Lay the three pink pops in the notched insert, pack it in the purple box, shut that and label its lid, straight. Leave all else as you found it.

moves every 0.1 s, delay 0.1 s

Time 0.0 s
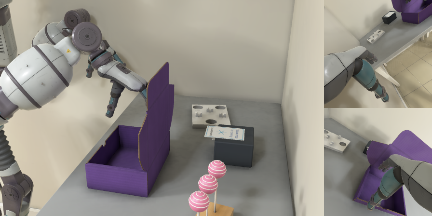C523 R476611502499600500594500466119t521486652i530630654m506630655e358606467 L440619622500600500406500533119t521513652i530370654m506370654e327627660

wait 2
Ri501500500m501500500
Ri503500500m502500500
Rm503500500
Ri502501500
hold
Ri501500500
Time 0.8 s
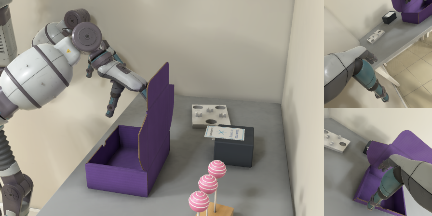C523 R476611502499600500594500466119t521486652i534630654m509630655e358606467 L440619622500600500406500533119t521513652i530370654m506370654e327627660

hold
Ri500497501
R498500497501501499500t500503501i500494501m500496500
R496499491502502498500t500507501i500491501m500493500
R492498481504503496500t500510501i500490500m500490500
R487497471507505493500t500510501i500490500m500490500
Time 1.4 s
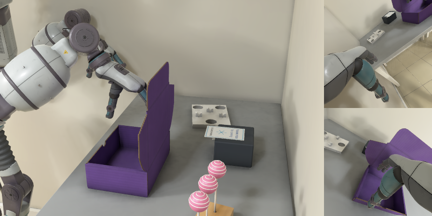C523 R475610499502600503593499464107t522494653i533619655m509623654e354607465 L440619622500600500406500533119t521513652i530370654m506370654e327627660

R482497462510507490500t500510500i500490500m500489500
R478496455512508489500t500510500i500490500m500489500
R477495451512508488500t500510500i500490500m500489500
R477495450512509487500t500510500i500490500m500490500
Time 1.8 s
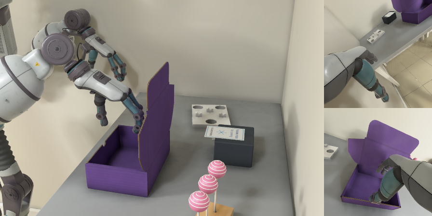C523 R467608481519597517588491453081t522506653i533606655m509609654e335611459 L440619622500600500406500533119t521513652i530370654m506370654e327627660

R477497451512509488500t500510500i500490500m500490500e446506491
R477497451512509488500t500510500i500489500m500489500e448504494
R477496451513509487500t500509500i500495500m500489500e451505499
R476497451513509487500t500509500i500495500m500495500e454506503
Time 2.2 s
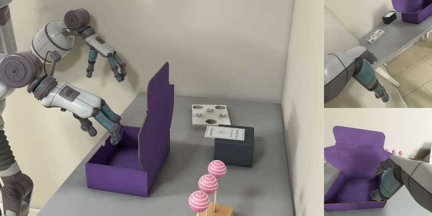C523 R459606461538587531579486440056t522518654i533594655m509595655e313613456 L440619622500600500406500533119t521513652i530370654m506370654e327627660

R476498452512509488500t500502500m500496500e458505506
R477497452512510488500t500503500e463504508
R478497452512510488500t500501500i500498500e467504510
R478500453512509488500t500505499i500497499m500498499
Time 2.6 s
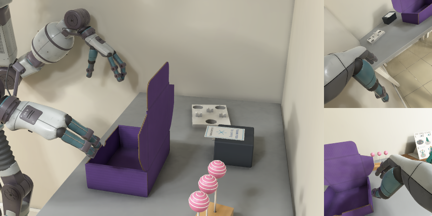C523 R450604441557572539568485428048t522523654i533591655m509591655e297615459 L440619622500600500406500533119t521513652i530370654m506370654e327627660

R478498452512509487500t500501500i500500499m500499500
R477499452513509487500t500501500i500501500m500501500
R477499453513509488500m500501500
R478498453512510488500
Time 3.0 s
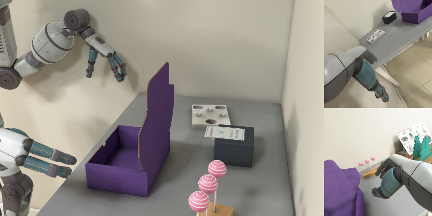C523 R441602421574553543556489418046t522525653i533591655m509591654e287615462 L440619622500600500406500533119t521513652i530370654m506370654e327627660

R478499454512510488500
R478499454512509488500
R480499457511509488500
R482498462510508490500
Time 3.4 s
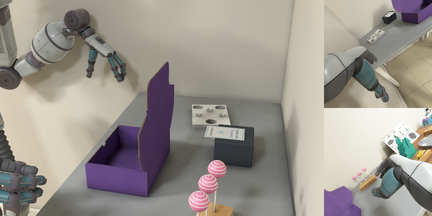C523 R433600402586531539543495410046t522525653i533591655m509591654e282616465 L440619622500600500406500533119t521513652i530370654m506370654e327627660

R487500472508506492500
R491499481505504495500
R496500490503503497500
hold
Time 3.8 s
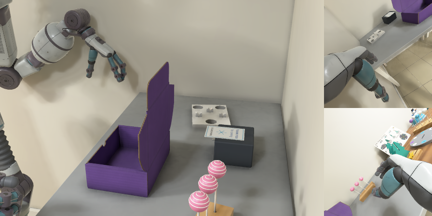C523 R429599392591521536537500407046t522525653i533591655m509591654e282617466 L440619622500600500406500533119t521513652i530370654m506370654e327627660

hold
hold
B501499501
B506495507
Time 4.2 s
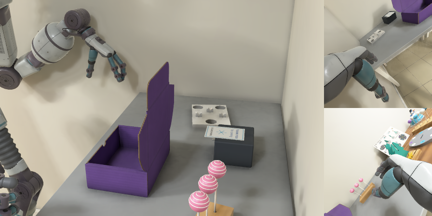C523 R429599392591520535536500407046t522525653i533591655m509591654e283617466 L440619622500600500406500533119t521513652i530370654m506370654e327627660

B515488519
B525481531
B534475541
B539471547
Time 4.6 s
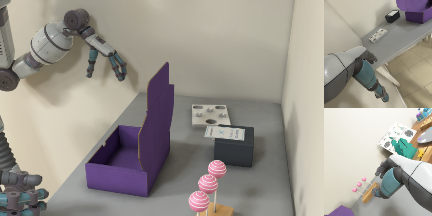C523 R449599392588520542543500410046t522525653i533591655m509591654e298617454 L442619622500600500403500525119t521513652i530370654m506370654e327627650

B541469549
B539470547
B534474541
B526480533
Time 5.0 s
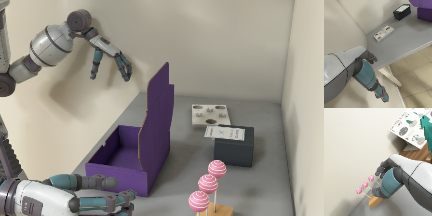C523 R486600394581520554556500417046t522525653i533591655m509591654e326617435 L446619620500600500401500512119t521513652i530370654m506370654e328627633

B517487522
B507495510
hold
hold
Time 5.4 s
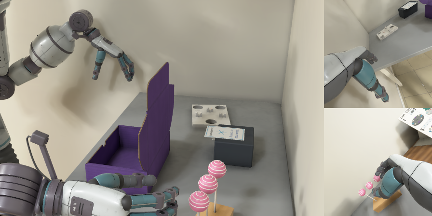C523 R496600396579520558559500419046t522525653i533591655m509591654e335617430 L448619620499600500400499508119t521513652i530370654m506370654e329627628

hold
hold
hold
hold
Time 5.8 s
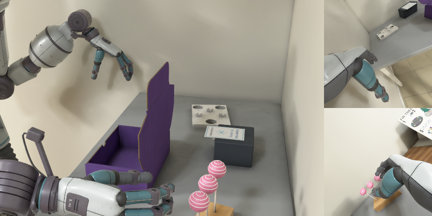C523 R495600396579520557559500419046t522525653i533591655m509591654e334617431 L447619620500600500400500508119t521513652i530370654m506370654e329627629

hold
hold
R502501494
R505504487
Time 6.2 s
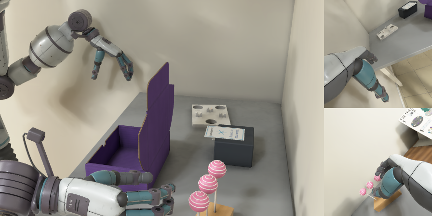C523 R495599396579520557559500419046t522525653i533591655m509591654e335617430 L447619621500600500400500508119t521513652i530370654m506370654e329627629

R509505479
R510506475
R509505478500501500500
R506504484
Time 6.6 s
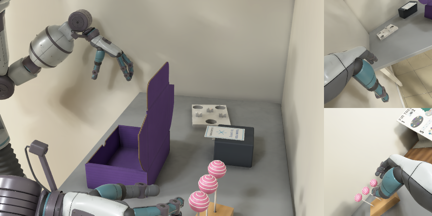C523 R499602386579520558559500419046t522525653i533591655m509591654e339614425 L447619620500600500400500508119t521513652i530370654m506370654e329627629

R504501492
R501500497
hold
hold
R503501502
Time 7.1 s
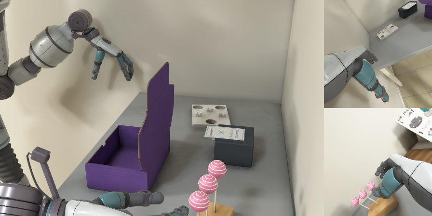C523 R500602384580520557558500419046t522525653i533591655m509591654e341614425 L447619620500600500400500508119t521513652i530370654m506370654e329627629

R507502504
R511503506
R515504508
R517504510
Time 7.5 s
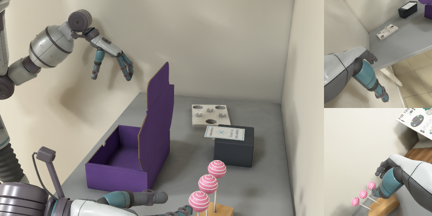C523 R503603386580520557558500419046t522525653i533591655m509591654e344614426 L447619620500600500400500508119t521513652i530370654m506370654e329627629

R517504512
R516504512
R514505511
R511503508
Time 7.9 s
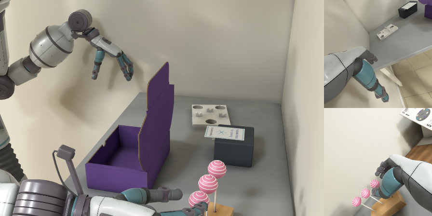C523 R510605391580520557558500419046t522525653i533591655m509591654e350616428 L447619620500600500400500508119t521513652i530370654m506370654e329627629

R507501504
R503501502499500501500
hold
R500499500500500500500
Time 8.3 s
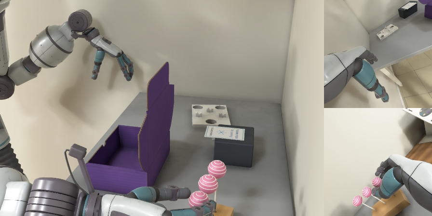C523 R513606393579521557558500419046t522525653i533591655m509591654e351616428 L447619620500600500400500508119t521513652i530370654m506370654e329627629

hold
Rt500502500i500498500m500499500
Rt500505500i500495500m500496500
Rt500505500i500495500
Rt500505500i500495500m500496500
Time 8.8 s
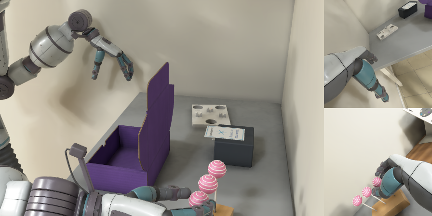C523 R513606393580521557558500419040t522528653i533588655m509589654e351616429 L447619620500600500400500508119t521513652i530370654m506370654e329627629

Rt500504500i500495500m500496500
Rt500504500i500495500m500496500
Rt500504500i500495500m500496501
Rt499500500i500499500m500496501
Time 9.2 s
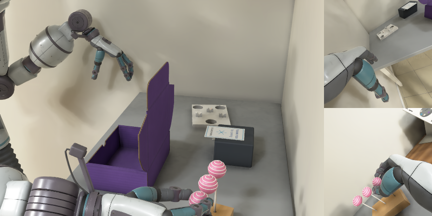C523 R513605393580521557558500419030t522532654i534582655m509584654e351616429 L447619620500600500400500508119t521513652i530370654m506370654e329627629

Rm500495500
Rt500502499i500498499m500499499
Rt500507499i500497499m500499499
hold
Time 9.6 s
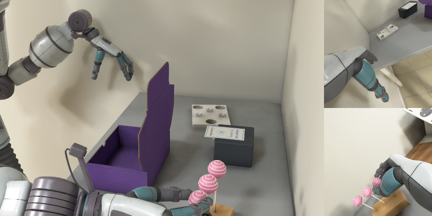C523 R513606393580521557558500419028t522533653i534581654m509582654e351616429 L447619620500600500400500508119t521513652i530370654m506370654e329627629

Rt500505499
hold
hold
hold
hold
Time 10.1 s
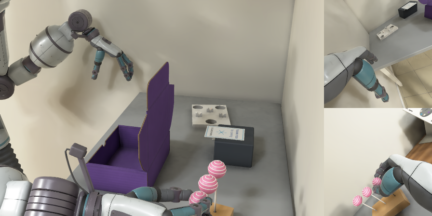C523 R513606393580521557558500419027t522534653i534581654m509582654e351616429 L447619620500600500400500508119t521513652i530370654m506370654e329627629

hold
hold
Ri500497500
Rm500498499
hold
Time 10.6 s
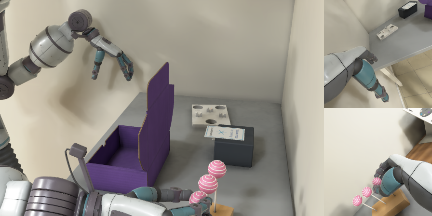C523 R513606393580521557558500419027t522534653i534580655m509581654e351616429 L447619620500600500400500508119t521513652i530370654m506370654e329627629

Rt500504499i499497499
hold
hold
R500496500
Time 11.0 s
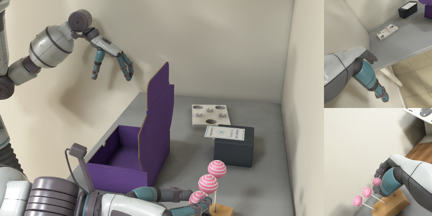C523 R513605393580521557558500419026t522534653i533580654m509581654e351616429 L447619620500600500400500508119t521513652i530370654m506370654e329627629

R500492500
R500486500
R500481500
R500474501499500500500
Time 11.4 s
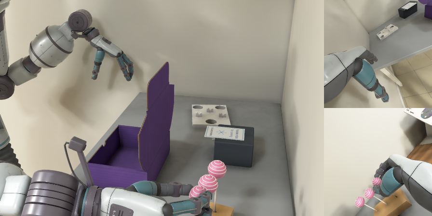C523 R513600393580521557558500419026t522534653i533580654m509581654e352615428 L447619620500600500400500508119t521513652i530370654m506370654e329627629

R500470503498500501500
R501467510495500503500t501504499m500499500
R502464518492499506500
R504461528487499509500
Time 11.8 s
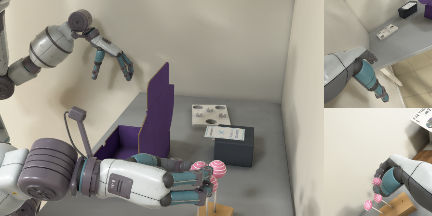C523 R513587397578528555558497419026t522534653i533580654m509581654e355614426 L447619620500600500400500508119t521513652i530370654m506370654e329627629

R505458535483500512500
R505457539480500514500
R506456541479499514500
R506457542479499514500
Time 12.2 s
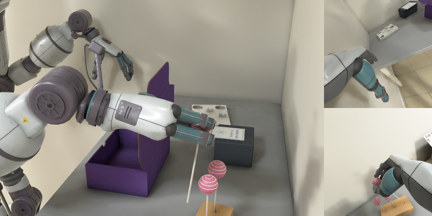C523 R515570412571556544560486421026t522534653i533580654m509581654e365608420 L447619620500600500400500508119t521513652i530370654m506370654e329627629

R506457542479499515500
R506458542479500515500
R506459542480499514500
R506467544482498513500
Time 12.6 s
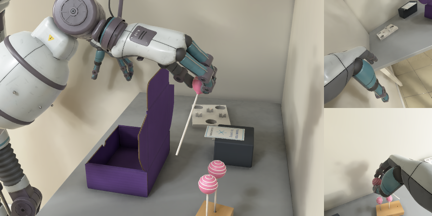C523 R517554428557579523564475427026t522534653i533580654m509581654e384593411 L447619620500600500400500508119t521513652i530370654m506370654e329627629

R506477545484498512500
R507494546488497510500
R507506548492495508500
R507518549494494507500
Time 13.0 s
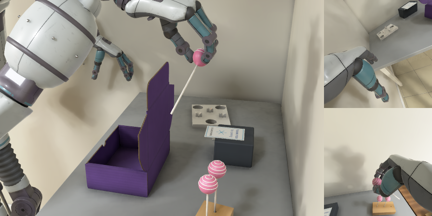C523 R519550447544589509570472435026t522534653i533580654m509581654e401585415 L447619620500600500400500508119t521513652i530370654m506370654e329627629

R507523549496493505500
R507526550497493505500e515507519
R507526550497493505500e515506520
R507525550496494505500e516506523
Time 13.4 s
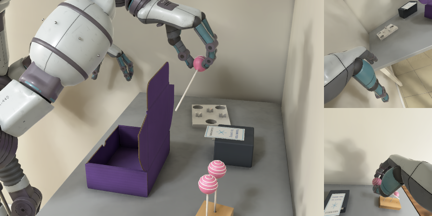C523 R521561468536593507578474443026t522534653i533580654m509581654e408588423 L447619620500600500400500508119t521513652i530370654m506370654e329627629

R507526550496494505500e516507525
R507526550497494505500e516507525
R507527550497494505500e515507526
R507525549496494504500e515506527
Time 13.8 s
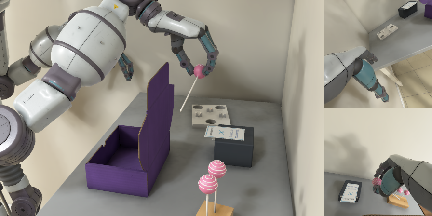C523 R523572489529596504584477452026t522534653i533580654m509581654e415590434 L447619620500600500400500508119t521513652i530370654m506370654e329627629

R507525550496494504500e515505528
R506527550497494505500e515505529
R506526550497493505500e515504530
R507526550497493505500e514503531
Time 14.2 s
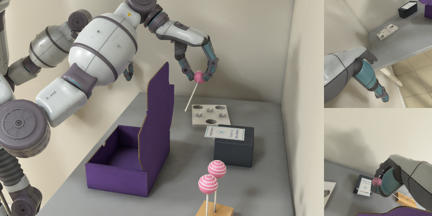C523 R526583510522598501590480461026t522534653i533580654m509581654e422592446 L447619620500600500400500508119t521513652i530370654m506370654e329627629

R507526550496494505500e514502532
R507525550496494504500e514501533
R507527550497494504500e513502533
R507526550497494504500e512500534
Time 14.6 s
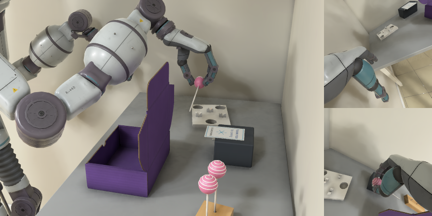C523 R528594531515599497594485470026t522534653i533580654m509581654e428593460 L447619620500600500400500508119t521513652i530370654m506370654e329627629

R507525550497494505500e512498536
R506525550496494505500e511497537
R506528550496494505500e510498537
R506527550497494504500e510497538
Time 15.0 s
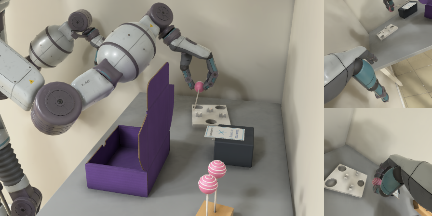C523 R531606552508599492597491479026t522534653i533580654m509581654e433591477 L447619620500600500400500508119t521513652i530370654m506370654e329627629

R507525550497494504500e509495539
R506526550497494504500e508493540
R506525550497494504500e512486536
R506524545497494504500e517477527
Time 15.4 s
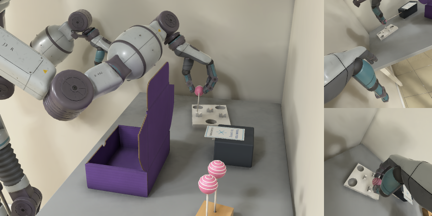C523 R533617573502599487599496488026t522534653i533580654m509581654e437588493 L447619620500600500400500508119t521513652i530370654m506370654e329627629

R506520538498495503500e519472520
R504514527499497502500e516475513
R502509516500498501500e512482507
R501504507e507490501
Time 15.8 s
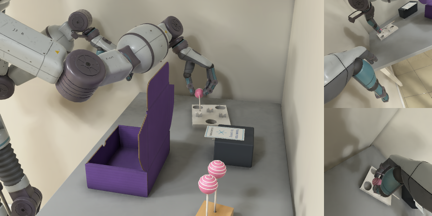C523 R534623586499599483600500493026t522534653i533580654m509581654e444577500 L447619621500600500400500508119t521513652i530370654m506370654e329627629

hold
hold
hold
R499504500
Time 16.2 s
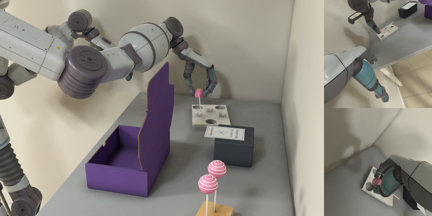C523 R534623586499599484600500493026t522534653i533580654m509581654e444576500 L447619620500600500400500508119t521513652i530370654m506370654e329627629

R498507500e503497497
R497513500500500501500e505493495
R497515499e506491494
R497516500500501500500e504494496
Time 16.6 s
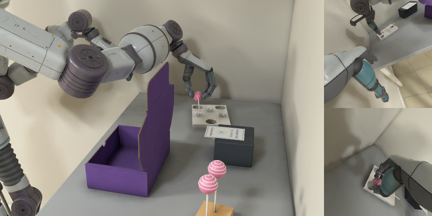C523 R533628586499599484600500493026t522534653i533580654m509581654e446574498 L447619620500600500400500508119t521513652i530370654m506370654e329627629

R498514500e503496498
R499512500e502496499
R500510500e503495499
R501508500e503495499
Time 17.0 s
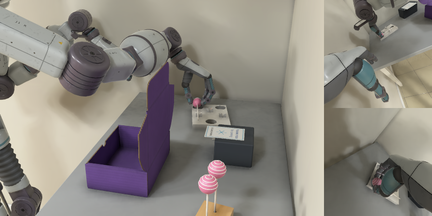C523 R533633586499599484600500493026t522534653i533580654m509581654e447572498 L447619620500600500400500508119t521513652i530370654m506370654e329627629

R500506499e503495498
R500502499e502496498
hold
R500502500
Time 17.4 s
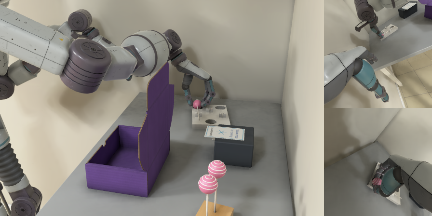C523 R533635586499599484600500493025t522534653i533579654m509581654e448571497 L447619620500600500400500508119t521513652i530370654m506370654e329627629

hold
Rt500503500
Rt500501500i500499500m500499500
Rt500499500i500501500m500501500
hold
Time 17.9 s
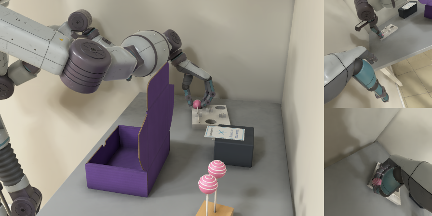C523 R533635586499599484600499493026t521533653i533579654m509581654e448571497 L447619620500600500400500508119t521513652i530370654m506370654e329627629

Rt500499500i500502500m500502500
Ri500502500m500502500
Rt501497500i500505501m500503500
Rt501497500i500506501m500503500
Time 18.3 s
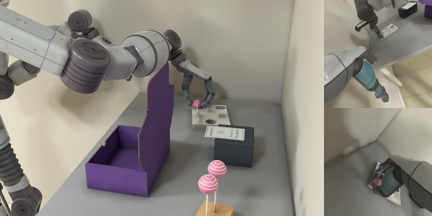C523 R533635586499599484600500493030t521531653i533580654m509583654e448571497 L447619620500600500400500508119t521513652i530370654m506370654e329627629

Ri500507501
Ri501507501
Rm500501500
Ri501505501
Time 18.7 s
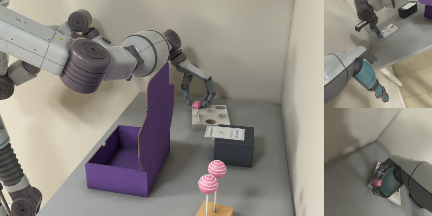C523 R533635586499599484600500493035t522529653i533584654m509585654e448571497 L447619620500600500400500508119t521513652i530370654m506370654e329627629

hold
hold
R501499500t500498500i501510501m500503500e503496499
R501495500t499496500i501513500m500505500e505491498
R501488500i501511500e505490497
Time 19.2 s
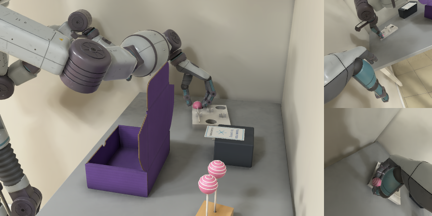C523 R533634586499599484600500493040t522528653i534590655m509588654e449569496 L447619620500600500400500508119t521513652i530370654m506370654e329627629

R501481499i500502500e505490497
R499478497i499496500
R499476494501501500500t500499500i499495500
R500475484501502499500
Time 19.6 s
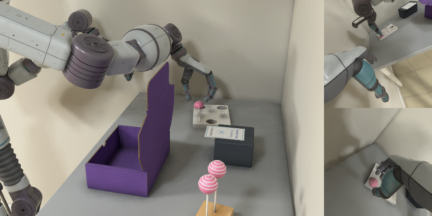C523 R533626585499599484600500493046t521525653i534594655m509591654e451566494 L447619620500600500400500508119t521513652i530370654m506370654e329627629

R500477472502503497500i500498500
R499478459503505496500e499497457
R499478451503507495500e496497451
R499478447504507495500e493498450
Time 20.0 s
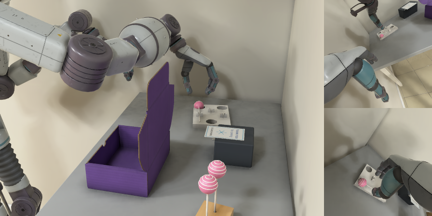C523 R533616572504599488599495487046t521525653i534591655m509591654e450564477 L447619621500600500400500508119t521513652i530370654m506370654e329627629

R499480447504507495500e490499450
R499480447503507495500e489498452
R499479447503507495500e488498454
R499479447503507495500e486497455
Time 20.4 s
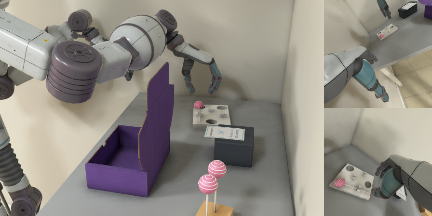C523 R533607550511599493596487476046t521525653i534591655m509591654e446564456 L447619620500600500400500508119t521513652i530370654m506370654e329627629

R500479447504507495500e484496456
R500479447504507494500e482495457
R499480447504507494500e481495459
R499479448503507495500e480494461
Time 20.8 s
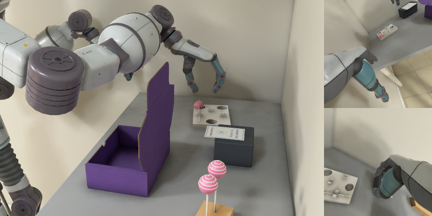C523 R533598528519598497592481466046t521525653i534591655m509591654e438562437 L447619620500600500400500508119t521513652i530370654m506370654e329627629

R499478447503507495500e479493462
R500479447503507494500e478493463
R499481447504507494500e476493464
R499480448504507495500e476492466
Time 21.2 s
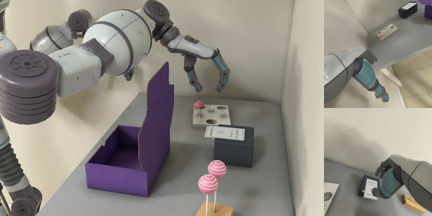C523 R534589505527596500586475456046t521525653i534591655m509591654e429559421 L447619620500600500400500508119t521513652i530370654m506370654e329627629

R499478447504507495500e475491467
R499480447503507494500e474491469
R499479447503507494500e474491470
R499478448504507494500e474490472
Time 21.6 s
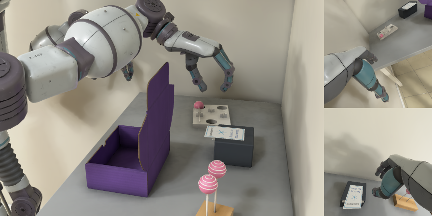C523 R534580483536593502579471446046t521525653i534591655m509591654e418555408 L447619620500600500400500508119t521513652i530370654m506370654e329627629

R499480448504507494500e473490474
R500478448504507494500e473489475
R499479447504507494500e473488477
R499482447504507494500e473490478
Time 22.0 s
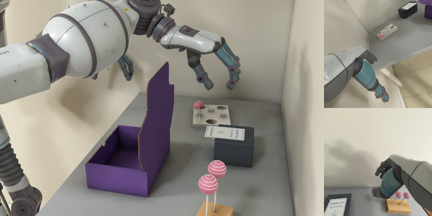C523 R534570461544590504570469436046t521525653i534591655m509591654e407551397 L447619620500600500400500508119t521513652i530370654m506370654e329627629

R498482448504506494500e472489478
R494491450507504493500e465491477
R490501452511502492500e456493475
R484515454515499491500e445494474
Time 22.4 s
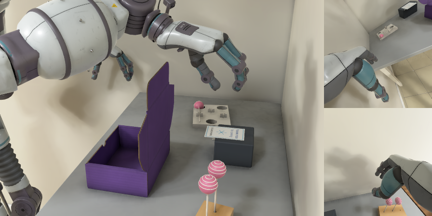C523 R533565440552585508562468429046t521525653i534591655m509591654e392547387 L447619621500600500400500508119t521513652i530370654m506370654e329627629

R480527456518497489500e438492474
R478534457520495488500
R477537459521494488500
R478534463520494489500
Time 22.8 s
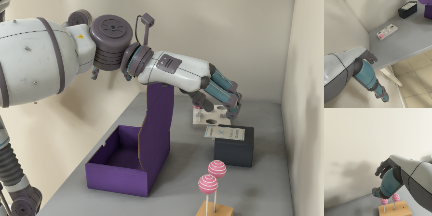C523 R525576422563571531562478425046t521525653i534591655m509591654e367543377 L447619620500600500400500508119t521513652i530370654m506370654e329627629

R480532467519495490500
R483529471516495491500
R486526476513496493500
R489521480511497494500
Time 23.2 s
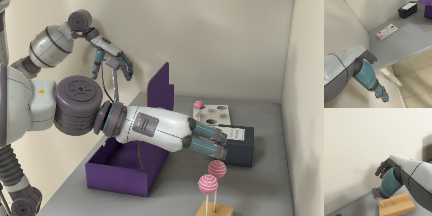C523 R518587410568552552566489426046t521525653i534591655m509591654e354542375 L447619620500600500400500508119t521513652i530370654m506370654e329627629

R490519482511497494500
R489521481511497494500
R488523478512497494500
R487524476513497493500
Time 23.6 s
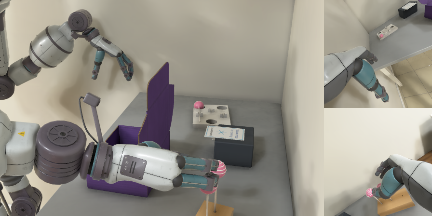C523 R513595402569537563569495428046t521525653i534591655m509591654e347554378 L447619621500600500400500508119t521513652i530370654m506370654e329627629

R488521479511497493500
R491516485508498495500
R496508492504499497500
R499503498502500499500
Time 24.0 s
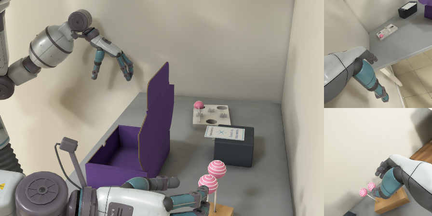C523 R509602395568522570572500430046t521525653i534591655m509591654e343567383 L447619620500600500400500508119t521513652i530370654m506370654e329627629

hold
hold
R502501502
R505501505
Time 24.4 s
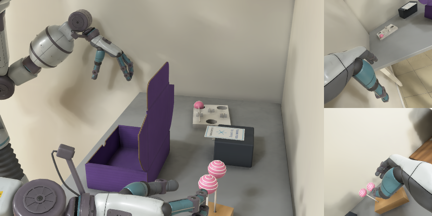C523 R509602395568521570571500430046t521525653i534591655m509591654e343567384 L447619620500600500400500508119t521513652i530370654m506370654e329627629

R509502509
R512503513
R514504514
R514504514
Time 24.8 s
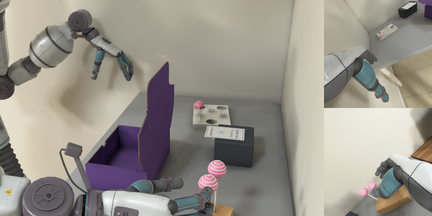C523 R513603399568521570571500430046t521525653i534591655m509591654e347570385 L447619620500600500400500508119t521513652i530370654m506370654e329627629

R514504514
R513504513
R510503510
R506502506
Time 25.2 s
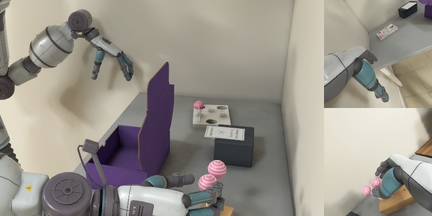C523 R518605405568521570572500430046t521525653i534591655m509591654e352572387 L447619620500600500400500508119t521513652i530370654m506370654e329627629

R502501503
hold
R500500500
hold
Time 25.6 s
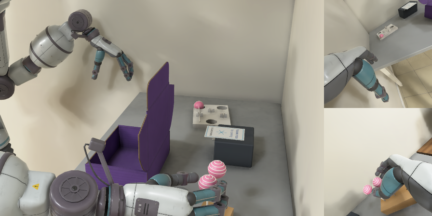C523 R519605406568521570571500430046t521525653i534591655m509591654e353573387 L447619620500600500400500508119t521513652i530370654m506370654e329627629

Rt500501500i500499500m500499500
Rt500504500i500495500m500495500
R499500499
Rt500504500i500495500m500495500
Rt500504500i500495500m500495500
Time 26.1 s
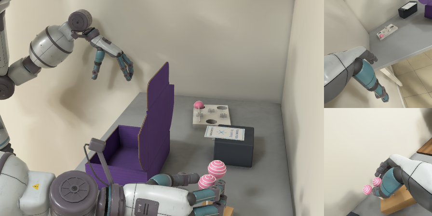C523 R519605406568521570571500430037t521529653i534586655m509586654e352573387 L447619620500600500400500508119t521513652i530370654m506370654e329627629

Ri500495500m500495500
Rt500504500i500495500m500495500
Rt500504500i500495500m500495500
Rt500499500i500495500m500501500
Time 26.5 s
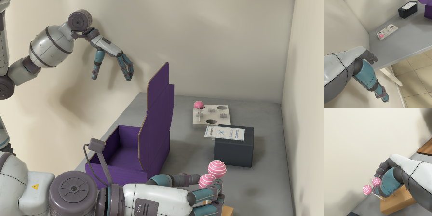C523 R519605406568521570571500430029t522531653i534580655m509581655e352573387 L447619620500600500400500508119t521513652i530370654m506370654e329627629

Rt500503499i500499499m500499499
Rt500506499m500498499
Rt500505499
Ri500499500
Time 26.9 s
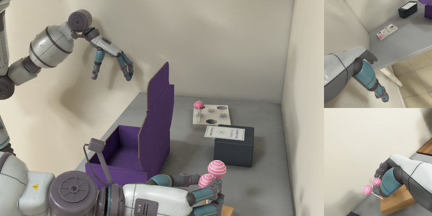C523 R519605406568521570571500430028t522532653i534580654m509581654e352573387 L447619620500600500400500508119t521513652i530370654m506370654e329627629

hold
hold
Ri499498500
hold
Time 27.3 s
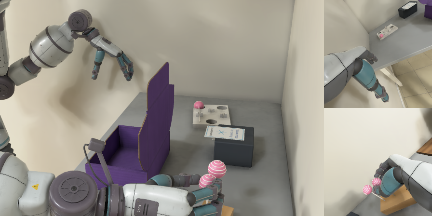C523 R519605406568521570571500430027t522533653i534580655m509580654e352573387 L447619620500600500400500508119t521513652i530370654m506370654e329627629

hold
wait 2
R500497500t501504499i500498499m500498499
R500492500
R500485500
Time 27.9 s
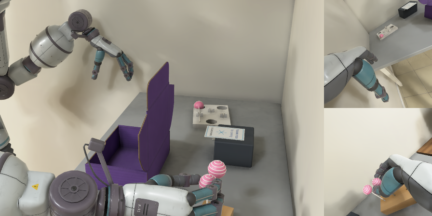C523 R519605406568521570571500430026t522533653i533579654m509580654e352572386 L447619620500600500400500508119t521513652i530370654m506370654e329627629

R500480501
R500474501499500500500
R499470503
R498466510497498502500t500503500m500498500
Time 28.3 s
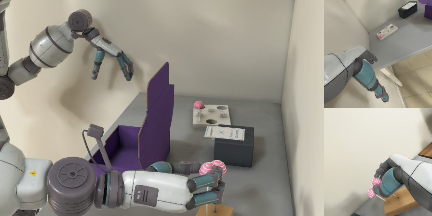C523 R519596406569521570571500430026t522533653i533579654m509580654e352564383 L447619620500600500400500508119t521513652i530370654m506370654e329627629

R497466518494496503500i500498500
R496469521493496504500t500504500
R496477523493497504500m500498499
R496478522493497504500e505461490
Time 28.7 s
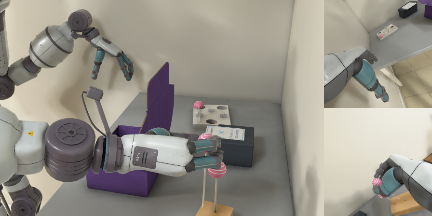C523 R518583413565530570574498433026t522533653i534579655m509580654e353546376 L447619620500600500400500508119t521513652i530370654m506370654e329627629

R495479522493496504500t500505499i500497499m500497499e505464492
R495478521493496504500e504467494
R495481521493496504500e505474496
R496479521493496504500e503479497
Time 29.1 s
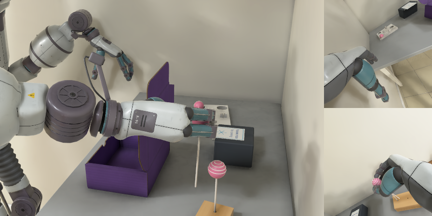C523 R516574422560540570577495437025t521534653i534578654m509579654e355533373 L447619620500600500400500508119t521513652i530370654m506370654e329627629

R495478526492496505500e504485498
R494467534489495506500e505488499
R492463541487493508500
R492459545487492508500
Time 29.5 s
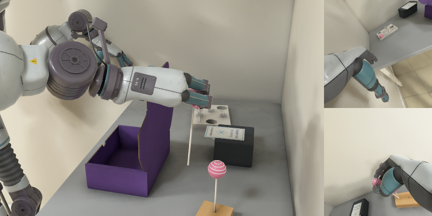C523 R513564434552554567581493442025t521534653i534578654m509579654e357528373 L447619620500600500400500508119t521513652i530370654m506370654e329627629

R493464545487493508500
R496472545487493507500
R501482545488494506500
R508497546489495505500
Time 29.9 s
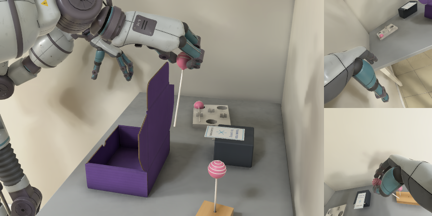C523 R510551453539570559587492452024t521534653i534578654m509579654e369529375 L447619620500600500400500508119t521513652i530370654m506370654e329627629

R513511546490495505500
R516521547491496504500e550518519
R518525548491496503500e550517522
R519527548491496503500e550518525
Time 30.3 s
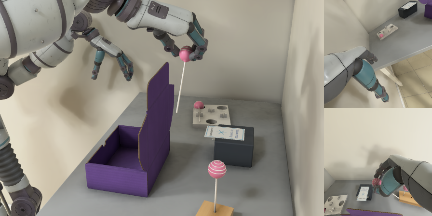C523 R515557472531581551591492459024t521534653i534578654m509579654e389537383 L447619620500600500400500508119t521513652i530370654m506370654e329627629

R519526548491497503500e549518529
R518528548491497504500e548517532
R518527548491496503500t502505499e546515534
R518528548491496503500e545513536
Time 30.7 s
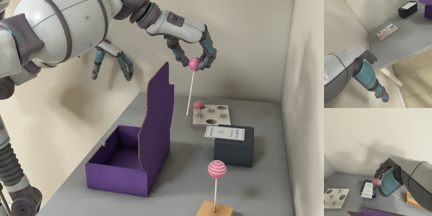C523 R522568492524588541593491465024t521534653i534578654m509579654e409544396 L447619620500600500400500508119t521513652i530370654m506370654e329627629

R518528548491497503500e544512538
R518527548491497503500e542510541
R518527548491497503500e540509543
R517527548491496503500e538508545
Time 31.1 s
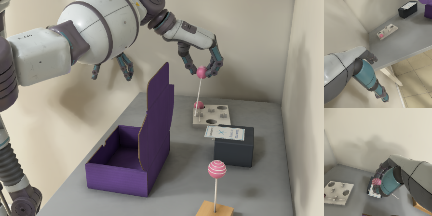C523 R529580512517594530595492471024t523534653i534578654m509579654e427548413 L447619620500600500400500508119t521513652i530370654m506370654e329627629

R517528548490496503500e536507547
R518527548491497503500e534505549
R518527548491497502500e531504551
R518529548491496503500e529504552
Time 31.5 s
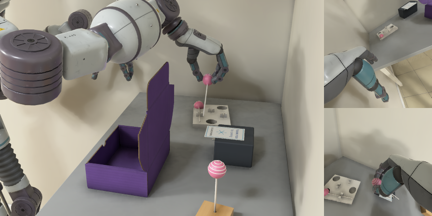C523 R536592531511598518597493477024t523534653i534578654m509579654e441550434 L447619620500600500400500508119t521513652i530370654m506370654e329627629

R518528548491496503500e527503555
R518527548491497502500e524503557
R518527548491497502500e521502560
R517528548491496503500t500504499e518501562
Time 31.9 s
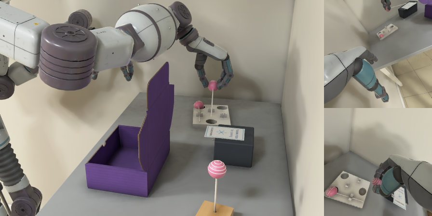C523 R544604551506600505598495483024t523534653i534578654m509579654e452551459 L447619620500600500400500508119t521513652i530370654m506370654e329627629

R518528548491496503500e514501565
R518528548491497502500e511501569
R517527546492497502500e506500569
R515525542493497502500e504495566
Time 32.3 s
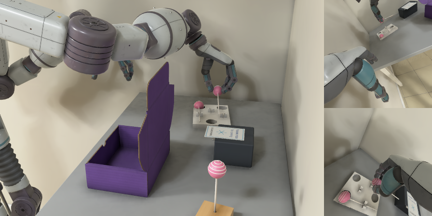C523 R551616571501600492599499489024t522534653i534578654m509579654e456551488 L447619620500600500400500508119t521513652i530370654m506370654e329627629

R513519534494498501500e500493556
R509514523496498500500e498497541
R505508512498499500500
hold
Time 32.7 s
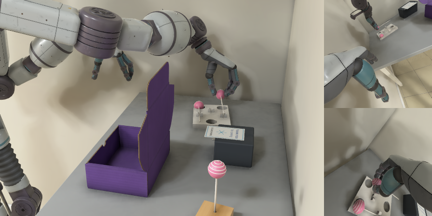C523 R555624584498599484600501493024t522534653i534578654m509579654e456549507 L447619621500600500400500508119t521513652i530370654m506370654e329627629

R500502500
hold
hold
R501502499
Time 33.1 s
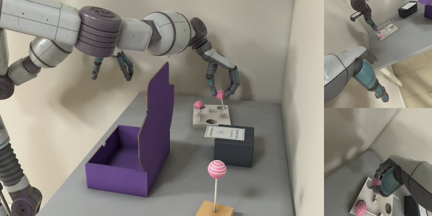C523 R555624584499599484600500493024t522534653i534578654m509579654e456550507 L447619620500600500400500508119t521513652i530370654m506370654e329627629

R502507499500501500500
R504512498500502500500
R504515499500503499500
R503515499
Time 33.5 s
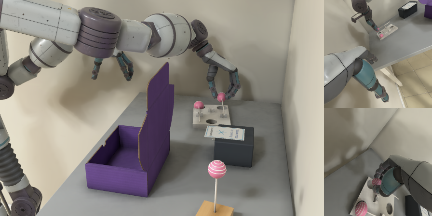C523 R557627583498599484600500491024t522534653i534578654m509579654e455552510 L447619620500600500400500508119t521513652i530370654m506370654e329627629

R501514500
R501512499500500500500
R500510500t499504499i499498500
R500508500
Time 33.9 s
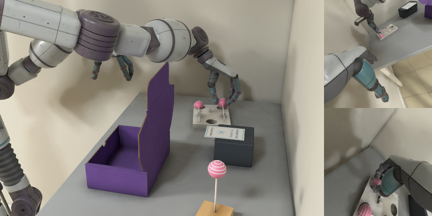C523 R557633583498599484599500489024t522534653i534578654m509579654e453554512 L447619620500600500400500508119t521513652i530370654m506370654e329627629

R500505500
R500503500
hold
hold
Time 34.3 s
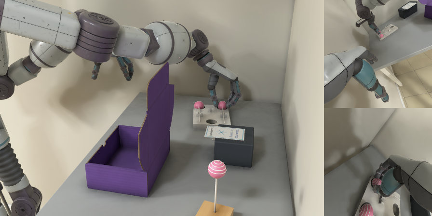C523 R557635583499599484599500489024t522534653i533578655m509579654e453555513 L447619620500600500400500508119t521513652i530370654m506370654e329627629

Rt500502500i500499500m500499500
Rt501500500i501500500m500499500
Rt500499500i500501500m500501500
hold
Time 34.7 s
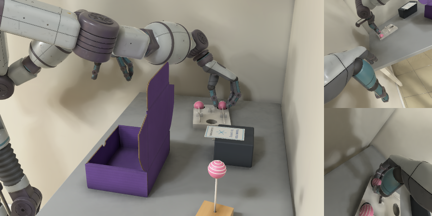C523 R557635583499599484599499489025t522533653i534578655m509579654e453555513 L447619620500600500400500508119t521513652i530370654m506370654e329627629

Rt500499500i500502500m500502500
Ri500503500m500502500
Rt500495500i500507500m500505500
Ri500511501m500506500
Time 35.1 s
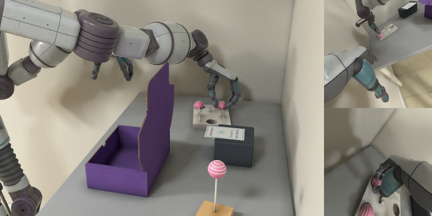C523 R557635583499599484599499489028t522531653i533579654m509581654e453555513 L447619620500600500400500508119t521513652i530370654m506370654e329627629

Rt500497500i500511501m500505500
Ri500504500
Ri500499500
hold
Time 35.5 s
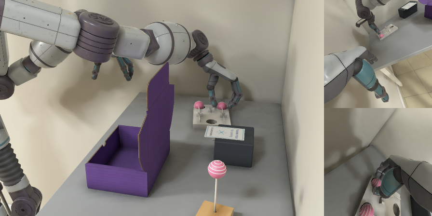C523 R557635583498599484599500489040t522528653i533589655m509587654e453555513 L447619620500600500400500508119t521513652i530370654m506370654e329627629

Rt499500500
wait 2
R500499500t499495500i500503500m500505500
R499497500
R499491500t500496500
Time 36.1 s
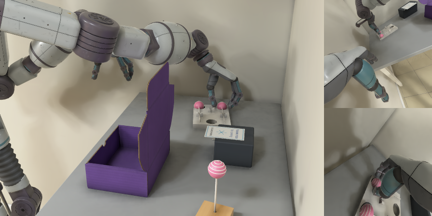C523 R557635583498599484599500489045t521525653i533590655m509591654e453555513 L447619620500600500400500508119t521513652i530370654m506370654e329627629

R499485500t501500500m500501500
R499479499e506488489
R498474496501499500500e507486484
R498469489502498500500e507487471
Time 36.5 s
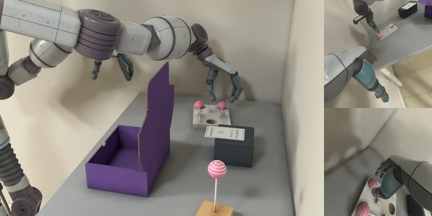C523 R556626583499599484599499490046t521524653i533591655m509592654e455551508 L447619621500600500400500508119t521513652i530370654m506370654e329627629

R498466481504496500500e507488458
R497466470506493501500
R497463462507491500500
R498460457508490500500
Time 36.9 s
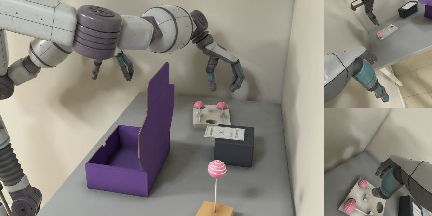C523 R555611572501600491600499499046t521525653i533591655m509592654e458546485 L447619621500600500400500508119t521513652i530370654m506370654e329627629

R497460457508490500500e495489433
R497460457509489500500e492488436
R496461457509489500500e488489440
R497460456509490500500e485489445
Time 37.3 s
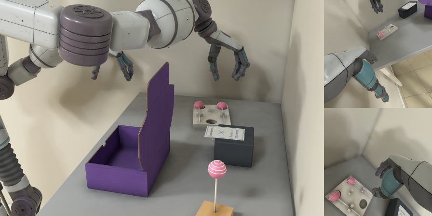C523 R554595555503600503599497514046t521525653i533591655m509592654e455542458 L447619620500600500400500508119t521513652i530370654m506370654e329627629

R497461456508490500500e484489450
R497462456508489500500e483490453
R497461457509489500500
R498460456509489500500
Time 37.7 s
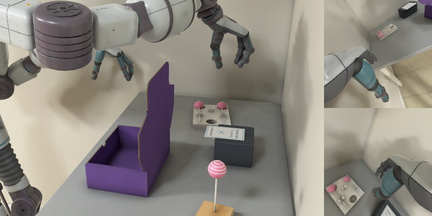C523 R553578537502599515596494528046t521525653i533591655m509592654e448537438 L447619620500600500400500508119t521513652i530370654m506370654e329627629

R498461456508490500500
R497466455507490498500
R495472454505489495500e478496466
R493483451501489491500e474499463
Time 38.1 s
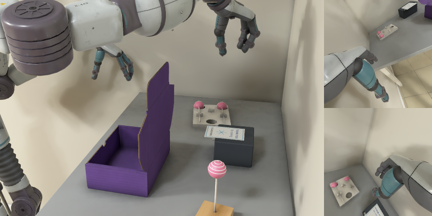C523 R551564519503597524590487542046t521525653i533591655m509592654e439535424 L447619620500600500400500508119t521513652i530370654m506370654e329627629

R491490448498489487500e469503462
R489500445496489484500e464509461
R488502444495490482500e460510461
R487506444494490482500e458511464
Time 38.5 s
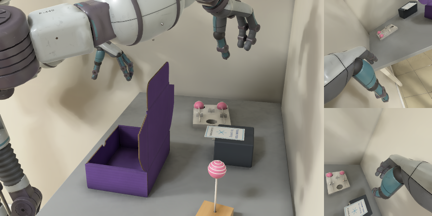C523 R548562496521596521577471556046t521525653i533591655m509592654e425537407 L447619620500600500400500508119t521513652i530370654m506370654e329627629

R488506445494489481500e458510467
R488505445494489481500
R488507444494490481500
R488507444494490481500
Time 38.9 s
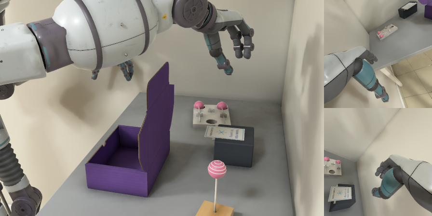C523 R544564473545588518557457570046t521525653i533591655m509592654e407542394 L447619620500600500400500508119t521513652i530370654m506370654e329627629

R489507443493490481500
R489508443493489481500
R489508444493489481500e468521491
R488510445493490481500e471522495
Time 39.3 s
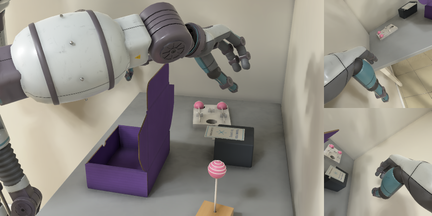C523 R540566449565574518532452582046t521525653i533591655m509592654e392550388 L447619620500600500400500508119t521513652i530370654m506370654e329627629

R486512448492490481500e473524498
R481520457490491481500e472525499
R476530467487492482500
R470537476485493482500
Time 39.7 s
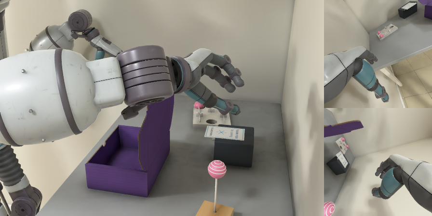C523 R532572430581556519507459591046t521525653i533591655m509592654e379560387 L447619620500600500400500508119t521513652i530370654m506370654e329627629

R466542483483494482500
R464547486482495483500e458520499
R464546487482495483500e459520502
R467542488484495484500e463529509
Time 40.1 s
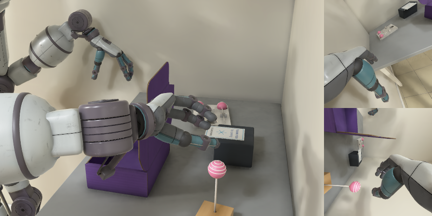C523 R518589423592537515491482598046t521525653i533591655m509592654e362569386 L447619620500600500400500508119t521513652i530370654m506370654e329627629

R472538489486496486500e469538518
R480529492490497490500e479535519
R488515495494498494500e488521513
R495509499497499498500
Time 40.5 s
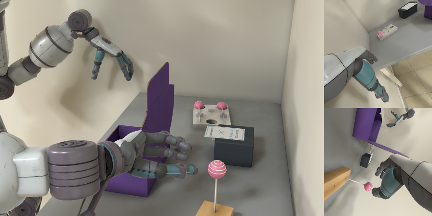C523 R509601419596525515485499599046t522525653i533591655m509592654e352582393 L447619620500600500400500508119t521513652i530370654m506370654e329627629

hold
hold
hold
R504501500
R508502501
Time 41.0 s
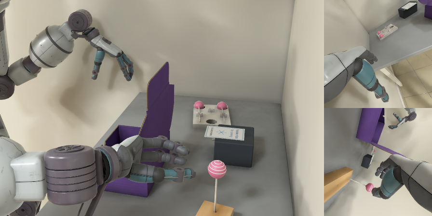C523 R509601419596524515485500599046t522525653i533591655m509592654e352583393 L447619620500600500400500508119t521513652i530370654m506370654e329627629

R514505502
R519506502500501500500
R522507502
R521505502e521503506
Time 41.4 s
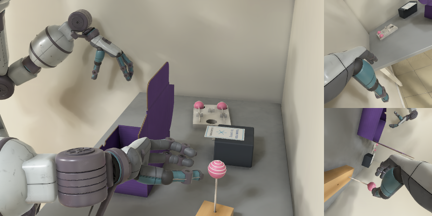C523 R515603420596524514485500599046t522525653i533591655m509592654e359586396 L447619620500600500400500508119t521513652i530370654m506370654e329627629

R520505504e520502505
R518504503e519502506
R514505502e515503505
R510501501
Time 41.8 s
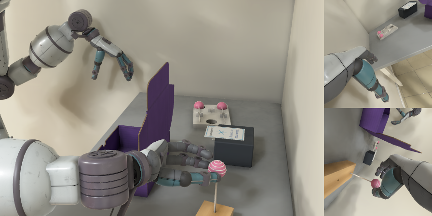C523 R523606421596524514485500599046t522525653i533591655m509592654e367587399 L447619620500600500400500508119t521513652i530370654m506370654e329627629

hold
hold
hold
hold
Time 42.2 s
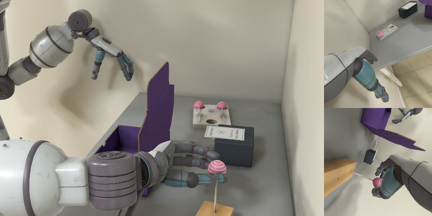C523 R525606421596524514485500599046t522525653i533591655m509592654e368587399 L447619620500600500400500508119t521513652i530370654m506370654e329627629

R500500499t500502500i500498500m500499500
R500499498t500505500i500494500m500495500
hold
Rt500504500i500494500m500495500
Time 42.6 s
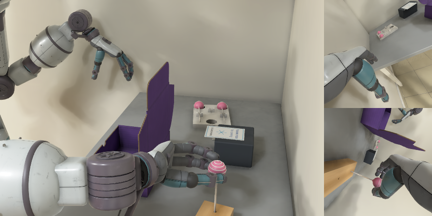C523 R525606421596524514486500599040t522528653i533587655m509589654e368587399 L447619620500600500400500508119t521513652i530370654m506370654e329627629

R499500500t500504500i500494500m500495500
Ri500494500m500495500
Rt500499500i500497500m500495500
Ri500500499m500495500
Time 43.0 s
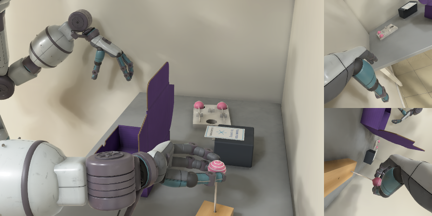C523 R525606421596524514486500599031t522530653i533581655m509583654e368587399 L447619620500600500400500508119t521513652i530370654m506370654e329627629

Rt500502500i500497499m500501500
Rt500507499i500496499m500500499
Rt500506499
hold
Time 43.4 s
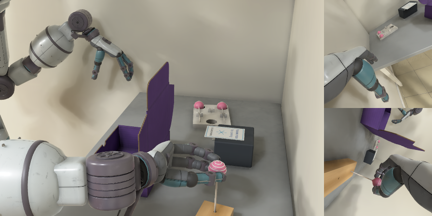C523 R525606421596524514486500599029t522531653i534580655m509582654e368587399 L447619620500600500400500508119t521513652i530370654m506370654e329627629

hold
R500497500
R500493500t500503500
R500486500
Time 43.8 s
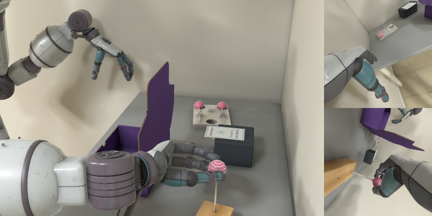C523 R525604421596524514486500599029t522531653i534580655m509582654e368586399 L447619620500600500400500508119t521513652i530370654m506370654e329627629

R500480500
R500475501
R500473503500501500500e499486490
R502471510502504501500e496485489
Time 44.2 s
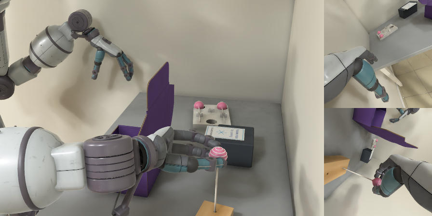C523 R525595422596524513486500599029t521531654i534580655m509581654e367582396 L447619620500600500400500508119t521513652i530370654m506370654e329627629

R503469518503508502500
R504471530504513504500
R506469537505515505500
R505475533505513503500t501504499i500497500m500498500
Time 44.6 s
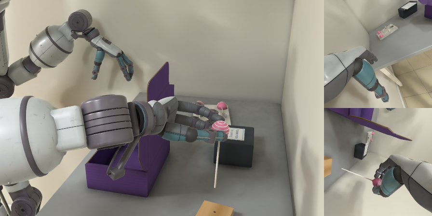C523 R527582432596529498503494600029t521531654i534579654m509581654e366573389 L447619620500600500400500508119t521513652i530370654m506370654e329627629

R503483524503510502500
R502489519503508502500t501505499i499496499
R503487517503507502500
R502488518503506502500i499496499e509492498
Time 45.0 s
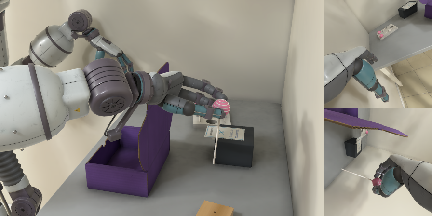C523 R528576440594533486518490598027t522532653i534579655m509580654e368561384 L447619620500600500400500508119t521513652i530370654m506370654e329627629

R503487521503506502500t501505499m500498500e509515509
R503487523503508503500m500499500e512535520
R504483523503510502500
R505485522503511503500t500504499e518539528
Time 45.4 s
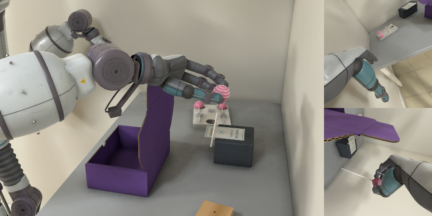C523 R529571449590537477529487595027t522532653i534579655m509580654e373572391 L447619620500600500400500508119t521513652i530370654m506370654e329627629

R506482526504512503500t500505499e526531529
R508475535505515504500i500496499m500499499e539529536
R508475543506518506500t501505499e550534549
R509479547508519506500e555534559
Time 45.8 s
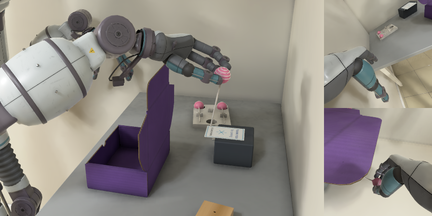C523 R532562461581544462549483586026t521532653i534578655m509580654e388585406 L447619620500600500400500508119t521513652i530370654m506370654e329627629

R509491547510518507500i499496499
R508507546512516509500
R508519544514514509500
R507528543515512509500
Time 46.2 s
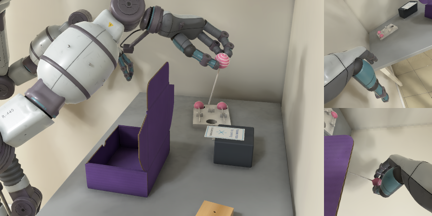C523 R535563480565560454570477568026t522533653i534578655m509580654e406596431 L447619621500600500400500508119t521513652i530370654m506370654e329627629

R507532543516511510500
R507534543516511510500
R507534543516511509500
R507535543516511509500
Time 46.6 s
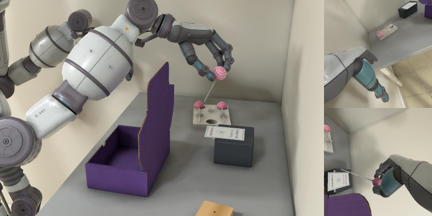C523 R537578498548579461583473549026t522533653i534578655m509580654e412604454 L447619620500600500400500508119t521513652i530370654m506370654e329627629

R507534542517511509500e510505535
R507534541517510510500m500499500e513494515
R507533539517510509500e513491509
R507534540517511509500e514490508
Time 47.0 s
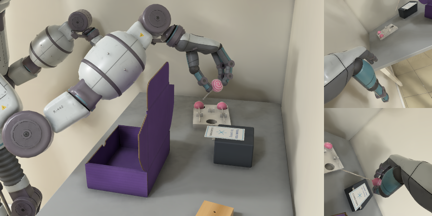C523 R539593516531592476593476528026t522533653i534578655m509580654e417604464 L447619620500600500400500508119t521513652i530370654m506370654e329627629

R507535541517511509500e515488503
R507534540517511509500e517486500
R507534539517511509500e516485500
R507535538517511509500e514489507
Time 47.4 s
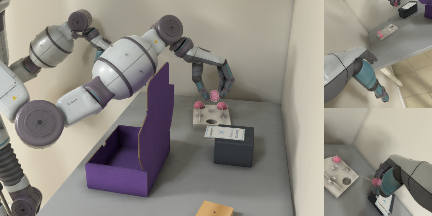C523 R541608534515599495599485507026t522533653i534578655m509580654e424599466 L447619621500600500400500508119t521513652i530370654m506370654e329627629

R507532536517510509500e507499520
R505531534516509508500e500507529
R504525529513507506500
R503516520508505504500
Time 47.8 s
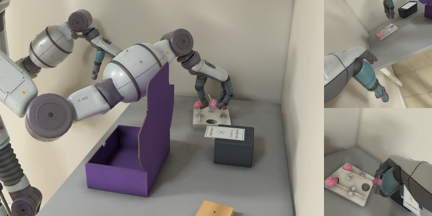C523 R543621549504599515600497492026t522533653i534578655m509580654e425599476 L447619620500600500400500508119t521513652i530370654m506370654e329627629

R501510511505503502500t502504500
R500504504t501503500
hold
R500500500500500500500t501504499
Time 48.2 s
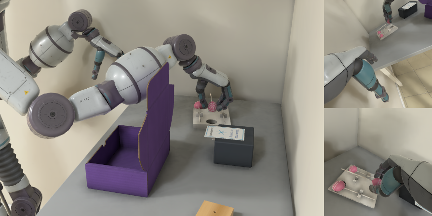C523 R543624552502598519599500489026t522532653i534578655m509579654e425600479 L447619620500600500400500508119t521513652i530370654m506370654e329627629

Ri499497499
R500501500
R500504500499500500500
R500508500498501500500
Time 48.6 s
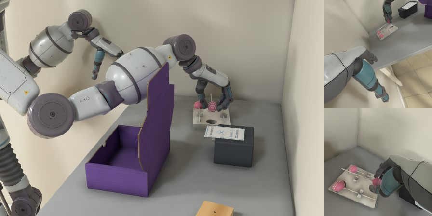C523 R543624552502598519599500489026t522532653i533578655m509579654e425600479 L447619620500600500400500508119t521513652i530370654m506370654e329627629

R500513501498501500500
R500516501498501500500
R500516500
R500514500499500500500
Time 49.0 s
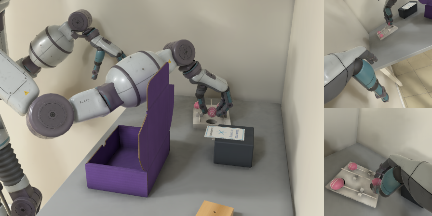C523 R543630552502599516599500488026t522532653i533578655m509579654e424601481 L447619620500600500400500508119t521513652i530370654m506370654e329627629

R500511499
R500509500
R500507499
R500505500
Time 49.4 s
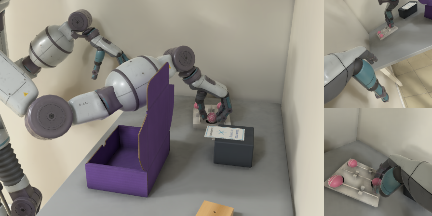C523 R543635552502599516599500488026t522532653i533578655m509579654e423602481 L447619620500600500400500508119t521513652i530370654m506370654e329627629

hold
hold
Rt500503499
Rt500501500i500499500
Rt501500500i500501500
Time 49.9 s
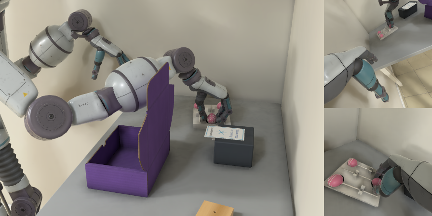C523 R543635552502599516599500488026t522532653i533578655m509579654e423602481 L447619620500600500400500508119t521513652i530370654m506370654e329627629

Rt500499500m500501500
Ri500501500m500502500
Rt500499500i500501500
Rt500498500i500503500m500504500
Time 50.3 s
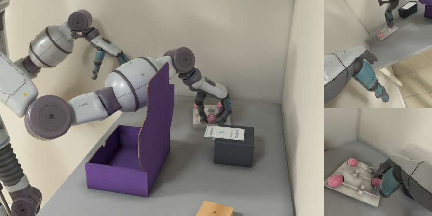C523 R543635552502599516599500488029t522530653i533579655m509580653e423602481 L447619620500600500400500508119t521513652i530370654m506370654e329627629

Rt500496500i500506500m500507501
Rt500497500i500507500m500508501
Rt500499500m500507501
Rt500501500m500506501
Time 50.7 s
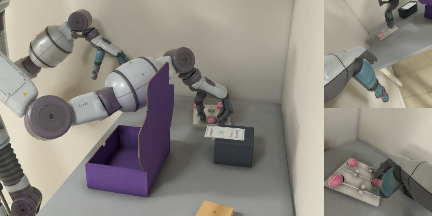C523 R543635552502599516599500488038t522527653i533586655m509586654e423602481 L447619620500600500400500508119t521513652i530370654m506370654e329627629

hold
Rm500503501
Rm500502501
hold
Rm500501501
hold
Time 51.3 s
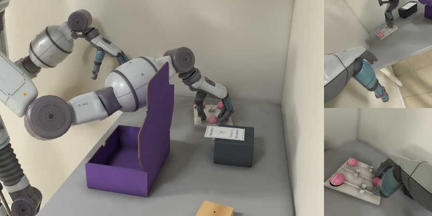C523 R543635552502599515599499488039t522528653i533587655m509589654e423602481 L447619620500600500400500508119t521513652i530370654m506370654e329627629

hold
R501500500m500500501
R501498500500500501500
R501494500
R501489501
R501483502m500499500
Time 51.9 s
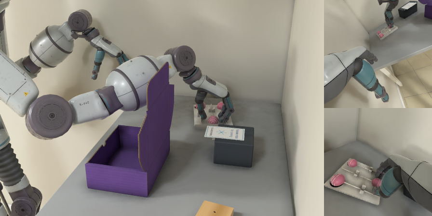C523 R543632552502599516599500488039t522528653i533587655m509589655e424602481 L447619620500600500400500508119t521513652i530370654m506370654e329627629

R501480503m500498499
R501479503
R500480504
R500484503e506494499
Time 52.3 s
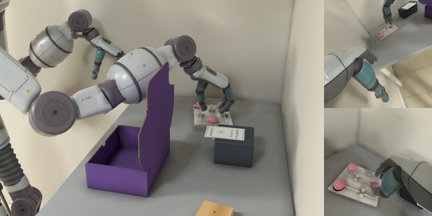C523 R543624553502599516599500488039t522528653i533587655m509587654e426599482 L447619620500600500400500508119t521513652i530370654m506370654e329627629

R500489502
hold
R500499501
hold
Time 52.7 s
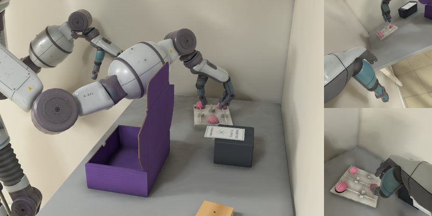C523 R544621554502599515599500488039t522528653i533587655m509587654e427598482 L447619620500600500400500508119t521513652i530370654m506370654e329627629

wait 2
R500500500t499498501i499504501m500498499
Rt499486502i497517503m499483488
Rt500473501i494529501m498471467
Rt500467499i493533498m499472454
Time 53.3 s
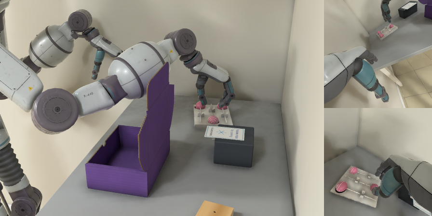C523 R544621554502599515599500488047t521520655i531599657m508575646e427598482 L447619620500600500400500508119t521513652i530370654m506370654e329627629

Rt501474497i493524495m500487456
Rt500484497i494513497m501499476
Rm501500489
Rm501499496
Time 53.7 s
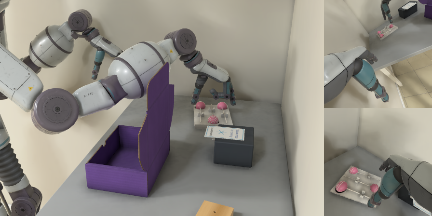C523 R544621554502599516599500488084t522488652i523630653m508556596e427598482 L447619620500600500400500508119t521513652i530370654m506370654e329627629

Rt500504501i499498500
R500500501t500508501i499496501
R500500502t500510501i500494501
R500500504499500500500t500510500i500494500
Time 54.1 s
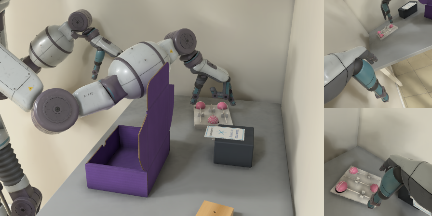C523 R544621554502599516599500488075t522493653i521623655m509554593e427598482 L447619620500600500400500508119t521513652i530370654m506370654e329627629

R501500506t500510500i500494499
R501500508498499500500t500511500i500493499
R501501509498499500500t500511500i500492499
R501501509498499500500t500511500i500491500
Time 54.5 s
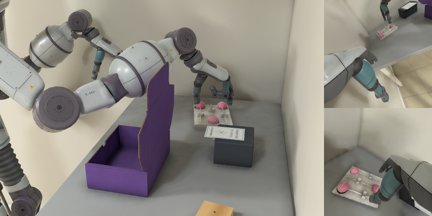C523 R544621557501599514599500489057t522506653i522613655m509554593e429597485 L447619620500600500400500508119t521513652i530370654m506370654e329627629

R501500509498499500500t500511500i500490500
R501500509497499500500t500510500i500490500
R501500509t500509500i500489500
R501501510498500500500t500508500i500489500
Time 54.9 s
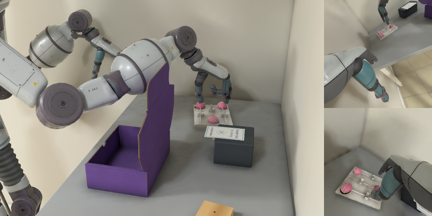C523 R544621560501599510599500490037t521520653i522600655m509554593e430595488 L447619620500600500400500508119t521513652i530370654m506370654e329627629

R501501510498500500500t500508500i501489500
R501500510498499500500t500499500i500497500
R501500509498499501500t500503499i500495499m500500498
R501500509498499501500t500501500i500498500m500500499
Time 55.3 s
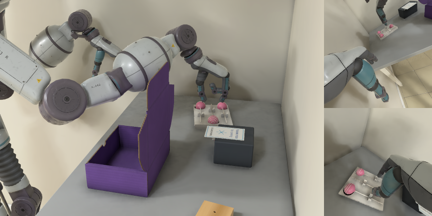C523 R545622564501600507600500491027t521525653i522590655m509554593e432594491 L447619620500600500400500508119t521513652i530370654m506370654e329627629

R501500510498499500500t500504500i501496500
R501501509497499500500t500503500m500500501e506494504
R501501510t500504500i500497500e508491501
R501500510498499500500t500499500i500501500e509490500
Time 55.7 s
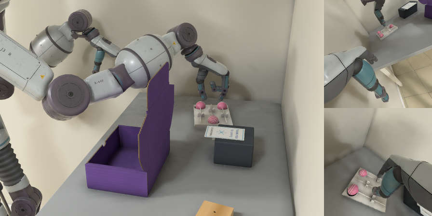C523 R545622568500600504600500492021t522529653i523586654m509554593e434591494 L447619620500600500400500508119t521513652i530370654m506370654e329627629

R501499509498499500500t499500500i499500500e508489501
R500501508498500500500t500506499i500494499m500500498e508490501
R501500508499500500500t500502500i500499500m499500500e508490500
R501500506499499500500t501505499i501496499m500500499e507492498
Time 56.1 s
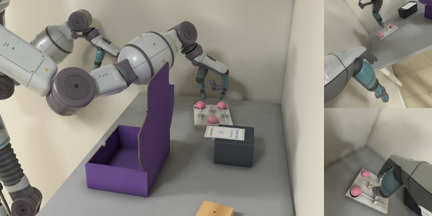C523 R545622572500600501600500492016t521532653i523583654m509554592e438587494 L447619620500600500400500508119t521513652i530370654m506370654e329627629

R500500503t500498501i500502501m500500501e506493497
R500500501e504495497
hold
Rt500499500
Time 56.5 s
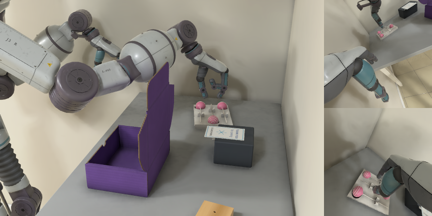C523 R546622573500600500600500493018t521531654i523585655m509554593e439585493 L447619620500600500400500508119t521513652i530370654m506370654e329627629

hold
hold
R500502500
R500505500
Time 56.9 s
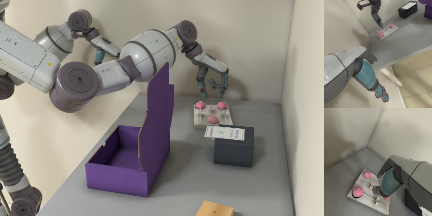C523 R545622573500600500600500493018t521531653i523585655m509554593e439585493 L447619620500600500400500508119t521513652i530370654m506370654e329627629

R499511500
R499515500
R499516500
R500514501
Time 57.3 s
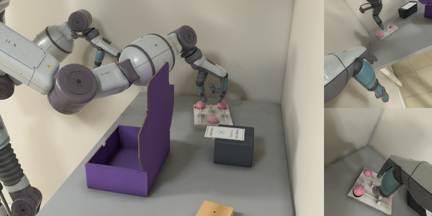C523 R545628573500600500600500493018t521531653i523585655m509554593e438587493 L447619620500600500400500508119t521513652i530370654m506370654e329627629

R500514500
R500514500
R500512500
R500510500500500500500
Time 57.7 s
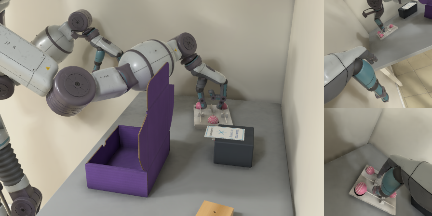C523 R545633573500600500600500493018t521531653i523585655m509554593e436588494 L447619620500600500400500508119t521513652i530370654m506370654e329627629

R500509500
R500506500
hold
hold
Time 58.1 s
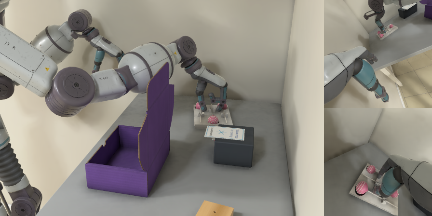C523 R545635573500600500600500493018t521531653i523585655m509554593e436589494 L447619620500600500400500508119t521513652i530370654m506370654e329627629

hold
R500502500t500501500i500498500
R500501500t500505500i500495500
R500500500i500494500
Rt500505500i501493500
Rt500504500i500498499
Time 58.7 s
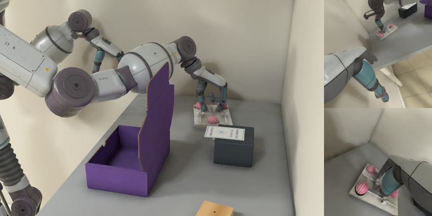C523 R545635573500600500600500493013t521535653i523582656m509554593e436589494 L447619620500600500400500508119t521513652i530370654m506370654e329627629

Rt500501500
Rt500505498i501492498m500500499
Rt500506498i501490498m500500497
Rt500507498m500499496
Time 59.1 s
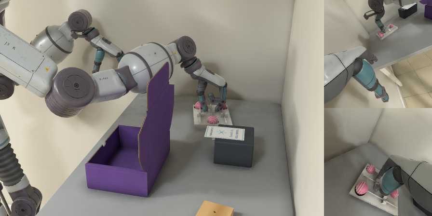C523 R545635573500600500600500493008t522538653i523579654m509554592e436589494 L447619620500600500400500508119t521513652i530370654m506370654e329627629

Rt500508498i501491498m500500496
Rt501509498m500500496
R500498501t501510498i502490498m500500496
R500495500t501511497i502489497m500500496
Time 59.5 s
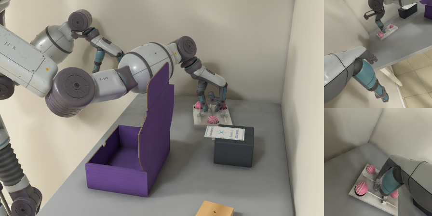C523 R545635573500600500600500493008t522537653i524577655m509554587e436589494 L447619620500600500400500508119t521513652i530370654m506370654e329627629

R500489500t501513497i502488497m500500497
R499485499t501514496i501487496m500501497
R496481498t502515496i502486496m500501497e504496493
R491479495502501500500t502515496i502485496e501499488
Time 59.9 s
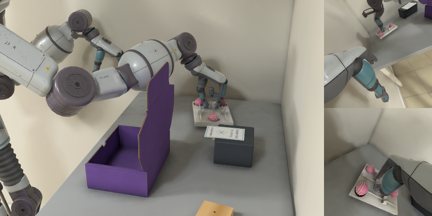C523 R545630573500600500600500493007t521538653i523577655m509555582e437588493 L447619620500600500400500508119t521513652i530370654m506370654e329627629

R481478489504502501500t502516495i503484495m500501498e494507480
R472477484506503501500e487514474
R463479480508504501500e480521468
R458478477509504500500e476523465
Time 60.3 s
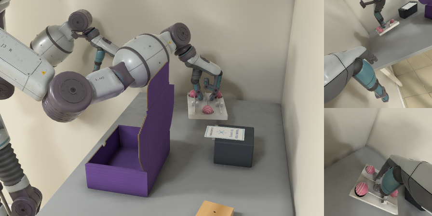C523 R536621568500600507599500490008t521538653i524577655m509556580e432593482 L447619621500600500400500508119t521513652i530370654m506370654e329627629

R455479475509504500500t502515496m500500499e473523465
R454479475509505501500e472521468
R454479475510505502500e471519471
R455479475510504502500e470517472
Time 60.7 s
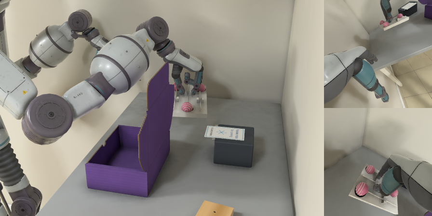C523 R517611559502598521599502483008t521538653i524576655m509556579e420602468 L447619620500600500400500508119t521513652i530370654m506370654e329627629

R455479474509504501500e470516474
R456480474508504501500t503516496m500500499e470515475
R459485471506504501500e472512474
R465489467503503502500e475507472
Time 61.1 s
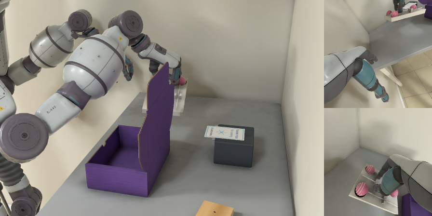C523 R499602548504594533597504477008t522538653i524576655m509556579e407609456 L447619620500600500400500508119t521513652i530370654m506370654e329627629

R473496461499502502500e479501469
R480502456494501502500e481496466
R484507453491500502500e483493464
R486509451490500502500e483490463
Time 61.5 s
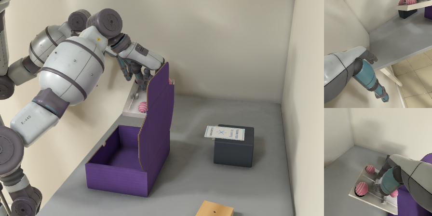C523 R488601531503595530597504475008t522538653i524576655m509556578e398608442 L447619620500600500400500508119t521513652i530370654m506370654e329627629

R486510450489500502500e482488462
R486508450489500502500e482487462
R487509450489500502500e480486463
R487510451490501502500e479485464
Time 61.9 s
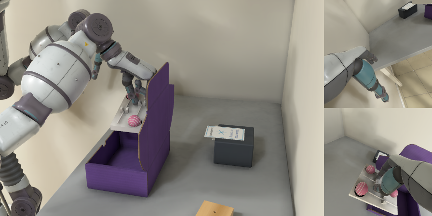C523 R482605509502599515597503474008t522538653i524576655m509556578e390603426 L447619620500600500400500508119t521513652i530370654m506370654e329627629

R489507455490501501500
R490507462491500501500
R493505473494500501500
R496503483496500501500
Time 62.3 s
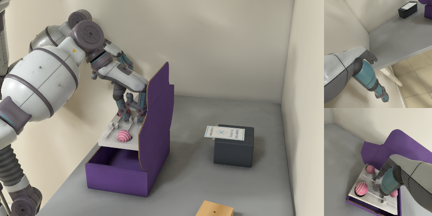C523 R478608491501600502596500473008t522538653i524576655m509556578e382597415 L447619620500600500400500508119t521513652i530370654m506370654e329627629

R498502492
hold
hold
hold
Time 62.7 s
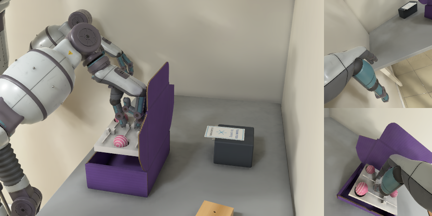C523 R477609488500600500596500473008t522538653i524576655m509556578e381597413 L447619620500600500400500508119t521513652i530370654m506370654e329627629

R502503499500501500500
R503507498500502500500
R504513497500503500500
R505519497
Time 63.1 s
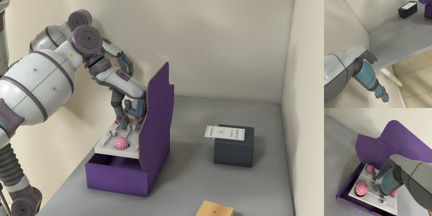C523 R478612487500600500596500471008t522538653i524576655m509556578e381598414 L447619620500600500400500508119t521513652i530370654m506370654e329627629

R503525498500501500500
R501528499t504516495
R500528500
R500527500e489504500
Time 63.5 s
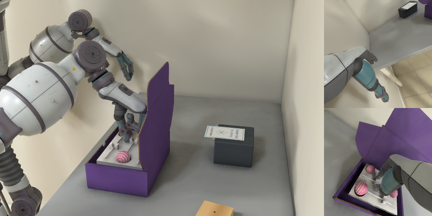C523 R479623486499600500595501470008t523538653i524577655m509556578e376600415 L447619620500600500400500508119t521513652i530370654m506370654e329627629

R500524500e491503500
R500520500e492503500
R500515500e494503501
R500510500e496502500
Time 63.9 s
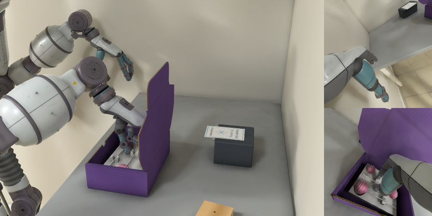C523 R479632486500600500595500470008t524538653i524577655m509556578e373601415 L447619620500600500400500508119t521513652i530370654m506370654e329627629

R500507500e497501500
R500504500e498501500
R500501500e499500500
R500501500500501500500
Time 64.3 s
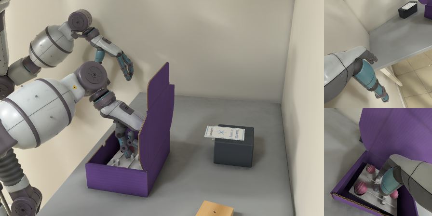C523 R479634487500600500595500470008t524538653i524576655m509556578e372602415 L447619620500600500400500508119t521513652i530370654m506370654e329627629

R500501500
Rt501516496
Rt501512497i501488496
Rt500504499i500496499
Rt501500500i500501500
Rt500499500
Ri500501500
Rt500499500i500501500
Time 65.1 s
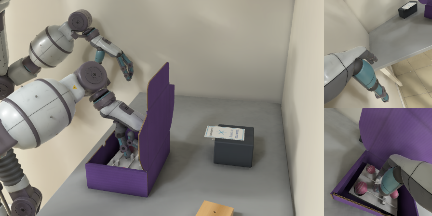C523 R479634487500600500595500469011t523536653i524578655m509556578e372602415 L447619620500600500400500508119t521513652i530370654m506370654e329627629

Rt501497500i500503500
Rt500494500i499508500m500499504
Rt499494500i499509500m500499507
Rt498495500i498508500m500500507
Rt498497500m500500508
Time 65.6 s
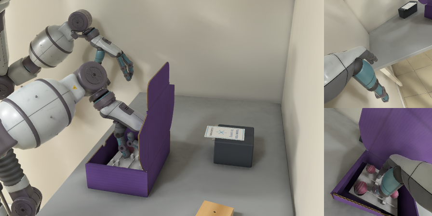C523 R479634487500600500595500469019t523530653i523585654m509555584e372602415 L447619620500600500400500508119t521513652i530370654m506370654e329627629

Rt498500500m500500508
Rt499504500i500499500
Rt500510498i501493499m499500500
Rt501516497i502487498m500500496
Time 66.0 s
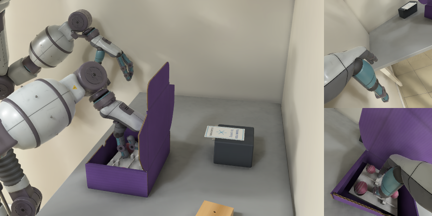C523 R479634487500600500595500469020t521531653i522587654m509555592e372602415 L447619620500600500400500508119t521513652i530370654m506370654e329627629

Rt501515497i502486497
Rt501509498i501491498m500500496
Rt500505499i500495499
R500497500t500501500i500499500m500500501
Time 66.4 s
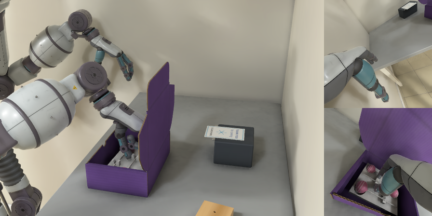C523 R479634486500600500595500469007t522540652i523579653m509555587e372602415 L447619620500600500400500508119t521513652i530370654m506370654e329627629

R500494500t500499500i500501500
R499488500
R498483500t500499500i500501500
R495475501t500496500i500503500m500500501
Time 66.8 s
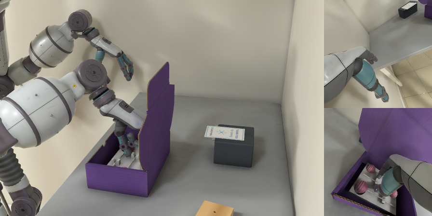C523 R479631487500600500595500469009t522538652i523581654m509554588e373601415 L447619620500600500400500508119t521513652i530370654m506370654e329627629

R491470503t500491501i499506501m500500503
R489468504t500491501i499506501e509493495
R489471503t500493501i499505501m500500503
R491478502
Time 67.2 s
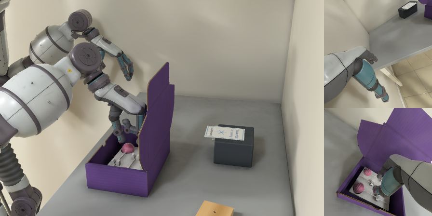C523 R475618488501600500595499469020t522530653i523587655m509554591e377599413 L447619620500600500400500508119t521513652i530370654m506370654e329627629

R494486502t500498500
R498493501
Rt500499500
R500500500
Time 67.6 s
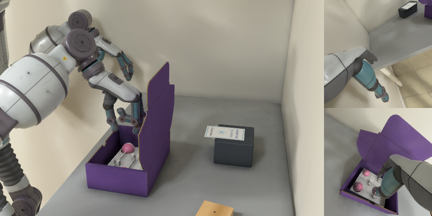C523 R473613488500600500595500469024t521527653i522589655m509554592e378598414 L447619620500600500400500508119t521513652i530370654m506370654e329627629

hold
hold
B497497499
B493492497
B488487495
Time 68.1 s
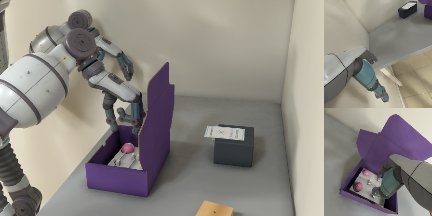C523 R472613487500600499595500469024t521527653i522589655m509554592e376598412 L447619619499600500400499508119t521513652i530370654m506370654e328627627

B483481493
B479476491
B475472490
B472469488
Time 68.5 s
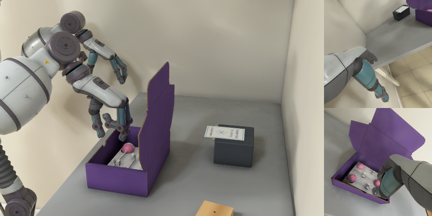C523 R461613475500600500594500467024t521527653i522589655m509554592e364598403 L439619608500600500401500511119t521513652i530370654m506370654e321627619

B469466487
B468464487
B467464487
B466464486
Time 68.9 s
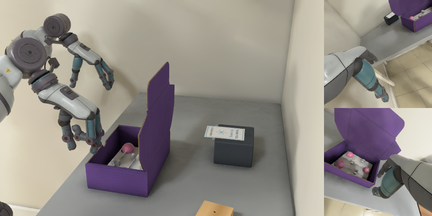C523 R443613457500600500593500463024t521527653i522589655m509554592e344598389 L426619590500600500401500514119t521513652i530370654m506370654e309627607

B467464486
B469465487
B471468488
B474471489
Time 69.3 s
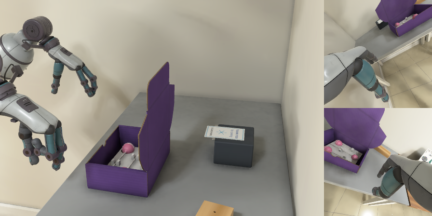C523 R425613439500600500591500459024t521527653i522589655m509554592e323598375 L413619574500600500402500518119t521513652i530370654m506370654e297627595

B478475491
B482480493
B486485494
B491490496
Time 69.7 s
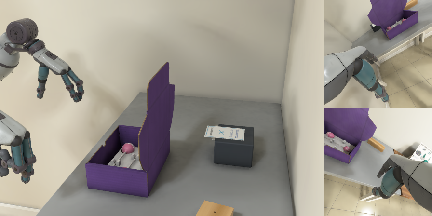C523 R414613429500600500590500457024t521527653i522589655m509554592e310598368 L405619564500600500402500521119t521513652i530370654m506370654e289627587

hold
hold
hold
hold
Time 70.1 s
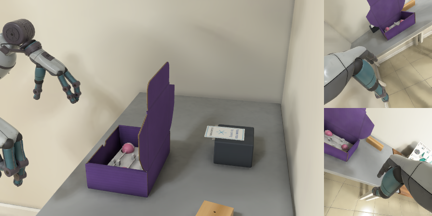C523 R413613429500600500590500457024t521527653i522589655m509554592e309598367 L405619563500600500402500521119t521513652i530370654m506370654e288627587

hold
hold
hold
hold
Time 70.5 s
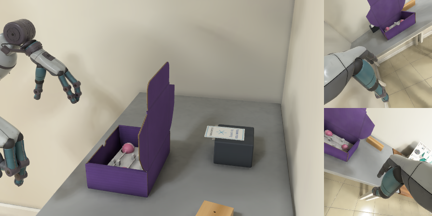C523 R413613428500600500590500457024t521527653i522589655m509554592e309598367 L404619563500600500402500521119t521513652i530370654m506370654e288627587

hold
Lm500501500
Li498500500m500515501
Li495500500m500553484
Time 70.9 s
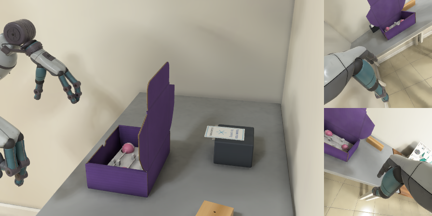C523 R413613428500600500590500457024t521527653i522589655m509554592e309598367 L404619563500600500402500521119t521514652i529370654m506374655e288627587

Li493500499m502569455
Li494500499m503552446
Lm502521462
hold
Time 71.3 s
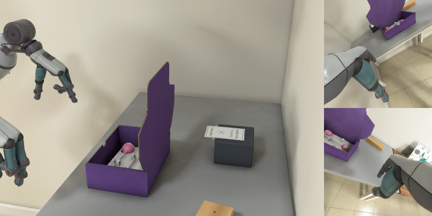C523 R413613428500600500590500457024t521527653i522589655m509554592e309598367 L404619563500600500402500521085t521514652i522371653m508445602e288627587

Lm500501493
Lm500500494
hold
hold
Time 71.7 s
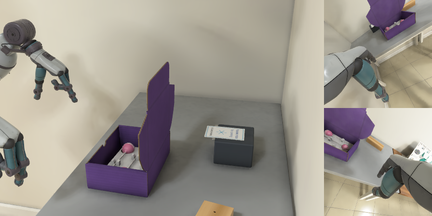C523 R413613428500600500590500457024t521527653i522589655m509554592e309598367 L404619563500600500402500521085t521514652i522371653m508446593e288627587

R506498499502500499500 L505497498t500497501i500510502
R513496497504499498500 L510493495t500494501i500513502
R524494494508499497500 L520488490500501499500t500491501i500514501
R534492491512499495500 L528484485t500490500i500511500
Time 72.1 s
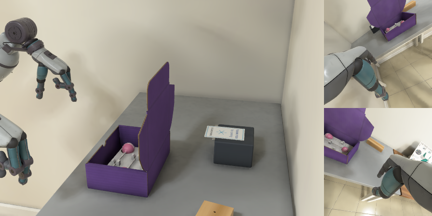C523 R418611428502600506591500458024t521527653i522589655m509554592e309598367 L409616561500600500402500521072t522507653i522384655m508446593e295628587

R543489488515498493500 L535478480500501499500t500490500i500510500
R549487487517498492500 L540475478500501499500t500490500i500510500
R551486486518498492500e511500503 L542474478500501499500t500490500i500511500e564498489
R552487487518498492500e514500505 L542474478500502499500t500489500i500511500e562495486
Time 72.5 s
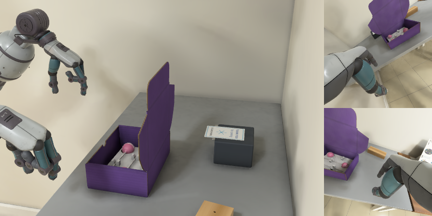C523 R438606424510595529592502461024t521527653i522589655m509554592e313598368 L425606552501600500403501523052t522495653i522398654m508446593e321628584

R552486487518498491500 L542474478499502498500t500489500i500511500
R551487487518499491500 L542474478t500489500i501511500
R551487487518499491500 L542474478500501498500t500489500i501511500
R551488487518499491500 L542473478500501498500t500490500i501510500
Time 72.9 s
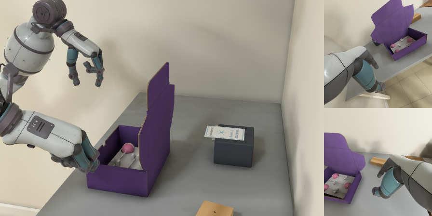C523 R460600420519583552593502464024t521527653i522589655m509554592e322599373 L443596543503600500403503525031t522481653i523412655m508446592e345624579

R547489488516499492500 L542474478499501498500t500490500i500504500
R540491490514499493500 L542474477499501498500t500490500i500503500
R529493493510499495500 L541474477500502498500t500501500i500501500
R518496496506500496500 L541474478500502498500t500499499i500506499m500500499
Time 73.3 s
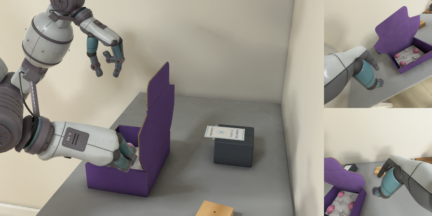C523 R477596417523569568594501467024t521527653i522589655m509554592e332598378 L461585534505600500404505527019t522471653i523417655m508446592e366615572

R508498498 L541474478499501498500t500499500i500501500m500500501e539478480
R502500500501501499500 L541474478499501497500t500495500m500500501e537478479
L541474478e535476480
R500500500 L541474478500501498500t500499500i500501500
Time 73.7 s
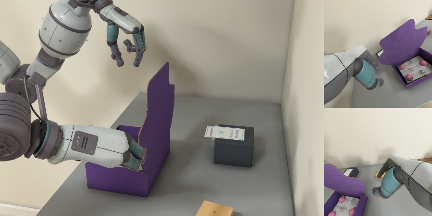C523 R479596417525567570594500466024t521527653i522589655m509554592e333599379 L479574525507600499404506528016t522468653i523418655m508446593e383605564

L541474477499502498500t500497499i500505499m500500498
L539476476499501497500t500498500i500499500m500499500
L533479472499500497500t500498500i500501500m500500499e525473496
L524481466499500496500t500501501i500497501m500500501e520477497
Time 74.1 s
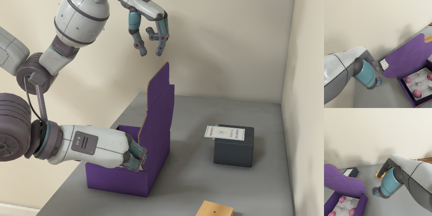C523 R479596417525567570594500466024t521527653i522589655m509554592e333599379 L495563514508600499405508530013t522466653i523419654m508445592e397592558

L514486460498499496500t499500500i499500500e514484495
L504493453497498496500i500499500e508491491
L499495453497497496500t500499500i500499500e505494492
L496495458498497496500e505493497
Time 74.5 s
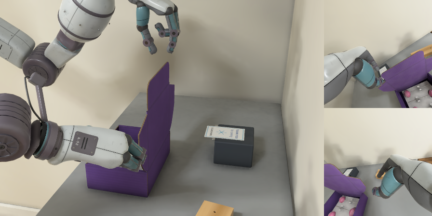C523 R479595417525567570594500466024t521527653i522589655m509554592e333599379 L499558496514599497405514527014t521466653i523418655m508446593e402586555

L496498471498498497500e503495498
L498500483e501499496
L499499492499500499500
hold
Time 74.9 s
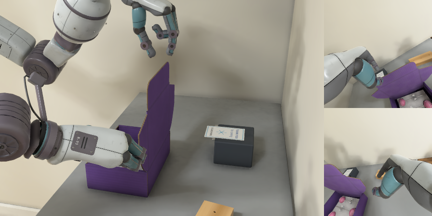C523 R479595417525567570594500466024t521527653i522589655m509554592e333599379 L498558487516599496405517525013t521466653i523418655m508446593e403584554

hold
hold
L500504499
L501508497
L501514496499501499500
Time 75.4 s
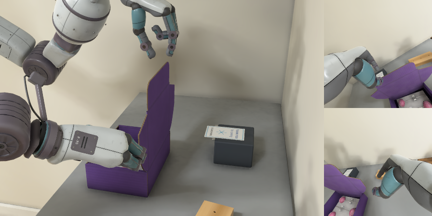C523 R479595417525567570594500466024t521527653i522589655m509554592e333599379 L498559486517599496405517525013t521466653i523418655m508446593e402585554

L501518496
L500522498499500498500
L500522499500500498500
L499517500500500498500
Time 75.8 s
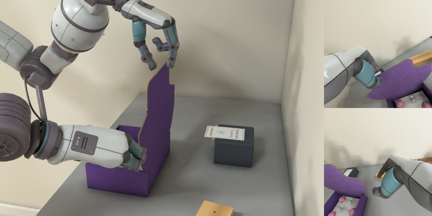C523 R479595417525567570594500466024t521527653i522589655m509554592e333599379 L498568485519598495405520525013t521466653i523418655m508446593e398591555

L500511500
L500505500
hold
hold
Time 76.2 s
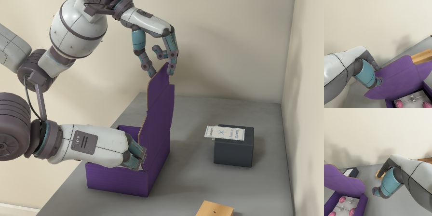C523 R479595417525567570594500466024t521527653i522589655m509554592e333599379 L498571485520598495405521525013t521466653i523418655m508446593e397592556

hold
Lt500499500i500501500
Lt500495500i500505500
hold
Lt500496500i500505500
Lt500496500i501505500
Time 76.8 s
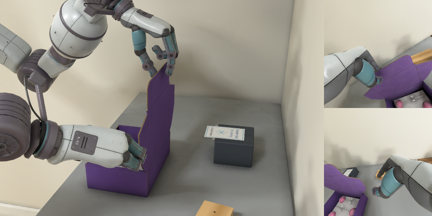C523 R479595417525567570594500466024t521527653i522589655m509554592e333599379 L498571485520598495405520525006t522461653i523423655m508446593e397592556

Lt500496500i501505500
Lt500496500i501505500
Lt500496500i501505500
Lt499496500i500505500
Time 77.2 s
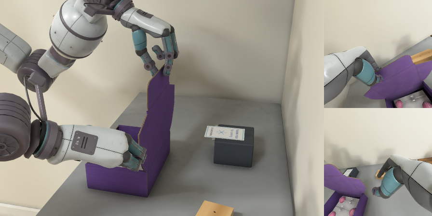C523 R479595417525567570594500466024t521527653i522589655m509554592e333599379 L498571485520598495405520525000t522456653i525429655m508446593e397592556

Lt499496500i500505500
Lt500496500i500505500
Lt500495500
Lt501498499i501504498
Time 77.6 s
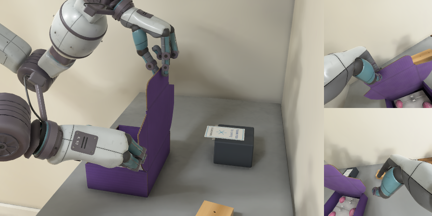C523 R479595417525567570594500466024t521527653i522589655m509554592e333599379 L498570485520598495405520525000t521453654i524432656m508446593e397592556

Lt501494498i502508497m500500497
Lt501489496i502512495m500501496
L500500500m500500496
Lt501489496i502512496m500500496
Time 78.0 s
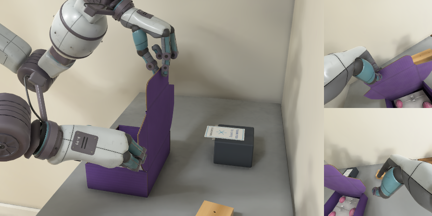C523 R479595417525567570594500466024t521527653i522589655m509554592e333599379 L498571485520598495405520525000t521452653i525434655m508446589e397592556

Lm500500496
Lm500500496
Lm501500496
hold
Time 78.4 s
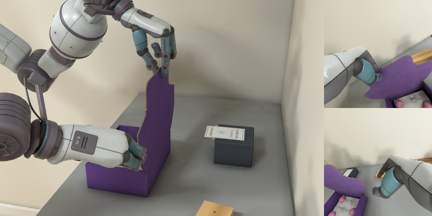C523 R479595417525567570594500466024t521527653i522589655m509554592e333599379 L498571485520598495405520525000t522452653i526434655m509446584e397592556

L500500500499500499500m500500496
L499500500499500498500
R500500500 L496500501499500495500
L493501502498500491500m500499498
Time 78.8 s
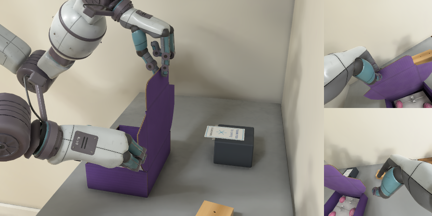C523 R479595417525567570594500466024t521527653i522589655m509554592e333599379 L498571485523597494406524525000t522452653i526434655m509446580e395594557

L489503503496500487500
L487504504495500484500
L487505504495501482500
L487507504495500482500
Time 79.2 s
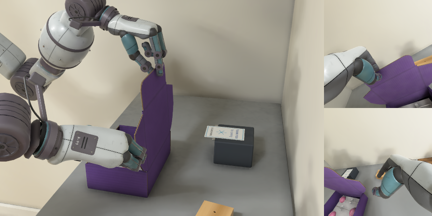C523 R479595417525567570594500466024t521527653i522589655m509554592e333599379 L494571486544589488414545523000t522452653i525434655m509445579e384604563

L488509503495500482500
L489511503495500482500
L490513503496500482500
L490515503496500482500
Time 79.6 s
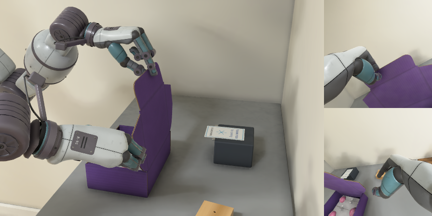C523 R479595417525567570594500466024t521527653i522589655m509554592e333599379 L489572487565574483428567518000t521451652i525432656m509445579e368615568

L491518503495500482500
L493519502495500483500
L496518501497500487500e465517495
L499514500498500492500
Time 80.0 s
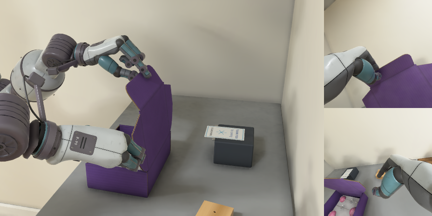C523 R479596417525567570594500466024t521527653i522589655m509554592e333599379 L485576488580556478446583514000t521448651i525431656m509445579e351624568

L501510500499500496500
hold
hold
hold
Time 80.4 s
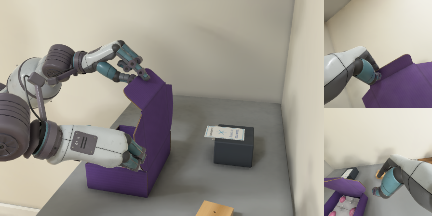C523 R479595417525567570594500466024t521527653i522589655m509554592e333599379 L485577489582552478449585513000t521449651i525431656m509445579e348625567

L503505499500500500500t501495498i501511496
L502506499t500498500i500504499
L501508499500500499500t500501500i501500500
L500509500500500498500i501500500
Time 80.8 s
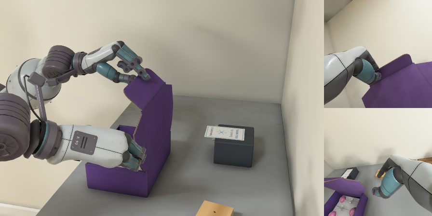C523 R479596417525567570594500466024t521527653i522589655m509554592e333599379 L485578488583551478450586513000t521449652i525429656m509445579e347626566

L497510501t500502500e491503501
L494512502i499500499e491502506
L493515502t500503500i499498499e490502509
L493518502t500508501i499493499m500501504e487503506
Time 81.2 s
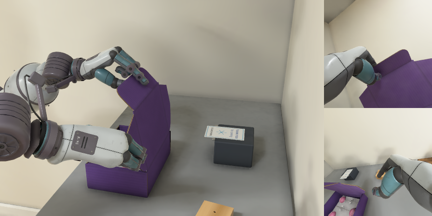C523 R479595417525567570594500466024t521527653i522589655m509554592e333599379 L483582489584550478452587513000t521451652i524425656m509445579e343627568

L496522501500500500500t501513501i499492498m500500507e485504500
L499524500t501514501i499493497m500501513e486505496
L503522499t500509501m500500512
L506522499t500504501i500506497m500498510
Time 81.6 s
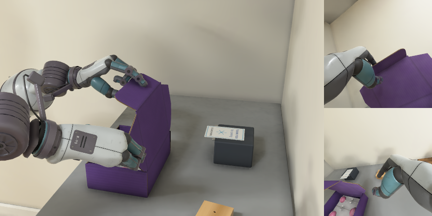C523 R479596417525567570594500466024t521527653i522589655m509554592e333599379 L481589489584549478453587513020t521466653i522403655m509446589e337629567

L508518498i501515497m499499509
L508517498i501517497m499499507
L508516498i501516498m500501500
L508514499i502517499
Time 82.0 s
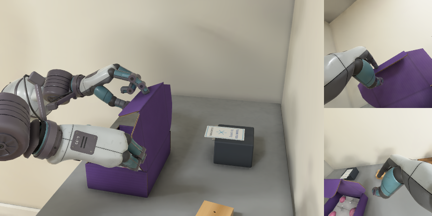C523 R479595417525567570594500466024t521527653i522589655m509554592e333599379 L483593489585548477453588512020t521467654i522407654m508445598e335630564

L508513499i502520498m500501497
L507510499i502518498m500500497
Li501511499
hold
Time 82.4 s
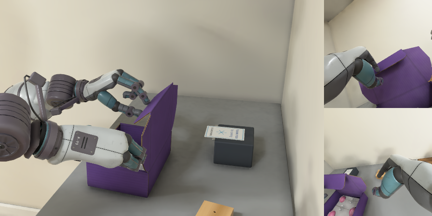C523 R479595417525567570594500466024t521527653i522589655m509554592e333599379 L485596488584549477452587513011t521467654i524425653m508446593e336630562

L500501500i500503500
L499498500i499500500
L496492501i499498500
L493486502i499497501
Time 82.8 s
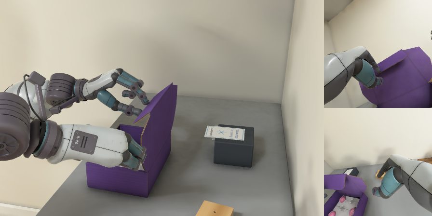C523 R479595417525567570594500466024t521527653i522589655m509554592e333599379 L484595489584550478452587513010t521466654i524425654m508446593e336630564

L493480502500500502500i499496501
L493477502501500503500i499496501
L492475503501500503500i499496500
L490476503501500503500i499496500e512494512
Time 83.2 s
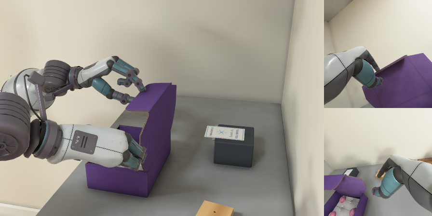C523 R479595417525567570594500466024t521527653i522589655m509554592e333599379 L480585490582552478450585513013t521466654i523420655m509446593e341627570

L488475503501500504500i499497500e512494511
L487475504501500504500
L488481504501500503500i500499500
L491487503501500502500
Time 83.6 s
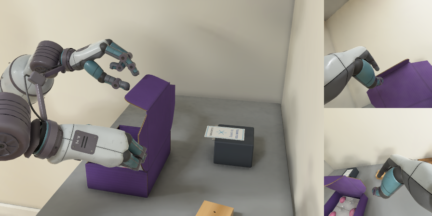C523 R479595417525567570594500466024t521527653i522589655m509554592e333599379 L475576491580556479445583514014t521466654i523418655m509446593e345625574

L495493501
L499497500
hold
hold
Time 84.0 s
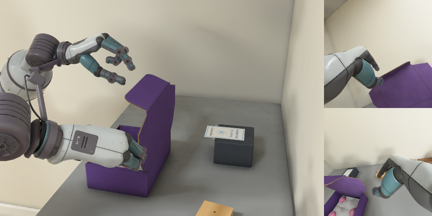C523 R479595417525567570594500466024t521527653i522589655m509554592e333599379 L474574491579557479445582515014t521466654i523417655m509446593e346625575

R502501505 L503500505499501502500t500502500i500498500
R504502511500499500500 L506499512497502505500t500505500i499495500
R506503517 L512498523495503510500t500506500i499494500
R507503520 L518498532493504514500
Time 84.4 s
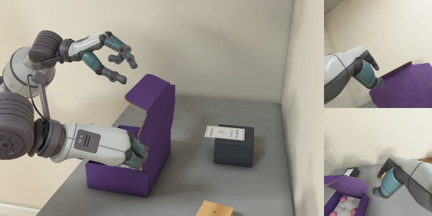C523 R480596420525567570594500467024t521527653i522589655m509554592e334599381 L476573496575562475439578513021t521471654i522413655m509446593e350622581

R506503519 L523497540491506517500e530469552
R505502514500499500500 L525497546490507520500
R502502507 L526496548490507521500
L526495548490507521500
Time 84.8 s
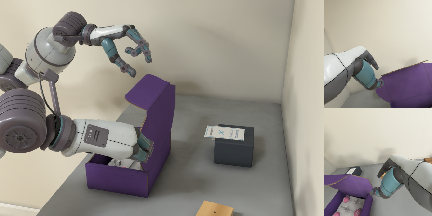C523 R482596426524567570595500468024t521527653i522589655m509554592e337600384 L485573513553574460421561509024t521473654i522411655m509446593e361607603

R499502500 L526499545489507521500
L527503540489507521500
L528512530489507521500
L529521519489507521500
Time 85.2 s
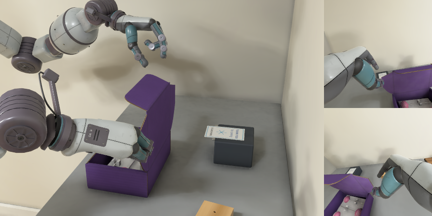C523 R482597426524567570595500468024t521527653i522589655m509554592e337600384 L495575529525579444408537510024t521473654i522411655m509446593e370592617

L529533507489506521500
L529538498490506520500
L526539494491506518500
L522533494492505515500
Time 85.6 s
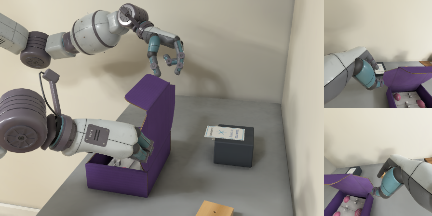C523 R482597426524567570595500468024t521527653i522589655m509554592e337600384 L506589530496572431402510516024t521473654i522411655m509446593e380589609

L515524496495503511500
L509515498497501507500
L504506499
L501503500
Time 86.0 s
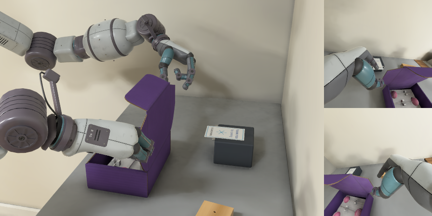C523 R482597426524567570595500468024t521527653i522589655m509554592e337600384 L510596528486566427402500519024t521473654i522411655m509446593e386588603

hold
hold
R502500504t500502500i500498500 L499501496t500495500i500501500
R503500508500501500500t500505500i500494500 L498501492t500492500i500505500
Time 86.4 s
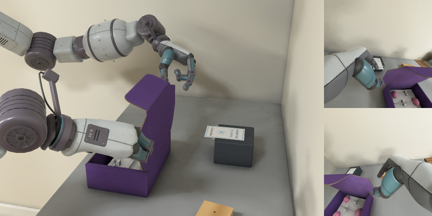C523 R482597427524567570595500468024t521527653i522589655m509554592e337600384 L510597528486567427402500518023t521472654i522411655m509446593e385588603

R504500514 L497500485500501500500
R505501519500501500500t500504500i501494500 L496500480t500494500i500505500
R507500521500501500500t500504500i501494500 L495501478t500495500i501505500
R507500519500502500500i501494500 L495501480t500495500i501505500
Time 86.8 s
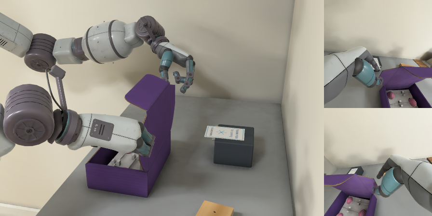C523 R485597434525567570594500466014t522533653i523581655m509554592e340602388 L509597520486567427402500519011t521463654i523417655m509446593e386589600

R504500514t500504500i501494500 L497500486t500495500i501505500
R502500509t500504500i501494500 L498500493t500495500i500505500
Rt499504500i500495500 Lt500495499i500505500
Rt499504500i500495500 Lt500495499i501505500
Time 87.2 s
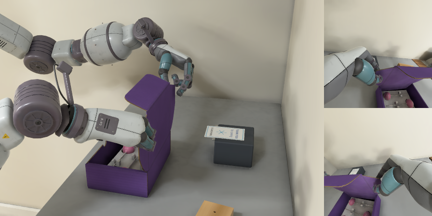C523 R486597438526567570594500465006t522537653i524574655m509554592e341602391 L508597516486567427402500519002t522457653i524424655m509446593e386590599

Rt500504500i501495500 Lt500495500i501505500
Rt500505500i501494500 Li501505500
Rt500505500i500494500 Lt500497500i500505500
Rt500505500 Lt499495500i500505500
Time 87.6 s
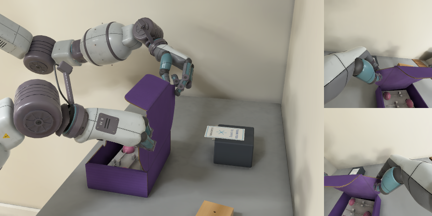C523 R486597438526567570594500465000t521543653i525568656m509554592e341602391 L508597516486567427402500519000t522452653i525430655m509446593e386590599

Rt500505500i500499499 Li500505500
Rt500505500 Lt500497499i501504499
Rt500504499i501494499 L499501500500499500500t501490496i502511496m500500497
Rt501509497i502486496m500500497 L498501499500496500500t502483493i503517493m500501496
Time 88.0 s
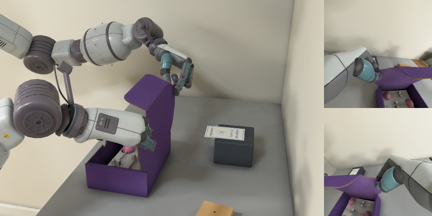C523 R486597438526567570594500465000t521547654i525567655m509554592e341602391 L507597517486567427402500519000t522451653i525432655m509446592e386590599

Rt502515494i504479493m500499496 L494500500500490500500t502482493i503518493m500500496
Rt502517493i504480492m500500496 L490500501500484500500t502481493i503518493m500500496
Rt502519493m500500496 L487500501500480500500m500500496
Ri498482492m500500496 L486500499500478500500m500500496
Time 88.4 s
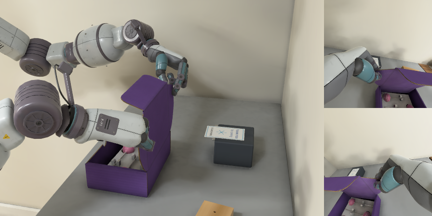C523 R486597438526567570594500465000t523546653i534562655m509554587e341602391 L505597517501567426400500498000t521450653i525433655m509446587e378595603

Rm500500496 L486500497500477500500m500500496
Rt502519493i496482492m500500496 L486501495500477500500
L486501494500477500500t504483494m500500496
Rt507518494i502482493m500500496 L486501493500477500500
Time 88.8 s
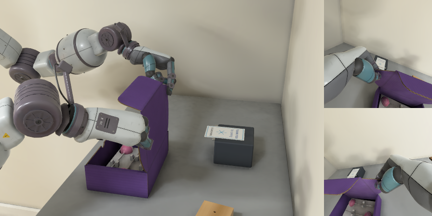C523 R486597438526567570594500465000t520547652i529563655m509554582e341602391 L500597517525567430406500466000t520449652i525432655m509446582e368605598

L487501491501477500500
Ri498481492m500501497 L487500489501479500500t505484494m500499498
L488501487500481500500
L489501487500483500500
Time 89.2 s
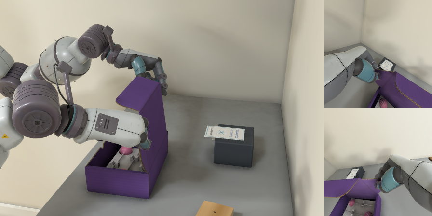C523 R486596437526567570594500465000t517547652i525562654m509555579e341602391 L496597515545567441421500439000t519447652i524431655m509445579e362615584

Rt511519494i503484494m500501500 L491501487501486500500
L492501487501490500500t507486495m500499500
L494501489500493500500
Rt512519494 L496500492500496500500
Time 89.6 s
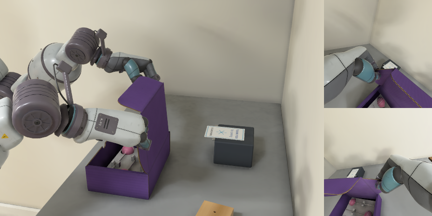C523 R486596437526567570594500465000t518547652i526563655m509556579e341602390 L493597512554567449432500427000t520448652i524431655m509444579e360619573

hold
hold
hold
hold
Lt504489496i502515494
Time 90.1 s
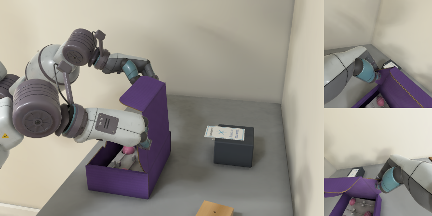C523 R486597437526567570594500465000t518547653i526563655m509556579e341602391 L492597511555567450433500426000t520448652i524431655m509444579e360619572

Rt512520493 Lt502496499i501505499
Lt500501500i500499500
hold
L500500497t500501500i500501499
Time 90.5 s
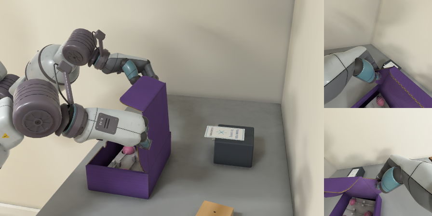C523 R486597438526567570594500465000t519546653i526563655m509556579e341602391 L492597511555567450433500426000t520449652i524428656m509444579e360619572

Lt500502500i500501499
Lt500503500i500498499
Lt500508500i499495499m500502504
Lt501511500i499491499m500501506
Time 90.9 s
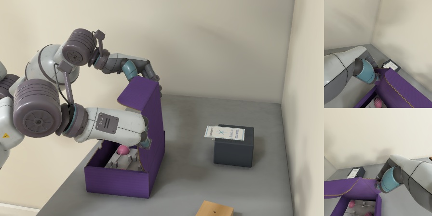C523 R486597438526567570594500465000t519546653i526563655m509556579e341602391 L492597511555567450433500426000t520453652i524426655m509444580e360619572

Lt501513501i499490500m500501512
Lt501513501i499490500
Lt500511500i499492500m500499505
Lt500507500i499496500m500500503
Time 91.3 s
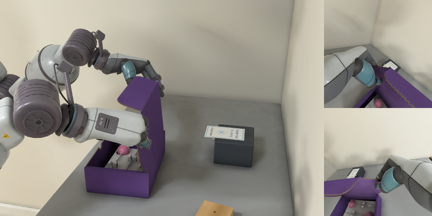C523 R486597438526567570594500465000t520546653i526563655m509556579e341602391 L492597510555567450433500426018t521468653i523414655m509445591e360619572

hold
hold
L498500498
L495500495500502500500
L491501491500503500500
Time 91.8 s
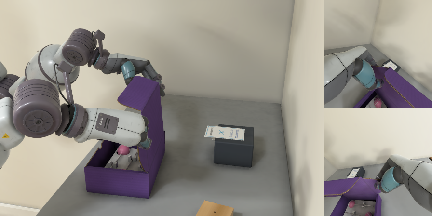C523 R486597438526567570594500465000t520546653i526563655m509556579e341602391 L492597510555567450432500426022t521472653i522412655m509446593e360620572

L490501490500504500500
L490501488500505500500
L492501486500507500500
L494501484500510500500i500508499
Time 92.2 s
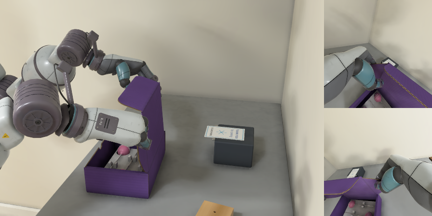C523 R486597438526567569594500465000t520546653i526563655m509556579e341602391 L488597506552567447428501430026t521472653i522404655m509446593e358620573

L496501484500512501500i501513499e505495513
L499502485500512501500i501516498e507493513
L501501487500510501500i501513498e507494510
L501500490499507500500
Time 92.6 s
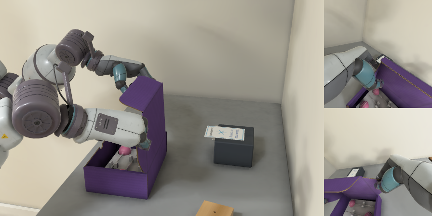C523 R486597437526567569594500465000t520546653i526563655m509556579e341602391 L486597500544567440419501441023t521472653i522410655m509446593e360618577

L501500493499505500500i501510499
L501500499
L501500504i500503500
L500500511500499500500i500501500
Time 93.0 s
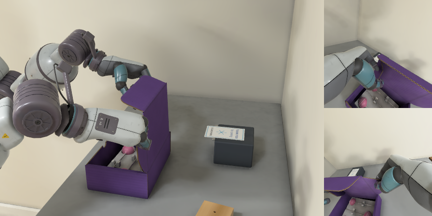C523 R486597438526567570594500465000t520546653i526563655m509556579e341602391 L486597498541567438416500446019t521472653i523419654m509446593e360618578

L500500518500497500500i499498500
L504500521500496500500i499496500
L509500520500496500500i499496500
L513500516500495500500i499496500
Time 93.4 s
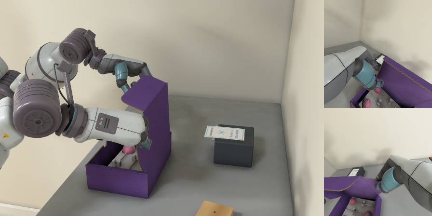C523 R486597438526567570594500465000t520546653i526563655m509556579e341602391 L487597506543567439418500442020t521472653i523416654m509446593e359618581

L516501511500494500500i499497501e507497496
L518500504500493500500e511497489
L519499499500493500500i500499500
L516500496500494500500
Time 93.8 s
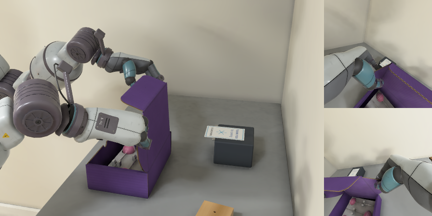C523 R486597438526567570594500465000t520546653i526563655m509556579e341602391 L494597510548566443424500435022t521472653i522413655m509446593e362617577

L513500497501495500500
L507500498
hold
hold
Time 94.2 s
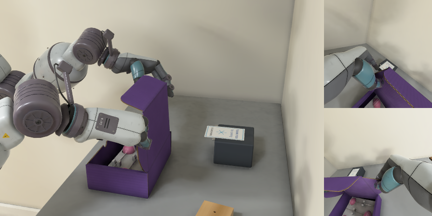C523 R486597438526567570594500465000t520546653i526563655m509556579e341602391 L499597509551567446427500431022t521472653i522413654m509446593e365616573

hold
Lt500497500i500502500
Lt500495500i500504500
hold
Lt500496500i500504500
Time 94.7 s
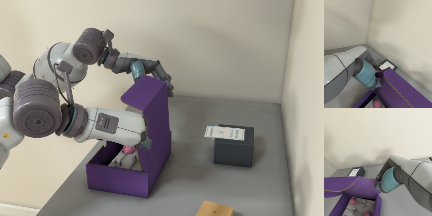C523 R486597438526567570594500465000t520546653i526563655m509556579e341602391 L499597509551567446427500431016t521468653i523416654m509446593e365616573

Lt500496500i500504500
Li500504500
Lt500497500i500504500
Lt500496500i500504500
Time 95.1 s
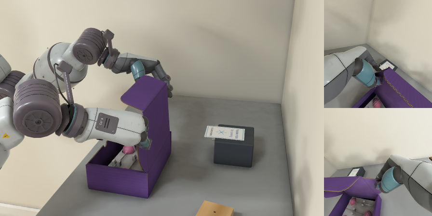C523 R486597438526567570594500465000t520546653i526563655m509556579e341602391 L499597509551567446427500431010t521464653i523420655m509446593e365616573

Lt500496500i501504500
Lt500496500i501504500
Lt500496500i501504500
Lt500496500i500504500
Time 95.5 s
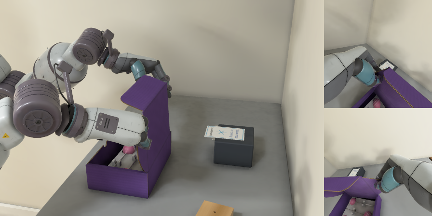C523 R486597438526567570594500465000t520546653i526563655m509556579e341602391 L499597509551567446427500431003t521459653i524425655m509446593e365616573

Lt500501500i500504500
Lt500501500i500504500
Li501504500
Li501504500
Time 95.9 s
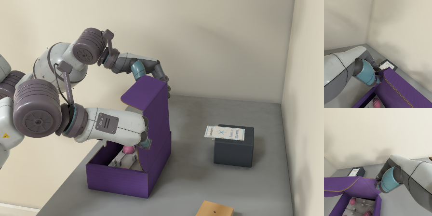C523 R486597438526567570594500465000t520546653i526563655m509556579e341602391 L499597509551567446427500431001t521460653i524430655m509446593e365616573

Li500504500
Lt500498500i500502500
Lt501492498i501505498m500500498
Lt501486496i502511496m500501496
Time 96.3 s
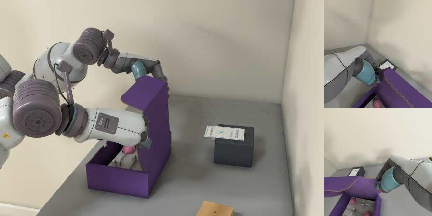C523 R486597438526567570594500465000t520546653i526563655m509556579e341602391 L499597509551567446427500431000t522458653i525435654m509445593e365616573

Lt502480494i503515494
Lm500500496
R499501501500502500500 Li502512495m500500496
R496501501500506500500 Lm500500496
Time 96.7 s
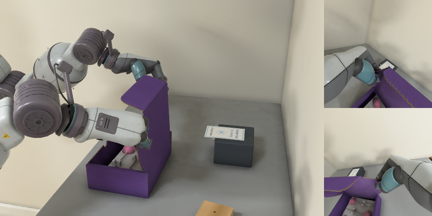C523 R486597438527567569593500464000t521546653i526563655m509556579e341603391 L499597509551567446427500431000t522456653i527438653m509445589e365616573

R492502503500511500500 Lm500500496
R488502505500516500500 Lm500500496
R487502506500519500500
R487501507500521500500 Lm500500496
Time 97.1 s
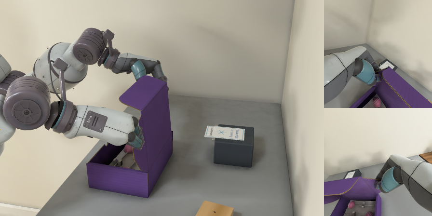C523 R482597439541567563584500445000t521546653i526563655m509556579e335610398 L499597509551567446427500431000t522456653i526438653m509444584e365616573

R489501508500522501500
R490501510500523501500 Lm500500497
R491501511499523500500e498514534 Lm500500497
R491501512499522500500e502505518
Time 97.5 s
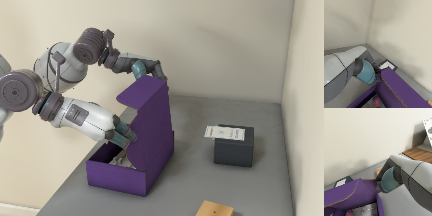C523 R478597442558567547562501422000t520546653i526563655m509556579e332618413 L499597509551567446428500431000t522454653i526437654m509444580e365616573

R493501513499521500500e507500509 Li502515493
R495501514500521501500e512497510
R496501514500519501500e514496510
R497500515499515500500e515494506 Lt502485495i502515494
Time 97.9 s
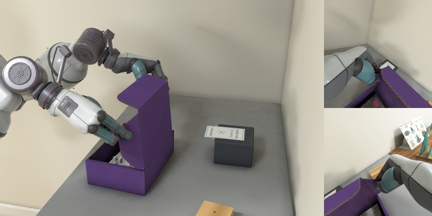C523 R476597446569567528537501407000t521547653i526563655m509556579e335617417 L499596509552567447428500431000t522454653i526436654m509444579e365616573

R498501514499511500500e514493501
R499501513e512493498
R500501511500502501500e510494496
R501501509e508494494
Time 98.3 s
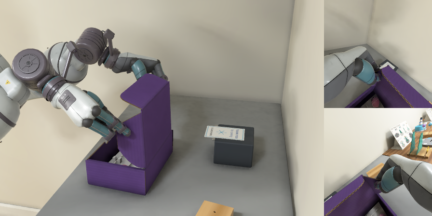C523 R475597450572566520527500404000t522546653i526564655m509556579e340615416 L499597510552567447428500431000t522454653i525435654m509444579e365616573

R501501507e506495495
Re503497498
hold
R501501502500500500500
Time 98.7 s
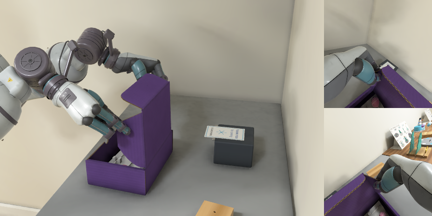C523 R475597451572567520527500404000t523546653i526564655m509556579e341614415 L499597510552567447428500431000t522454653i525435654m509444579e365616573

hold
hold
Rt504510497i501492497
Rt499500500i500501500
Rt500499500
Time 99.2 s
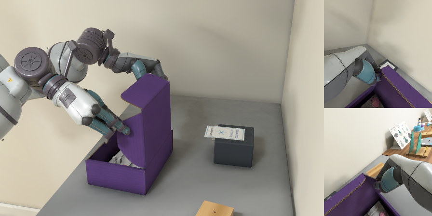C523 R475597451572566520526500403000t523545653i526564655m509556579e341614415 L499597510552567447428500431000t522454653i525435654m509444579e365616573

hold
Rt501501500i500502501
Rt501500499i500503501
Rt500497499i499507501m500500501
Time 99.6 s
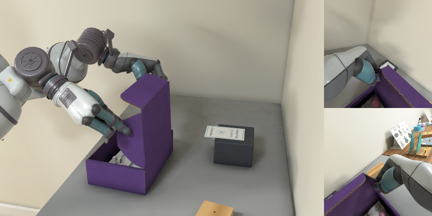C523 R475597451572567520526500404000t523543654i526565655m509556579e341614415 L499597510552567447428500431000t522454653i525435654m509444579e365616573

Rt499492499i498513499m500499506 Lt501486495i503517493
Rt499490500i498515497m500500507
Rt499489500i496523496m500500507
Rt499489500i497516498m500501506
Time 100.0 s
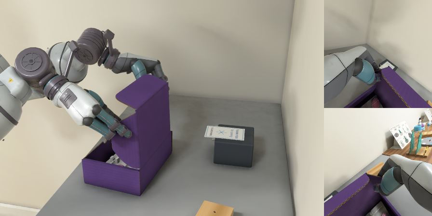C523 R475597452572567520526500404012t522535653i524579654m509556585e341614415 L499597509551567446428500431000t522454653i527436654m509444579e365616573

Rt500491500i499507501m500498508
Rt500495500i500498501m499498508
Rt500499500i500497501m500499504
hold
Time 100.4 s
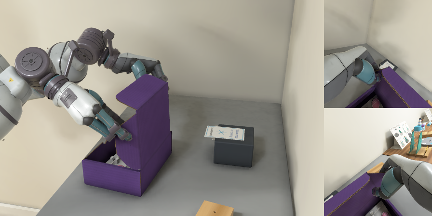C523 R475597452572567520527500404026t522525653i522590654m508554594e341614415 L499597509551567446427500431000t522454653i527437654m509444579e365616573

Rt500502500m500501499
Rt500503500i500498500
Rm500500499
hold
Ri500498500
R500500501
R499501504
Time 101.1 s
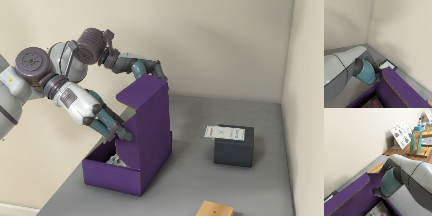C523 R475597452572567520526500404023t522528653i522588655m509554593e341614415 L499597509551567446427500431000t522454653i527437654m509444579e365616573

R498501508e502499501
R497501512500501500500i500498500e505497499
R497501514500500500500e505497500
R497501515500498501500i501495500m499500500e503499502
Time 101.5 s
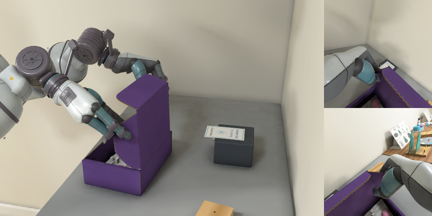C523 R474597455572566519525500403025t522528653i522592655m509554593e342613415 L499597509551567446428500431000t522454653i527436654m509444579e365616573

R499501515500495501500i501492499e501500501
R501502515500492500500i501491499e500499497
R504501514500490500500i501491499m500501501
R506500512501489500500i501492499
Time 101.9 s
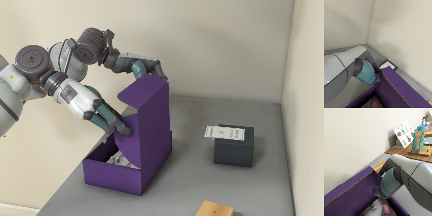C523 R474597461570567525534500406023t522528653i522589655m508554593e342613414 L499597509551567446428500431000t522454653i527436654m509444579e365616573

R506500510501490500500
R505501508500492500500
R504500506500494500500i501493499
R502500503
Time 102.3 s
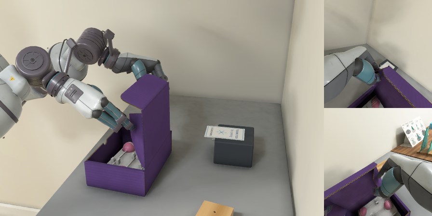C523 R476597464567567532544500410021t522528653i523585654m508555593e343612412 L499597509551567446428500431000t522454653i527436654m509444579e365616573

hold
Ri500499500 Lt502486495
hold
R499500498i500501500 Lt501493498i500509497
R497500494500499500500 Lt499500500i499500500
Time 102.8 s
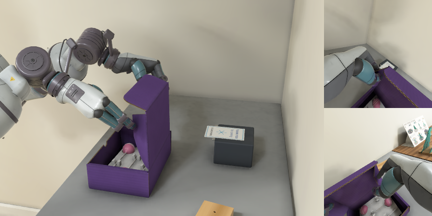C523 R476597465567567533545500410021t522528653i523584654m508555593e342612412 L499597509551567446428500431000t523454653i527436654m509444579e365616573

R494500489500497500500i500502500 Li500499500
R491500485500496500500e488498479 Lt500501500
R491501481500496500500i500502500e487497476 Li501500500
R494500481500496500500i499502500 Lt500501500i500499500
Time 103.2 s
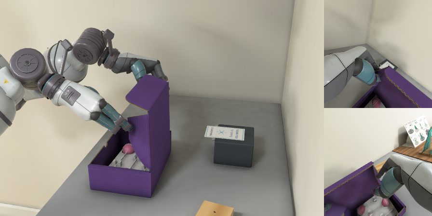C523 R473597460565567536548500412022t522528653i523586654m508555593e338611404 L499597509551567446427500431000t522456653i527434655m509444579e365616573

R496501481500497500500 Lt500505500i500495500m500500501
R497500481500497500500 Lt500508500i498487499m500501506
R493500481500496500500 Lt500511500i497484500m500502509
R487500480500495500500e482495475 Lt499512500i496485500m500501507
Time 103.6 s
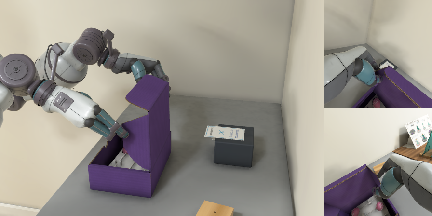C523 R471597452563567539552500415023t522528653i522587654m508555593e333610397 L499597509551567446427500431006t522462653i526425654m509445582e365616573

R482500480501495500500e478494471 Lt499509500i497490500m500502508
R480500479501494500500 Lm500501508
R482500478500492500500 Lt500501500m500499507
R487500477500490500500 Lm500497506
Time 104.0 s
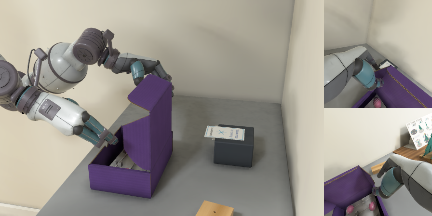C523 R463597443560567544559500419023t522528653i522587654m508555593e323607384 L499597509551567446427500431022t521472653i522412654m509447593e365616573

R493501479500490500500 Lm500498503
R498500483500491500500 Lm500500499
R500500489500494500500
Lm500501497
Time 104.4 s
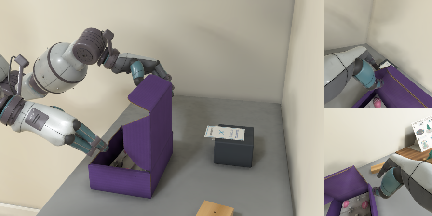C523 R460598436554567551569500428023t522528653i522587654m508555593e318602374 L499597509551567446427500431022t521472653i522412654m509445595e365616573

Lm500500498
hold
hold
L495500503500503500500
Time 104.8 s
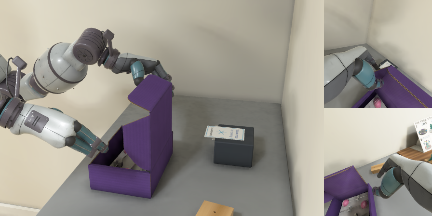C523 R460597435553567552570500429023t522528653i522587654m508555593e318602374 L499597509551567446427500431022t521472653i522412654m509446593e365616573

L489501508500508500500
L483501514500513500500
R500499501 L479501517500516500500e486493547
L479500519499516500500e486490549
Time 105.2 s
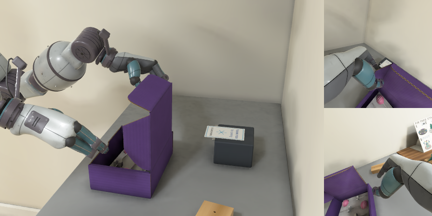C523 R460598435553567552570500429023t522528653i522587654m508555593e318602374 L493597512544567440419501441022t521472653i522412654m509446593e360615586

L482501519499515500500e488488547
L486501521500513501500
L490500525500512500500
L496498527499511500500
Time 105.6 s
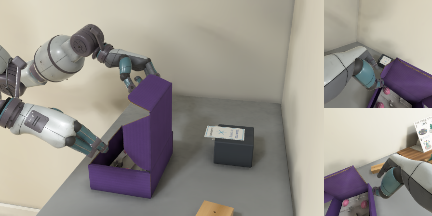C523 R460598435553567552570500429023t522528653i522587654m508555593e318602374 L486597520531567433409500458022t521472653i522412654m509446593e355610604

L502500526499511501500
L506500520500510500500
L507500513500508500500
L505500506
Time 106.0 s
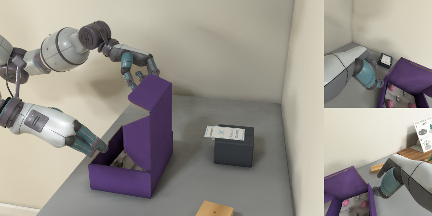C523 R460597435553567552570500428023t522528653i522587654m508555593e318602374 L486597529521567429404501472022t521472653i522412654m509446593e356603615

hold
hold
hold
R504499500500496500500e503492493 L504500498500504500500
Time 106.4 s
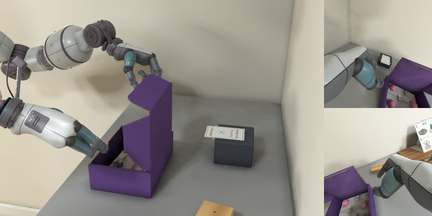C523 R460597435553567552570500428023t522528653i522587654m508555593e318602374 L487597530519567428403500474022t521472653i522412654m509446593e356602616

R510498500499491500500e506486487 L508499496501509499500
R518497499497485499500e512477481 L515496492502515498500
R523497499496480499500 L520497489503520497500
R527494499496476498500 L524495488503523496500
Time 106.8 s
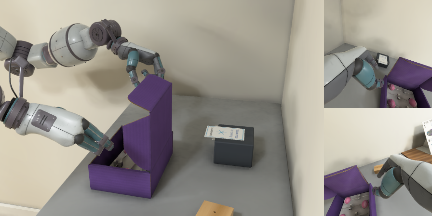C523 R465597436545568557580497440023t522528653i522587654m508555593e323593367 L490596528509568427401502490022t521472653i522412654m509446593e365595617

R528493499496475498500 L525494488503525496500
R528493499496475498500 L525493487503525497500
R528493498496475498500 L525493486503525497500
R529493498496475498500 L524494485503525496500
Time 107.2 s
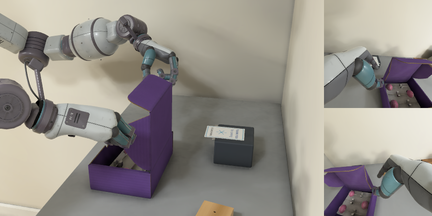C523 R476595436524572565596493473023t522528653i522587654m508555593e336578362 L500594522487572432404507526022t521472653i522412654m509446593e383586609

R529493500496475498500 L523494484503525496500
R526494504496478498500 L519495483502521497500
R520496509497483499500 L513496483502517497500
R513498514498490499500 L503500482502510498500
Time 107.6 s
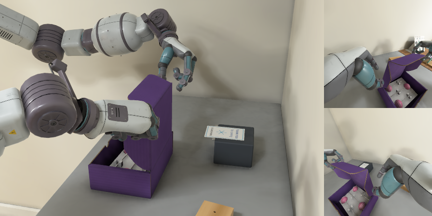C523 R486593437503575566599490506023t522528653i522588654m508555593e352571368 L508593516469575441418510556022t521472653i522412654m509446593e400577593

R507499519499496499500 L496499481501504499500
R503501521500499500500 L491501481
R502502521 L490502481
R502502518 L492503482
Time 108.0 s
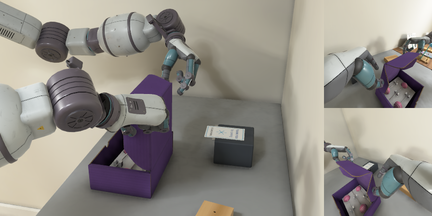C523 R489593445499576565599490513023t522528653i522588654m508555593e357572373 L506593508466576444422510562022t521472653i522412654m509446593e400578590

R502502517 L494502484
R502502514 L495502488500500500500
R501501509 L496501492
R500501505t500500501
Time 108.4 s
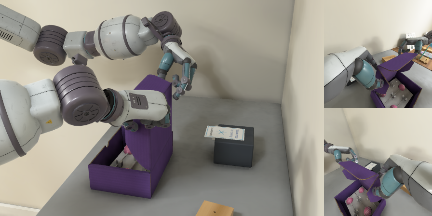C523 R490594451499576565599490513023t521528653i522588654m508555593e358573375 L504594502466576445422510562023t521472653i522412654m509446593e400579589

hold
hold
hold
R499501501499500498500t501502500i500499500 L497501500500500498500
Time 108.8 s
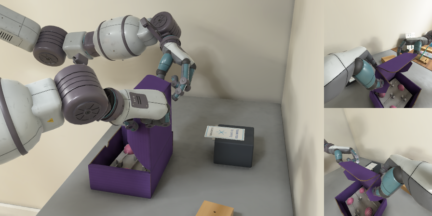C523 R490594452499576565599490513023t521527654i522588654m508555593e358573375 L503594502466576445422510562023t521472653i522412654m509446593e400579589

R496501503499501497500i501496500 L494502499499500497500i500503500
R492502505498501494500 L490503499498499495500
R488503507498502492500i500496500e485506491 L487502500498498492500
R485504509497502490500t501505499i500499500m500499499 L482505501497498489500i500503500
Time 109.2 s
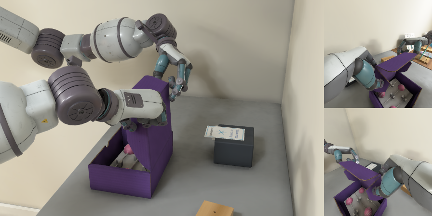C523 R487595454506577563598483512020t521529654i523584655m508555593e354575373 L500595502473577443422517561021t521472653i523415654m509446593e395584592

R482506511496502488500t501508498i500497499m500499497 L479505501496498488500
R480510511496502488500t501508499i500495499m500500496 L477510501497498488500t501500500i500500501
R479511511496502487500 L477511502497498487500t501492499i501506499m500500498e468522519
R479513510496502487500i501495499m500500497 L478513502497498486500t502483496i502515496m500501496e467522518
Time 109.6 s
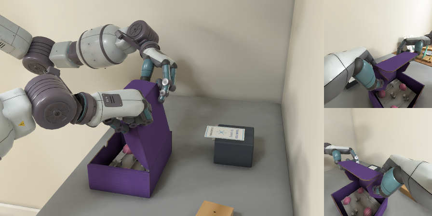C523 R480597457522578558594466511014t521534653i523582654m508555590e344580369 L492598502489579439425534557020t521471653i523416655m509446592e382593600

R479516510495501487500t500506499i501493499 L478515503497499486500t502477494i503521493
R481517509495501487500t500507499i501493499m500500497 L479517503497499487500t502481495m500500496
R482517507495502487500t501509498i501493499 L481518504497499487500t501485497i502516496m500500496
R483519506495502487500t501510498i501493498m500500497 L483520504497499487500t500490498i502512497m500500496
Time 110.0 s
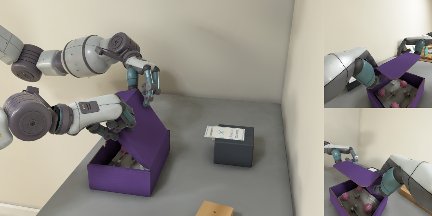C523 R472604461538577552586450512010t521536653i524578654m508555586e333591370 L484603503506577436433550554000t523455650i525429651m509446587e368602605

R485520505495501487500t501510497i501493498m500500497 L484521504497499487500i501509498m500500496
R488519504495501488500t501506499i500496499m500500496 L487522503498499488500t499496500i501504500m500500496
R491519503496501490500t501503500i500499500m500500496 L490522503498499489500t499500500i500500501m500500496
R493517502497502491500t501500501i500501501m500501497 L493521502498499490500t499502501i500498501m500500496
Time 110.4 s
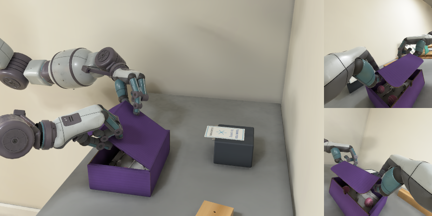C523 R466611462552572546576436514006t521539652i524576653m509555582e322601375 L478610505521572434442564551000t522456651i525430652m509446582e355610605

R494516502497502491500t501500500i499502501m500501500 L495519501498499491500t499504501i499496501m500499497
R496512502498501493500t501500500i499503501m500500502 L496515500499500494500t499503501i499496501m500498499
R498508502499500496500t502500500m500499504 L498510500499500496500t500503500i499497501m500499502
Rt502500500i500501500m500499505 Lt501502500m500500504
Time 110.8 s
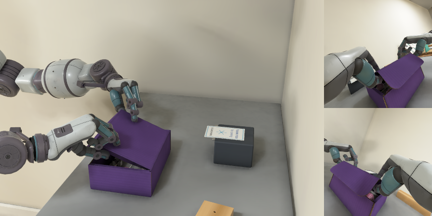C523 R465616463559568543569429516010t520536653i523580655m509555583e316607380 L476615506529568433449571549007t521462653i524423654m509445580e349615601

Rt502500500i500501500m500500505 Li499499500m500501505
Rm500500504 Lt501501500i500499500m500501505
Rt502500500m500500503 Lm500500505
Rm500500502
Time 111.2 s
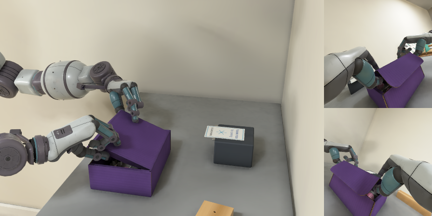C523 R465616463559568543569429516012t520535653i523581655m509554588e316607380 L476616505529568433449571549011t521465653i523421654m509446586e348615601

Rm500500502 Lm500500503
R501499500t501501500m500500501 L501500499m500500501
R501497499500500502500t500501500m500500499 L502498500501501502500t500499500i500501500m500500498
R503494497501499504500t500499500i500501500 L504494501502501504500t500501500i500499500
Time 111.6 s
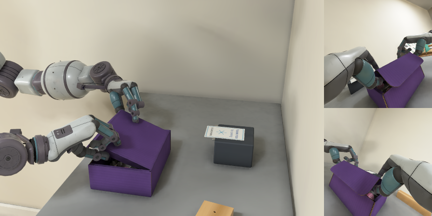C523 R465616463559568543570430516013t520534653i523581655m509554590e316607379 L476616505528568433448570549011t521465653i523420654m509446588e349614601

R505490495501498506500 L507489502502502506500
R507486492501497508500i500501500 L510486503503503508500t500501500i500499500
R509483490502496511500t501499500i500501500 L514482505504503511500t500501500i499499500
R510481485503496512500t501495500i499505500 L517481509504503512500t500504500i499495500m500500501
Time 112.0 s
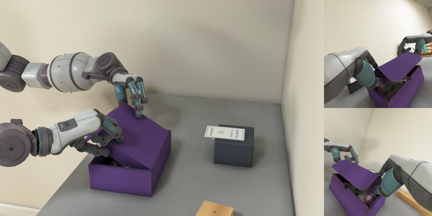C523 R467610460549573547577438517016t520533653i523584655m509554589e324595370 L480610507518574435443562554015t520467653i523418655m509446586e359608606

R510482480503497513500t501494500i499505500m500500502 L519481513504503512500t501505500i499494500m500500503
R508483475503498512500t502495500i499505500m500500503 L520482517504503512500m500501504
R507483472503498511500t501498500i500501500 L522483521503502511500m499501504
R507486470503498509500t500501500i500499500m500500502 L520485522503500509500m499500503
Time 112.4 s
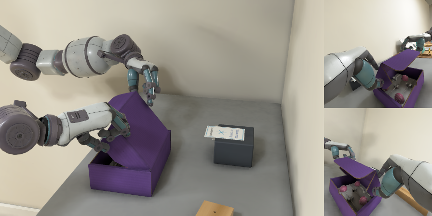C523 R470603450534578552586451517024t521527653i522589655m509554591e332576358 L488603514502578438436548559022t521472653i522412655m509446590e372597608

R508489471502498508500t500501500 L517485520503499507500m500499502
R512493476499496506500 L511480513505496505500
R519496483496492504500e522477500 L504474502508493503500
R527500493492488502500 L495467488512489501500m500500501
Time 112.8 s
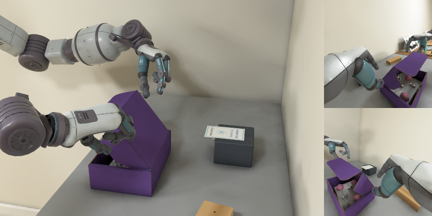C523 R475600440524582552588459523023t521528653i522588655m509554592e338563354 L492595519498583444429538559023t521472653i522412655m509446592e378589612

R534502503489485501500 L488463477514487500500
R538505509487482500500 L481465468515485498500
R541506511486481499500 L478472462514483496500
R538508513486481499500 L475481458513482494500
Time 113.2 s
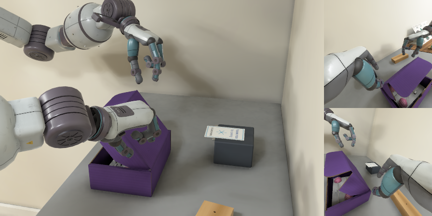C523 R490603442512590543579465551023t521528653i522588655m509554592e358563368 L486581508510592463418528549023t521472653i522412655m509446593e383582614

R533509515485481499500 L472489454512481492500
R527511518485482498500e546481543 L472492454511481491500
R520513521485482498500 L474495457510483492500
R515515522485482499500 L480497466508487493500
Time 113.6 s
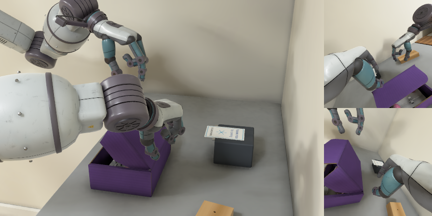C523 R501607449504596526560477576023t521528653i522588655m509554592e378556387 L476577490528595483410532531023t521472653i522412655m509446593e389588598

R512518524485482500500 L486500477506491496500
R511517524485483500500 L493501488503495498500
R510515523487484500500
R507512518489488500500 L500500500501500500500
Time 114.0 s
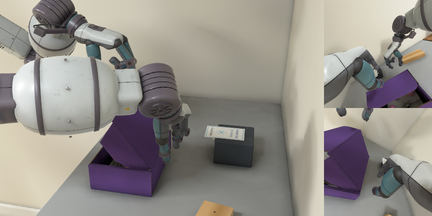C523 R505615458500600508538493592023t521528653i522588655m509554592e391550408 L472577484533594491409535524023t521472653i522412655m509446593e391590589

R504508511493492499500
R502503505496496499500 L499500499
R501501500498498500500
R500500500
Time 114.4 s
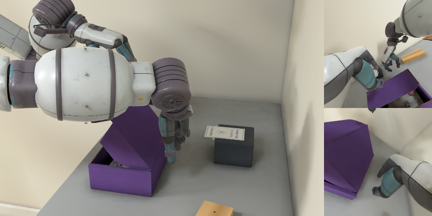C523 R507617460500600500530500595023t521528653i522588655m509554592e394548416 L472577484533594491409534525023t521472653i522412655m509446593e391590589

hold
hold
hold
R500502502 L499501500
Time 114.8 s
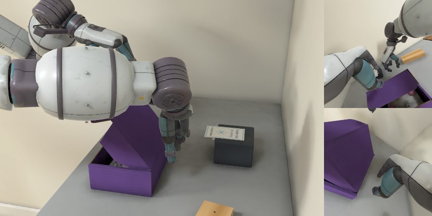C523 R507617461500600500530500595023t521528653i522588655m509554592e394548416 L472577484533594491409534525023t521472653i522412655m509446593e391590589

R499505506 L499503500
R497509513500499500500 L498506501500499499500
R496511519 L497507502
R494513523500498500500 L495509502499499499500
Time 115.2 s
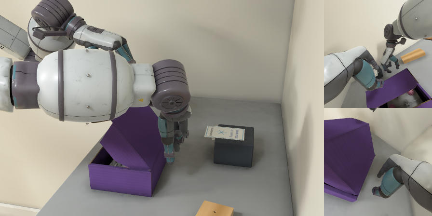C523 R505620465500600500529500596023t521528653i522588655m509554592e394550418 L471579484534594491409535524023t521472653i522412655m509446593e390591590

R493514524500498500500 L495510502499499499500
R492514521 L495511502500498498500
R492511516500499500500e498506498 L495511502
R492508509 L495511501500499499500
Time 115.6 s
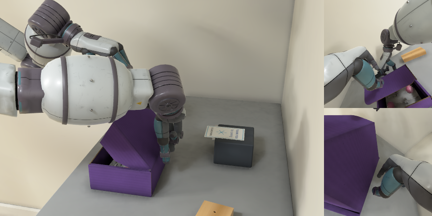C523 R502626474500600500527500596023t521528653i522588655m509554592e393554419 L469583485536593492410537522023t521472653i522412655m509446593e386594591

R493506506 L497511501499499499500
R494504504 L498513501
R496503503 L498514501
L499514501
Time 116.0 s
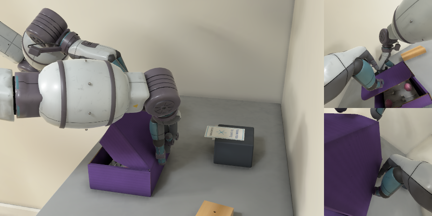C523 R500627476500600500527500596023t521528653i522588655m509554592e392555417 L468588485537593491410538521023t521472653i522412655m509446593e383597592

L500516500
L501518500
Rt501501500 L501518500500500499500
L500519500499500497500t500499501
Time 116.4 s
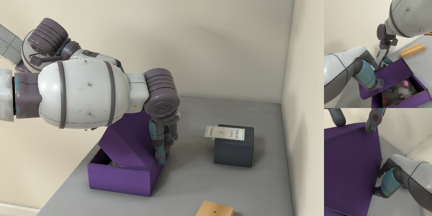C523 R500628476500600500527500596023t521528653i522588655m509554592e392555417 L468595486537592491410538521023t522473653i522412655m509446593e379599593

L499521500499500494500
L498521501498500491500e481511509
L496522501498500490500e478512511
L495521502498500490500t500498500e475513510
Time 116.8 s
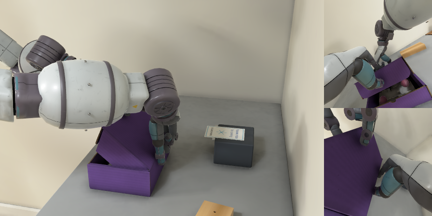C523 R500628476500600500527500596022t521528653i522588655m509554592e392555417 L467603486546588489414548520023t521473654i522412655m509446593e372604597

L495520502497500490500e475513508
L494518502497500490500t500498499e475512507
L493517502498500491500e476512506
Ri500499499 L494515502498500490500e477511504
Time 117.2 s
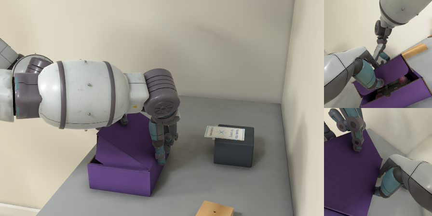C523 R500627476500600500527500596022t521528653i522588655m509554592e392555417 L465610486558581486421559518022t521472653i522411655m509446593e362609600

L494515501498500490500e476511503
L494513501498500491500e477511502
Rt502500500m500500501 L494510501498500492500i500502500e480510501
Ri500501501 L495509501498500494500e485507501
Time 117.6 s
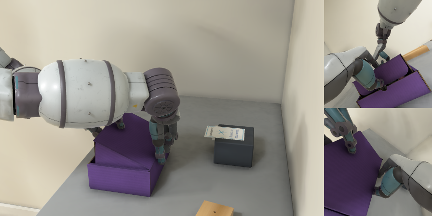C523 R500628476500600500527500596022t521528653i522587654m509554593e392555417 L463615487567572484429569516023t521472653i522410655m509446593e353613600

L497505501499500496500t500499500i500503500
Li500504499
L500502500500500499500
Li500504499
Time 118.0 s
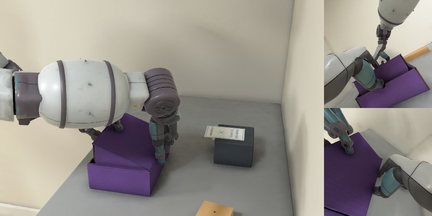C523 R500628476500600500527500596022t522529653i522588655m509554593e392555417 L462616487570570484432572516023t521472653i522411655m509446593e350614601

Li500503500
Lt501495499i501505499m500500499
Lt501494499i501506499m500500496
Rt501499500 L501500500500500501500
L501500500501500503500m500500496
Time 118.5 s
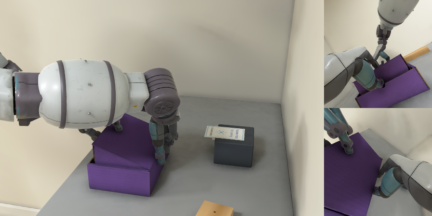C523 R500628476500600500527500596022t522528653i522588655m509554593e392555417 L462616487570570484432571516022t521471653i522411655m509446590e351614601

L500501500501500506500m500500496
L500502500502500508500m500500496
L501502500503500511500m500500497
Rt500499500 L502501500503500513500m500500498
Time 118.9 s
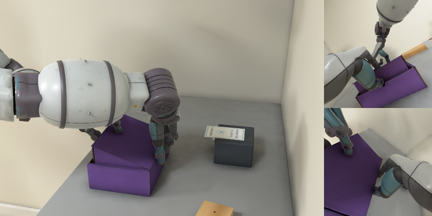C523 R500628476500600500527500596023t522528653i522588655m509554593e392555417 L462617487562578486424563518020t522470653i522413654m509446585e355612601

L502502500503500514500m500500498
L501503499504500515500i500504500
Rt501500500 L501503499504500516500t500495500m500499498e524489494
L501502500504500517500t500496500
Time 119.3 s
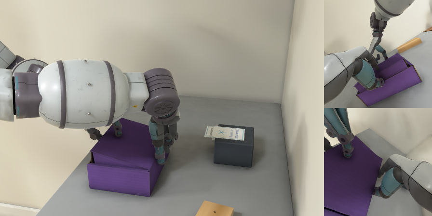C523 R500628476500600500527500596023t521528653i522588655m509554593e392555417 L461618487544589490413545520018t522469653i522415654m509445583e363608599

Ri500499499 L501503500504500517500t500499500i500501500m499500500
L500503500504500517500t500501500m500501502
L500504500504500515500t500502500i500500499m500501503
L500505500503500512500t500504500i500499500m500500510
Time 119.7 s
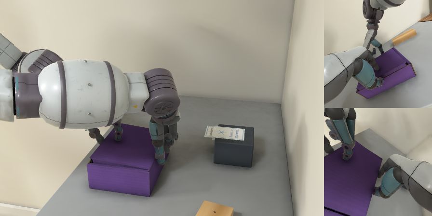C523 R500628476500600500527500596022t522528653i523587654m509554593e392555417 L460620487522597495405523522018t522468653i522413655m509446584e372604595

L500506500502500508500i500498500m500499508
Rt500501500 L500506500501500505500m500500503
L500505500501500503500m500500502
Rt500503500i500499500m500500499 L500505500i500501500
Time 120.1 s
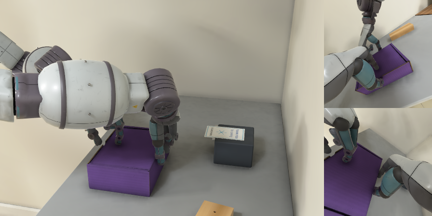C523 R500628476500600500527500596022t521528653i523587654m509554593e392555417 L460622487514599496404514522022t522471653i522411655m509446591e374604593

Rt500507499i500495499m500500497 L500506500
Rt500499500i500501500m500501500 L500507500
Rm500500501
Ri499503501 Li500502500
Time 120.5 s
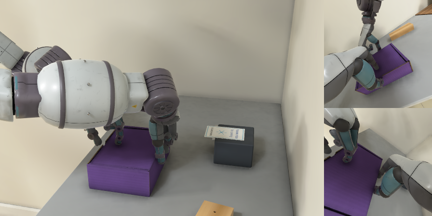C523 R500628476500600500527500596020t521530653i523587654m509554592e392555417 L460622487515599496404515522022t522471653i522411655m509446593e374604593

Rt501497501i500502501
Ri500501501 Li500503501
Rt501501500i500499500 Li500502500
R503500499t501506500i501495500 L501504500t500497500i501504500
R505500498t501509500i501492500 L501500500i501507500
R510499498t500511500i501489500 L502492501500500501500t500497501i501506500e506495501
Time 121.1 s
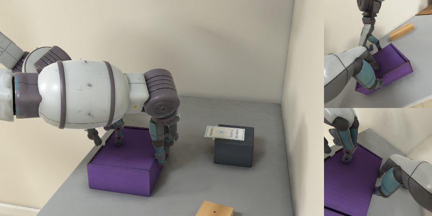C523 R500628476500600500527500596016t522533653i523584655m509554593e392555418 L460622487514599497404515522020t522469653i522412655m509446593e374604593

R512498497t500511500i501489500 L504484501499500500500t500497501i501507500e508493502
R512494497t500501499i500497499 L513478504497499497500t499497500e506492503
R510490495t500507498i501492498m500500498 L521479507494499495500t500497499i501506499m500500499
R507482494t500502500i500497500m499500500 L532483510491498493500t500498500i500501500m500500501
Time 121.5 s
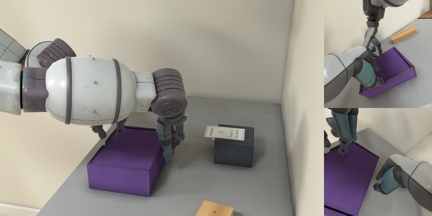C523 R505625474500600501527500596003t522541653i524574654m509554592e395551425 L465614489518598492404519521012t521466653i523419655m509446593e376601595

R501479492m500500501 L540490512489498491500m500500501
R493479489501503502500t500501501i500500501m500500501 L546493513488498488500
R486479484502505504500t501504499i501496499m500500499 L548493514487497487500e492503508
R476483479503508506500t500501500i500499500m500501500 L548494515486497487500
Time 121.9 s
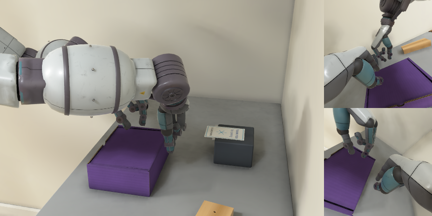C523 R503616470498600501530500595000t522545653i524571655m509554593e394549415 L484609494533592478408536513012t522465653i523419655m509446593e374601598

R468488477503510508500e477505444 L549494515486498487500
R465492477504511508500m500500501e475505447 L548497515486498486500
R468495480504510508500e476505456 L546501516485498486500
R476497485503507506500e482504471 L541511518485499485500
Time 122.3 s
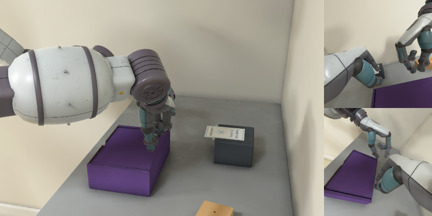C523 R490611461488599506544500590000t521544653i524571655m508555593e384551394 L505607499549578461416554501012t522465653i523419655m509446593e372604596

R485500491502504504500e489503483 L537521520485500485500
R494499497 L529527521486501486500
R498500500501501502500 L522529519488501488500
L514525514492501491500
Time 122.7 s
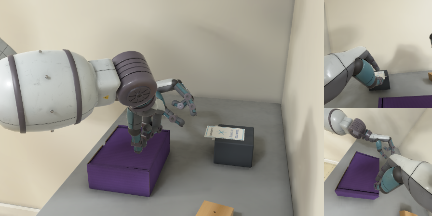C523 R485611459485599508548500588000t521544653i524571655m508554593e381552389 L518615507561559447427567491012t522465653i523419655m509446593e367611588

R500500499 L508516508495500493500
L503507503497500496500
hold
L500501501
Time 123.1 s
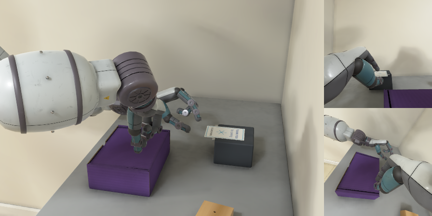C523 R485611458485598509548500588000t521544653i524571655m508554593e381552389 L520619509564552444431571488012t522465653i523419655m509446593e365613583

hold
hold
hold
R500501500 L500501500
hold
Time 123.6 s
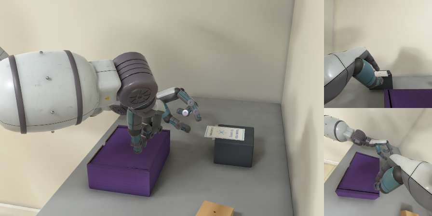C523 R485611458485598509548500588000t521544653i524571655m508554593e381552389 L521619509564552444431571488012t522465653i523419655m509446593e365614583

R501501500
L500501500
hold
hold
L502503499
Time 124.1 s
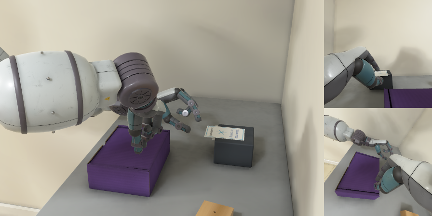C523 R486611458484598509548500588000t521544653i524571655m508554593e381552389 L521620509564553444431571488012t522465653i523419655m509446593e365614583

L505506498
L509510497500499500500
L513512496
L516511495
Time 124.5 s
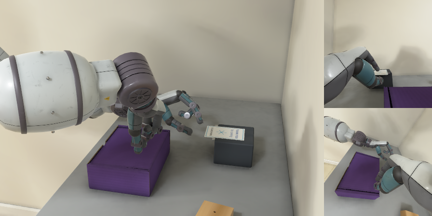C523 R486611459485598509548500588000t521544653i524571655m508554593e381552389 L523623508564552444431571487012t522465653i523419655m509446593e367614579

L517507496
L516504496
L515501496
L512500497
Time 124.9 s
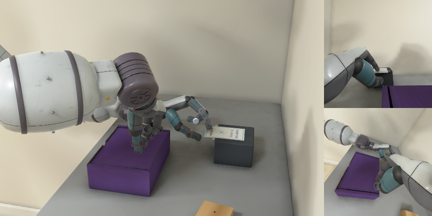C523 R486611458485598509548500588000t521544653i524571655m508554593e381552389 L530626506564552444431571487012t522465653i523419655m509446593e373611574

L508500498
L504501500
hold
hold
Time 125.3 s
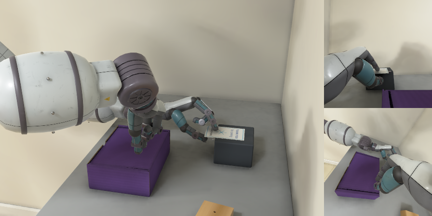C523 R486611458484598509548500588000t521544653i524571655m508554593e381552389 L533626506564553444431571487012t522465653i523419655m509446593e375610573

hold
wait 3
L500499500
hold
hold
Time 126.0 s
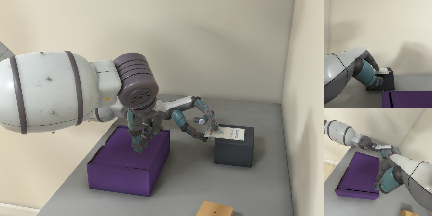C523 R486611458485598509548500588000t521544653i524571655m508554593e381552389 L533625506565553445431571487012t522465653i523419655m509446593e375610573

hold
L500499499t500498500i500503500
L500498499t500494500i501506500
Li501506500
Lt500495500i501507500
Lt500495500i501506500
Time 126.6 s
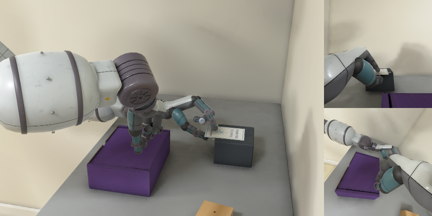C523 R486611458485598509548500588000t521544653i524571655m508554593e381552389 L533625506565553445431571487004t522460654i524425655m509446593e375609573

Lt500495500i501506500
Lt500495500i500503500
Lt500494499i500501499
L501500500t500497499i500503499
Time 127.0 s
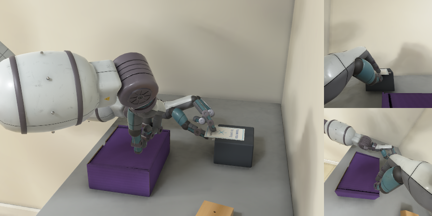C523 R486611458485598509548500588000t521544653i524571655m508554593e381552389 L533625506565552444431571487000t522456654i524429656m509446593e375610573

Lt500494498i501509498m500500498
Lt500490497i502515496m500501496
Lt501486495i503517494
Lt500486495m500500496
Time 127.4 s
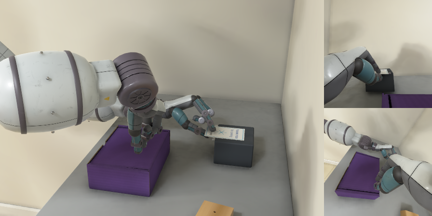C523 R486611458485598509548500588000t521544653i524571655m508554593e381552389 L533624506565552444431572487000t522454653i525431656m509446591e375609573

L501502500i503516494m500500496
L501500500m500500496
L502496500500500500500m500500496
L503491500500500499500m500500496
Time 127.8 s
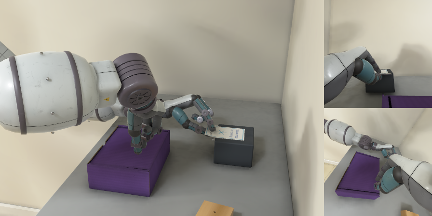C523 R486612458484598509548500588000t521544653i524571655m508554593e381552389 L533623505565552445431572487000t523451652i526433655m509446586e376609573

L504485500499500497500i501514495m500500496
L505480499499500495500m500500496
L506474499498500493500t500491497i501510496m500499497
R499500500 L506469499498500493500t501489497i502512496
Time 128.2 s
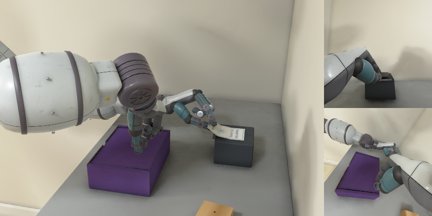C523 R486611458484598509548500588000t521544653i524571655m508554593e381552389 L535616505568548444435575486000t522451652i525435654m509446580e377609571

L501468498t501494498i501507497m500498498
L493470495500500498500t501497500i501504499
L480477493m500499500
L468485490t501497499m500500501
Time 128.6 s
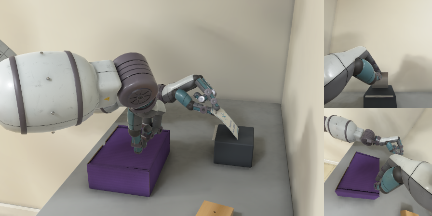C523 R486611458485598509548500588000t521544653i524571655m508554593e381552389 L535603504570543444440578485000t521451653i525435655m509444578e375610572

L457493488t501496499i501505498
L450496487t501495498i501507497
L448499487t501493498i501508497
L448499486t501492497i501509496
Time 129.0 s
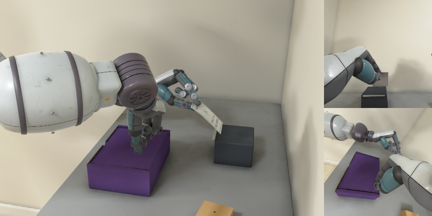C523 R486611458484598509548500588000t521544653i524571655m508554593e381552389 L516600499570544444440578485000t522451652i525435654m509444579e359619573

L448499486t501490497i501511496m500500499e458519500
L448500486500501499500t502489496i502512495
L449501485i502512496
L450501484
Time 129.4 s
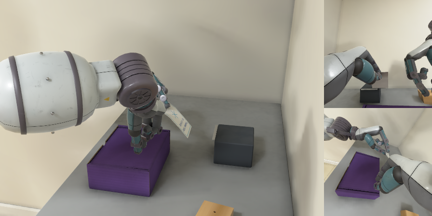C523 R486611458484598509548500588000t521544653i524571655m508554593e381552389 L494600493570543444440579485000t521450652i525435654m509444578e341627572

L455502483
L463502484499500500500
L475502487
L485502491t502491497i502509496
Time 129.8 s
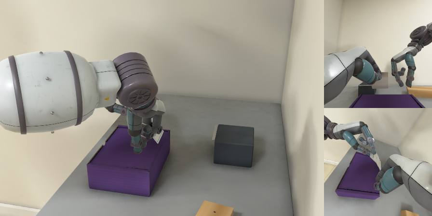C523 R485611458485598509548500588000t521544653i524571655m508554593e381552389 L477600487571543444440579485000t521450652i525435654m509444578e327631566

L493502496500500501500t502496499i501505498
Lt501497499i500504499
L500500500500500500500i500504499m500500501
hold
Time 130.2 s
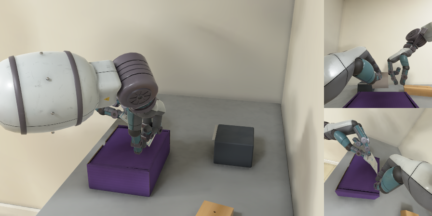C523 R486611458485598509548500588000t521544653i524571655m508554593e381552389 L474600485571543444440578484000t522451652i525435655m509444578e325632565

Lt502496499
R500501501 L500501500
R500501502 L500503500501501500500
R500502504 L500505500
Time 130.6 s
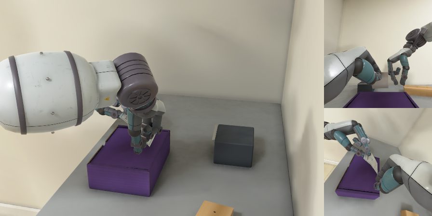C523 R485612459485598509548500588000t521544653i524571655m508554593e381552389 L474600485571543444440578485000t522452652i525435655m509444579e325632565

R500502506 L500505500501502500500
R500503507 L499507500
R500503507 L498508501501502500500
R499504507 L497510501
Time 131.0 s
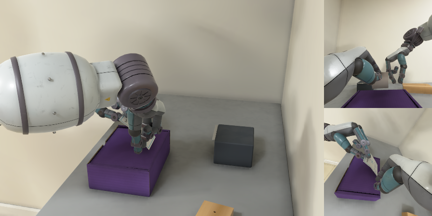C523 R486613461484598509548500588000t521544653i524571655m508554593e381553390 L473603485569544443440579487000t522451652i525435655m509444579e325631568

R499503508 L496511501
R500503510500501499500 L494512501
R501503512 L493513502
R501504516 L492514502
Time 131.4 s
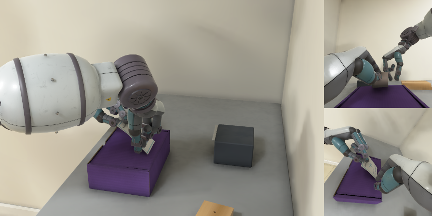C523 R485614465485599509549500587000t521544653i524571655m508554593e382554392 L471608485569544442439579488000t522451652i525435655m509444579e322632568

R502505520 L493514502
R503506522 L493514502
R503505523 L494513502
R502505521e507499512 L495512501
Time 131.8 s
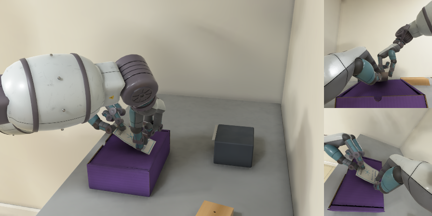C523 R486616473485599509549500587000t521544653i524571655m508554593e384556397 L468614486569544442439579488000t522452652i525435655m509444579e317632567

R501507517 L495511501
R501509510500500500500 L496508501
R500510504 L498505501
R500510501 L500502500
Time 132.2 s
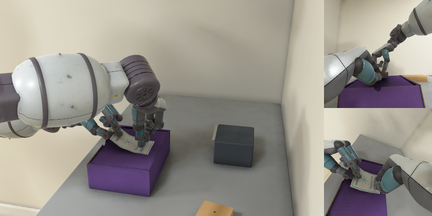C523 R487619479485598508549500587000t521544653i524571655m508554593e385556401 L466618487569544442439579488000t522452652i525435655m509444579e314633566

R500510501
R499509501
R499509500t500501500
R500510500
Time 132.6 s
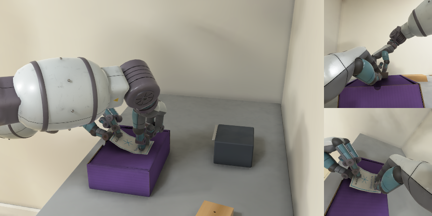C523 R487621479485599508549500587000t521544653i524571655m508554593e385557402 L466618486569544442439579488000t522452653i525435655m509444579e314633566

hold
hold
Lt500501500i499496501
Lt500501500
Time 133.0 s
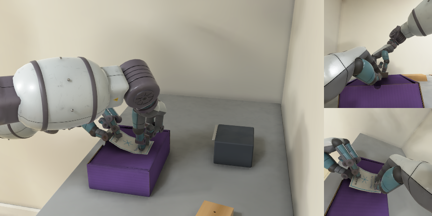C523 R487621479485599508549500587000t521544653i524571655m508554593e386557402 L466618487569544442439579488000t522452653i525435655m509444579e314633566

Ri500501500 Lt501500500
Lt500499500i499496500
L502499500t500499500i499496500
hold
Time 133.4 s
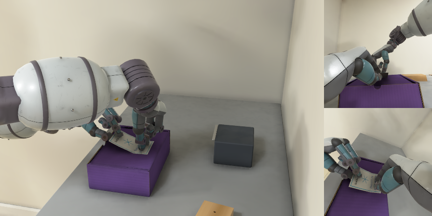C523 R487621479485599508549500587000t521545653i524571655m508554593e386557402 L466618487569544442439579488000t522452653i524430655m509444579e314633566

Li499496500
Li499496500
hold
Li499496500
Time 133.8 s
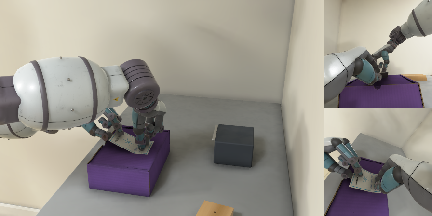C523 R487621479485599508549500587000t521545653i524571655m508554593e386557402 L466618487569544442439579488000t521451653i524425655m509444579e314633566

Li499496500
Li499496500
Li499496500
hold
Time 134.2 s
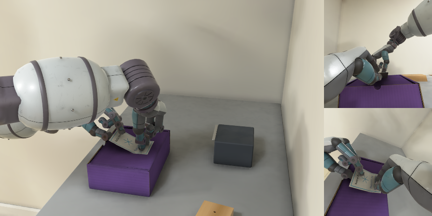C523 R487621479485599508549500587000t522545653i524572655m508554593e386557402 L466618486569544442439579488000t521452653i523420656m509444579e314633566

Ri500500501 L503500500i500498500
Rt500501501
L503501501
R499510500
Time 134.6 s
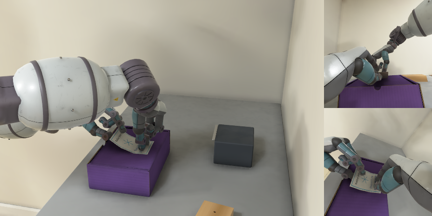C523 R487621479486599508549500587000t522545654i524571656m508554593e386557402 L466618486569544442440579488000t522451653i523418656m509444579e314633566

Ri499501500
hold
Rt500500499
hold
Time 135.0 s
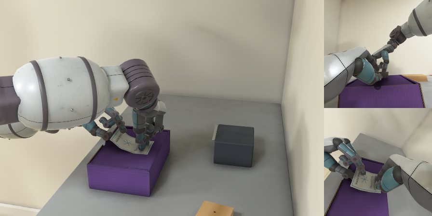C523 R487621479485599508549500587000t521545654i524572656m508554593e386557401 L466618487569544442439579488000t522452653i523418656m509444579e314633566

Ri500501499 L501501500
Ri500501499 L500501500
L499501501
L499501501
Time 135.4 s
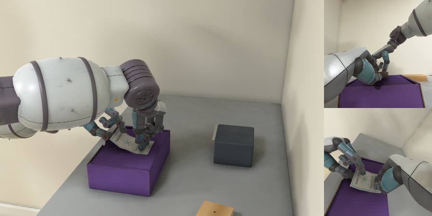C523 R487621479486599508549500587000t522545653i524572655m508554593e385557401 L466618487569544442440579488000t522452653i523418656m509444579e314633566

Rt499500500i500499500
L499500501
hold
hold
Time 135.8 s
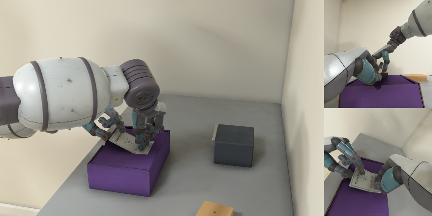C523 R487621479485599508549500587000t522545653i524571655m508554593e385557401 L466618487569544442439579488001t521452653i523418656m509444579e313633566

hold
Rt499500501 L499501501
hold
hold
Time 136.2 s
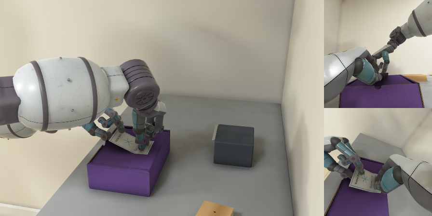C523 R487621479485599508549500587000t522545653i524571655m508554593e385557401 L465618487569544442440579488001t521452653i523418656m509444579e313633566

hold
L499501500
Rt499499500
hold
L500500501
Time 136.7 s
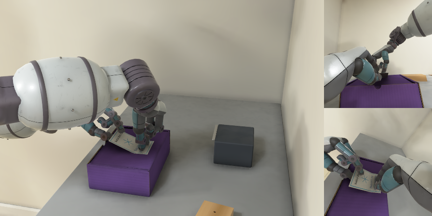C523 R487621479485599508549500587000t522545654i524571655m508554593e386557401 L465618487569544442440579488001t521452653i523418656m509444579e313633566

L499500501
Li502499500
Rt499499500 Li502496500
L500502500i502496500
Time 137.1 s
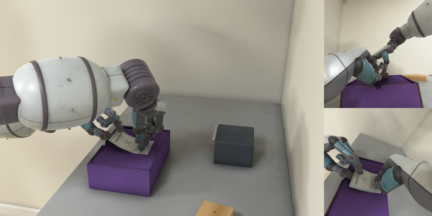C523 R487621479485599508549500587000t521545653i524571655m508554593e385557401 L464618487569544442440579488000t521452653i524417656m509444579e312633567

L499502501i502496500
L498501501i502499500
L499501501i502500500
L499501500i502500499
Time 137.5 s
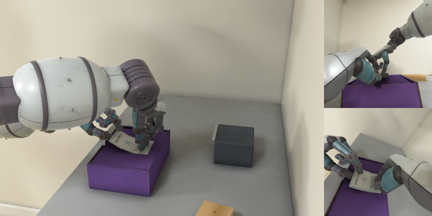C523 R487621479485599508549500587000t521545653i524571655m508554593e385557401 L463617487569544442440579488002t521451653i527413656m509444579e311633567

Rt499499500 Li502500499
Li502501499
hold
hold
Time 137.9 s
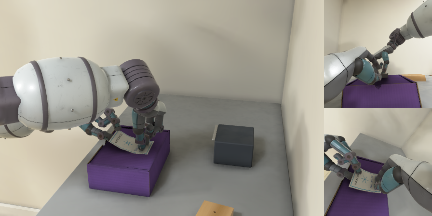C523 R487621479485599508549500587000t521545653i524571655m508554593e385557401 L463618487569544442440579488001t521451653i529414654m509444579e311633567

hold
hold
L501503500
hold
hold
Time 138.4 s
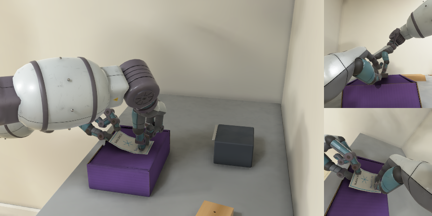C523 R487621479485599508549500587000t521545653i524571655m508554593e385557402 L463618487569544442440579488001t521451653i530415654m509444579e311633567

Rt499499501
hold
hold
L500501501
L498501501
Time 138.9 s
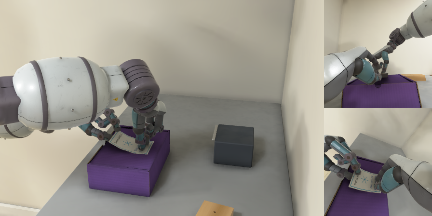C523 R487621479485599508549500587000t521545653i524571655m508554593e385557402 L463618488569544442440579488001t521451653i530415654m509444579e310633567

L496501502
L493500502
L490499503
L486497504
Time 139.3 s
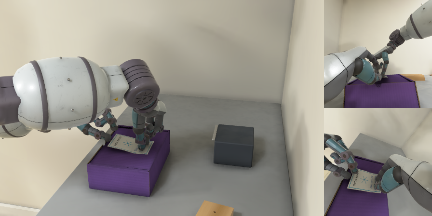C523 R487621479485599508549500587000t521545653i524571655m508554593e385557401 L459617488569544442440579488001t521451653i530415654m509444579e307633568

L483495505
L481494505
L483495504
L488496503
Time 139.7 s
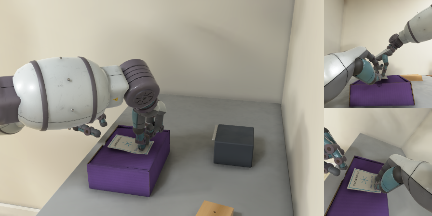C523 R487621479485599508549500587000t521545653i524571655m508554593e385557402 L451615490569544443439579488001t521451653i530415654m509444579e300632571

L495498501
Rt500498500
R500510500
hold
L501501500
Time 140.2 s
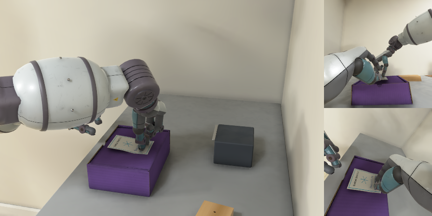C523 R487621479485599508549500587000t521544653i524571655m508554593e386557402 L450614491569544442440579488001t521451653i530415654m509444579e298632571

R499506500
R499503500
R499497500t500499501
R496492501
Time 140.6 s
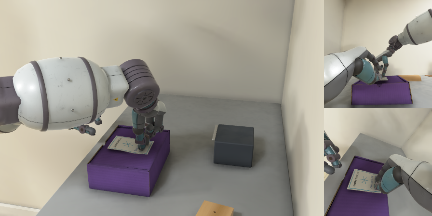C523 R487621479485599508549500587000t521544653i524571655m508554593e385557401 L450614491569544442439579488001t521451653i530415654m509444579e298632571

R490491503
R483496504t501501500
R480503504e491502486
R482506504e492502488
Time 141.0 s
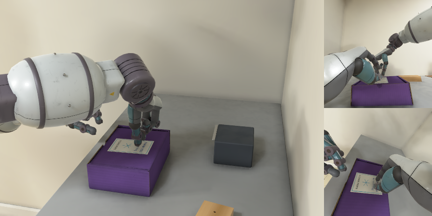C523 R482618481486599508549500587000t521544654i524571655m508554593e383557396 L450614491569544442440579488001t521451653i530415654m509444579e298632571

R489509503e495504494
R495513502
R498513501
R500507500
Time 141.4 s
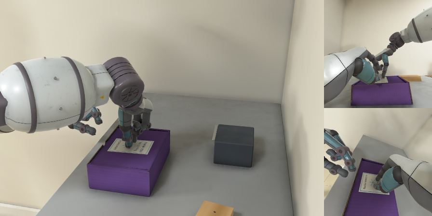C523 R478621482485599509549500587000t522544654i524571655m508554593e381558394 L450614491569544442439579488001t521451653i530415654m509444579e298632571

hold
Rt499501499
R500505500
R500502500
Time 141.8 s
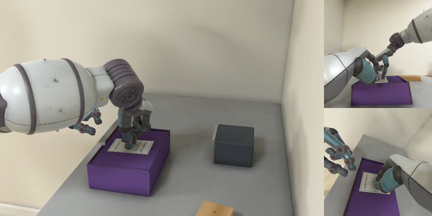C523 R477621481485599508549500587000t522545653i524571655m508554593e381558394 L449614491569544442440579488001t521451653i530415654m509444579e298632571

R500497501
R498492502
R491491503
R484495503
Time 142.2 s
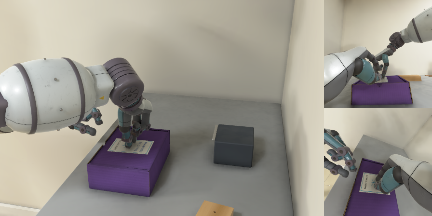C523 R477619482485599508549500587000t521545653i524571655m508554593e381557392 L450614491569544442439579488001t521451653i530415654m509444579e299632571

R480501504
R481504505
R488508504
R494512502
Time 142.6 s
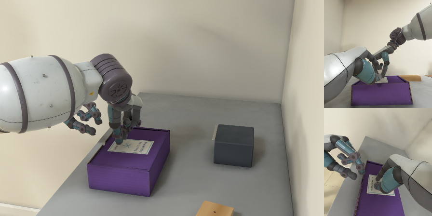C523 R469619484486599508549500587000t521545653i524571655m508554593e377559388 L450614491569544442440579488001t521451653i530415654m509444579e298632571

R498511501
R499509500e501500501
Re501499500
Rt500500501
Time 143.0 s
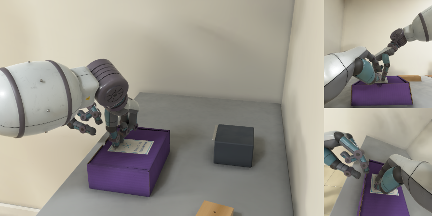C523 R468621484486599508549500587000t521545653i524571655m508554593e377559388 L450614491569544442440579488001t521451653i530415654m509444579e298632571

Rt500499501
Rt501501500i501498500m500500499
Rt500496500i499503500 L501500501t500515501i495503501m500501510
R500503500t500491500i499506500 L502498504t500518501i495500501
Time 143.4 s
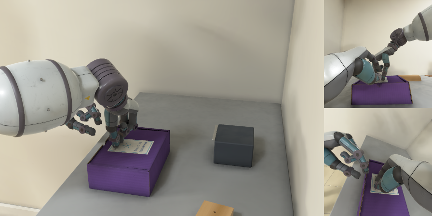C523 R468621484485599508549500587000t521546653i525571655m508554593e377559388 L449614491569544442439579488002t521452653i529415654m509444580e298632571

R500499500t500486500i498510500 L503496509t500518500i496496500m500499509
R500491499t500481501i498514500m500500501 L504493517t500514500i496492500m500500506
R499483496t500480500i498514500 L504490523t500510500i497492500
R497478487t500492500i499508500 L504489527
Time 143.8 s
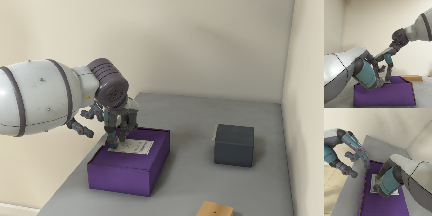C523 R468619484485599508549500587018t521530653i523583654m509554593e377558387 L451612496569544442439579488025t521474653i523410655m509445592e300631578

R494480476t500500501 L503489529t500502500
R492481465 L503490528
R491481459t500503500e483488472 L504489527
R491481455 L505489527
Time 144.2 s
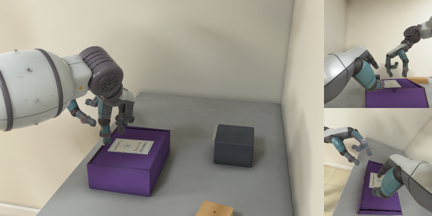C523 R466610473486599508549500587024t521527654i522589654m509554593e371554377 L452607508569544442439579488030t521477653i522407655m509445593e302627590

R490482455 L505490525
R489483456 L503493520e503493519
R490482456 L502495513e502495513
R490482457 L501498506e501498505
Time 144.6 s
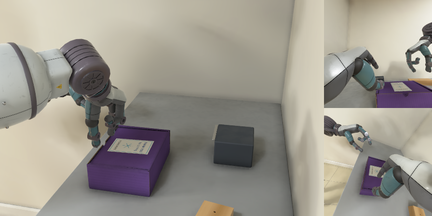C523 R462602454486599509549499587023t521528653i522589654m509554593e363550365 L454603517568544442439579488030t521477653i522407655m509445593e303624599

R492483461
R494488470
R496493481
R498497492
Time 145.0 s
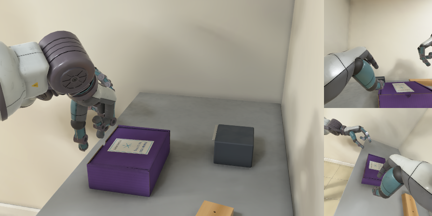C523 R459596439486599509549499587023t521528653i522589654m509554593e357547359 L454603518569544442439579488030t521477653i522407655m509445593e303624599

R500499498
Re501496500
hold
hold
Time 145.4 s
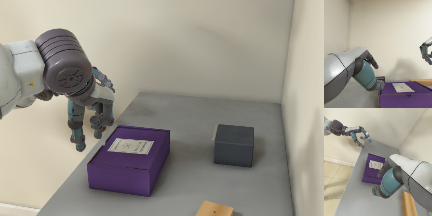C523 R458595438485599509549500587023t521528653i522589654m509554593e357546359 L454603518569544442439579488030t521477653i522407655m509445593e303624599

hold
hold
hold
L499500500
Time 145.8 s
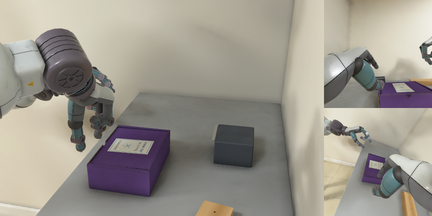C523 R458595438485599509549500587023t521528653i522589654m509554593e357546359 L454603518569544442439579488030t521477653i522407655m509445593e303624599

hold
L499500500
hold
L500500500
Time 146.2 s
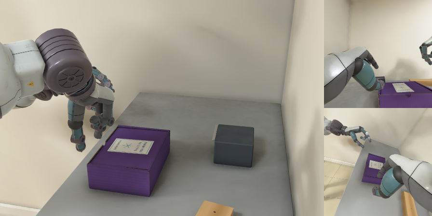C523 R458595438485599509549500587023t521528653i522589654m509554593e357546359 L453603518569544442439579488030t521477653i522407655m509445593e303624599

hold
hold
hold
hold
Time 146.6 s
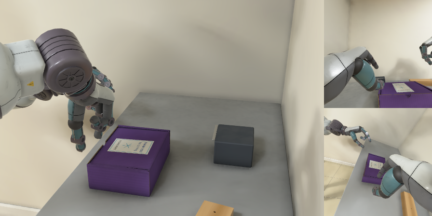C523 R458595438485599509549500587023t521528653i522589654m509554593e357546359 L453603518569544442439579488030t521477653i522407655m509445593e303624599

hold
hold
hold
hold
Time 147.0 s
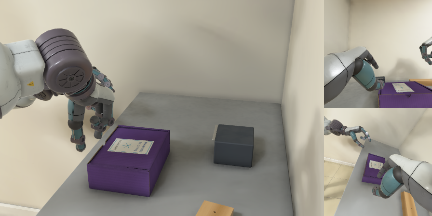C523 R458595438485599509549500587023t521528653i522589654m509554593e357546359 L453603518569544442439579488030t521477653i522407655m509445593e303624599

done
